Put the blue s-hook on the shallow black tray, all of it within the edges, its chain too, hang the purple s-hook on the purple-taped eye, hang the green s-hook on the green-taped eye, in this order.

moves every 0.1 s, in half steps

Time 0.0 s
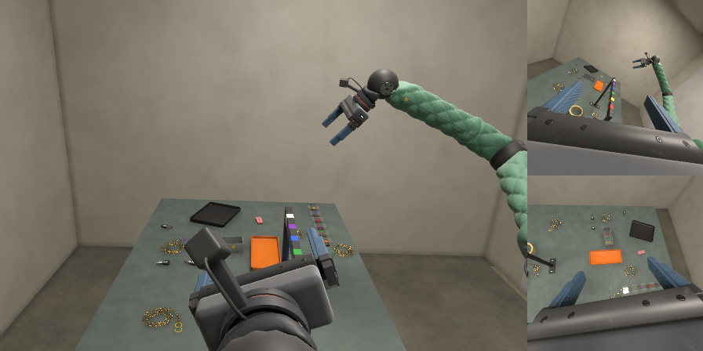C519 R558568558435575514491474596110e708580560 L507558354498507600593465504110e568645236

R504496498 L504498498
R502494497 L502494497
R502486497e488492504 L502486497e495492507
R502476497e488480504 L502478497e495482507
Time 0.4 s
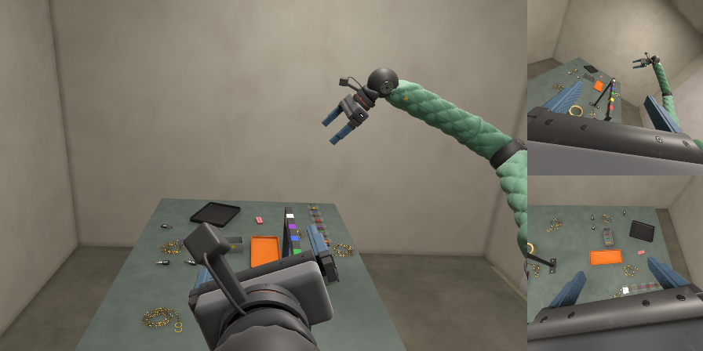C519 R558567558435575514491474596110e708579560 L507557354499507600593464504110e568644236

R504466498e489470505 L504468498e498472506
R504458498e488462504 L504460498e498464506
R504450498e485458504 L504450498e495456507
R502442497e481458506 L502442497e493452507
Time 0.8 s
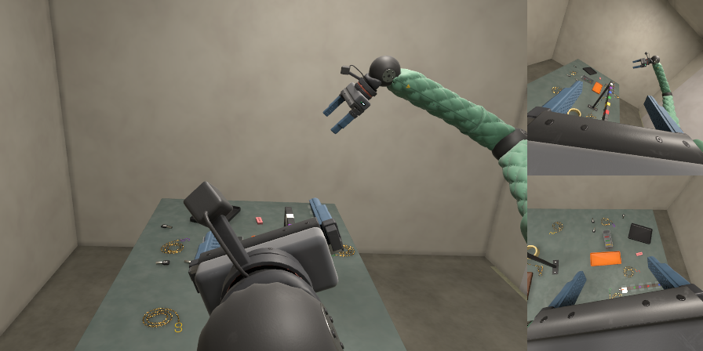C519 R558558558435575514491474596110e708571560 L507548354498507600593465504110e568636236

R502444497e482458504 L502446497e493452507
R501454498e485460504 L502454497e495460507
R504458498e488464504 L502458497e495464507
R504458498e487466505 L504460498e495466507
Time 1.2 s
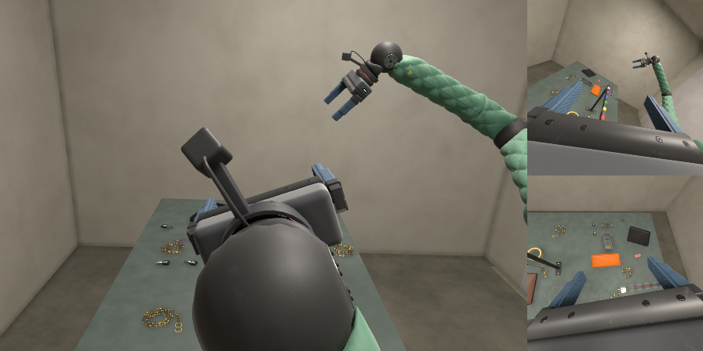C519 R558548558435575514491474596110e707563560 L507538354499507600593464504110e568626236

R504458498e487464505 L504460498e497464508
R504452498e487460505 L502454497e495458507
R502454497e488458504 L502454497e495458507
R502458497e488460504 L504458498e495462507
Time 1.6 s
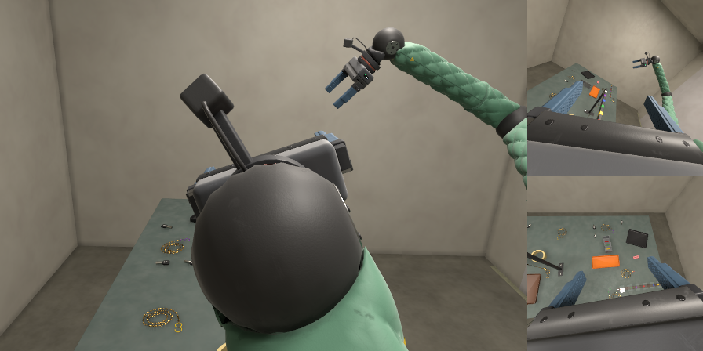C519 R558539558435575514491474596110e707554560 L507529354499507600593464504110e568617236

R502456497e485464504 L504458498e495462507
R504458498e487466505 L502460497e495464507
R504456498e487464505 L502456497e495462507
R504458498e487462505 L504458498e497464508
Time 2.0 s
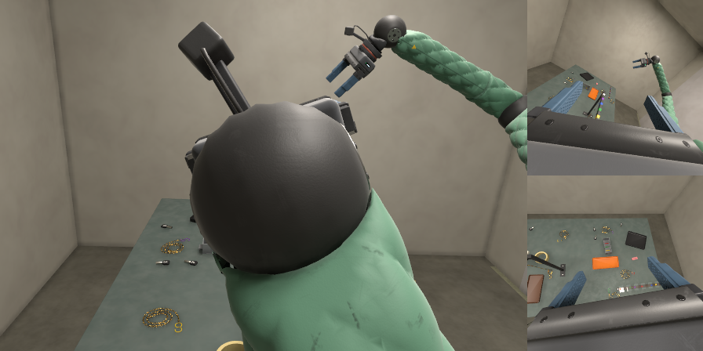C519 R558532558435575514491474596110e707546560 L507522354498507600593464504110e568609236

R504452498e485458504 L505452496e495458507
R502454497e485460504 L503456495e495460507
R502460497e485464504 L502462497e495466507
R502460497e487466505 L502462497e494466508
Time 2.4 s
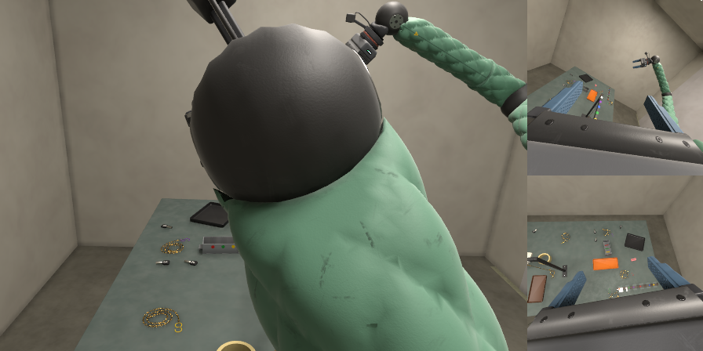C519 R558523558435575514491474596110e707537560 L507513354499507600593464504110e568601236

R504460498e487466505 L504460498e497466508
R504454498e487460505 L504454498e495460507
R504454498e485460504 L504456498e495460507
R505454496e485460504 L502456497e495460507
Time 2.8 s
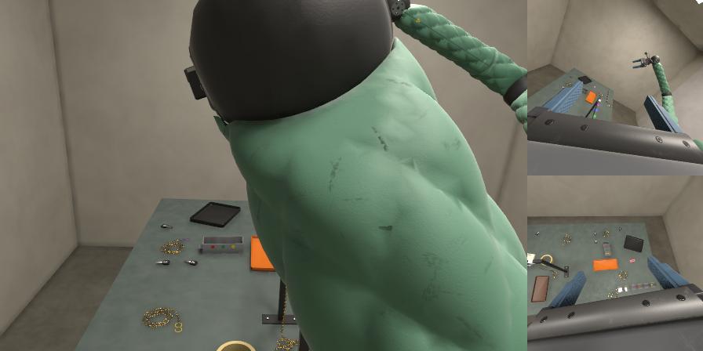C519 R558514558435575514491474596110e708528560 L507504354499507600593464504110e568592236

R503460495e487462505 L502462497e497466508
R502468497e490464503 L502470497e498470506
R502480497e489476505 L504480498e498482506
hold
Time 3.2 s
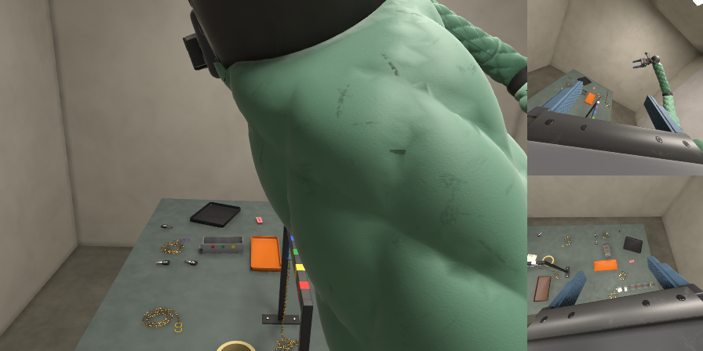C519 R558509558435575514491474596110e708521560 L507499354498507600593464504110e568586235

hold
L502496497
hold
R504494498
hold
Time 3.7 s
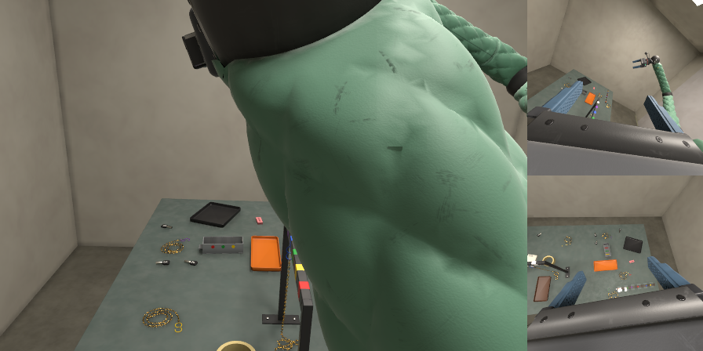C519 R558509558435575514491474596110e708521560 L507499354499507600593464504110e568585236

B500499500
B499496501
B499493502
B499491502
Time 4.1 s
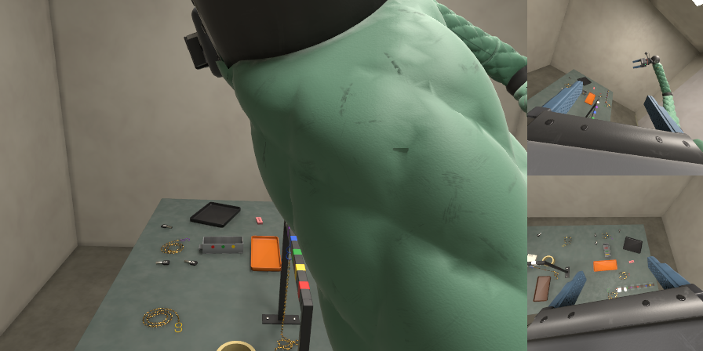C519 R557509559435575514491474596110e708521561 L508499354498507600593464504110e569585237

B498488502
B497485503
B497483504
B497480505
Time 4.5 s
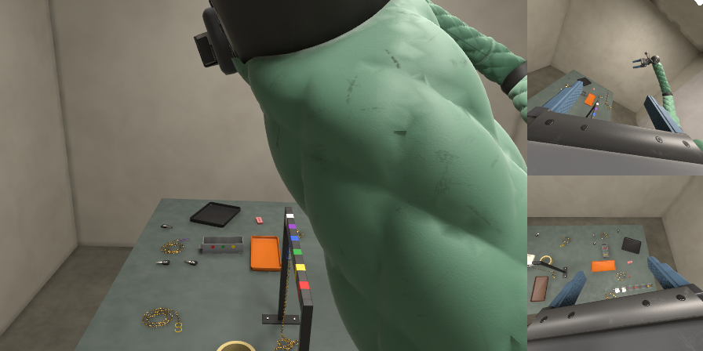C519 R557509565435575514490474596110e707521567 L509499359497507600593464505110e571585242

B497477505
B496474506
B496473506
B496470507
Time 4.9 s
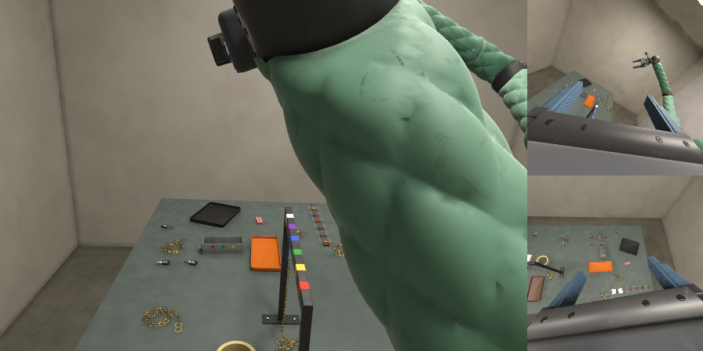C519 R555509573435575513489474596110e705521578 L510499367496507600593464507110e574585250

B495467508
B495465508
B495464508
B494461509
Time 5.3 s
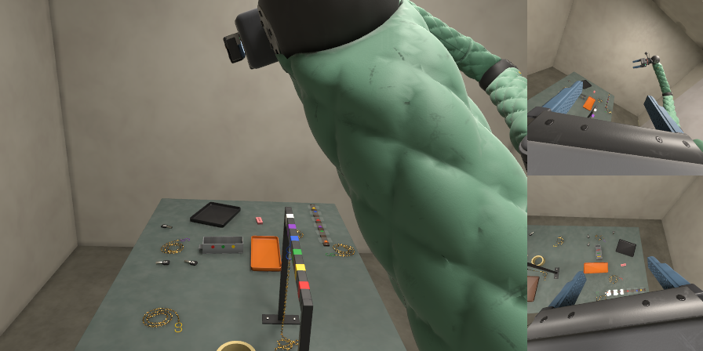C519 R552509584435575511487474596110e702521593 L512499377493507600593464509110e579585262

B494458510
B494457510
B493455510
B493454510
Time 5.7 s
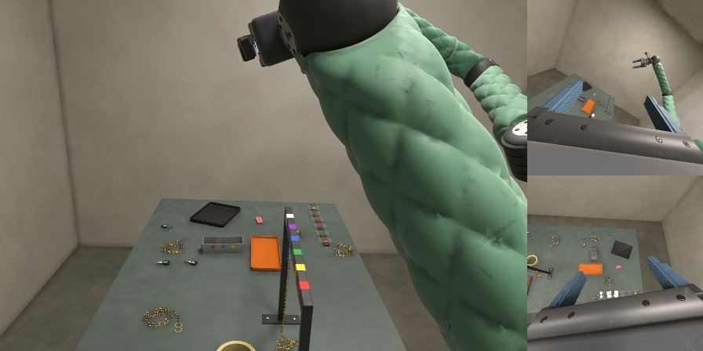C519 R548509598434575509484474595110e698521612 L514499390490507599593464512110e584585277

B493452511
B493451511
B492450511
B492447512
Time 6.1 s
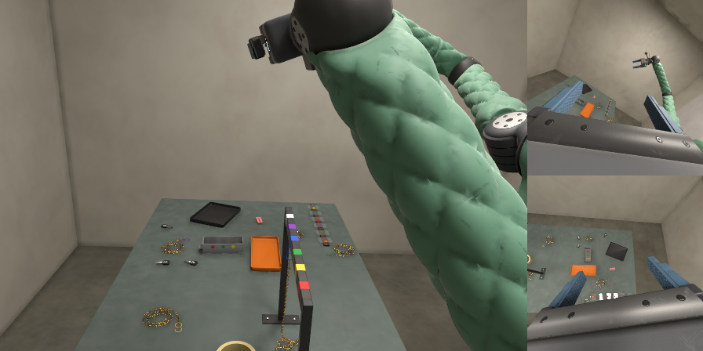C519 R543509614434575507481474595110e692521632 L516499405487507599592464515110e590585295

B492446513
B492445512
B492444512
B492444513
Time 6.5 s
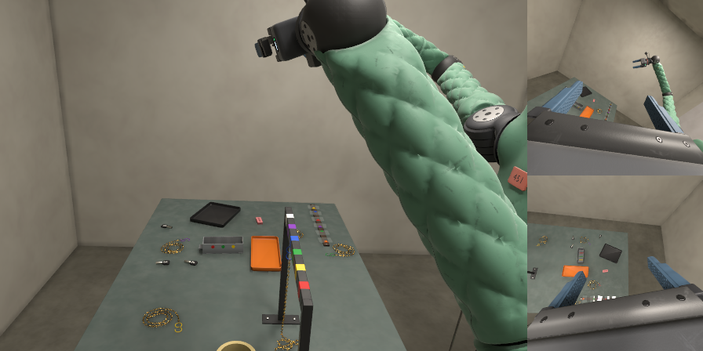C519 R537509632434575505477474594110e685521656 L518499422484507598592464518110e595585314

B492443513
B492443513
B492443513
B492443513
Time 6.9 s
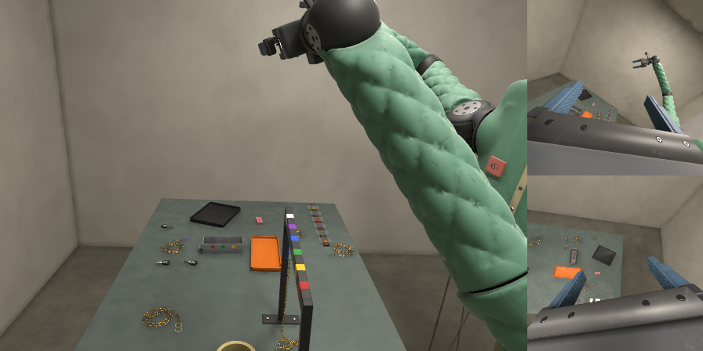C519 R529509650434575502473474593110e677521679 L518499439480507598591464522110e601585335

B491441513
B491443513
B492442513
B492443513
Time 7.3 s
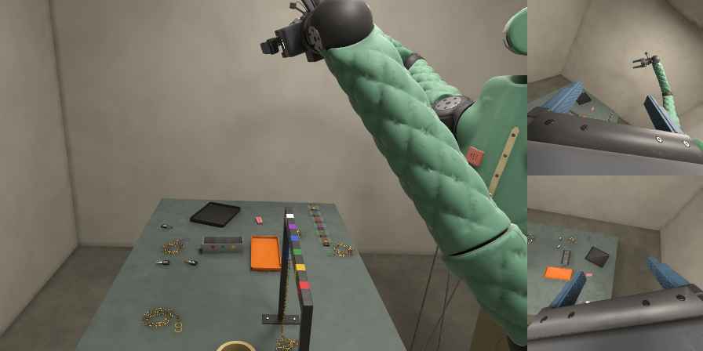C519 R522509668434575499470474592110e668521704 L519498457476507597590464525110e605585356

B492444513
B492443513
B492444513
B492446512
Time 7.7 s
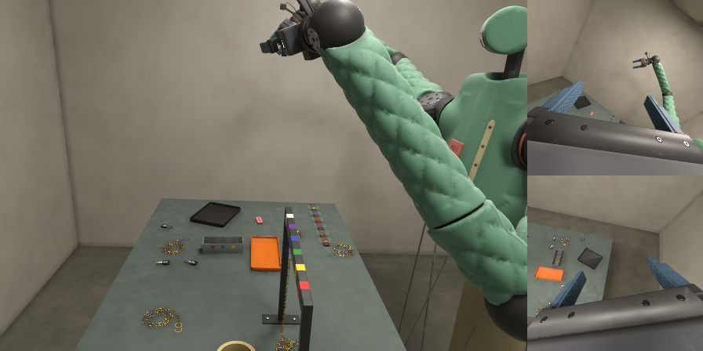C519 R513509685434575497466474591110e658521726 L518499475472507596589464529110e608585377

B492446512
B492448512
B493450512
B493449512
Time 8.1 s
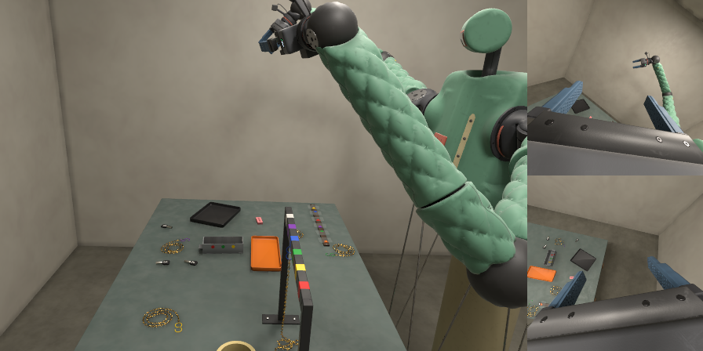C519 R505509701434575494463474589110e648521747 L518499491469507595588464532110e611585396

B493450511
B493454510
B493454510
B494457510
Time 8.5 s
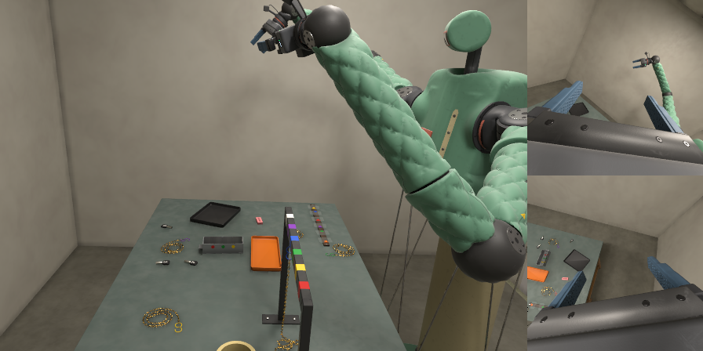C519 R496509716434575492460474588110e638521766 L516499506466507594587464534110e612585414

B494457510
B494461509
B494462509
B495465508
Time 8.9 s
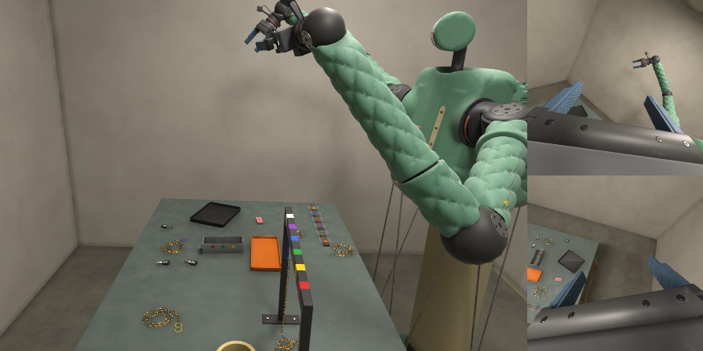C519 R489509727434575491458474587110e629521781 L514499518463507593586464537110e614585429

B495466508
B495469507
B496472506
B496474506
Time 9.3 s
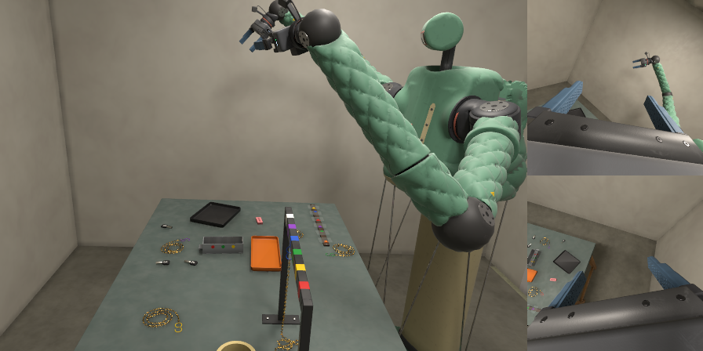C519 R483509736435575489456474586110e622521794 L513499528461507592585464539110e614585441

B496477505
B497479505
B498482504
B498485504
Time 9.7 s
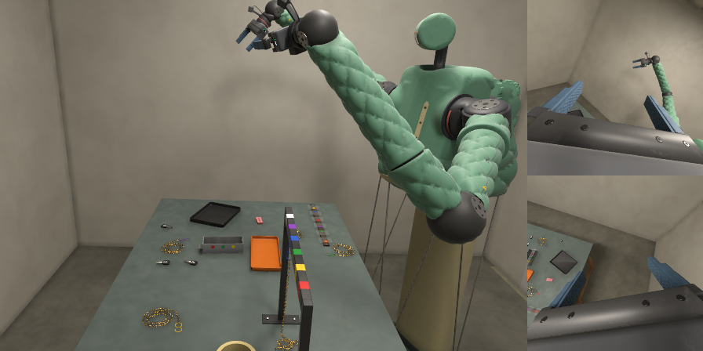C519 R479509742435575488455474585110e617521802 L512499534460507591585464540110e614585449

B498487503
B498490502
B499493501
B499495501
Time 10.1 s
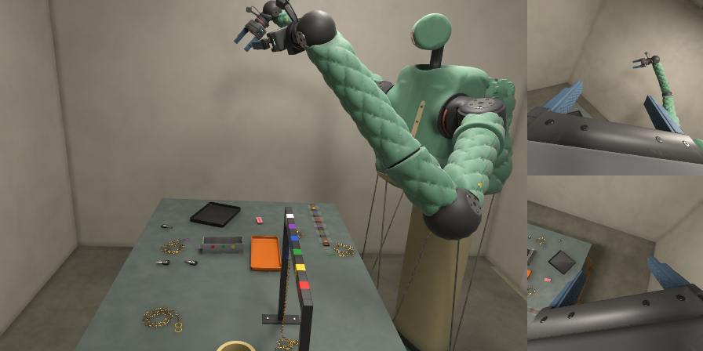C519 R477509745435575488454474585110e615521806 L511499537459507591584464540110e614586453

hold
hold
hold
L506506492498498499460
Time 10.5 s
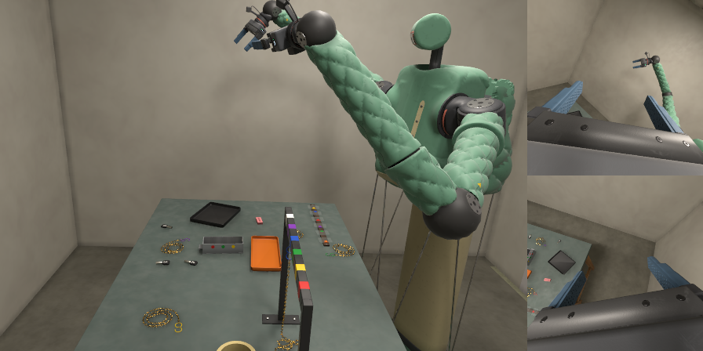C519 R477509745435575488454474585110e615521806 L511499537459507591584464540110e614585453

L510516485497494498460
L516534470493490495460
L522550455489486495460
L527568438486482492464
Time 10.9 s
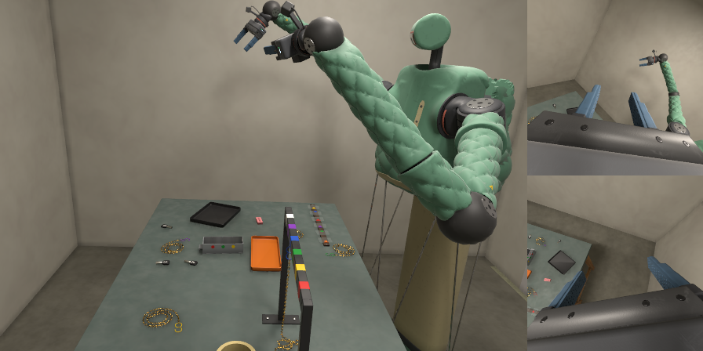C519 R477509746435575488454474585110e615521806 L514506532454513588580464548041e623586449

L530580430484478491500
L529582428485478490500
L529584428484478488500
L529584428484478488500
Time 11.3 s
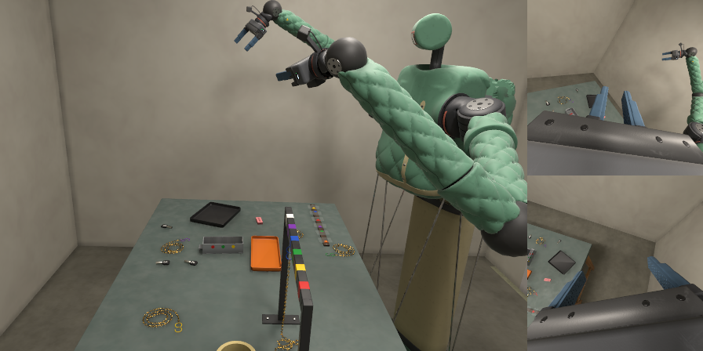C519 R477508745435575488454474585110e615521806 L519523517442526577569465564026e644588440

L531584429483478490500
L531582429483478490500
L532582427484478488500
L532582427485478490500
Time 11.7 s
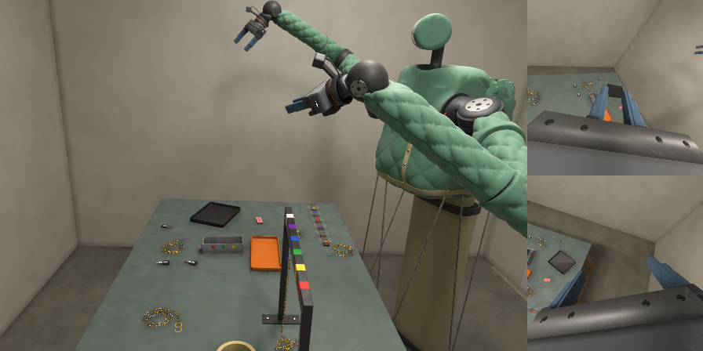C519 R477509746435575488454474585110e615521806 L525542502433539563554469578026e665586435

L532582427483478490500
L532582424483478490500
L532580427484478488500
L534582424484476488500
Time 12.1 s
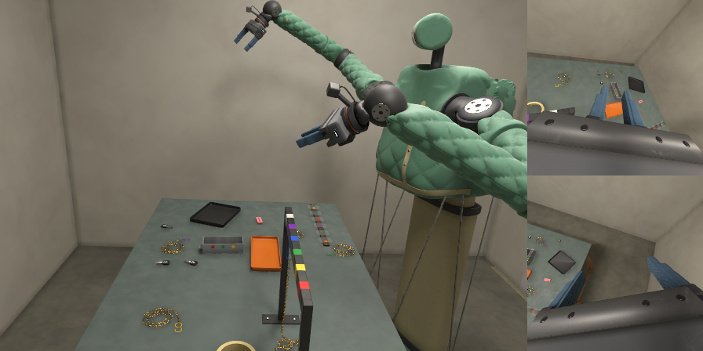C519 R477509746435575488454474585110e614521806 L531560486427551546539476589026e683583433

L534576424483476490500
L535562419483476490500
L535548422484476488500
L531530432485478490500
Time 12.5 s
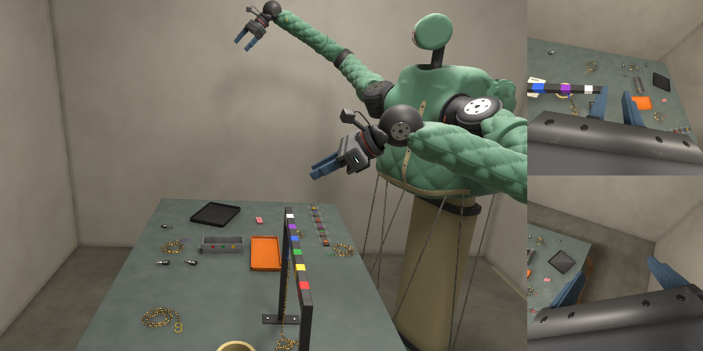C519 R477509746435575488454474585110e614521806 L537574470425561526521485597026e697578433

L528522439487482491500
L527538445487482491500
L525562447487482494500
L522582452490486497500
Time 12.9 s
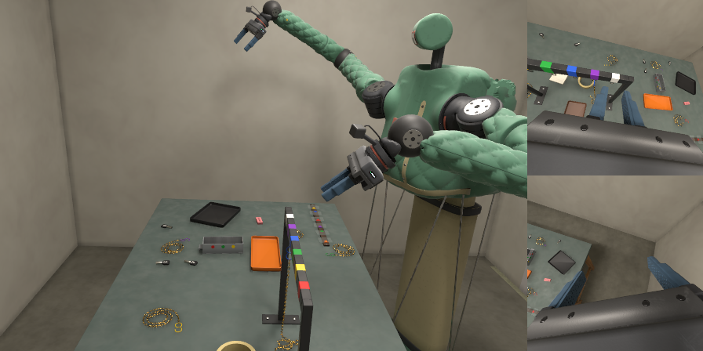C519 R477509746435575488454474585110e614521806 L542583458426567510507493600026e705574434

L515592454490486503500
L500588466492488514500
L487580474494492525500
L476564483496494534500
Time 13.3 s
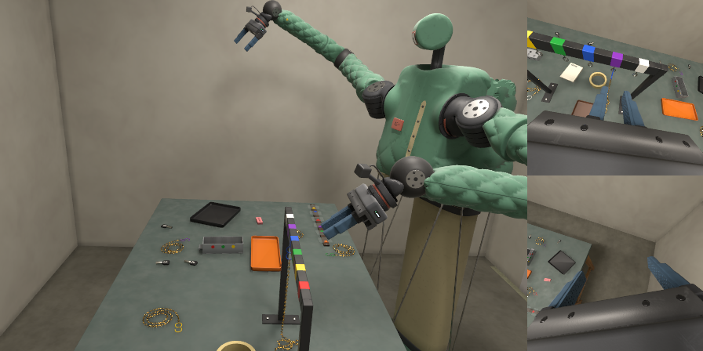C519 R477509746435575488454474585110e614521806 L542601450420560500499499600026e711576435

L469552488497496539500e503532507
L466540496498498540500
L468532500499500539500
L476524500500500532500
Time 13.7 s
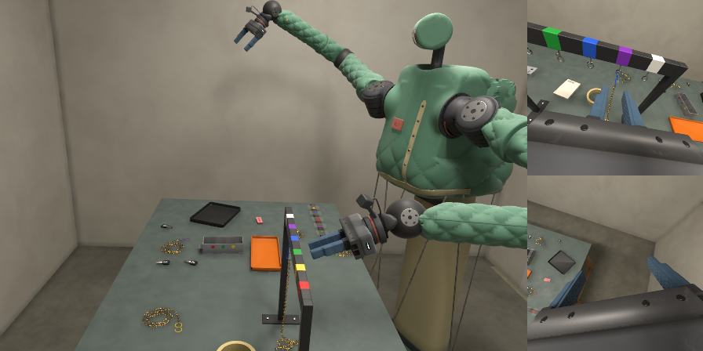C519 R477509746435575488454474585110e614521806 L535611448407536498498500600026e712584437

L483516500498500523500
L491506499498500513500
hold
L503496500
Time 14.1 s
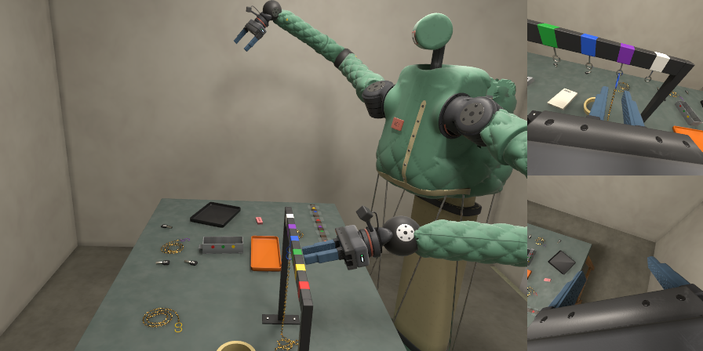C519 R477509745435575488454474585110e614521806 L532614448403526498498500600026e711593439

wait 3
L504498501
hold
L506496499
hold
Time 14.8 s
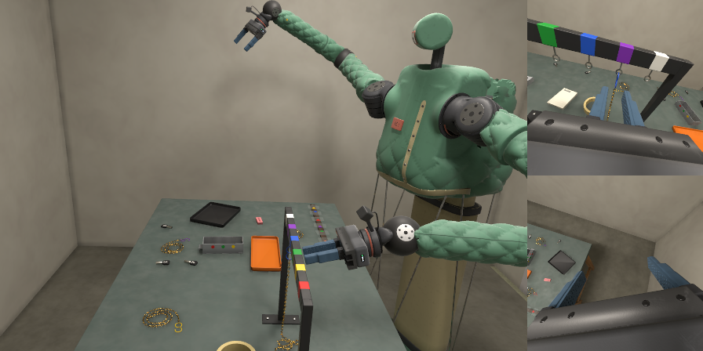C519 R477509746435575488454474585110e614521806 L533614448403526498498500600026e711593439

hold
hold
L496500499
L487502501
L477506501
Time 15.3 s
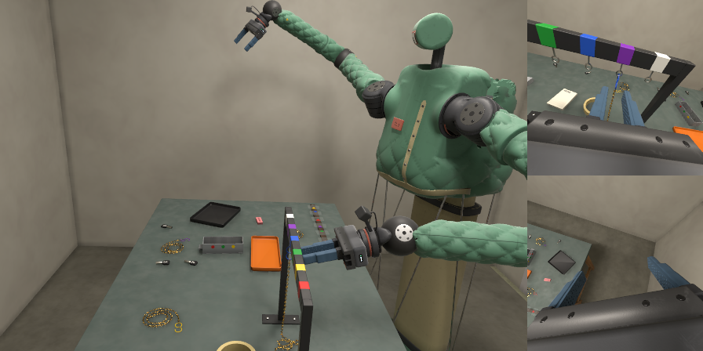C519 R477509746435575488454474585110e614521806 L531614448403526498498500600026e710594439

L473508500
L476506500
L483502500
hold
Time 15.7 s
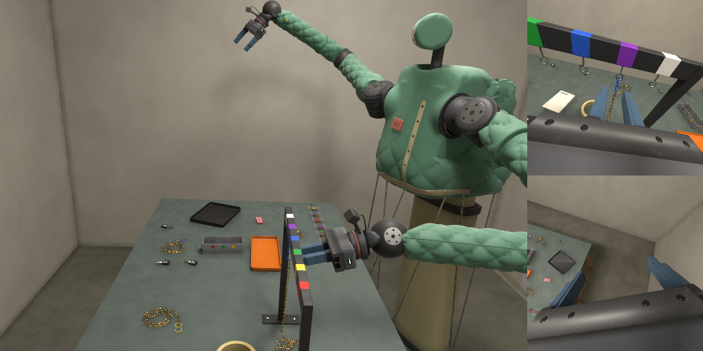C519 R477509745435575488454474585110e614521806 L525615448403526498498500600026e705598440

hold
hold
L503500500
hold
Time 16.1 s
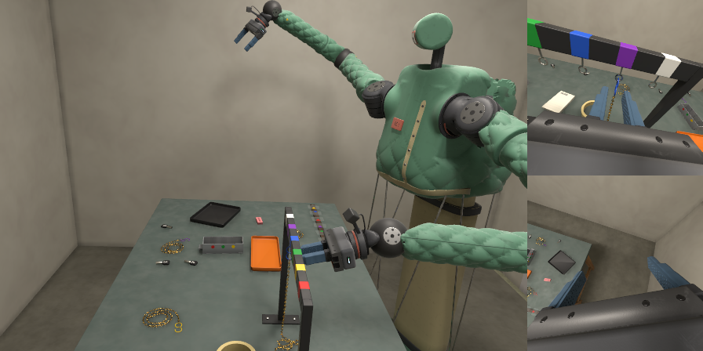C519 R477509746435575488454474585110e614521806 L525615449403526498498500600026e704598440

L501502498
hold
hold
hold
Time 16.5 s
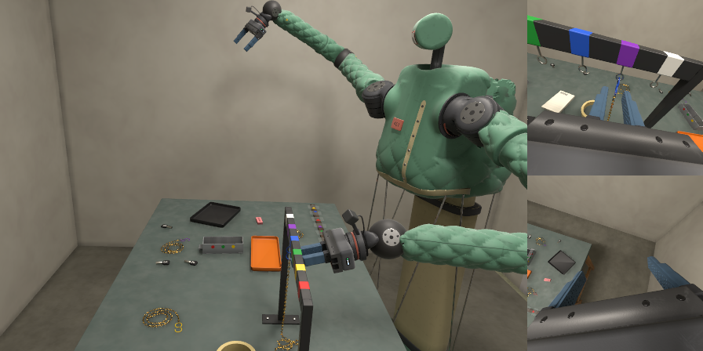C519 R477509746435575488454474585110e614521806 L525616448403526498498500600026e704598440

L506498499502498501474
hold
L503498500
hold
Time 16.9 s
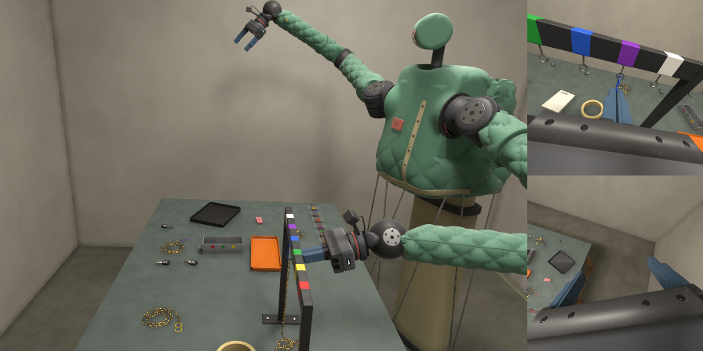C519 R477509746435575488454474585110e614521806 L525616448403526497497499600001e704599440

hold
hold
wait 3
L504494501
hold
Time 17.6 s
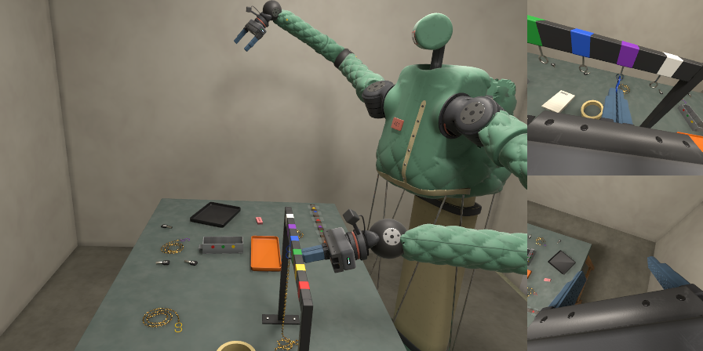C519 R477509746435575488454474585110e614521806 L525616448403526497497500600001e704599440

hold
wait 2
L504496498500502490500e488466486
L507496497499502480500
L510492497500500468500
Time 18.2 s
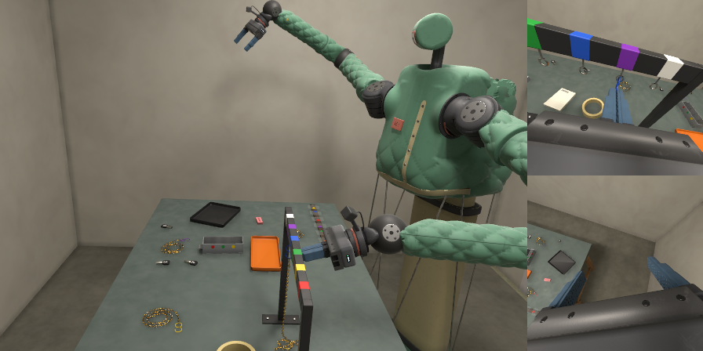C519 R477509745435575488454474585110e614521806 L526615448405532498498500600001e703593438

L510496503502500462500
L510490500502500460500
L510494500502500460500
L509494501502500460500
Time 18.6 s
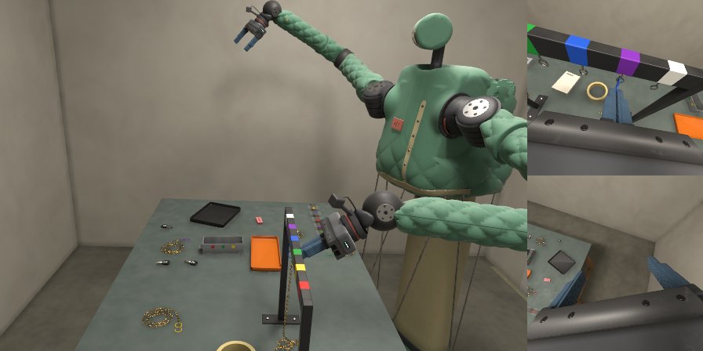C519 R477509746435575488454474585110e614521806 L527614448418557498497500600001e698585435

L507492500502500460500
L507492500502500460500e439492493
L507492500501500461500
L507490500501500461500
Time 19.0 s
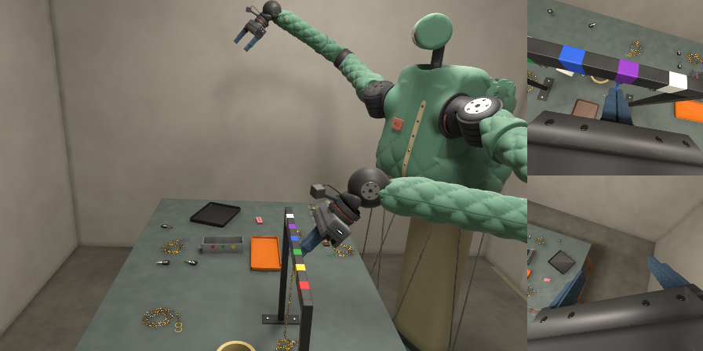C519 R477509745435575488454474585110e614521806 L528613448438579499497500600001e687583434

L506490499501500461500
L504490498500500466500
L503494500501500474500
L501496498
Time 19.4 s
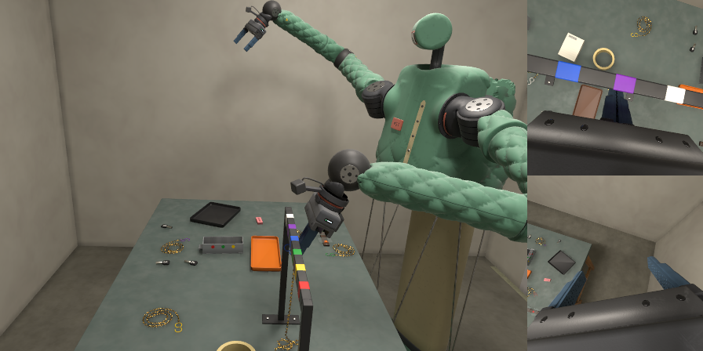C519 R477509746435575488454474585110e614521806 L529612448459591499498500600001e675583434

L498496499501500496500
L500498497
hold
L498500499
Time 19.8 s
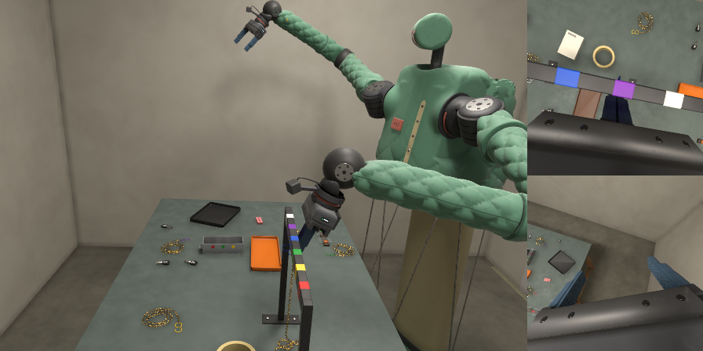C519 R477509746435575488454474585110e615521806 L528612448461592499498500600001e673583434

L496504499
L497508500
L500510500
L503512500
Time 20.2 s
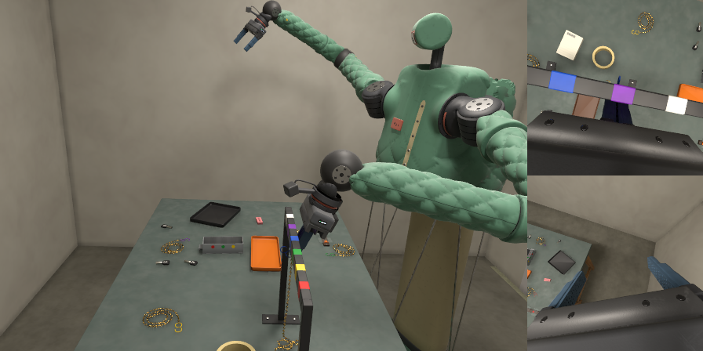C519 R477509746435575488454474585110e615521806 L527613448461592499498500600001e672584434

L507512497
L518508498
L533502499
L550500501
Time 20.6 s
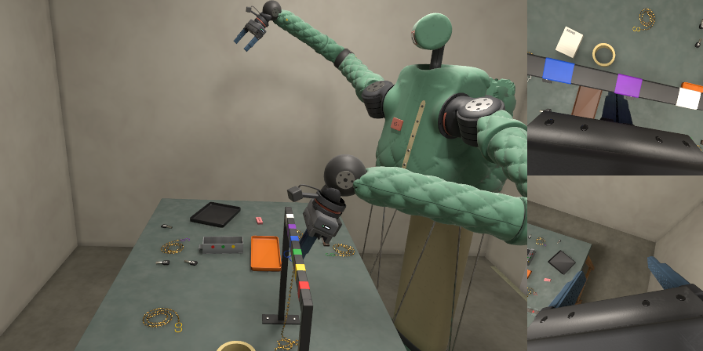C519 R477509745435575488454474585110e615521806 L530616448461592499498500600001e676583434

L560498501
L559490500500498500500
L550478501500496500500
L536466501500492500500
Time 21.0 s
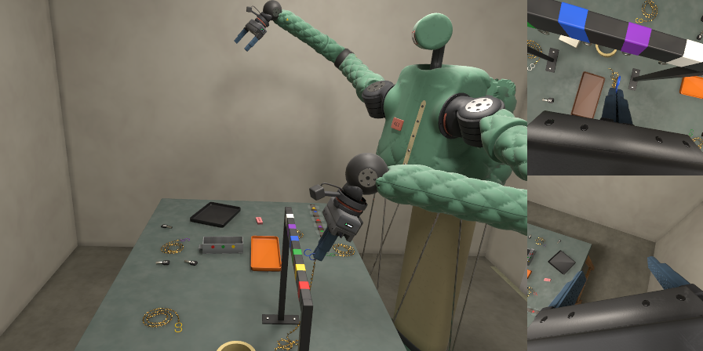C519 R477508746435575488454474585110e615521806 L540615449460592499497500600001e687580433

L523452499500488500500
L510432500500484500500
L506414499500482500500
L503400500502478501500
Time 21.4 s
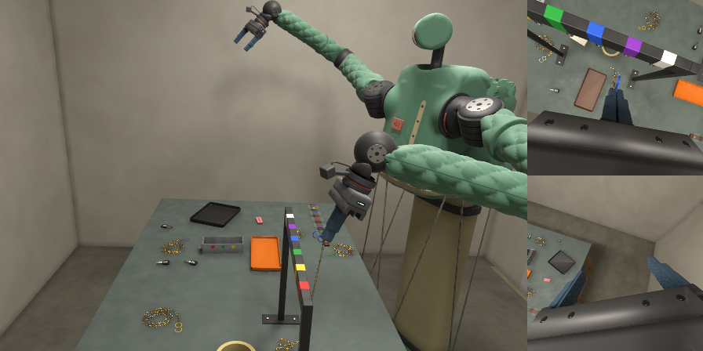C519 R477509746435575488454474585110e614521806 L544601449461592494485500599001e688576432

L503388500500474503500e465472495
L504384501499474502500
L503380500499474502500
L502386501500474500500
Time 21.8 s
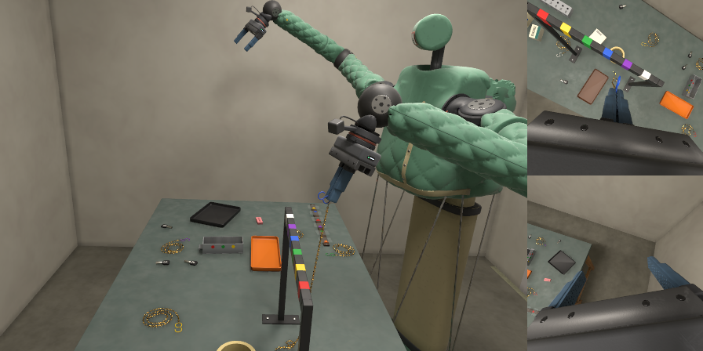C519 R477509746435575488454474585110e614521806 L544577449461591486467500594001e681570431

L501384498500472500500
L501382498499472502500
L501386498499474502500
L503392500499476502500
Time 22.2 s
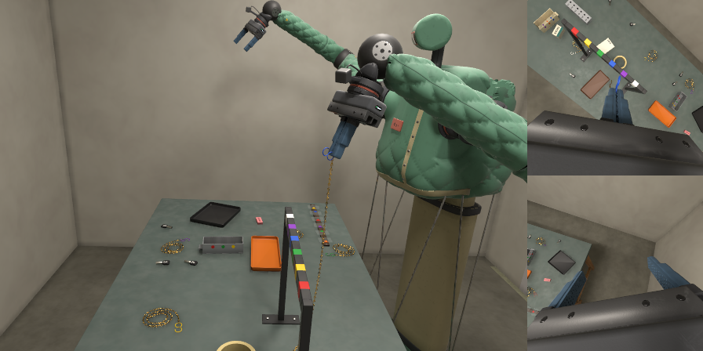C519 R477509746435575488454474585110e614521806 L543553449464591479449500586001e670564431

L504402498500478500500e446462503
Re488500499 L504420498500482500500e463454503
Re488498499 L503438500499486502500e476452503
L504458498499490502500e492458501
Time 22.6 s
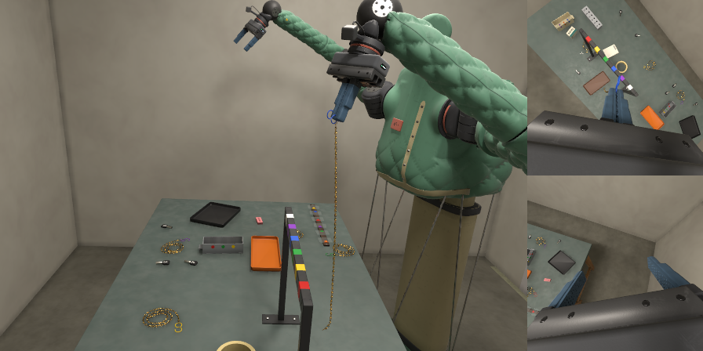C519 R477509746435575488454474585110e615521806 L543535449467591474437500578001e663554432

L505476496e492476501
L504486498500498500500e492488501
hold
hold
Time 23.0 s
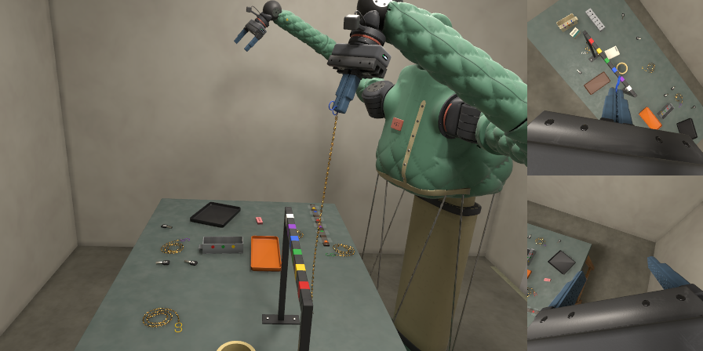C519 R477509746435575488454474585110e615521806 L543532449468591473435500576001e663550432

hold
hold
hold
hold
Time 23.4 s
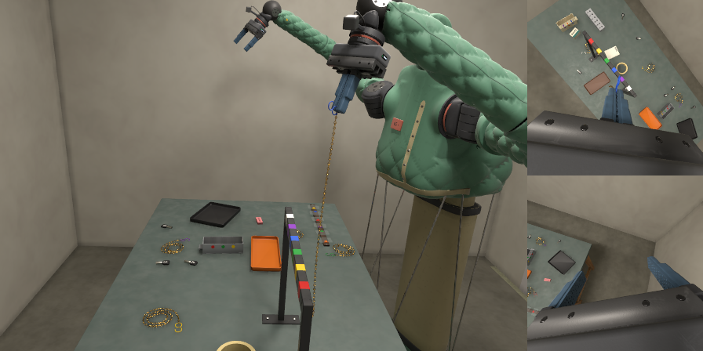C519 R477509746435575488454474585110e615521806 L543532449468591473436500576001e663550432

L504498498
hold
hold
hold
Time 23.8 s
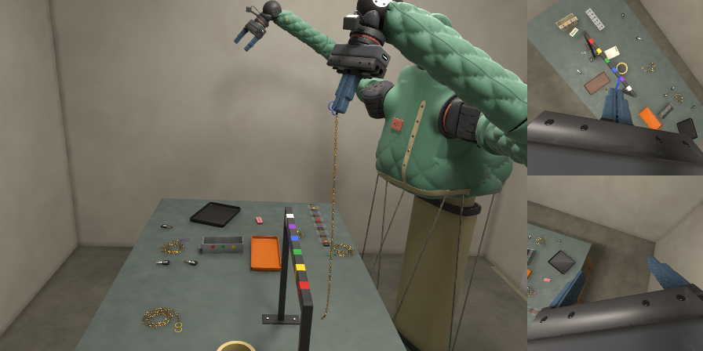C519 R477509746435575488454474585110e615521806 L543532449468591473436500576001e663550432

hold
hold
hold
hold
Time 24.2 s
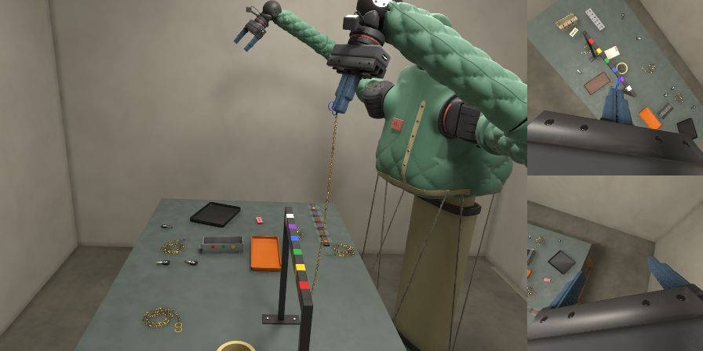C519 R477509746435575488454474585110e615521806 L543532449468591473436500576001e663550432

hold
hold
hold
hold
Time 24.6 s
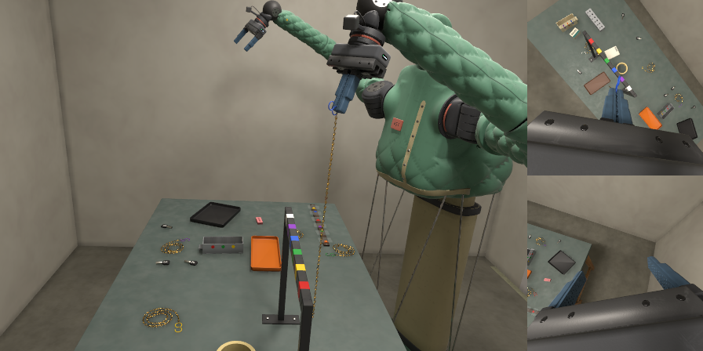C519 R477509746435575488454474585110e615521806 L543532449468591473436500576001e663550432

hold
hold
hold
hold
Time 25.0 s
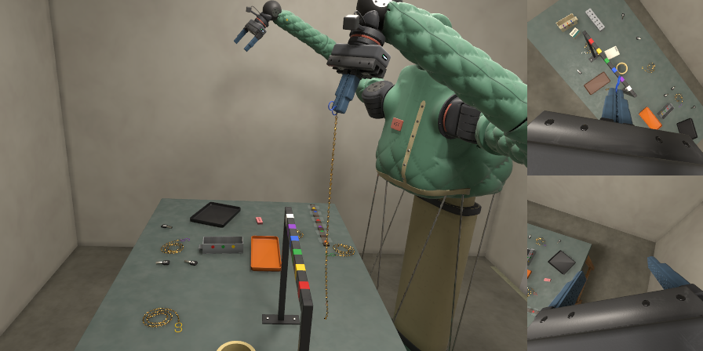C519 R477509746435575488454474585110e615521806 L543532449468591473436500576001e663550432

hold
hold
hold
hold
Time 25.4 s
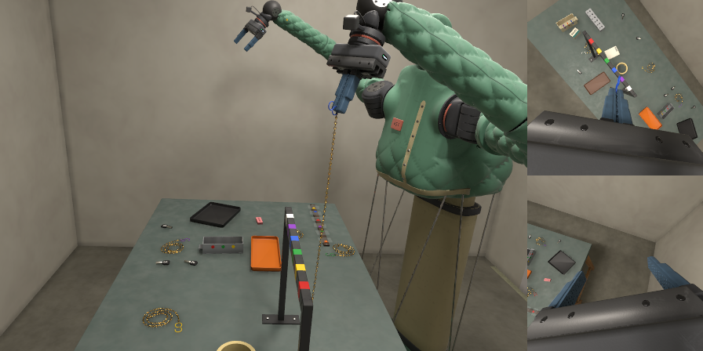C519 R477509746435575488454474585110e615521806 L543532449468591473436500576001e663550432

hold
hold
hold
hold
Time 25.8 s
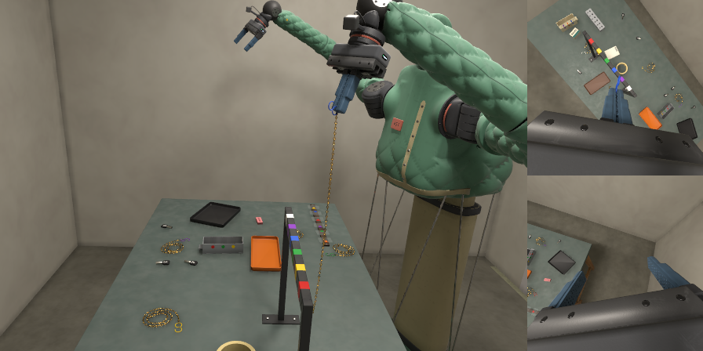C519 R477509746435575488454474585110e615521806 L543532449468591473436500576001e663550432

hold
hold
hold
hold
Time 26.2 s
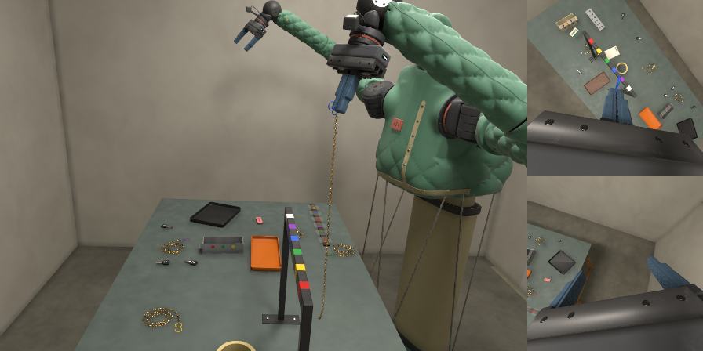C519 R477509746435575488454474585110e615521806 L543532449468591473436500576001e663550432

hold
hold
hold
hold
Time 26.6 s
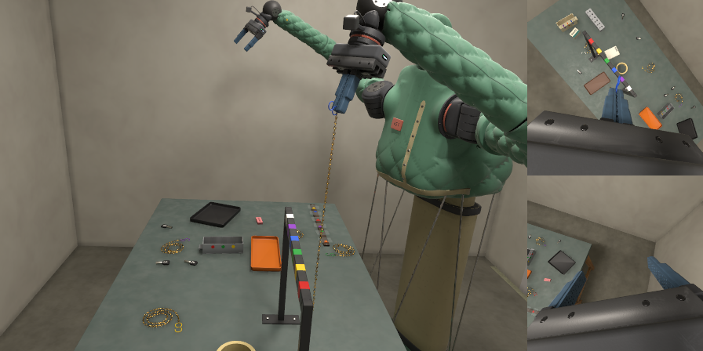C519 R477509746435575488454474585110e615521806 L543532449468591473436500576001e663550432

hold
hold
hold
hold
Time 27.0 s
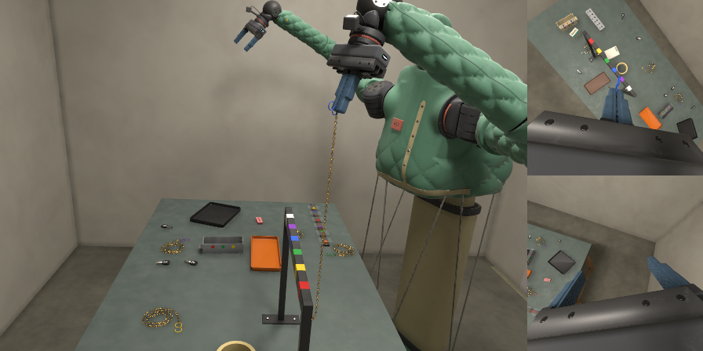C519 R477509746435575488454474585110e615521806 L543532449468591473436500576001e663550432

hold
hold
hold
hold
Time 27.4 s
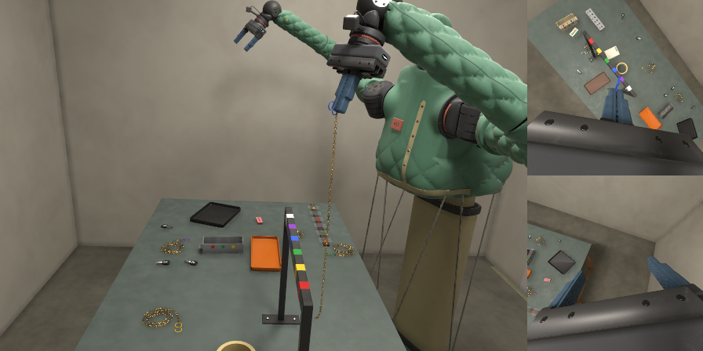C519 R477509746435575488454474585110e615521806 L543532449468591473436500576001e663550432

hold
hold
hold
hold
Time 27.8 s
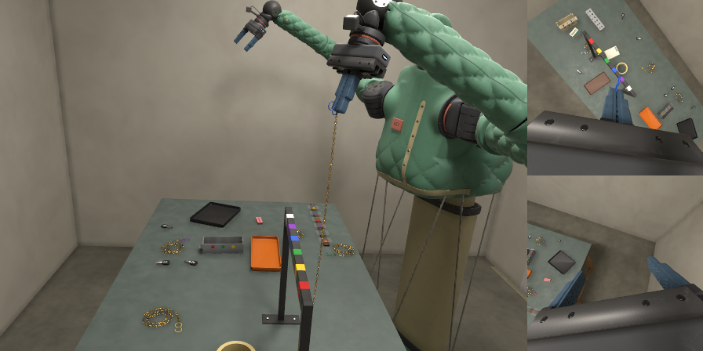C519 R477509746435575488454474585110e615521806 L543532449468591473436500576001e663550432

hold
hold
hold
hold
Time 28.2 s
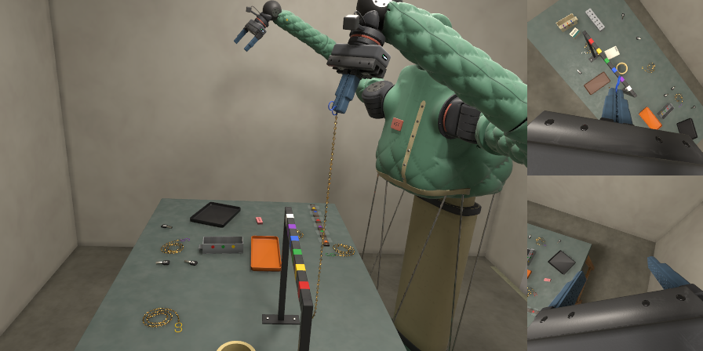C519 R477509746435575488454474585110e615521806 L543532449468591473436500576001e663550432

hold
hold
hold
L503498502e497494500
L503498507e500490500
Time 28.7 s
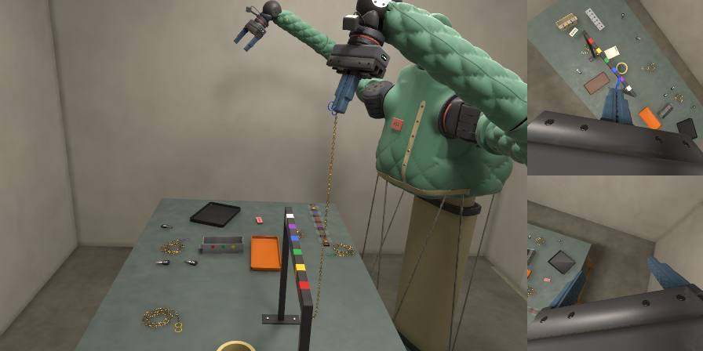C519 R477509746435575488454474585110e615521806 L543532449468591473436500577001e663549432

L504496515500502500500e497488500
L504496525500504500500e497486500
L503498534500506500500e496478502
L502498543503508500500e496476502
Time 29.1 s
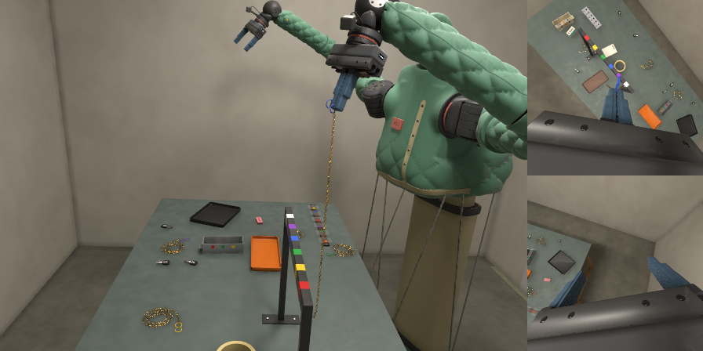C519 R477509746435575488454474585110e615520806 L543533455467591474438500579001e664545432

L501498554503508500500e488480504
L499496563500510500500
L500498573500512500500
L497498581501512498500
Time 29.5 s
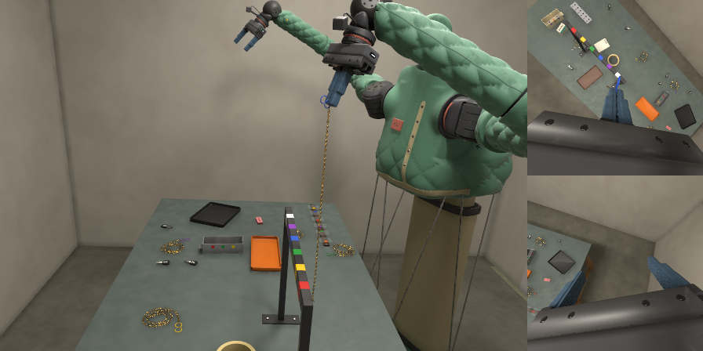C519 R477509746435575488454474585110e614521806 L542532470465591477444500583001e661542433

L492500590501514498500e464470509
L488498597503514500500e460464511
L486494603502516501500
L481498607500516500500
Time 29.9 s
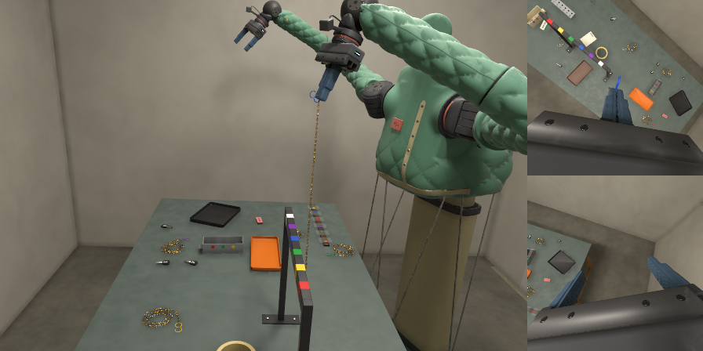C519 R477509746435575488454474585110e615521806 L539532491463591481454500589001e653537435

L474498606500518500500
L466498606503518500500
L464498602502516501500e415486530
L463498601502516501500e414484535
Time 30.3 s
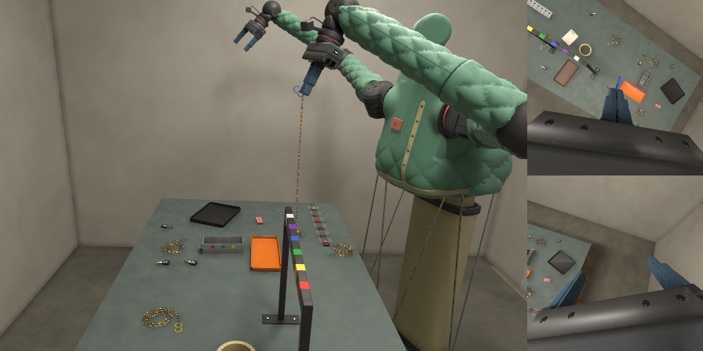C519 R477509746435575488454474585110e614521806 L531532514461591485465500594001e636534440

L460496602502516501500e412486538
L454496602500516503500
L449496599500516503500
L445498598500516503500
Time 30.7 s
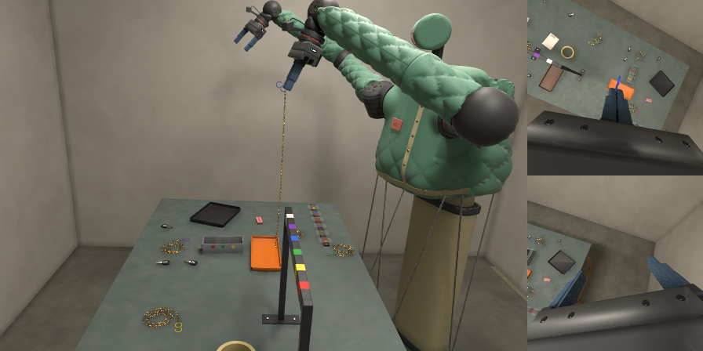C519 R477509746435575488454474585110e615521806 L520532535459591491476499597001e618531449

L443496597500516503500
L445496598500516503500
L447496595500516503500
L446498597500516503500
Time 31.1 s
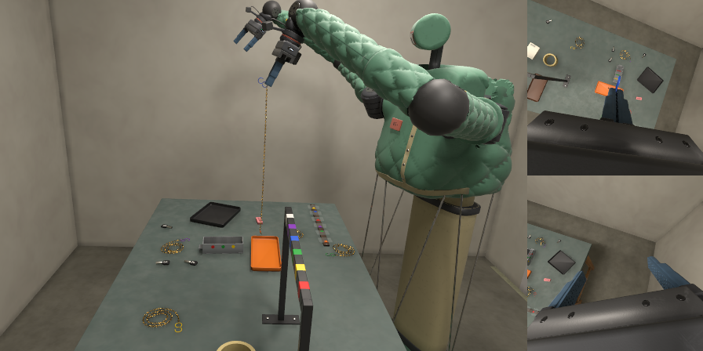C519 R477509746435575488454474585110e615521806 L508532557458590495488499599001e600529461

L445496598500516503500
L447496595500516503500
L447496595500516503500
L445496596500516503500e429492580
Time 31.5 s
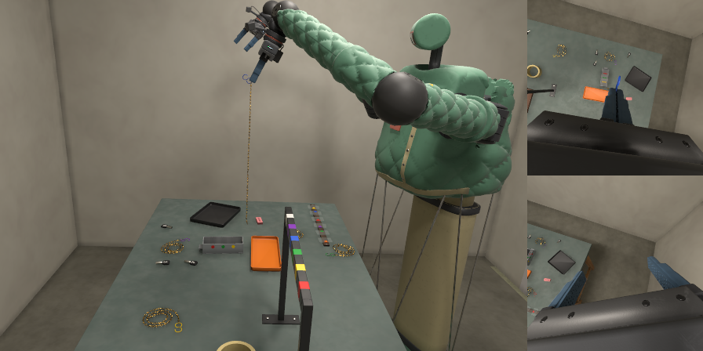C519 R477509746435575488454474585110e615521806 L495532578457590500499499600001e585528476

L445496596500516503500e434486583
L447496595500516503500e435494584
L447496595500516503500
L446496597499516504500
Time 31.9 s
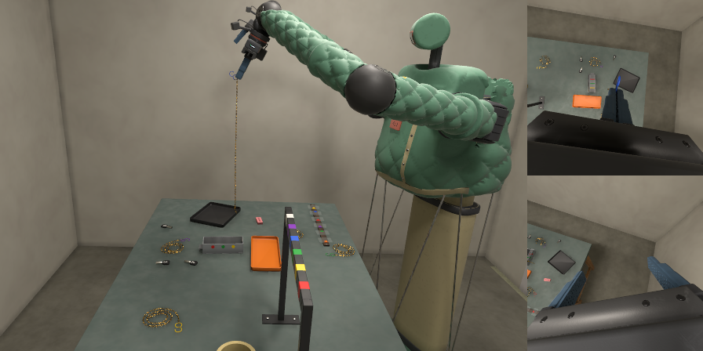C519 R477509746435575488454474585110e615520806 L483532599456590505511499599001e572525493

L447498592499514504500
L450496587500514503500
L455496581500512503500
L459496572500512503500
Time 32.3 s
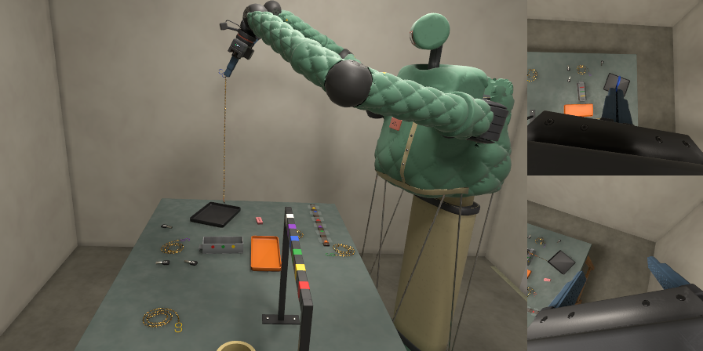C519 R477509746435575488454474585110e615520806 L472532618456589509521500598001e563524510

L466496562500510503500
L470496552500508503500
L475496546500508503500
L479496539502508501500
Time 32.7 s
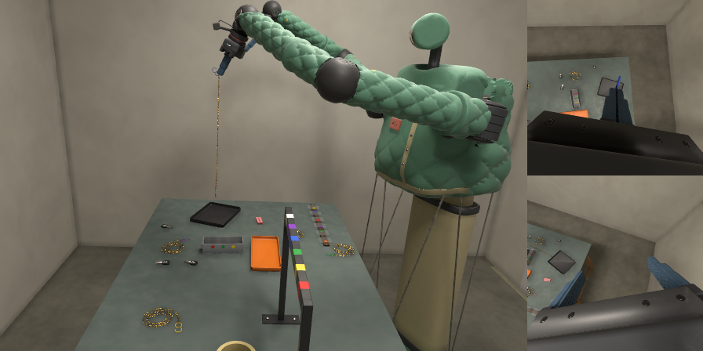C519 R477509746435575488454474585110e615520806 L465532629456589512527500596001e558523522

L485496531502506501500
L488496524
L492496514500502503500
L499496509
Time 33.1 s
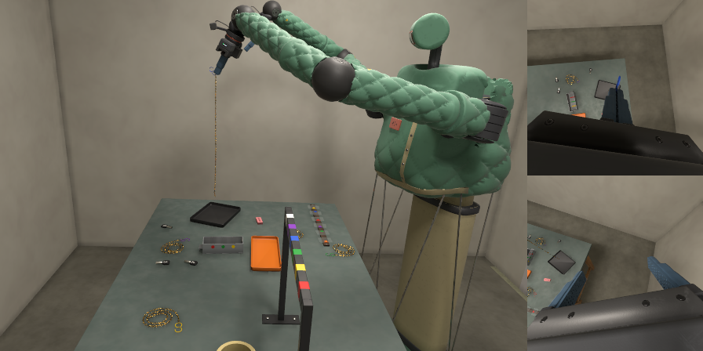C519 R477509746435575488454474585110e615520806 L462532634455588514530500596001e556523527

hold
hold
hold
hold
hold
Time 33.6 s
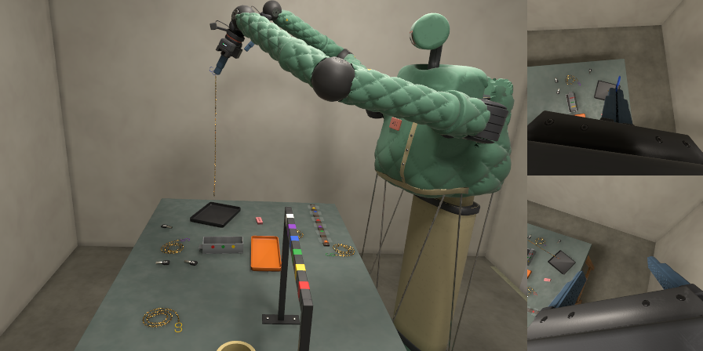C519 R477509746435575488454474585110e615520806 L462532634455588514530500595001e556523528

hold
hold
hold
L504506498
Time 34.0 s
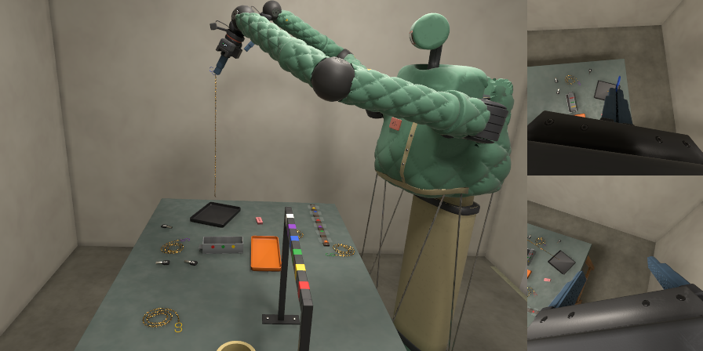C519 R477509746435575488454474585110e615520806 L462532635455588514530500595001e556523528

L504520498
L504538498
L504552498
L504562498500500497500
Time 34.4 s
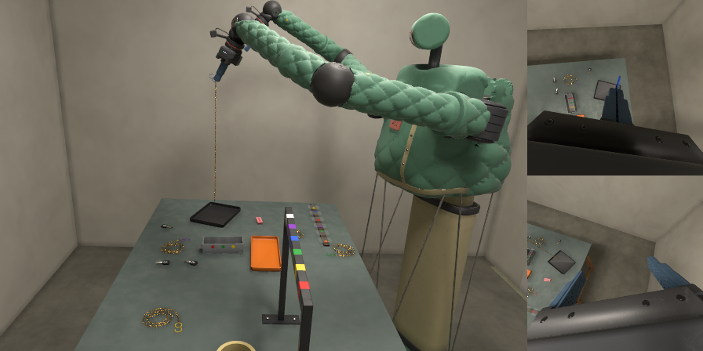C519 R477509746435575488454474585110e615520806 L462540634455588514530500596001e556527526

L503564500
L503562500
L506564499
L506562499
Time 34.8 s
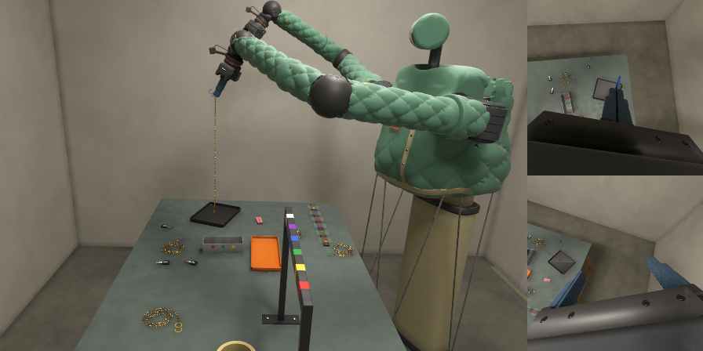C519 R477509746435575488454474585110e615520806 L462554635456589514530500595001e555534524

L504566498
L502566497500500497500
L504564498
L503562500
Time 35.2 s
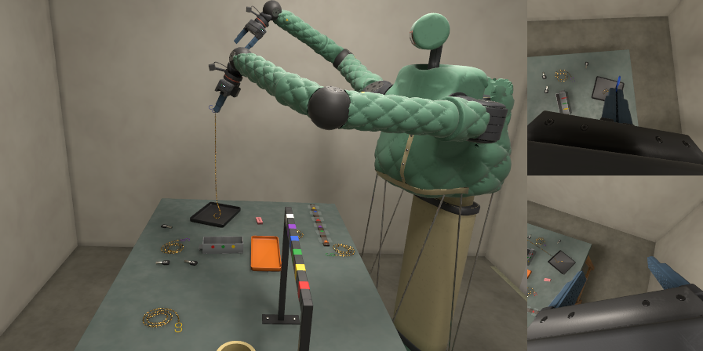C519 R477509746435575488454474585110e615520806 L462569634457589513530500595001e555542523

L503562500
L504564498
L504562498500500500500
L506566499
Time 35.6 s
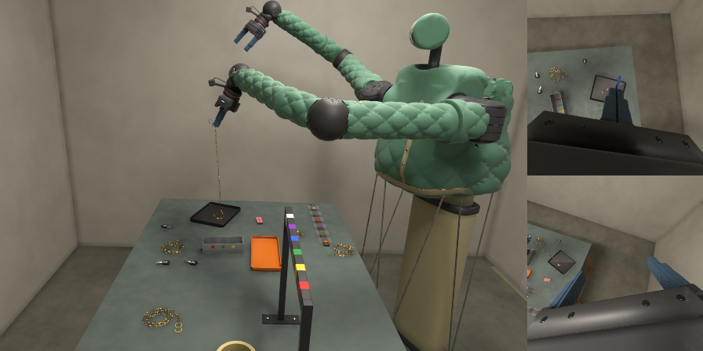C519 R477509746435575488454474585110e615520806 L462581634457589513530500595001e555550521

L504562501
L503564500
L503562500498500499500
L504564498
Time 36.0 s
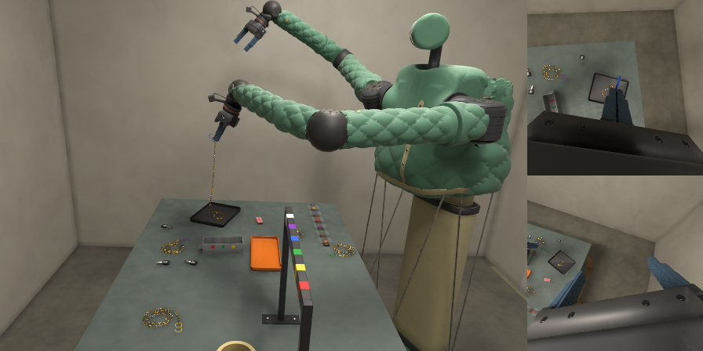C519 R477509746435575488454474585110e615520806 L462598634458590513530500595001e555557521

L503564500
L504562498501500498500
L504562498
L504564498
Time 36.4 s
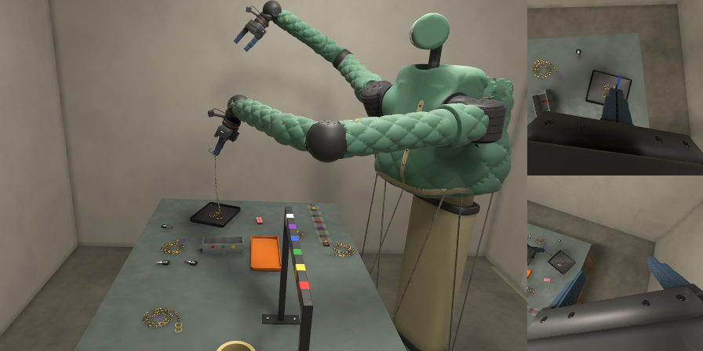C519 R477509746435575488454474585110e615520806 L462612634459590513530500595001e555565521

L503564500
L503564500
L503564500498500499500
L503564500
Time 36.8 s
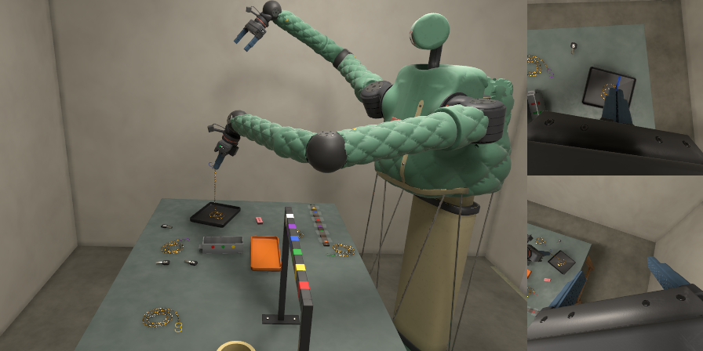C519 R477509746435575488454474585110e615520806 L462627634460591513530500595001e556573522

L503562500
L504564498
L504564498500500500500
L503562500
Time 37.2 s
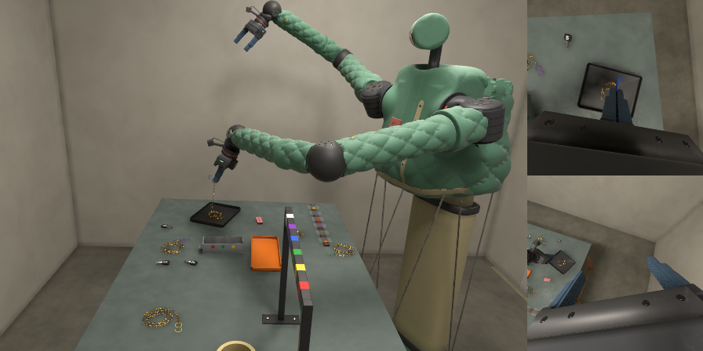C519 R477509746435575488454474585110e615520806 L462641635460591512530500595001e556580524

L503564500501500498500
L504562501
L505562503500500500500
L504554505
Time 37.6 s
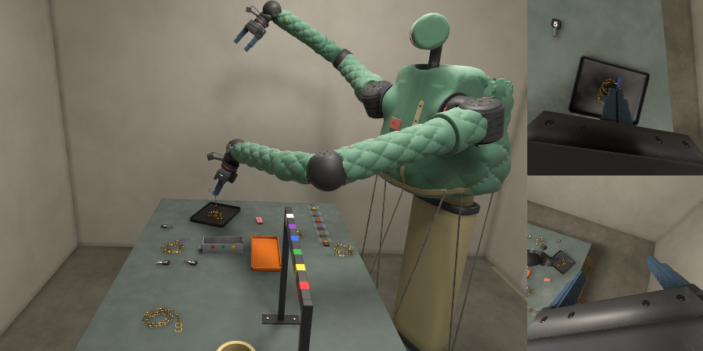C519 R477509746435575488454474585110e615520806 L462655635461591512530500595001e558588526

L505548506
L506540509500500500500
L507542510
L508540513
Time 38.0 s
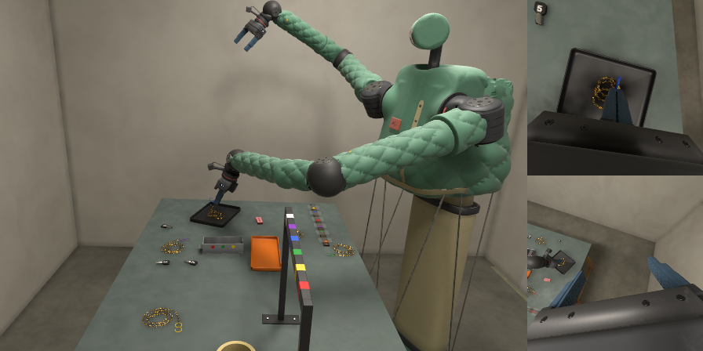C519 R477509746435575488454474585110e615520806 L462665637461591512530500595001e558594529

L506536512
L507530510
L507522507
L505508503
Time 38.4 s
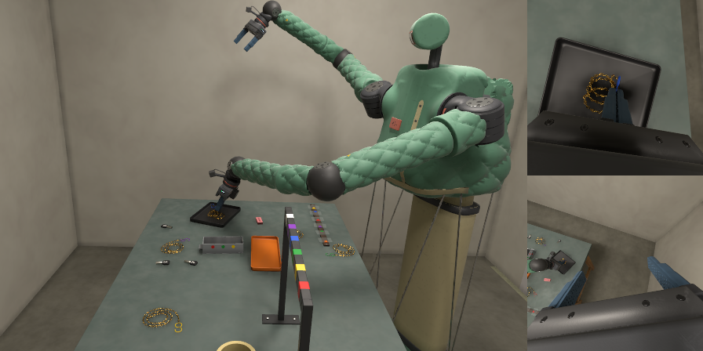C519 R477509746435575488454474585110e615520806 L463673639461591512530500595001e559598532

hold
hold
L503498500
L503498500500500500525
hold
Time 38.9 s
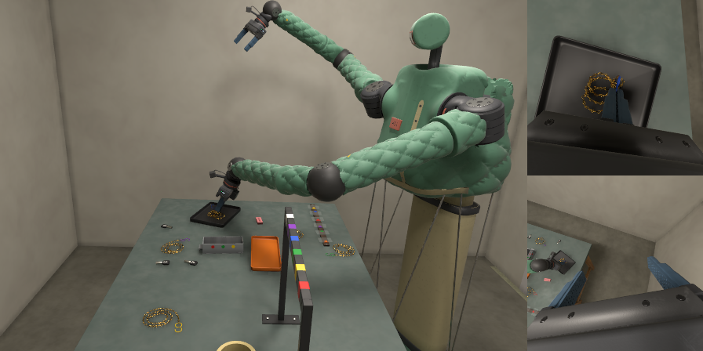C519 R477509746435575488454474585110e615520806 L464673640461591512530500595001e559598532

hold
hold
hold
hold
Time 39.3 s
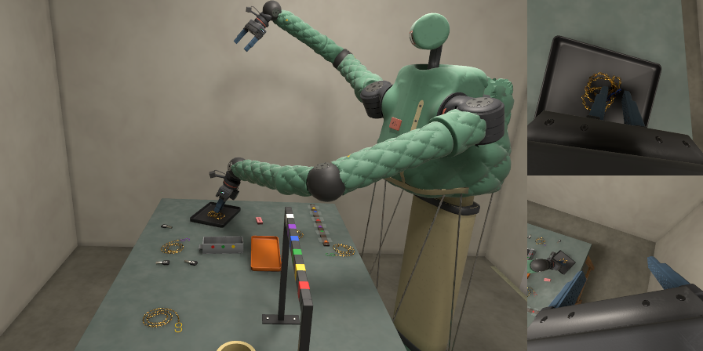C519 R477509746435575488454474585110e615520806 L463673640461591512530500595026e559598532

L503492500
L504486498
L507472497
L511454495
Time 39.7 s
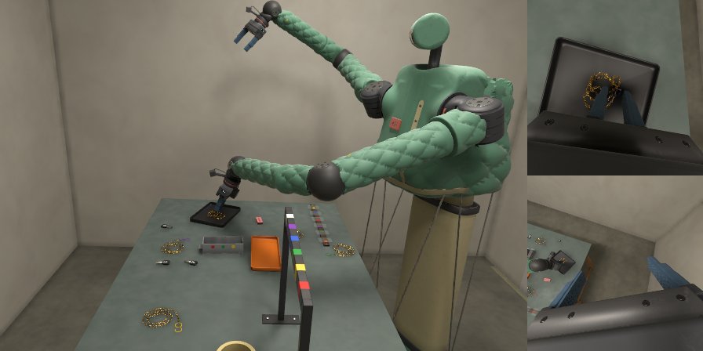C519 R477509746435575488454474585110e615520806 L464671640461591512530500595026e559597531

L515434496
L519418494
L519408494
L519404494
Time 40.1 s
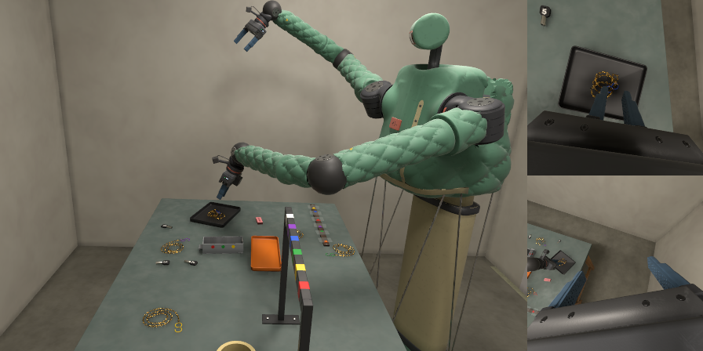C519 R477509746435575488454474585110e615520806 L467655638461591512530500595026e558589526

L519406494
L519422494
L515438496
L511460498
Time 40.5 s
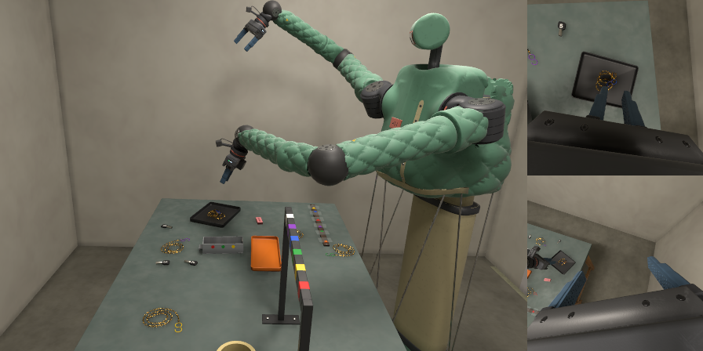C519 R477509746435575488454474585110e615520806 L470640638461591512530500595026e557581522

L506474499
hold
hold
L504496498
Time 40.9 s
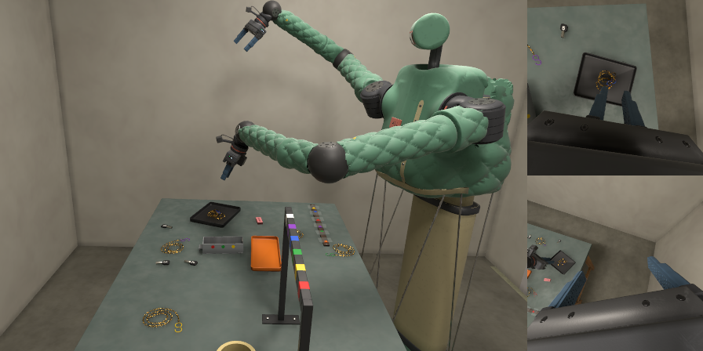C519 R477509746435575488454474585110e615520806 L471636637461591512530500595026e557580521

L504496498
hold
hold
L499496492497506500500
L494496484492514501500
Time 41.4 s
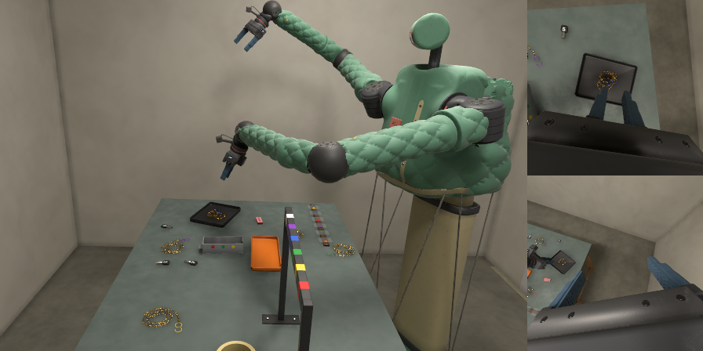C519 R477509746435575488454474585110e615520806 L470636636461591512533502595026e557579521

L484496467483530503500
L477496452475544504500
L473494442471552506500
L471494440471554506500
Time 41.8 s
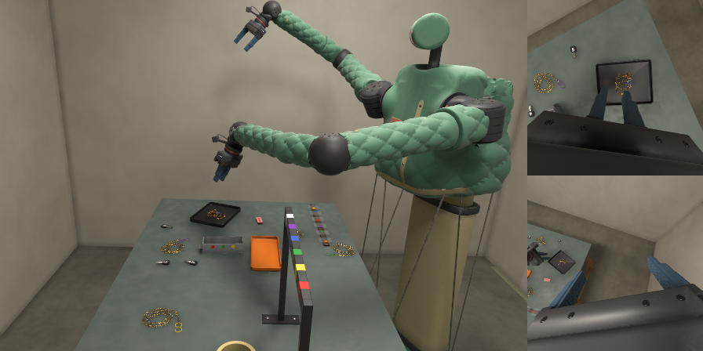C519 R477509746435575488454474585110e615520806 L464635626461592508561519577026e557573518

L470494439469556505500
L468494441469556505500
L468494441469556505500
L470494439469556505500
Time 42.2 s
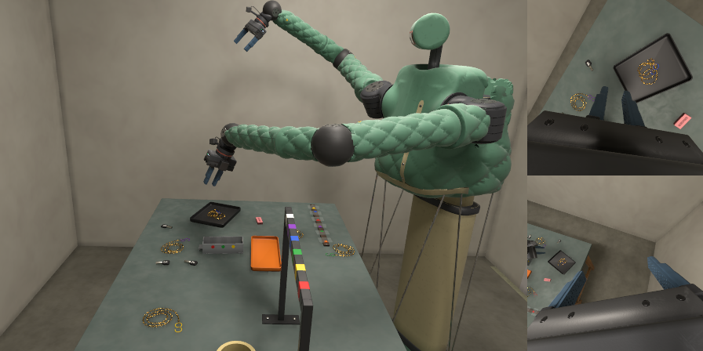C519 R477509746435575488454474585110e615520806 L458635616460592504582534546026e558565514

L471492440470558504500
L475494445471556499500
L475496448471556496500
L475494448470556494500
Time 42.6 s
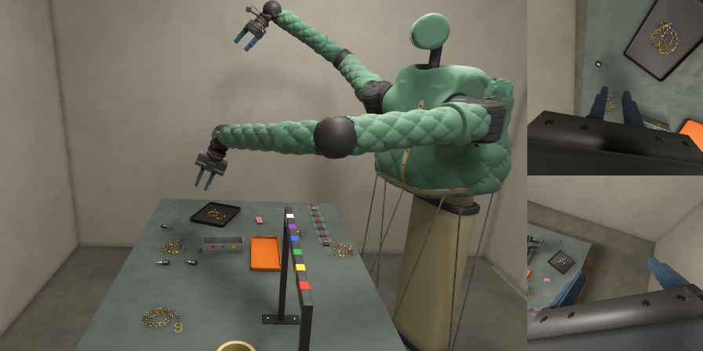C519 R477509746435575488454474585110e615520806 L450635602461592500592539494026e558559512

L477494449471558492500
L479496451473558490500
L477494449473558490500
L477494449470558491500
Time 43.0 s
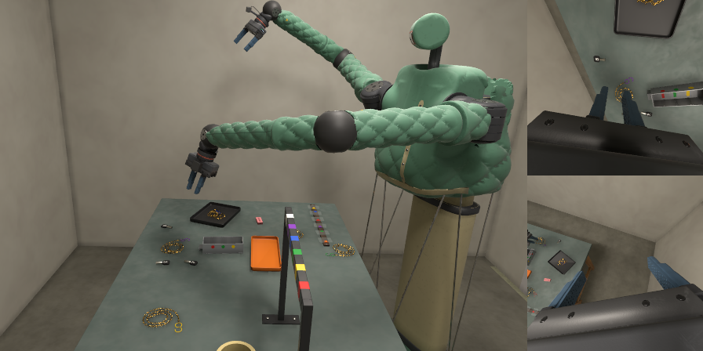C519 R477509746435575488454474585110e615520806 L445634592467594496582526449026e558555512

L479496451471556492500
L479496451471556492500
L481496455476548493500
L485500465479540495500
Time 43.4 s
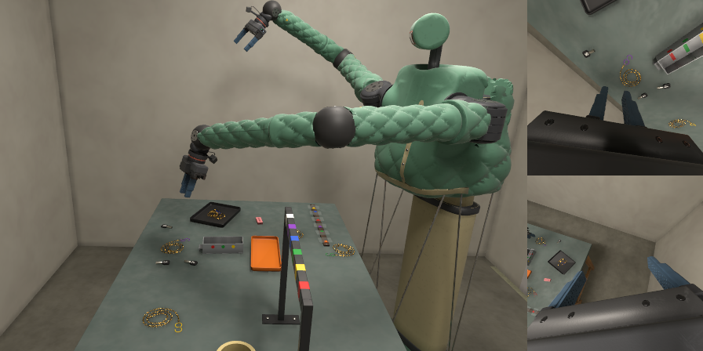C519 R477509746435575488454474585110e615520806 L440635582470595490557509419026e557553514

L490520473483530496500
L492544480488522496500
L496574485492516497500
L496596488494512498500
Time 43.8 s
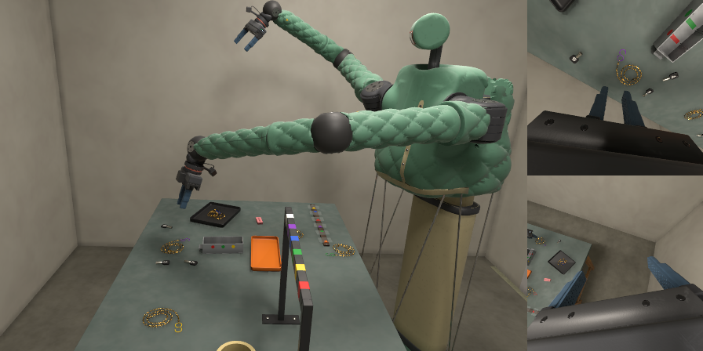C519 R477509746435575488454474585110e615520806 L438647578471595487544501410026e556557517

L500600493
L501584498499502502500
L504562498
L506536499
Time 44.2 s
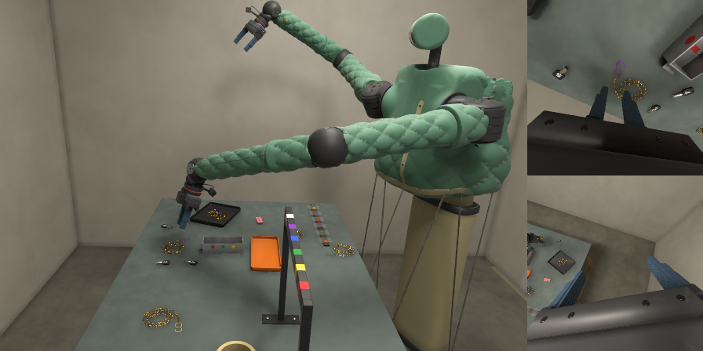C519 R477509746435575488454474585110e615520806 L437663578471595487542500409026e556568520

L504514498
hold
hold
hold
L503504500500508500500
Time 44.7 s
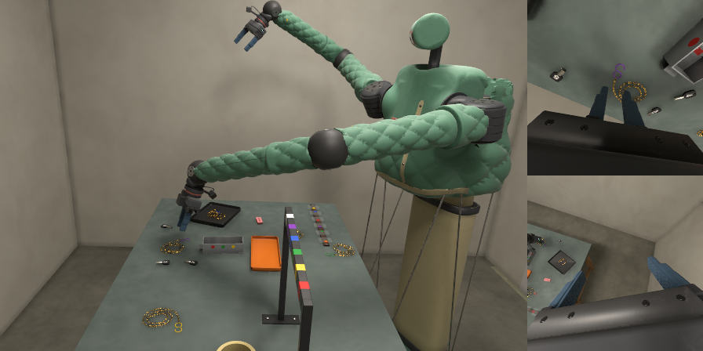C519 R477509746435575488454474585110e615520806 L437665578470595486542500409026e556570521

L502510501500516500500
L502518501500524500500
L503522502500528500500
L503526502499530502500
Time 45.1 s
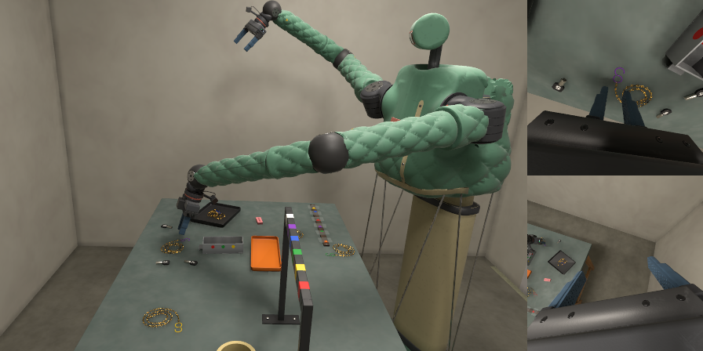C519 R477509746435575488454474585110e615520806 L437669578469595491527500404026e556573520

L502526501499528502500
L503524500500520500500
L503518500500510500500
L503512500500504500500
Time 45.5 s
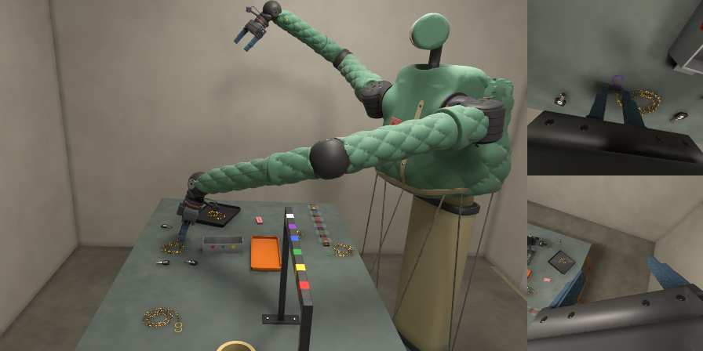C519 R477509746435575488454474585110e615520806 L437675579468595496512500401026e557577520

L503510500
hold
hold
hold
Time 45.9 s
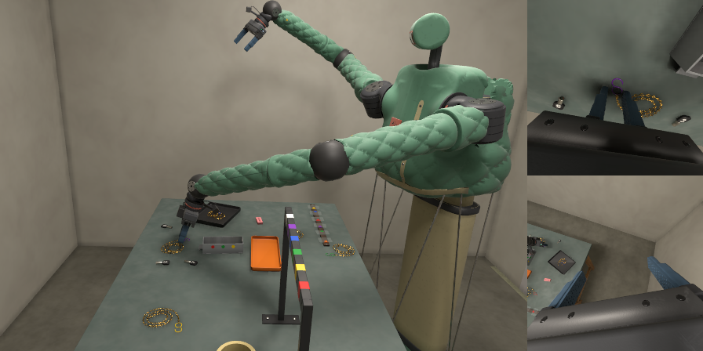C519 R477509746435575488454474585110e615520806 L437677579468595496512500401026e557578520

L503498500502500501474
hold
hold
hold
hold
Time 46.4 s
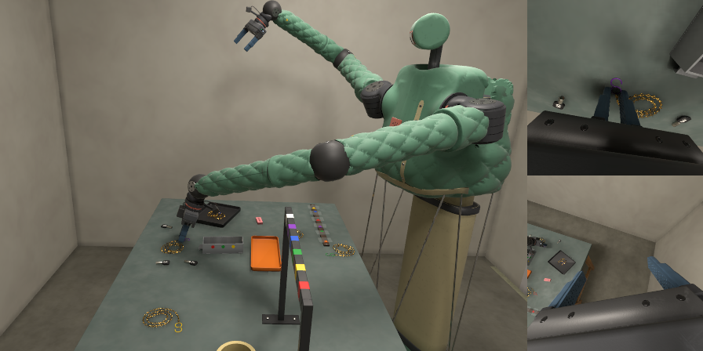C519 R477509746435575488454474585110e615520806 L437677579468595496512500401017e557578520

hold
hold
L503488500500500500500
L504472498
L500448493503494502500
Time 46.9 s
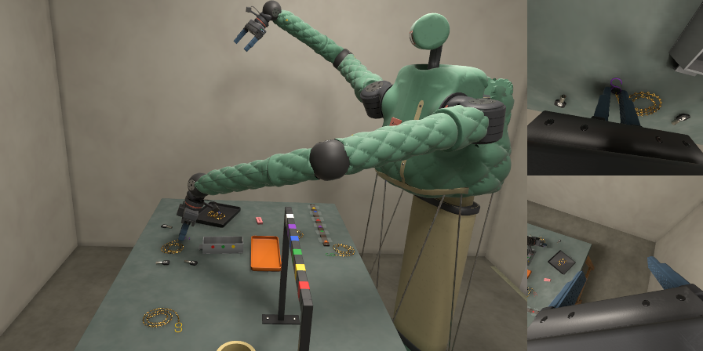C519 R477509746435575488454474585110e615520806 L437675579468595496512500401017e557576519

L500430486506486502500
L496410478511478505500
L495402469514470508500
L492394463516466509500
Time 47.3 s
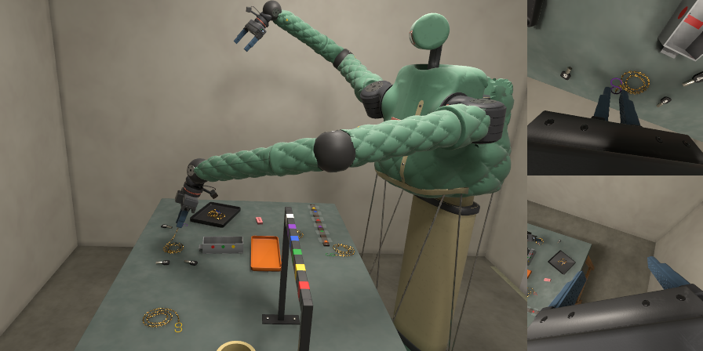C519 R477509746435575488454474585110e615520806 L435658574464593498527508404017e559567511

L493396465517464507500e508456479
L491396467517464507500
L494394471517466507500
L496392475517466507500
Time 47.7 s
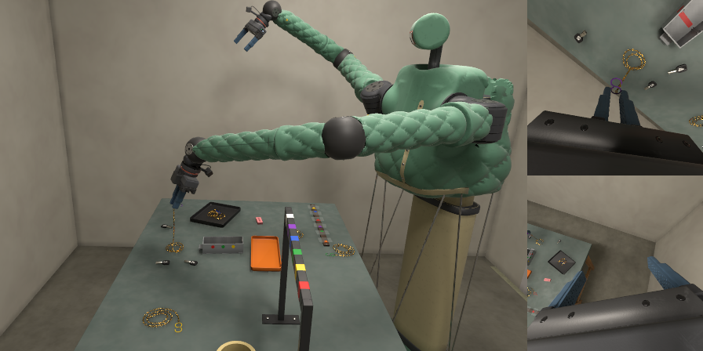C519 R477509746435575488454474585110e615520806 L433636568460592499550521416017e562556504

L496388478518464506500
L499390484518464503500
L500390490518466503500
L502390494517466504500
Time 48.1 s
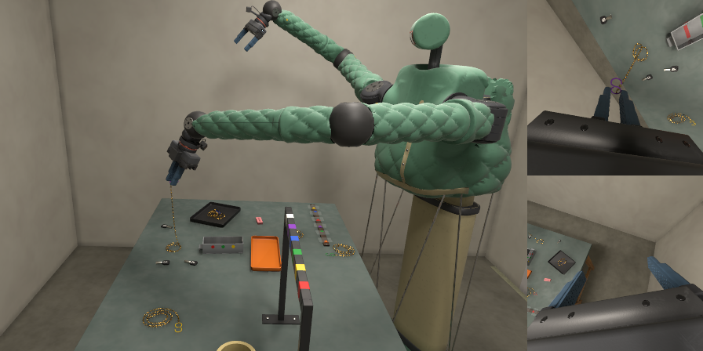C519 R477509746435575488454474585110e615520806 L432614564457590500568532435017e565546499

L502388497518464503500
L504392501518464503500
L504392501518466503500
L504392498518466503500
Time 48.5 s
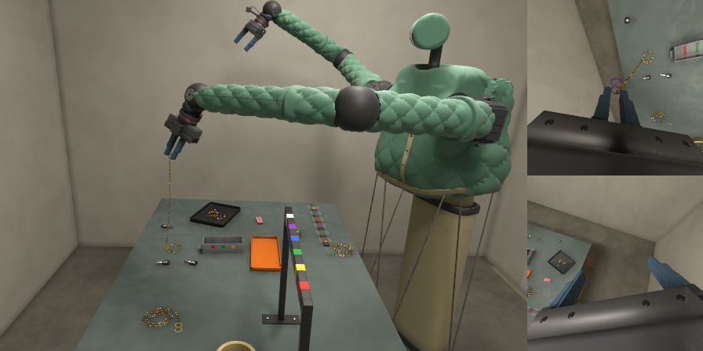C519 R477509746435575488454474585110e615520806 L432591564455589500582541459017e567536498

L504392498518464503500
L504390498518464503500e494454525
L503392500518466503500
L503390500518466503500
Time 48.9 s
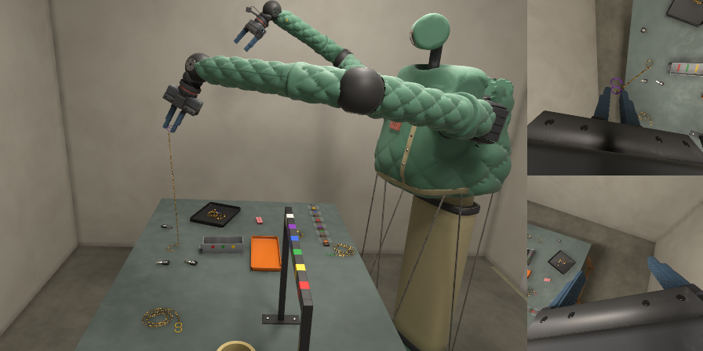C519 R477509746435575488454474585110e615520806 L432568564454589500588546488017e568525499

L504394501518466503500
L506392499518464503500
L504390498518464503500
L504400498516468502500
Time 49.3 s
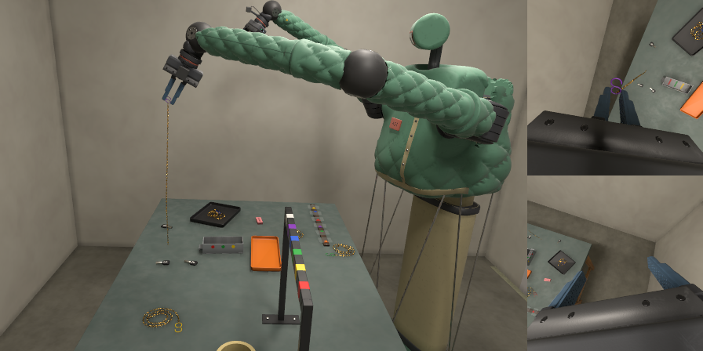C519 R477509746435575488454474585110e615520806 L432546564452588500587547516017e569515502

L504412498513474502500
L504436498509482501500
L504462498506490502500
L503482500
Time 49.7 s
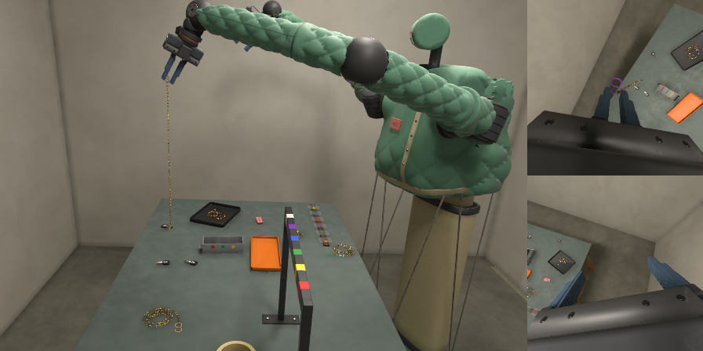C519 R477509746435575488454474585110e615520806 L432533564452588499583546532017e570510505

L504492498502498501500
hold
hold
hold
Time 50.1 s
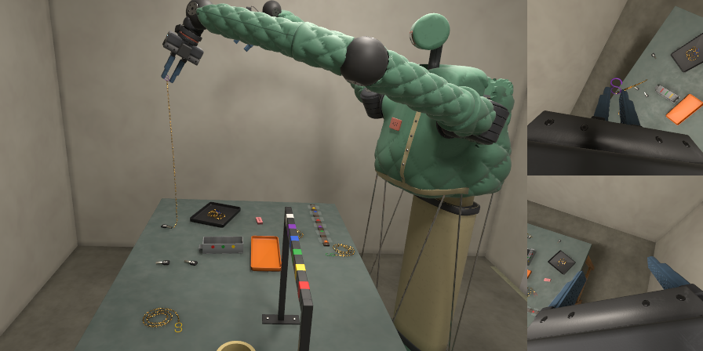C519 R477509746435575488454474585110e615520806 L432532564452588500583546533017e570509505

hold
L506494499
hold
hold
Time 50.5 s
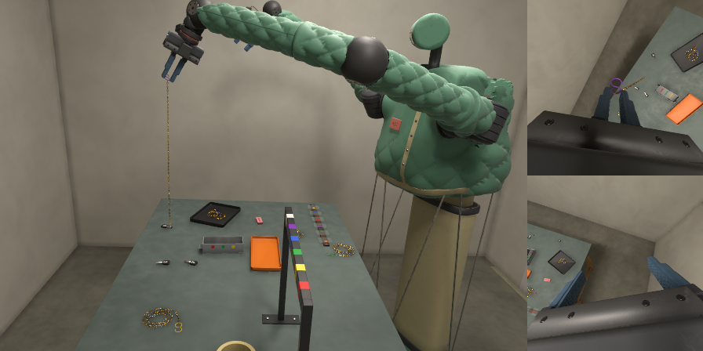C519 R477509746435575488454474585110e615520806 L432532564452588500583546533017e570509505

hold
hold
hold
L507496497
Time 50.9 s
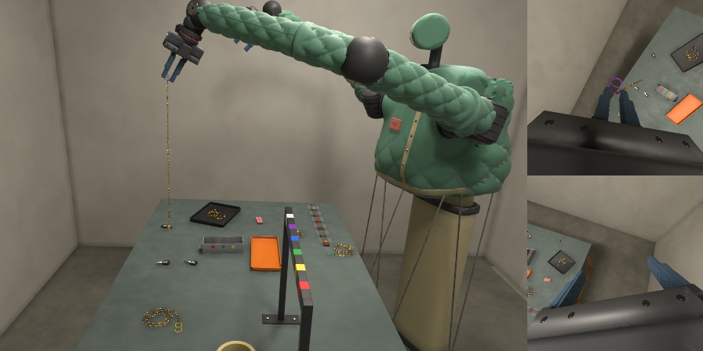C519 R477509746435575488454474585110e615520806 L432532564452588500583546533017e570509505

L511496495500498500500
L519496491
L526496487500496500500
L534496480501494498500
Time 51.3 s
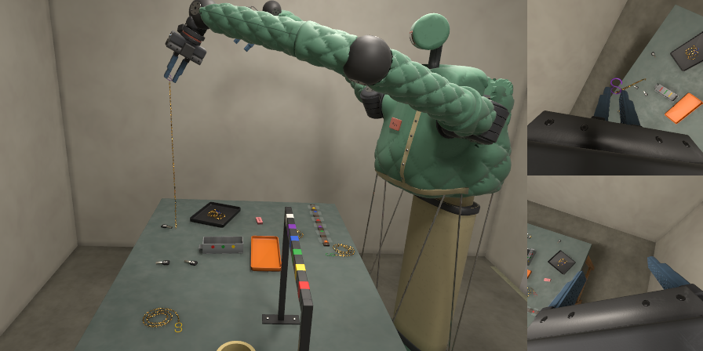C519 R477509746435575488454474585110e615520806 L435532562452588499582546535017e572509502

L542496476501494498500
L550498471501494498500
L558498467503492500500
L565498463503490500500e531494460
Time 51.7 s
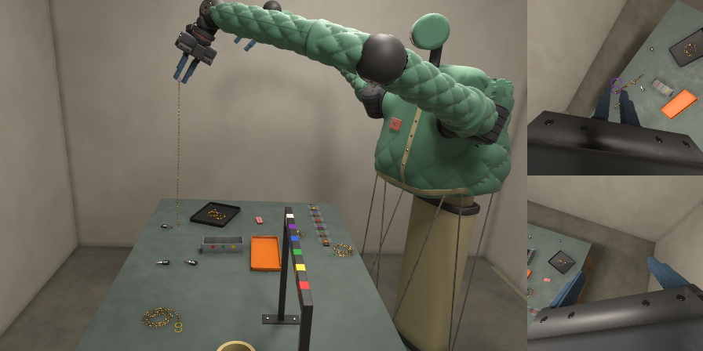C519 R477509746435575488454474585110e615520806 L444532557452588497580545539017e578508493

L573496459502488497500
L584496454502488497500
L588496452504486498500
L594498447504486498500
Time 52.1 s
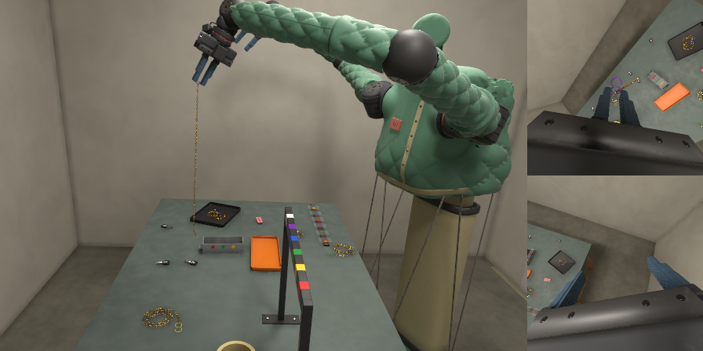C519 R477509746435575488454474585110e615521806 L461532548453588494577544547017e590505480

L599496443502484497500
L599496443502484497500
L602496442502484497500
L602498442505484496500e569500448
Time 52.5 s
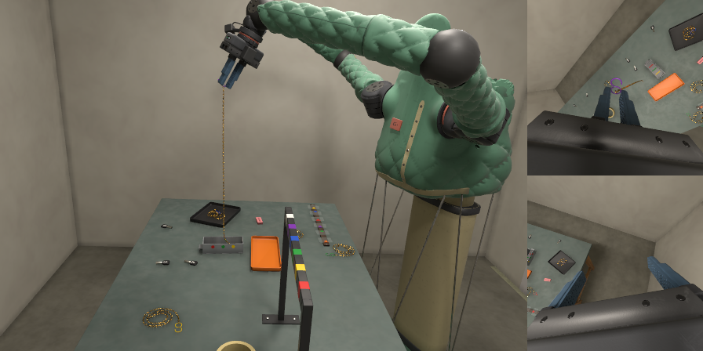C519 R477509746435575488454474585110e615521806 L481532535455589491571542557017e606505465

L602498442505484496500
L602496442502484497500
L603496441502484497500
L600498441504484498500
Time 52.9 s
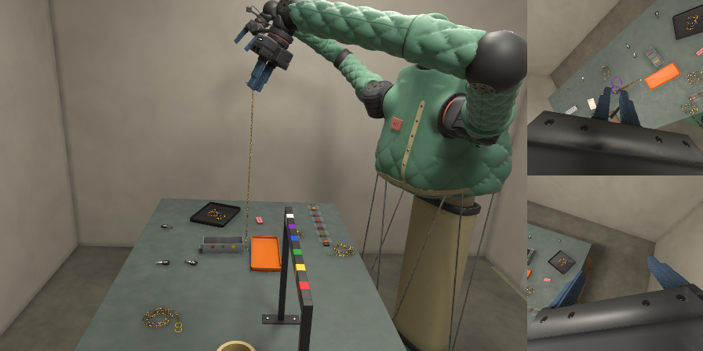C519 R477509746435575488454474585110e615521806 L502532523458590488565539565017e624506454

L598498437504482498500e579510461
L593496434502482497500e580510463
L587496432502482497500e574514469
L579498426504482498500e572518470
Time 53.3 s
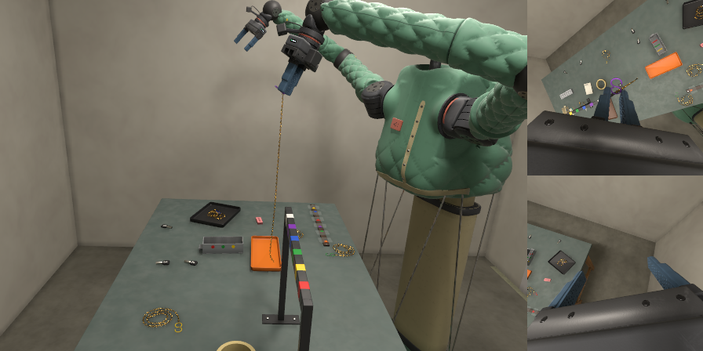C519 R477509746435575488454474585110e615521806 L521532509461591485556537574017e643508445

L570498422503482500500
L563496415503482500500
L555498412503482500500
L549498407503480500500e556522483
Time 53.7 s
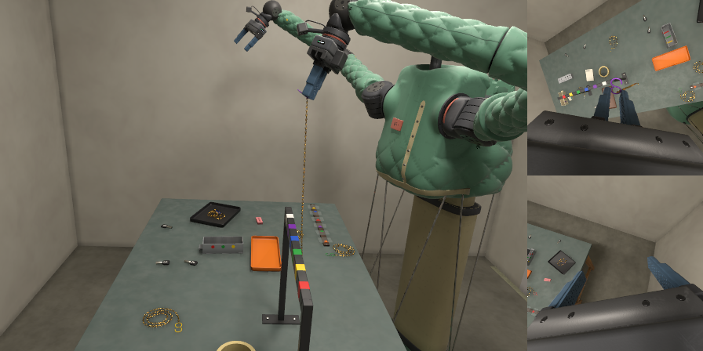C519 R477509746435575488454474585110e614521806 L534532492463591482546535582017e659514439

L541498404500480500500e551518487
L532498403500480500500e545518488
L524498407500482503500e533518491
L516498408500482503500e525518493
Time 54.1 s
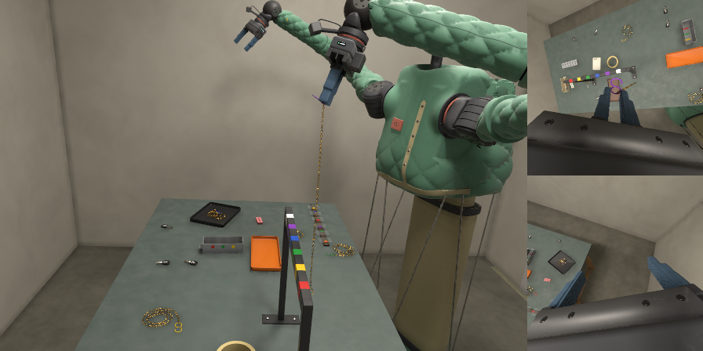C519 R477509746435575488454474585110e614521806 L540532475465591478535534587017e671518436

L510498414500484503500e515514496
L505498423499486502500e510508497
L506496433499488502500
L504496442500488503500
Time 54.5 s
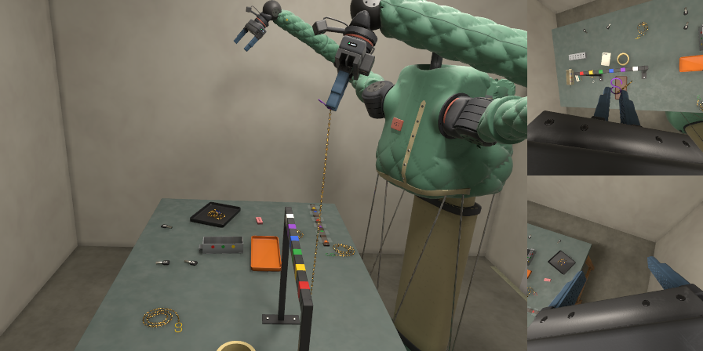C519 R477509746435575488454474585110e614521806 L541532456467591474524534591017e675520435

L506498450500490503500
L504498459499492502500
L505498469500494500500
L504498481
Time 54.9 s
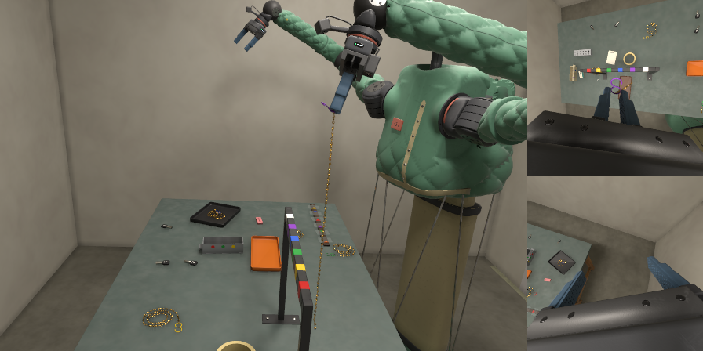C519 R477509746435575488454474585110e614521806 L541532447468591473518534592017e676522434

L504498488
hold
L504496498
hold
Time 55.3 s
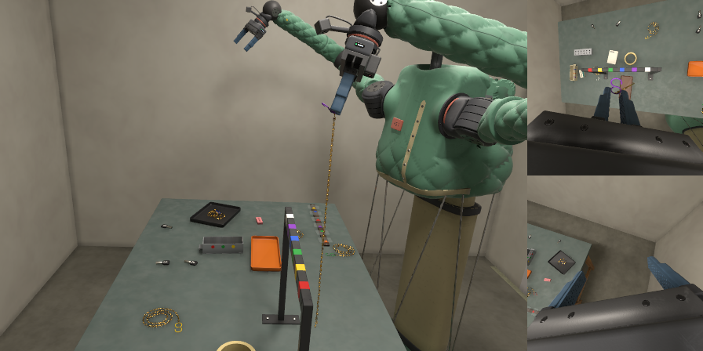C519 R477509746435575488454474585110e614521806 L541532445468591472517534592017e676522434

hold
hold
hold
L503500500
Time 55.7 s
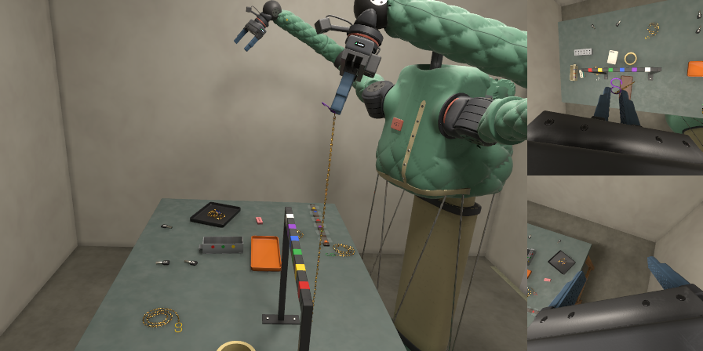C519 R477509746435575488454474585110e614521806 L541532445468591473517534592017e676522434

hold
L504500498
hold
hold
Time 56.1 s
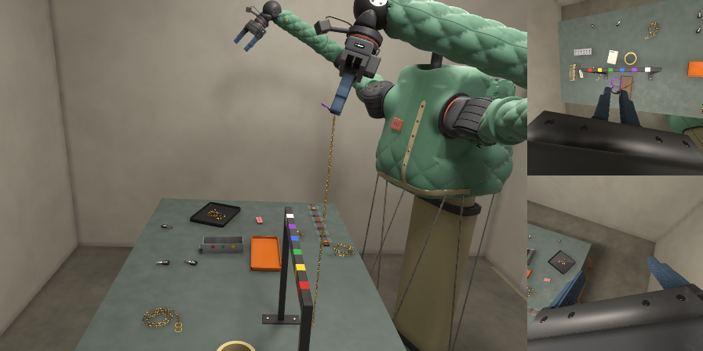C519 R477509746435575488454474585110e614521806 L541532445468591473517534592017e676522434

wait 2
L503508500500500503500
L503520500502500504500
L504540498504500505500
L505558496507500507500e516524494
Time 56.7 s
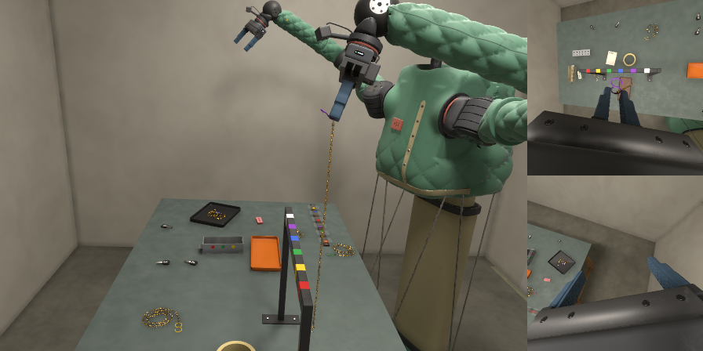C519 R477509746435575488454474585110e614521806 L541536446466590473517534593017e678525434

L504582498510502510500e525534493
L503592500511502513500e527542492
L504602498511502513500e530548492
L504602498511502513500e529546494
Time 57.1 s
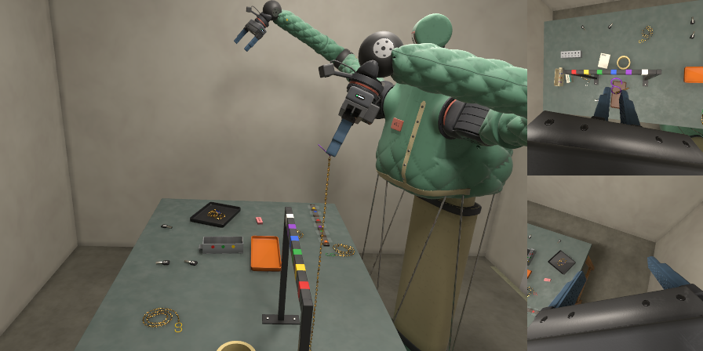C519 R477509746435575488454474585110e614521806 L541556445459589480515528595017e685533432

L503602500511502513500e528542495
L503604500512502514500
L503598500512502514500
L506602499511502513500
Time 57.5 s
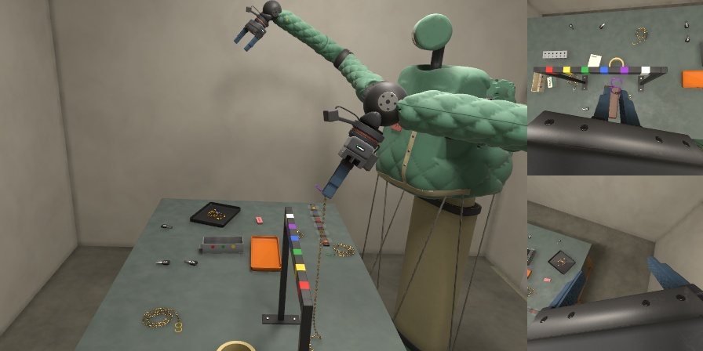C519 R477509746435575488454474585110e614521806 L541579445451586488514521597017e693542431

L503600500510502514500
L503600500511502513500e517526500
L500600500511502513500
L498596499509500511500
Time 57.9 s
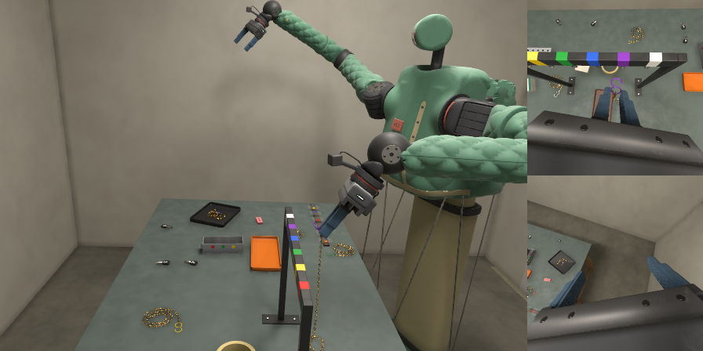C519 R477509745435575488454474585110e614521806 L541601445443582495514515598017e697549431

L493584500507500507500
L487570501504500505500
L487546501
L491526499502500501500
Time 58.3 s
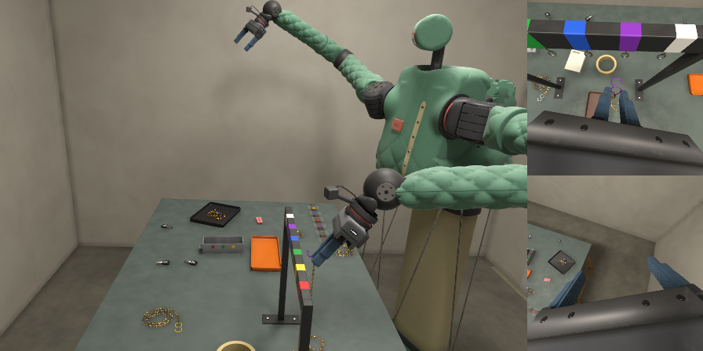C519 R477509745435575488454474585110e614521806 L538616445440580498513512598017e695553431

L497508498
hold
hold
hold
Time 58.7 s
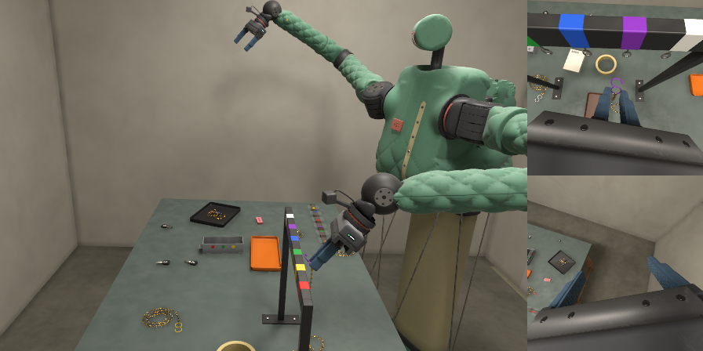C519 R477509746435575488454474585110e614521806 L537618445440580499513512598017e695554431

hold
hold
hold
L502498501
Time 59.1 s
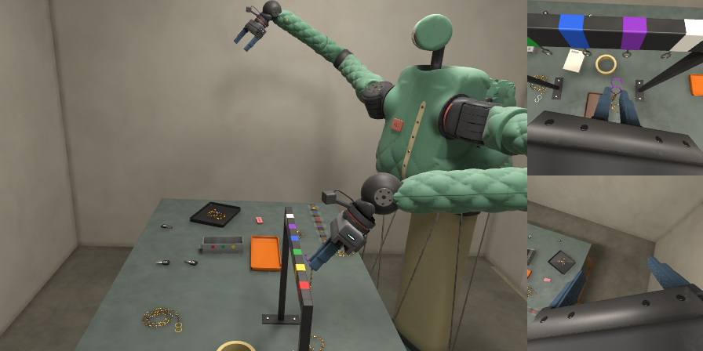C519 R477509745435575488454474585110e614521806 L537618445440580499513512598017e694554431

L502496501
hold
hold
hold
L498498499498500496500
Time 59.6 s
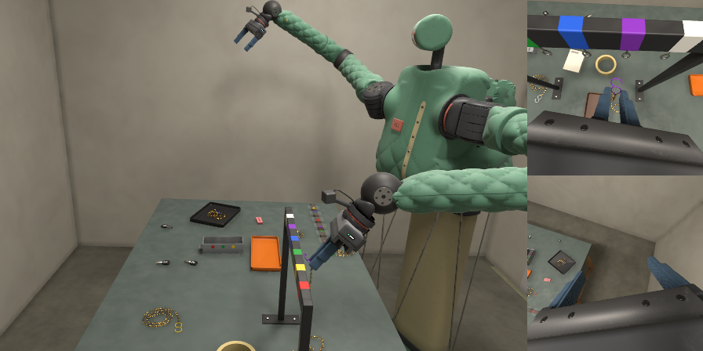C519 R477509746435575488454474585110e614521806 L537617445440580499513512598017e694554431

L494496498498498489500
L487494501496494478500
L481492499495492469500e423474497
Re491496499 L478488499495494469500
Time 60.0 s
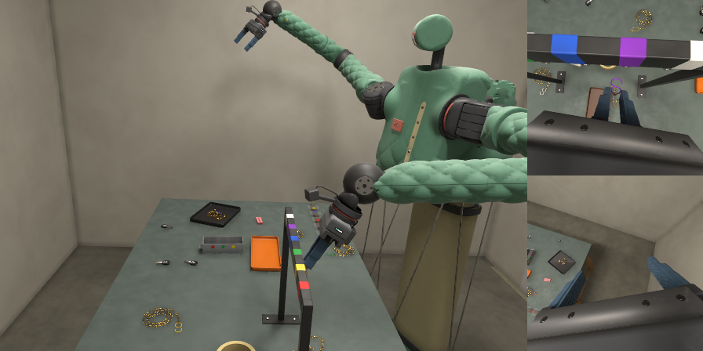C519 R477509745435575488454474585110e614522806 L533617445454589494512513599017e685551430

L478482499495494472500
L483478500499496477500
L486480500500498483500
L490482497500500490500
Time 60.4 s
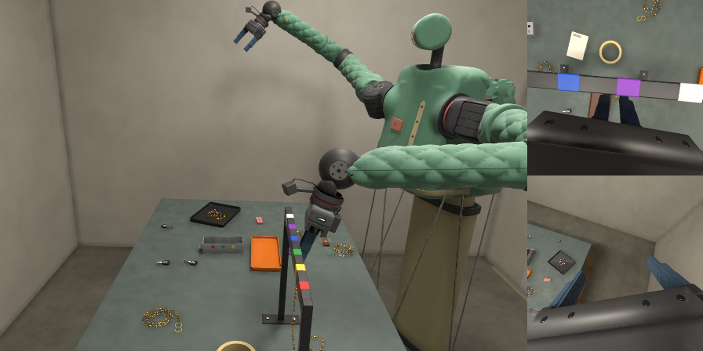C519 R477509746435575488454474585110e615521806 L530614445468594492511512599017e672545431

L494486498500500493500
L500492497
L500494500
L502492501
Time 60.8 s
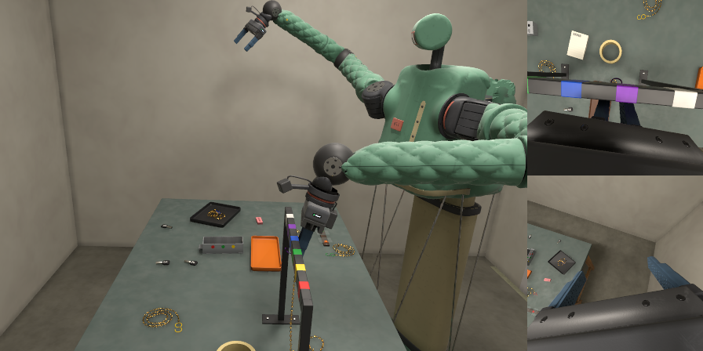C519 R477509746435575488454474585110e615521806 L528612445471595492512511599017e669544431

L504488501
L504488501
L504488501
hold
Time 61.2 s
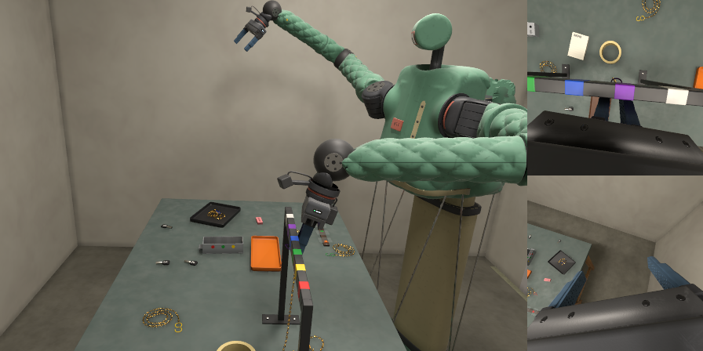C519 R477509746435575488454474585110e615521806 L528610446471595492512512599017e669544431

L504494501
hold
L504498501
L504500501500502500500
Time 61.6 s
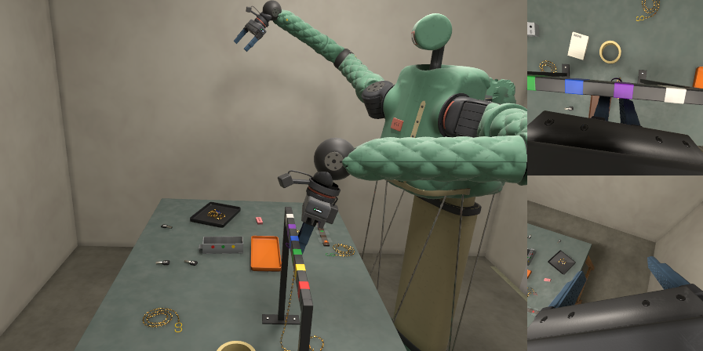C519 R477509746435575488454474585110e615521806 L529610446471595492512511599017e670544431

L506502502500504503500
L506502499499510512500
L505504496501518520500
L505506496503526524500
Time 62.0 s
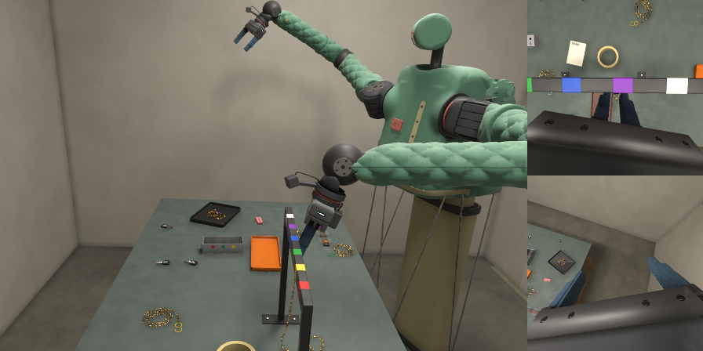C519 R477509746435575488454474585110e615521806 L529611446461592496520513597017e674546431

L502506497503528527500
L501506496506530526500
L501506496507530525500
L498506496507530525500
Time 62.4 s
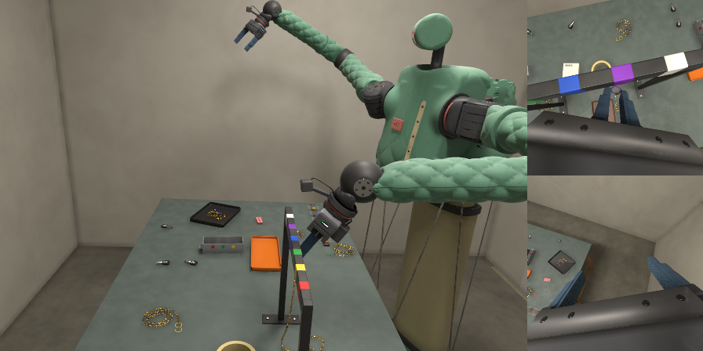C519 R477509746435575488454474585110e615521806 L529612445446584510539514591017e683551430

L498504499508530523500
L500504500506526519500
L500502500504518515500
L501500498503508507500
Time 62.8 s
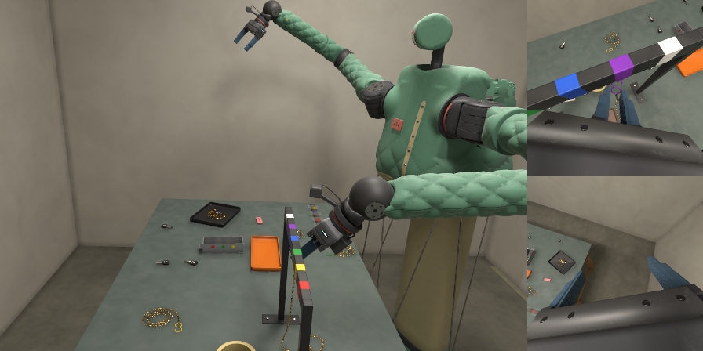C519 R477509745435575488454474585110e614521806 L528614445439576522551517584017e687555430

hold
hold
hold
hold
L503496500500500500515
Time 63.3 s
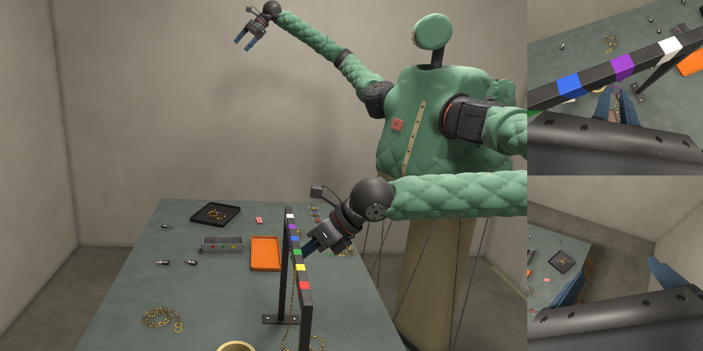C519 R477509746435575488454474585110e614521806 L528614445439576522551516584017e687555430

hold
L503498500
hold
L504498501
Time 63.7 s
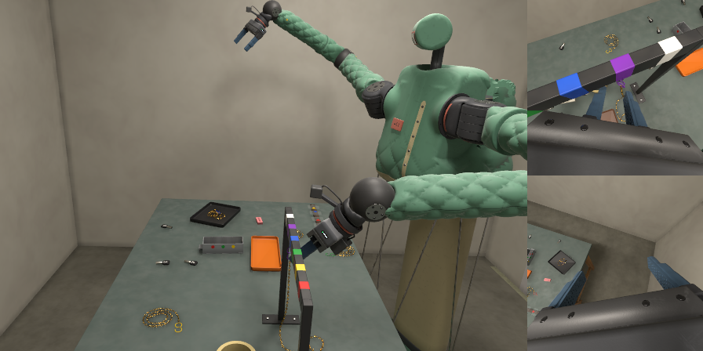C519 R477509745435575488454474585110e614521806 L528614445439576523551516584032e687555430

L513492499
L524484497
L538476495500498500500
L545472495501492498500
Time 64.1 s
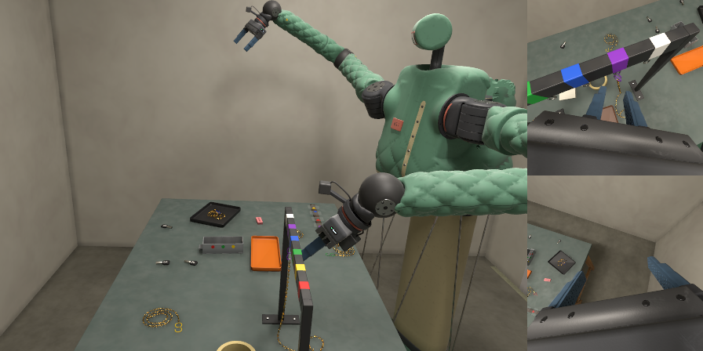C519 R477509745435575488454474585110e615521806 L533610444439576522550516585032e692555431

L551470497503480495500
L552472500505470493500
L549476503506466492500
L544478504507464490500
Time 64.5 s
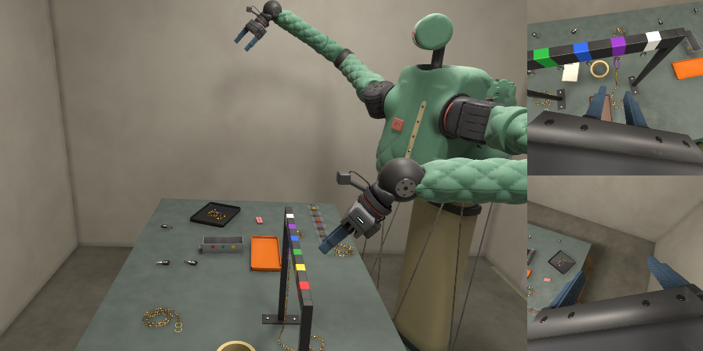C519 R477508746435575488454474585110e614521806 L543605445439579511531511594032e702553432

L543478506507462490500
L542478510507462490500e517490504
L541474522507462490500e510488503
L535472537505464489500e497488500
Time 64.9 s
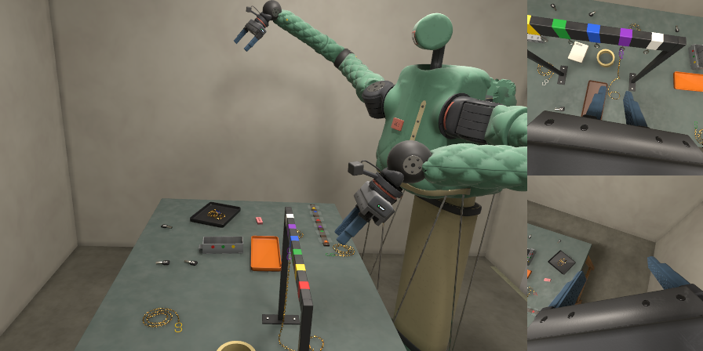C519 R477509745435575488454474585110e614521806 L551600448444583499505505600032e708551433

L523474561505470489500
L508474579505478489500
L492476597504490491500
L481478607502498494500
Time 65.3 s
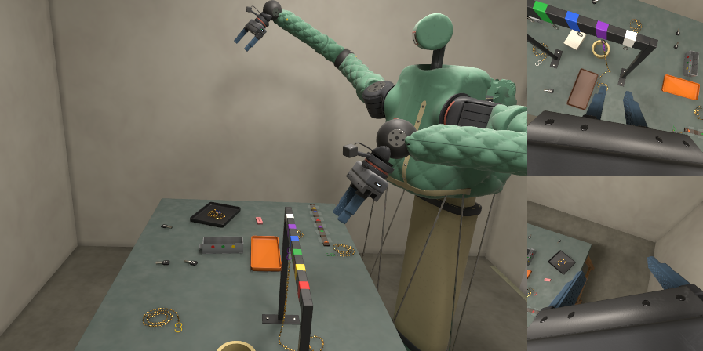C519 R477509746435575488454474585110e614521806 L552596465450586494492502600032e702549432

L475480612502502494500e418478491
L476480610502502494500e414472493
L476480610501504496500e409472497
L476482610501504496500
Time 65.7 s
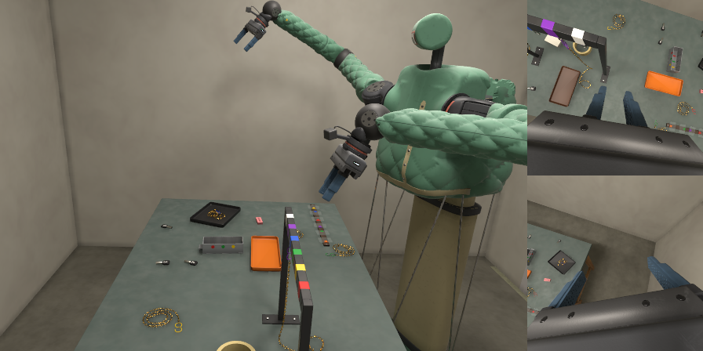C519 R477509746435575488454474585110e614521806 L546592489453588495494502600032e685544431

L476478610501502496500
L474480609502502494500e391472509
L475482612502504494500e388470513
L474480609502504494500e386472520
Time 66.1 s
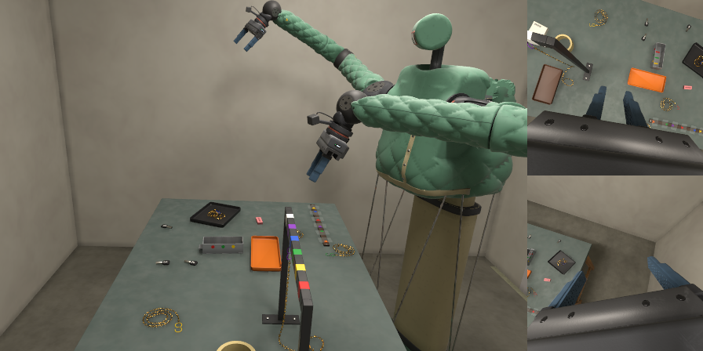C519 R477509746435575488454474585110e614521806 L540588513457590497496502600032e664538433

L476480610e384474526
L476480610501502496500e382470532
L477480609501502496500e382470539
L477478609502504494500e386468544
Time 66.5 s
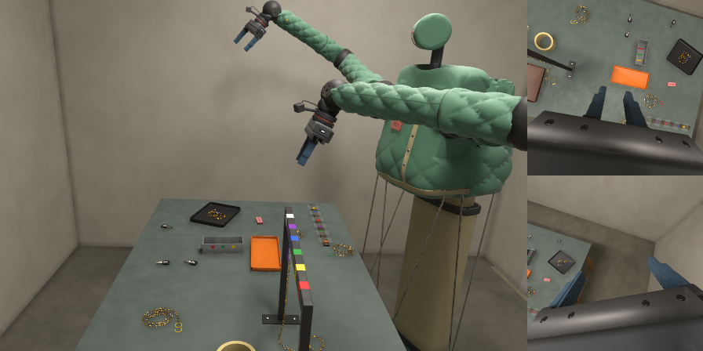C519 R477509746435575488454474585110e615521806 L535585534459591497497502600032e640532439

L477480609e385472551
L476482606502502497500e390476555
L479482598502502497500e399478556
L483484583502502497500e414482552
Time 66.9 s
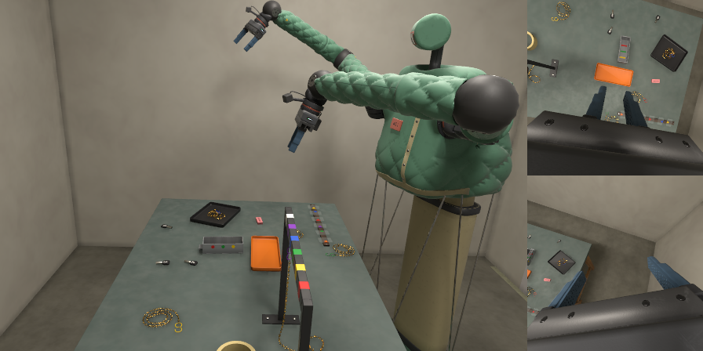C519 R477509746435575488454474585110e614521806 L530582556463593499499501600032e618526450

L491486555501502498500
L496490534501502498500
L501494513
hold
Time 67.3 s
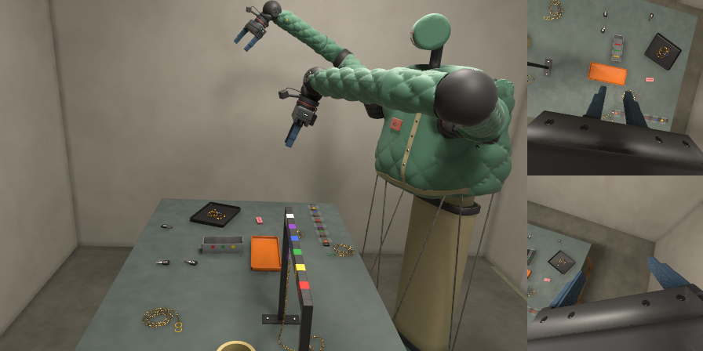C519 R477509746435575488454474585110e615521806 L528580565464593500500500600032e611523455

L504498498
hold
B499500500
B493503501
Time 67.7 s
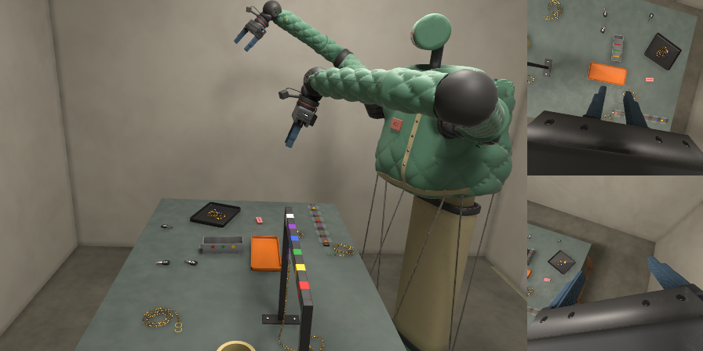C519 R477509746435575488454474585110e615521806 L528580565464593500500500600032e610524455

B480509502
B467515503
B456520504
B450522506
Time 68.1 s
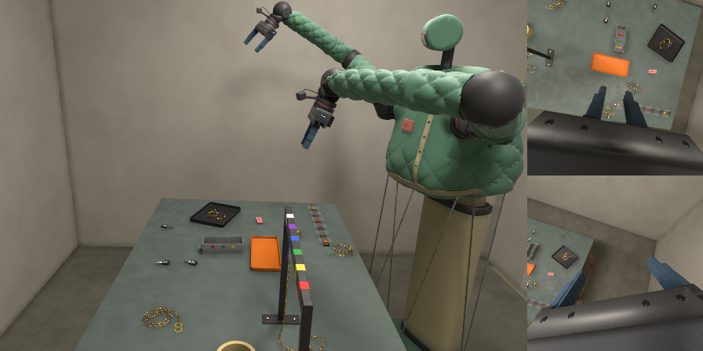C519 R493509744435575487454474585110e630520806 L545580564464593500499500600032e627523454

B446522506
B449522505
L484506506 B457520504
B467515503
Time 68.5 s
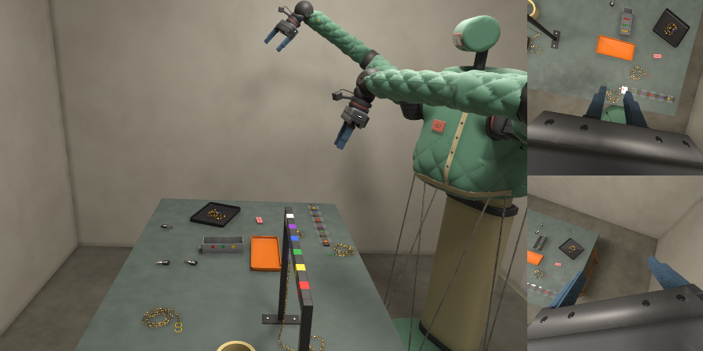C519 R514507742435574486452474584110e647521805 L568579563464593499497500600032e651524455

B481509501
hold
hold
hold
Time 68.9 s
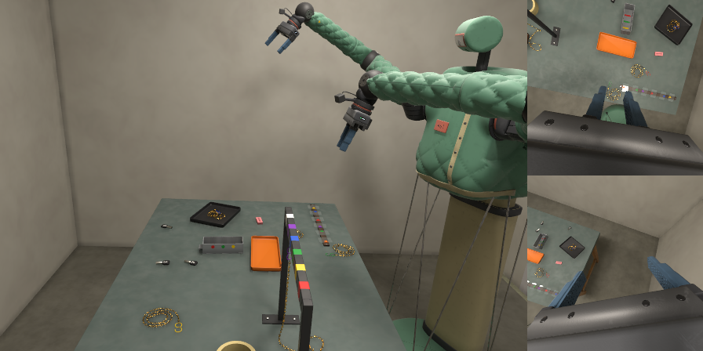C519 R515510741436575486452474584110e651521805 L570581562465593499497500600032e656524455

hold
hold
hold
hold
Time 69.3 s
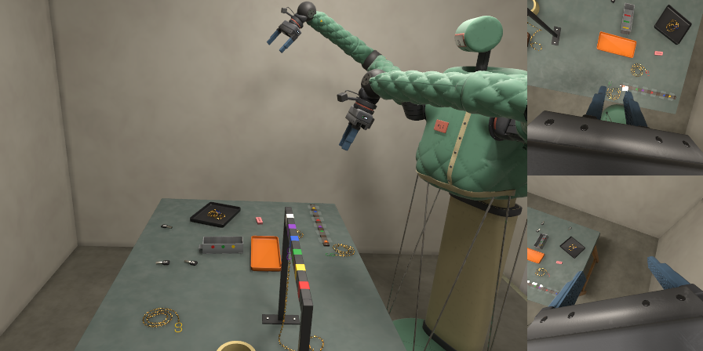C519 R517508742435575486452474584110e653521805 L572580562464593499497500600032e657523454

hold
hold
hold
L506506499501500498494
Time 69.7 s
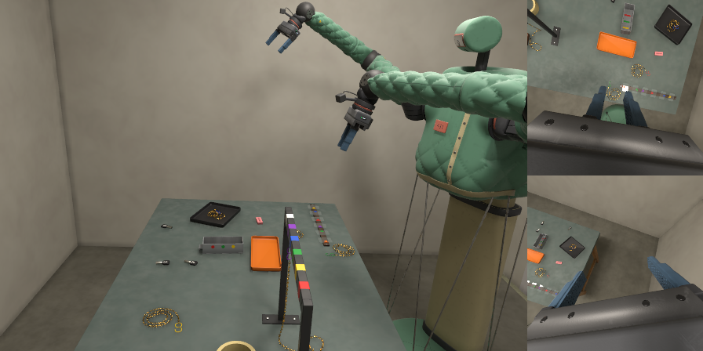C519 R516509741435575486452474584110e652521805 L571580562464593499497500600032e657524455

L508520499501500496500
L508542499500498490500
L508564499500498486500
L508588499502498480500e467544511
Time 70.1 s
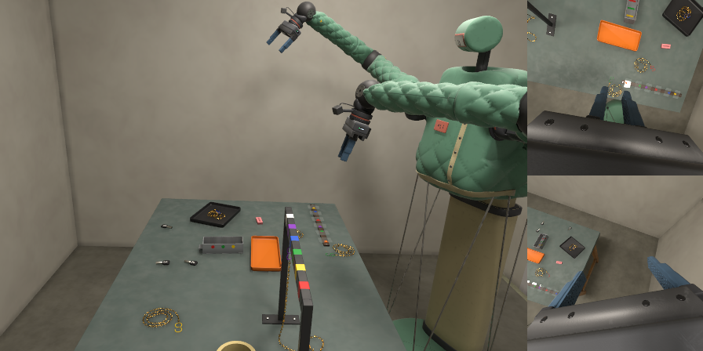C519 R517508742435575486452474584110e652521805 L572589562471596499496500600026e654528455

L508600499502498477500e466546513
L508608499501498474500
L510606497500498476500
L513606499502498477500
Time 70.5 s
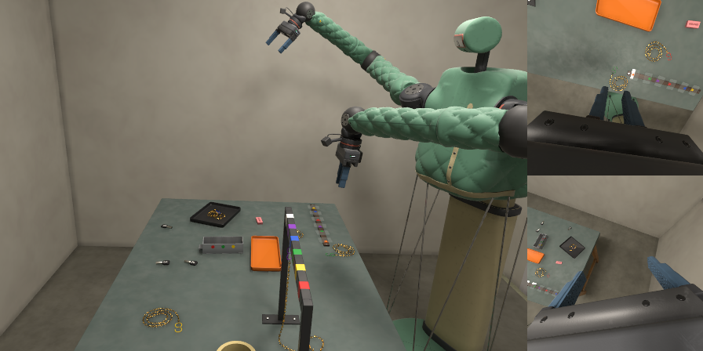C519 R516509741435575486452474584110e652521805 L573614562491600499495500600026e648539457

L513602499502498477500e465558519
L511592498502498480500e470552518
L508580499502498484500
L506584499500498490500
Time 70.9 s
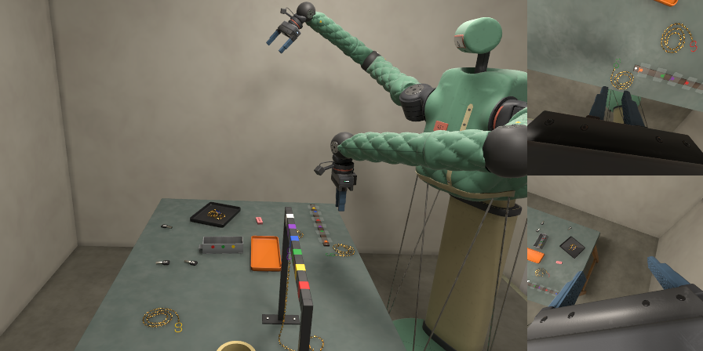C519 R516509741435575486452474584110e652522805 L575634562505600501493500600026e643551460

L501584498499500494500
L504598498
L504600498e484556516
L504592501e484548516
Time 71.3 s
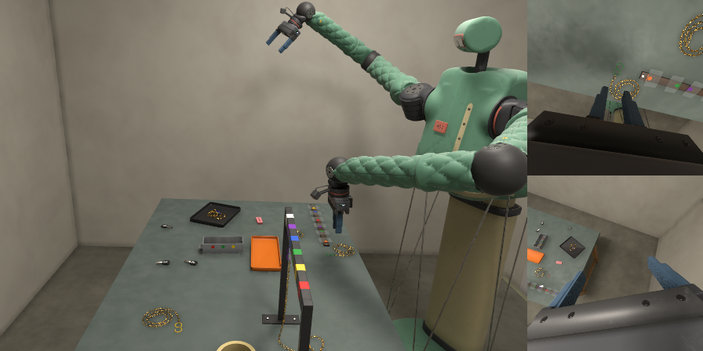C519 R516509741435575486452474584110e652521805 L575655562507600500493500600026e641562462

L503574500
L503552500
L503530500
L503512500
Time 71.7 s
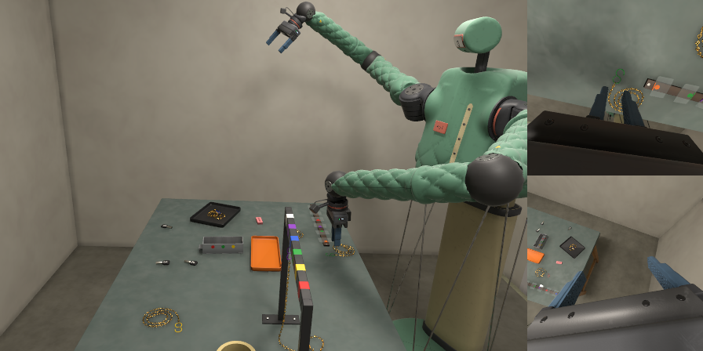C519 R516509741435575486452474584110e652521805 L575666562507600500493500600026e640569463

hold
hold
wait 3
L502496497
hold
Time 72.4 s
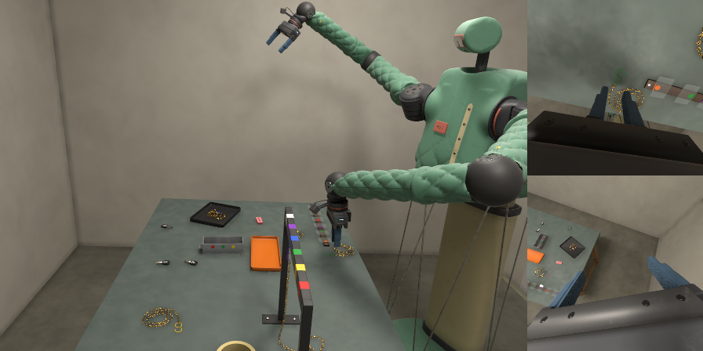C519 R516509741435575486452474584110e652521805 L575666562506600500493500600026e640569463

hold
hold
L503506500500510500500
L503512500500520500500
L503518500500528500500
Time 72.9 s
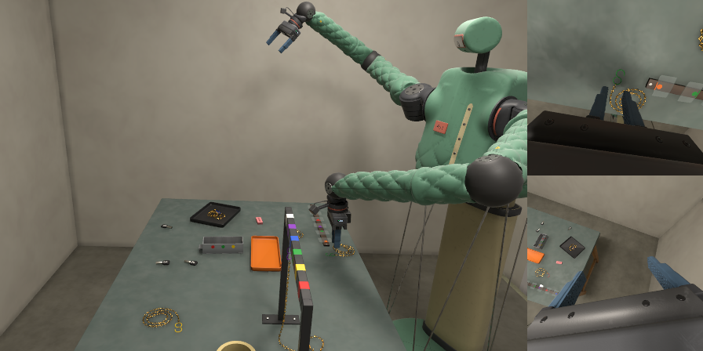C519 R516509742435575486452474584110e652521805 L575667562507600500500500600026e639569464

L502522497500534500500
L502524497500538500500
L503524500500538500500
L503522500500528500500e485504514
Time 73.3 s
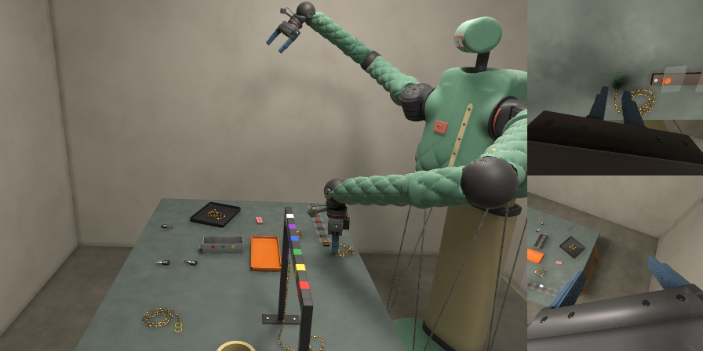C519 R516509741435575486452474584110e652521805 L575673561507600498526500596026e638571465

L501522498500518500500
L501518498500510500500
L503516500
L503506500
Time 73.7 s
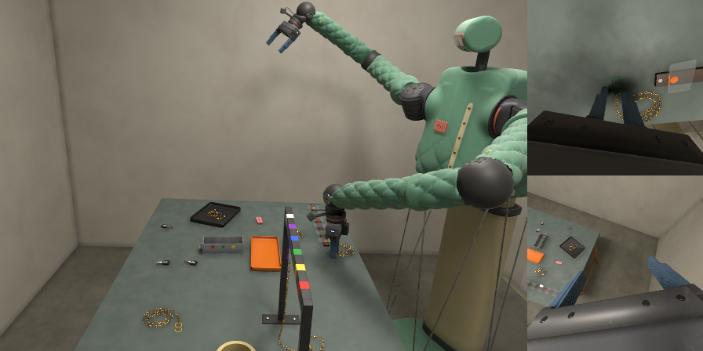C519 R516509742435575486452474584110e652521805 L575677561507600497535500594026e637572466

hold
hold
L503500500502500501474
hold
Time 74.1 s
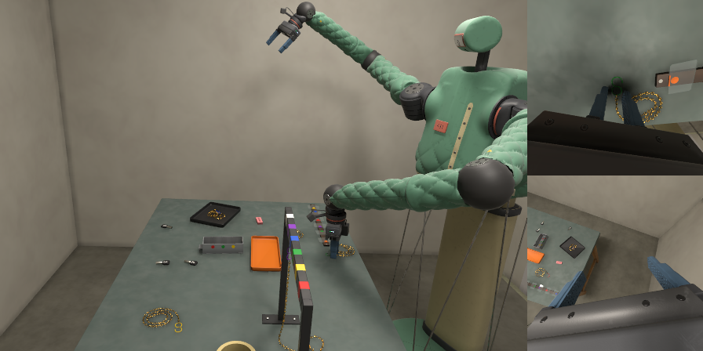C519 R516509741435575486452474584110e652521805 L575677561506600498535500594025e637572466

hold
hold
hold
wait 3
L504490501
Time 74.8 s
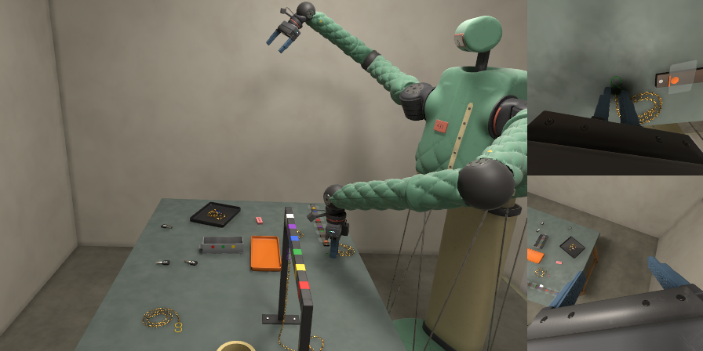C519 R516509742435575486452474584110e652521805 L575677561506600498535500594017e637572466

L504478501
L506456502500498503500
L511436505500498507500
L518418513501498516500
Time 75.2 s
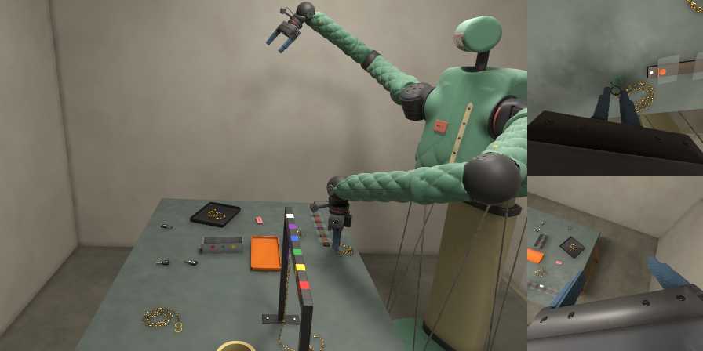C519 R516509741435575486452474584110e652521805 L576667562502600498534501594018e639568464

L523406519502498521500e514452483
Re482502497 L525398520502498526500
L525396523502496526500
L525396523503496524500
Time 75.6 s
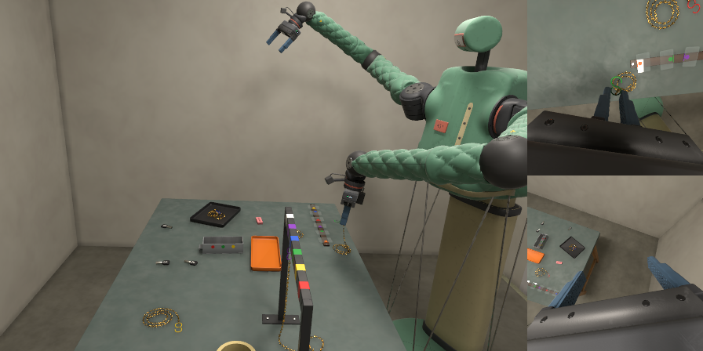C519 R516509742435575486452474584110e652520805 L581646567484599499531506595017e644557459

L525398520504496522500
L522392518503496520500e515452489
L518392513503494517500e513446492
L513390509502494514500e512446494
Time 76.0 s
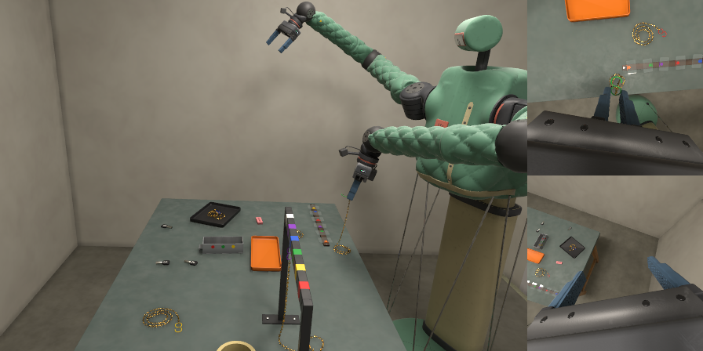C519 R516509741435575486452474584110e653520805 L585624570470595501527507596017e648547456

Re484508498 L511392508503494510500e511448498
L507386505503492507500e510440500
L504392501502492504500e509442504
L503388500503492502500e512440504
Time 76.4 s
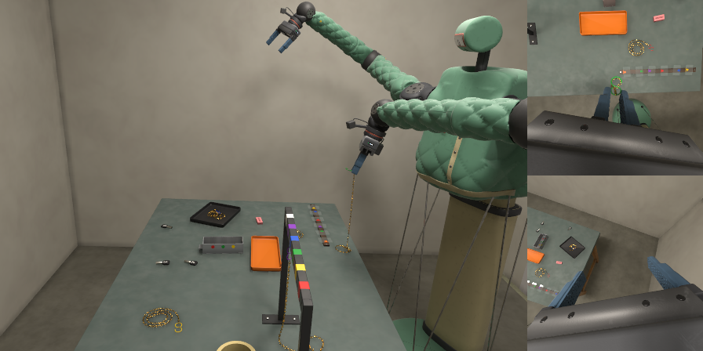C519 R516509742435575486452474584110e652521805 L586600571466594501521507597017e652534455

L504390498504492501500e514442505
L504388498503490502500
L503390500503490502500
L503390500503492502500
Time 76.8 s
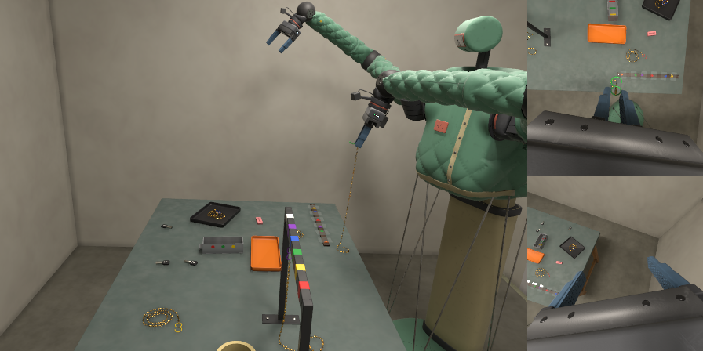C519 R516509741435575486452474584110e652521805 L586577571464593501515504599017e656522455

L501388498503492502500e513446509
L503388500503492502500e512446511
L504390498503492502500e512446514
L504388498503490502500
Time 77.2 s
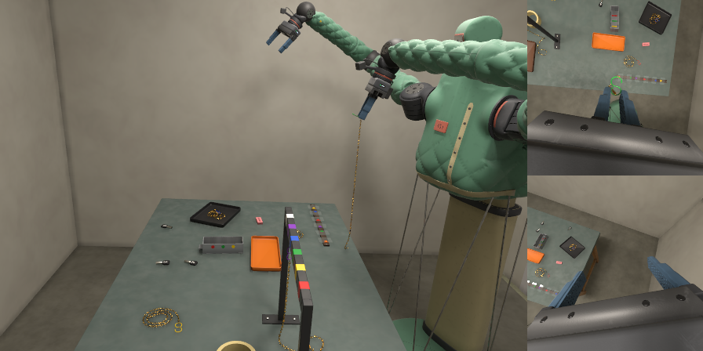C519 R516509741435575486452474584110e652521805 L586554571463593501509502600017e661510457

L504392498503492502500
L503406500503494502500
L503418500503494502500
L504442498
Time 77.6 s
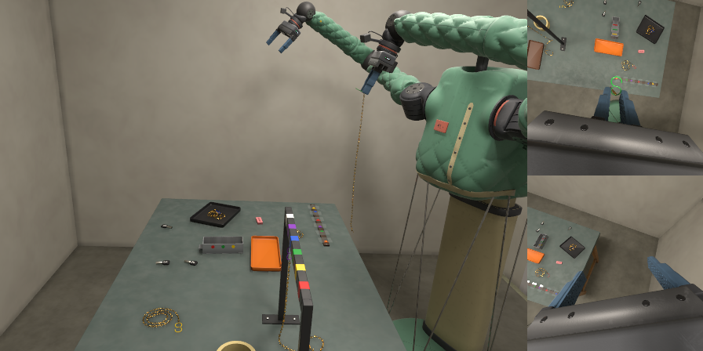C519 R516509742435575486452474584110e652521805 L586535571462592501504500600017e664502459

L504464498500496500500e497482510
L504484498500498500500e496488509
L503494500
hold
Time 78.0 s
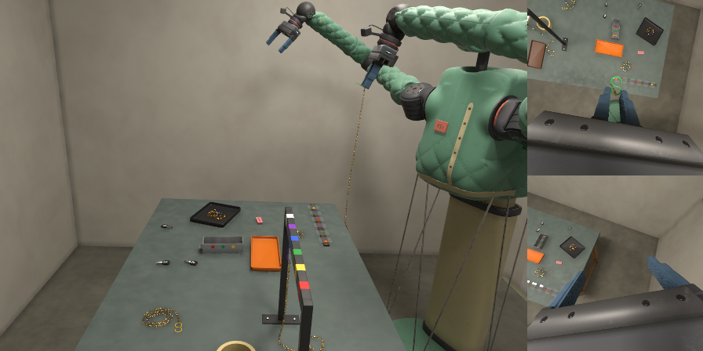C519 R516509742435575486452474584110e652521805 L586532571462592501503500600017e665499460

hold
hold
hold
L506498499
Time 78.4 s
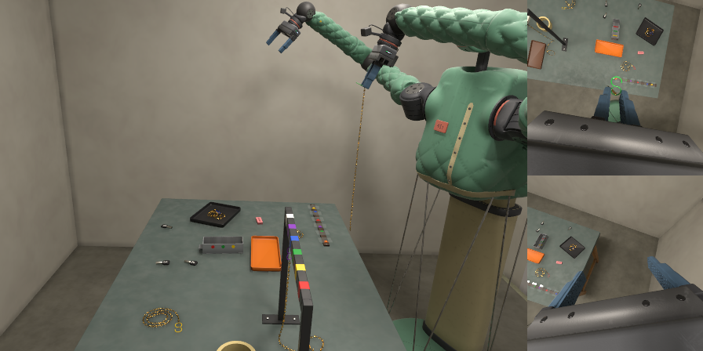C519 R516509741435575486452474584110e652521805 L586532571462592501503500600017e665499460

hold
hold
hold
hold
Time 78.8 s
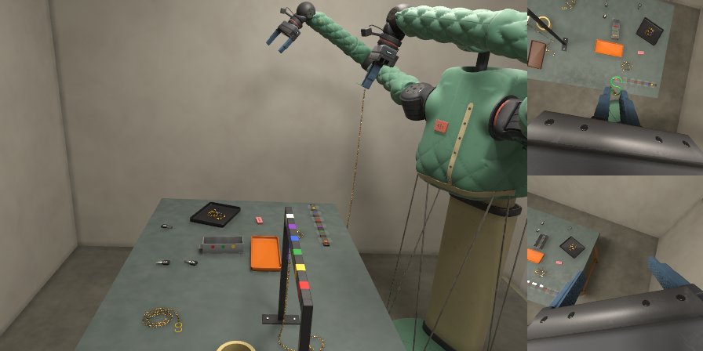C519 R516509742435575486452474584110e652521805 L586532571462592501503500600017e665499460

hold
L503498495
L503498490
L500498483
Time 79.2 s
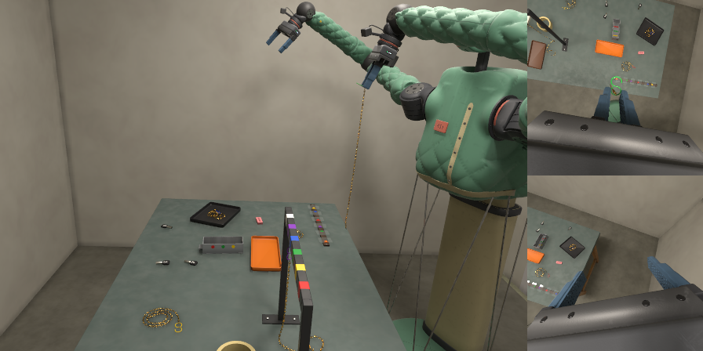C519 R516509742435575486452474584110e652521805 L585533570462592501503500600017e665499459

L498496474500498500500
L494496464
L492498455497498500500
L489498446497498500500
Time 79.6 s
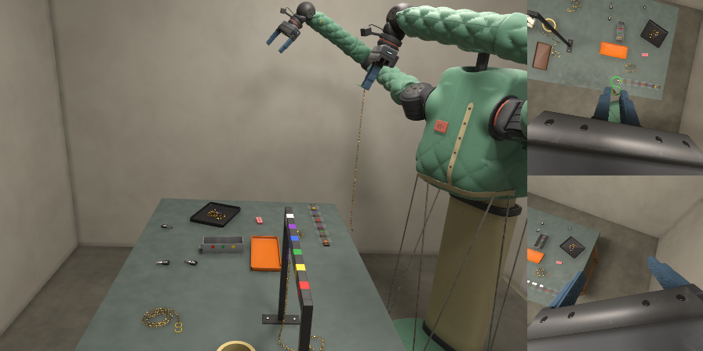C519 R516509741435575486452474584110e652521805 L583533562462592499501501600017e669502456

L488498438497496500500
L485498428497496500500
L482496418496496502500
L479496409494494501500e529518479
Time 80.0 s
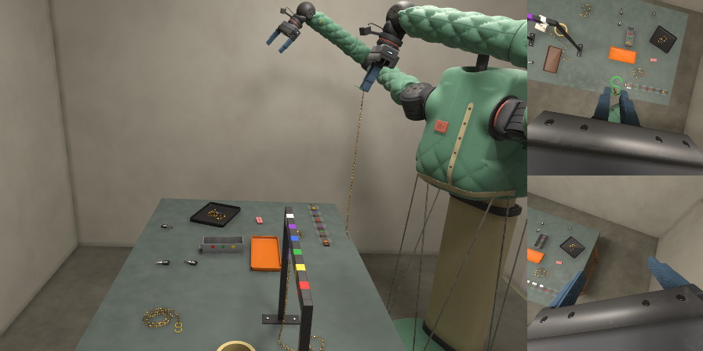C519 R516509741435575486452474584110e652521805 L579532546461592497499503600017e675506451

L479498402494494501500e531516480
L475498394494494501500e532522479
L474498388494494501500e529526479
L473498385494494501500e527524482
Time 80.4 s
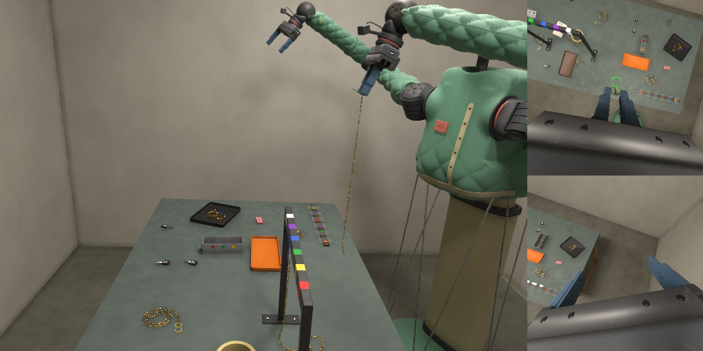C519 R516509742435575486452474584110e652521805 L573533527462592492495506600017e684510446

L472496387494494501500e523520485
L472498387494494501500e519520487
L474496388494494501500e515518489
L475496387494494501500e511518491
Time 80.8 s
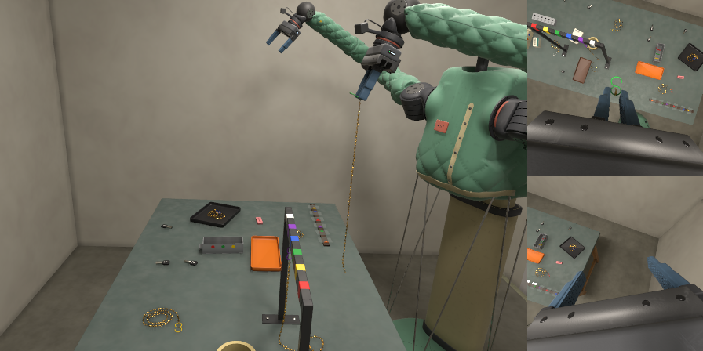C519 R516509741435575486452474584110e652521805 L566533503462592488491510599017e690515442

L474496388494496501500e507516493
L473498385494494501500e503514495
L474498388493494503500e500510497
L472498387493494503500
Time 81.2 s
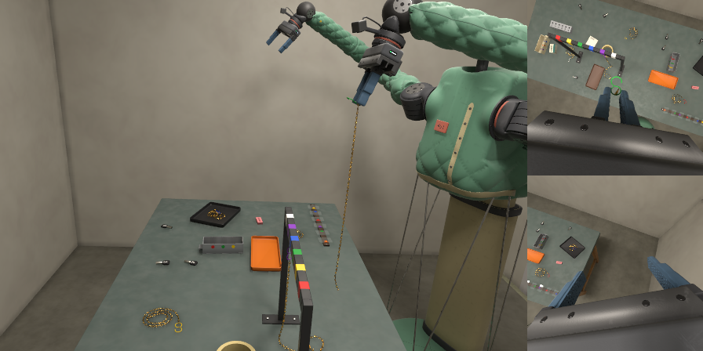C519 R516509741435575486452474584110e652521805 L559533476462591482487514598017e693517441

L472496387494494501500
L472496387494494501500
L474496388493494503500
L476496392493494503500
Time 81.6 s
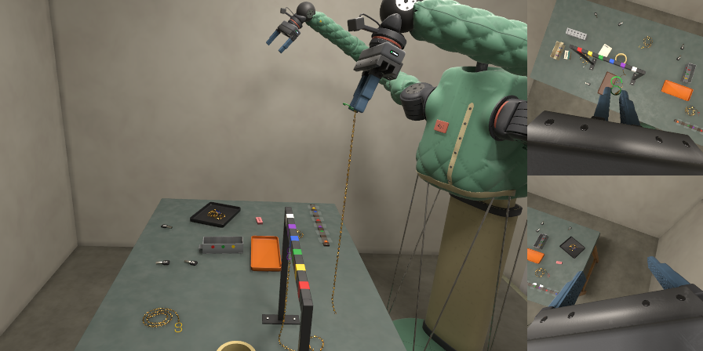C519 R516509741435575486452474584110e652521805 L552533452463590477482517597017e692520440

L477496398e477502505
L477496408496496502500e473498508
L478496413496494502500
L483498427494496501500
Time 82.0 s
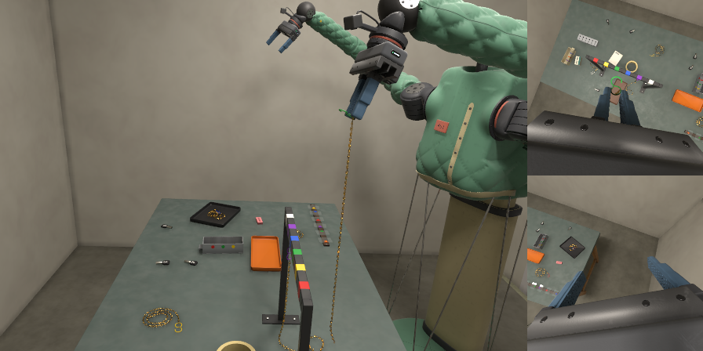C519 R516509741435575486452474584110e653521805 L547533433463589474479519596017e689520441

L486496434494496501500
L488496445
L489496453
L492496463499498502500
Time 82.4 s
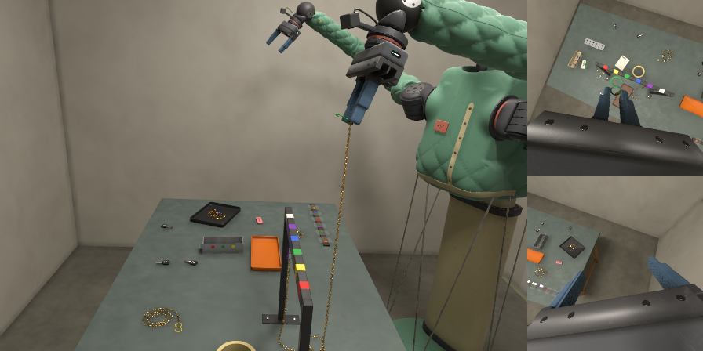C519 R516509741435575486452474584110e653521805 L544533421464589472478521595017e686520442

L496496470497498500500
L501498481
L503498490
L502498494
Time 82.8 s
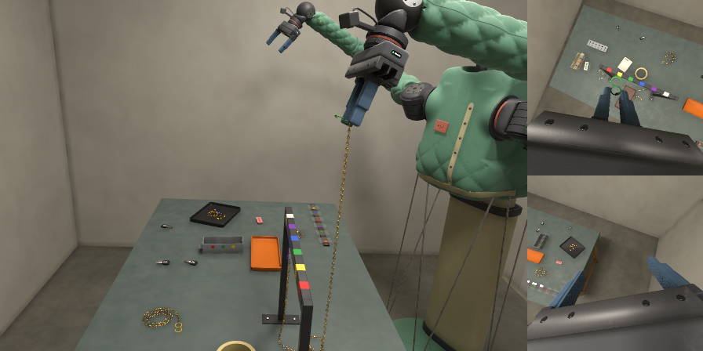C519 R516509741435575486452474584110e653521805 L543533418464588470477522595017e685520442

hold
hold
hold
hold
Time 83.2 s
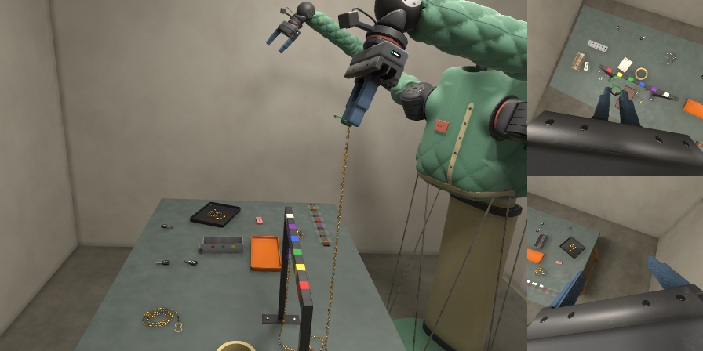C519 R516509741435575486452474584110e653521805 L542533418464588470477522595017e684520443

L506508499502502501500
L506524499500504503500
L504550498502508504500
L504572498503510507500
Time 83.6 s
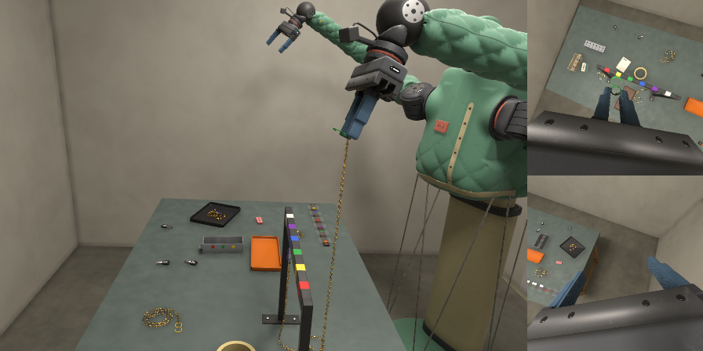C519 R516509742435575486452474584110e653521805 L543540418461588473480521596017e686523441

L504594498504514508500e519548484
L504606498506516509500e522554483
L503612500505518511500e519560484
L504614501505518511500e518562486
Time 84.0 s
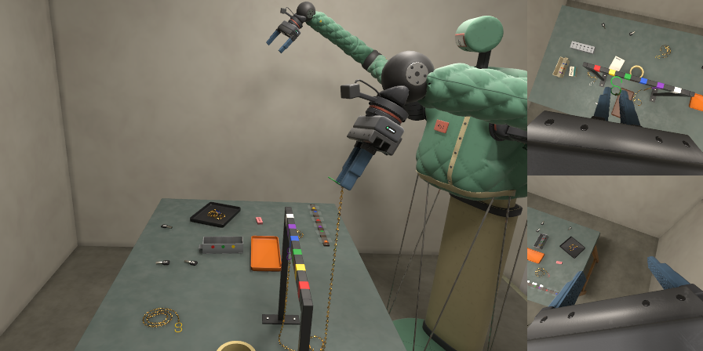C519 R516509741435575486452474584110e653521805 L543560418454586479489518598017e693535437

L502610501505518511500e515560489
L503612500506518509500e516558492
L503614500506518509500
L503614500505518511500
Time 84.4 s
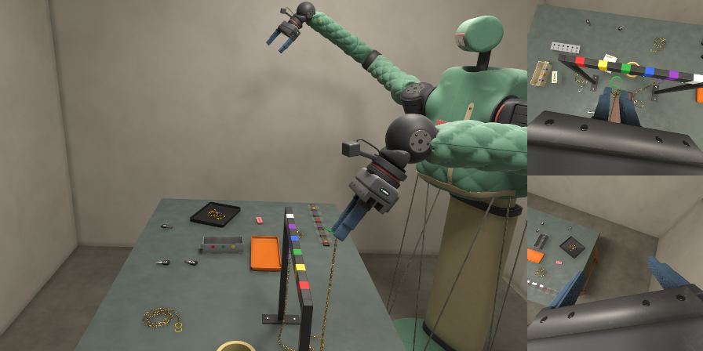C519 R516509742435575486452474584110e653521805 L542588418445583490502513599017e699546434

L502610501503516510500
L501608498503516510500
L494598498503512507500e483542503
L487584498502508504500
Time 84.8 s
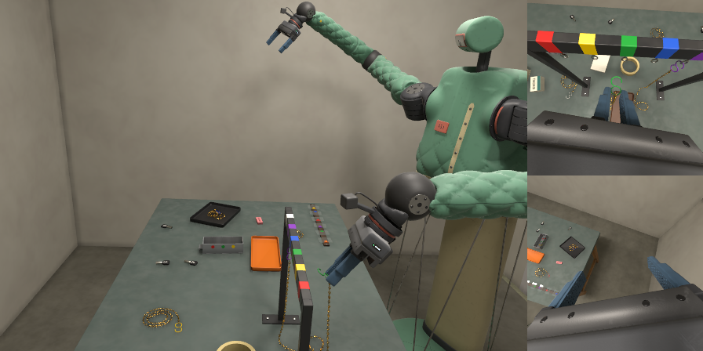C519 R516509741435575486452474584110e652521805 L541611418440580498512512599017e700557434

L486552500
L490530500
L496512502
hold
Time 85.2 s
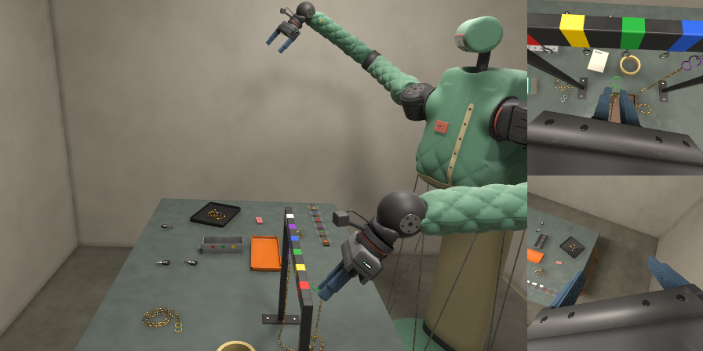C519 R516509741435575486452474584110e652521805 L538617418440580498513511599017e697561434

hold
hold
hold
hold
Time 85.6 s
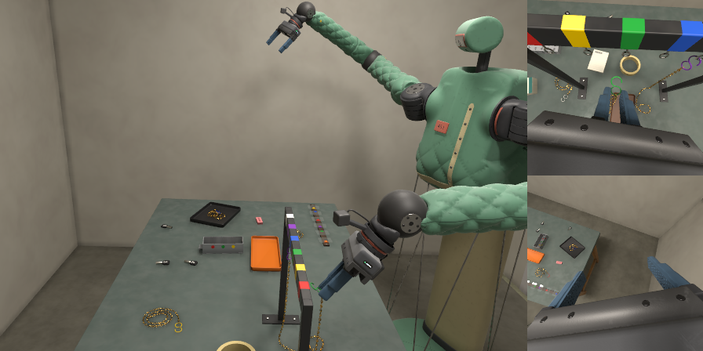C519 R516509741435575486452474584110e652521805 L539617418440580498513511599017e697561435

hold
hold
hold
hold
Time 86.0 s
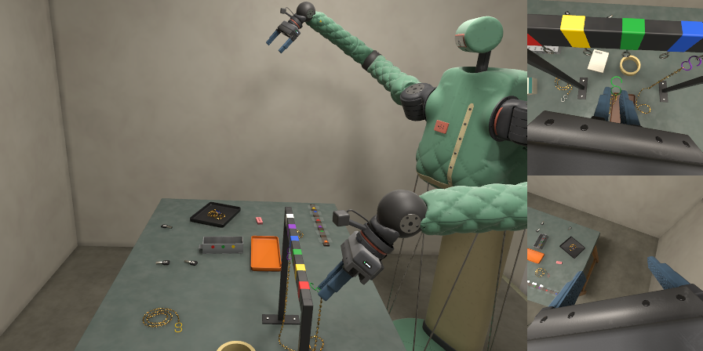C519 R516509741435575486452474584110e652521805 L539617418440580498513511599017e697561435

L504498498
hold
hold
hold
hold
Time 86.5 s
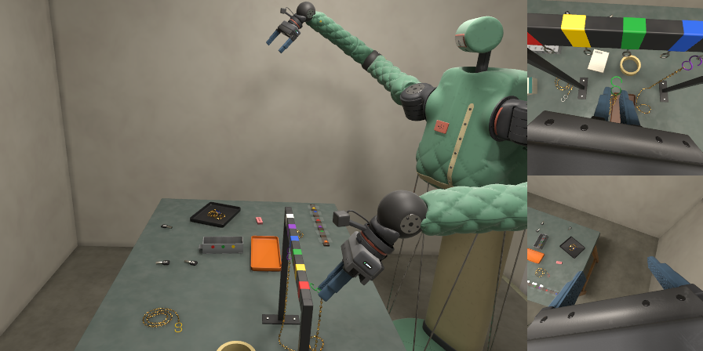C519 R516509741435575486452474584110e652521805 L539617418440580498513511599017e697561435

L498496499501500498500
L493494500501500496500
L484492501500500490500
L477490501499500484500
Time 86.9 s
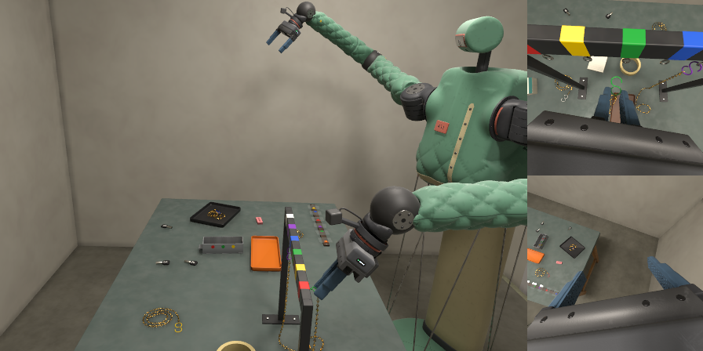C519 R516509741435575486452474584110e652521805 L536616418444583499513511599017e693560435

L476488500501500478500
L480486498500500476500
L482480497500500473500
L486480500500498473500
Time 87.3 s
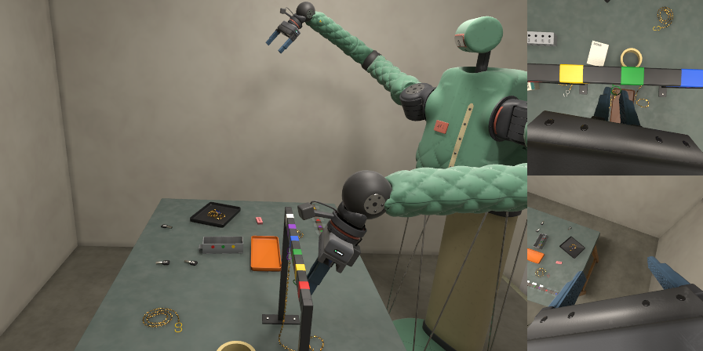C519 R516509741435575486452474584110e652521805 L531613418460592499515508599017e680556440

L492482501501498478500
L497486500500500486500
hold
L502494497
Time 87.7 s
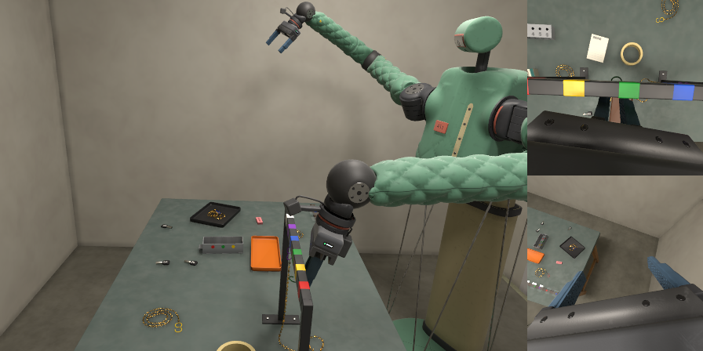C519 R516509741435575486452474584110e653521805 L529612418469595499515506599017e672553443

L504494498500500500500
L502490501
L503488502
L503486502
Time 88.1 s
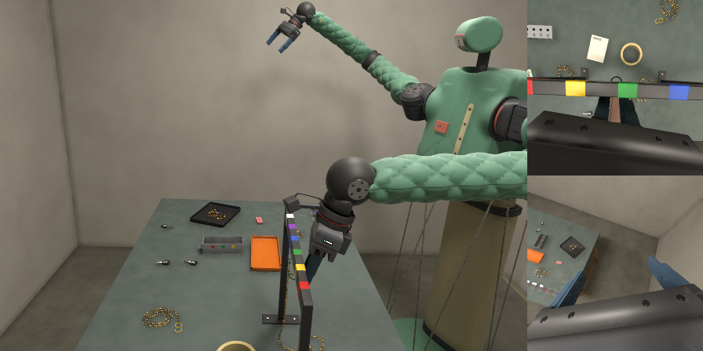C519 R516509741435575486452474584110e653521805 L529610418469595499515506599017e671553443

L504490501
L504492501
hold
hold
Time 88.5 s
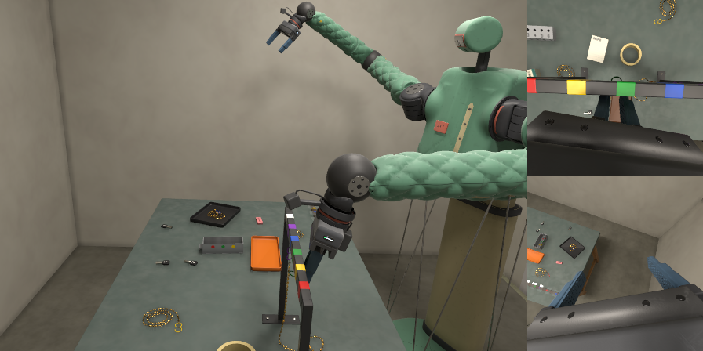C519 R516509741435575486452474584110e653521805 L529609418469595499515506599017e672552443

L506500502
L506500502500502503500
L507500500500506510500
L507500497501510516500
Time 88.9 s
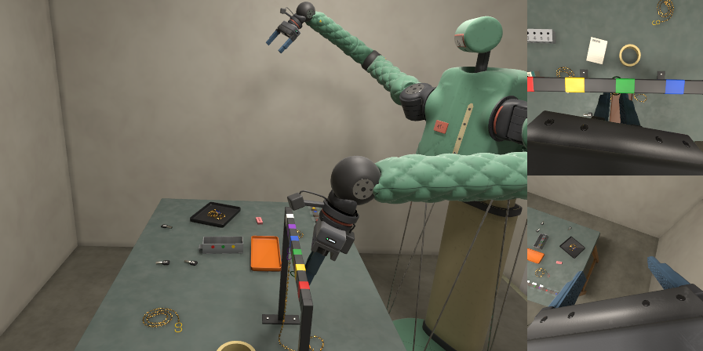C519 R516509741435575486452474584110e653521805 L530609418466594499517507598017e674553442

L507502497501516523500
L502504497502522528500
L502508497505524531500
L501506496505524531500
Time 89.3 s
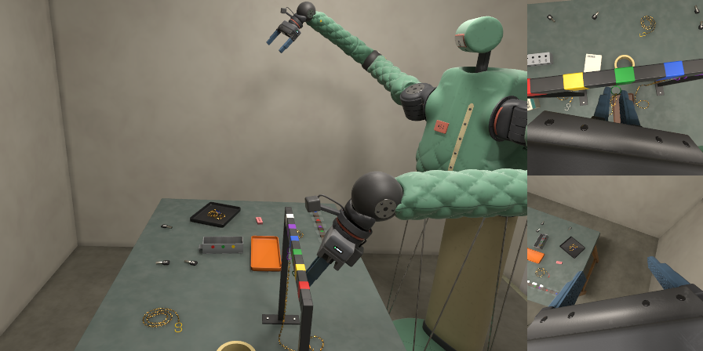C519 R516509741435575486452474584110e653521805 L530611418448585509531509595017e682559439

L500506497506526529500
L500504497508528527500
L498504499507528525500
L498504499508526523500
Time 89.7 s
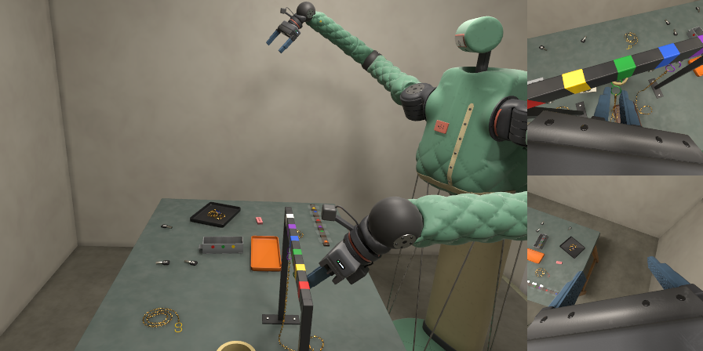C519 R516509741435575486452474584110e652521805 L529612418436573524548512587017e687568438

L500504500506522519500
L502502497504516515500
L503498500503508510500
hold
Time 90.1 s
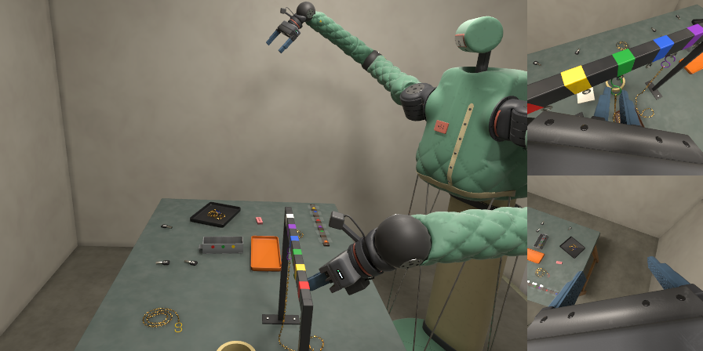C519 R516509741435575486452474584110e653521805 L529613417433566533555514583017e687574438

hold
hold
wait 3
L502498501
hold
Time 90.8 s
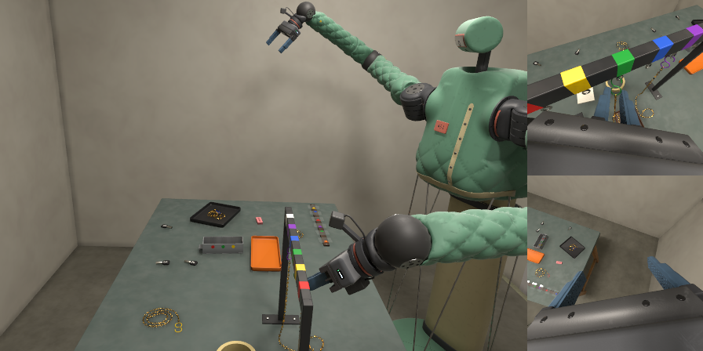C519 R516509741435575486452474584110e652521805 L529613418433566533555514583017e687574438

hold
hold
hold
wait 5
L503496500500500500515
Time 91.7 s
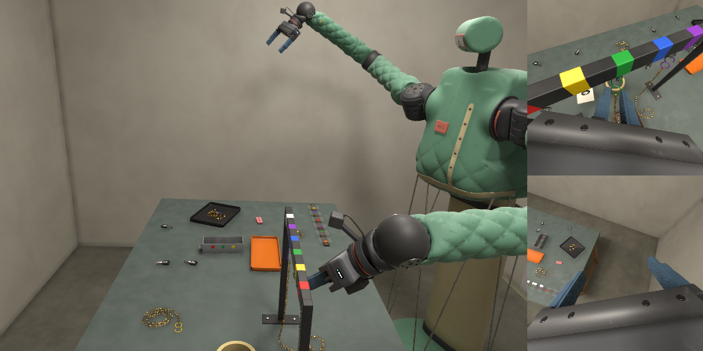C519 R516509741435575486452474584110e652521805 L529613418433566533555514583017e687574439

hold
hold
L504498498
L507496497
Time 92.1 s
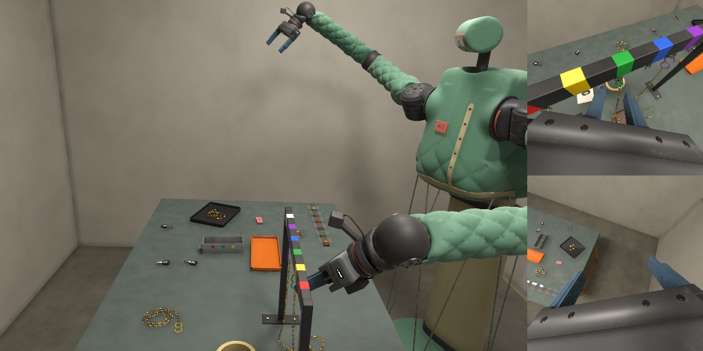C519 R516509741435575486452474584110e652521805 L529613418433566533555514583032e687574439

L512494496
L522488496
L535480493501498498500e516488494
L543476491501494498538e529482491
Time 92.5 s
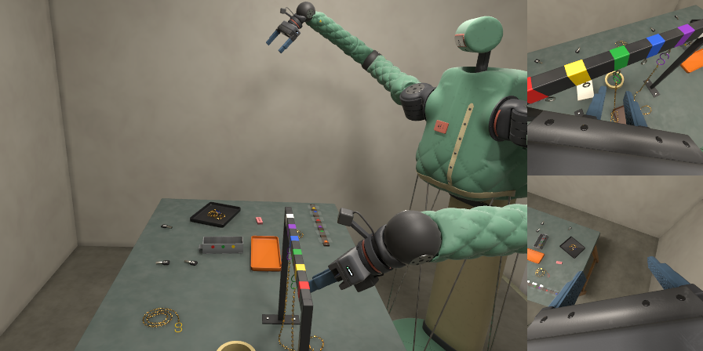C519 R516509741435575486452474584110e653521805 L534610416433567532554514583032e691572437

L548474495501486496500
L549476500503478492500
L545474502504472491500
L539476503505468489500
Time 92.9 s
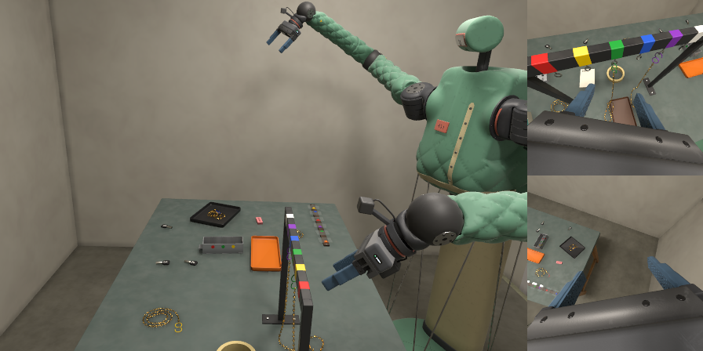C519 R516509742435575486452474584110e653521806 L543606417432570522539510592070e702566434

L539480503505466489500
L538480505505468489500
L539478503505468489500
L539478503505466489500
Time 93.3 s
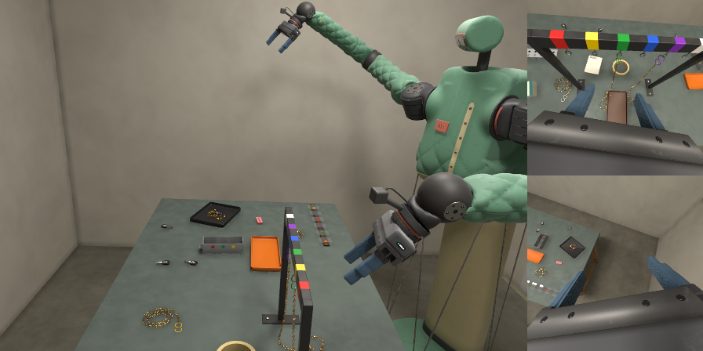C519 R516509741435575486452474584110e652521805 L550602417434575508516504599070e711560432

L539478503505466489500
L538480505505468489500
L529484504504476491500
L519490504502484494500
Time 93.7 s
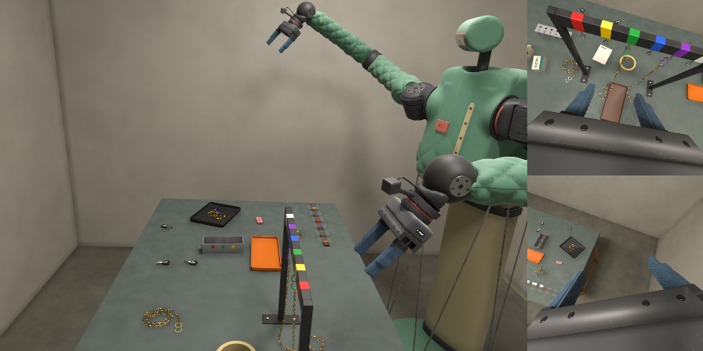C519 R516509742435575486452474584110e652521805 L557598418439579497496500600070e717556432

L512494501
hold
hold
hold
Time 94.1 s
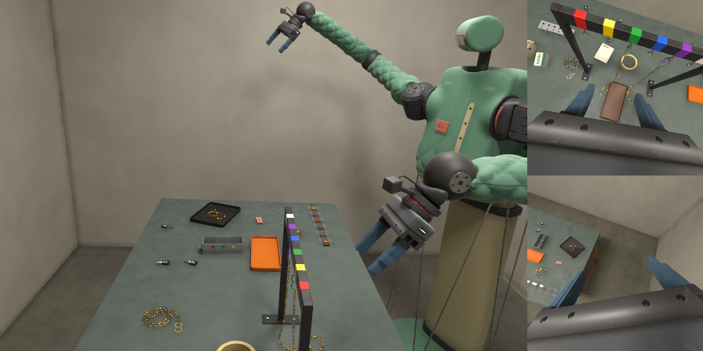C519 R516509741435575486452474584110e652521805 L557598418440580496494500600070e717555432

hold
hold
hold
hold
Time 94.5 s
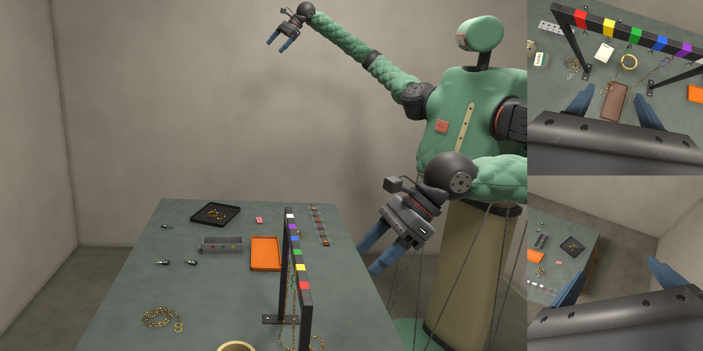C519 R516509741435575486452474584110e652521805 L558598418440580496494500600070e717555432

hold
hold
hold
hold
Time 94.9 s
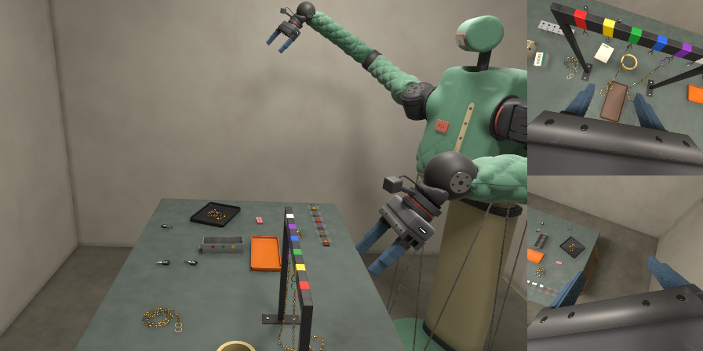C519 R516509741435575486452474584110e652521805 L558598418440580496494500600070e717555432

done
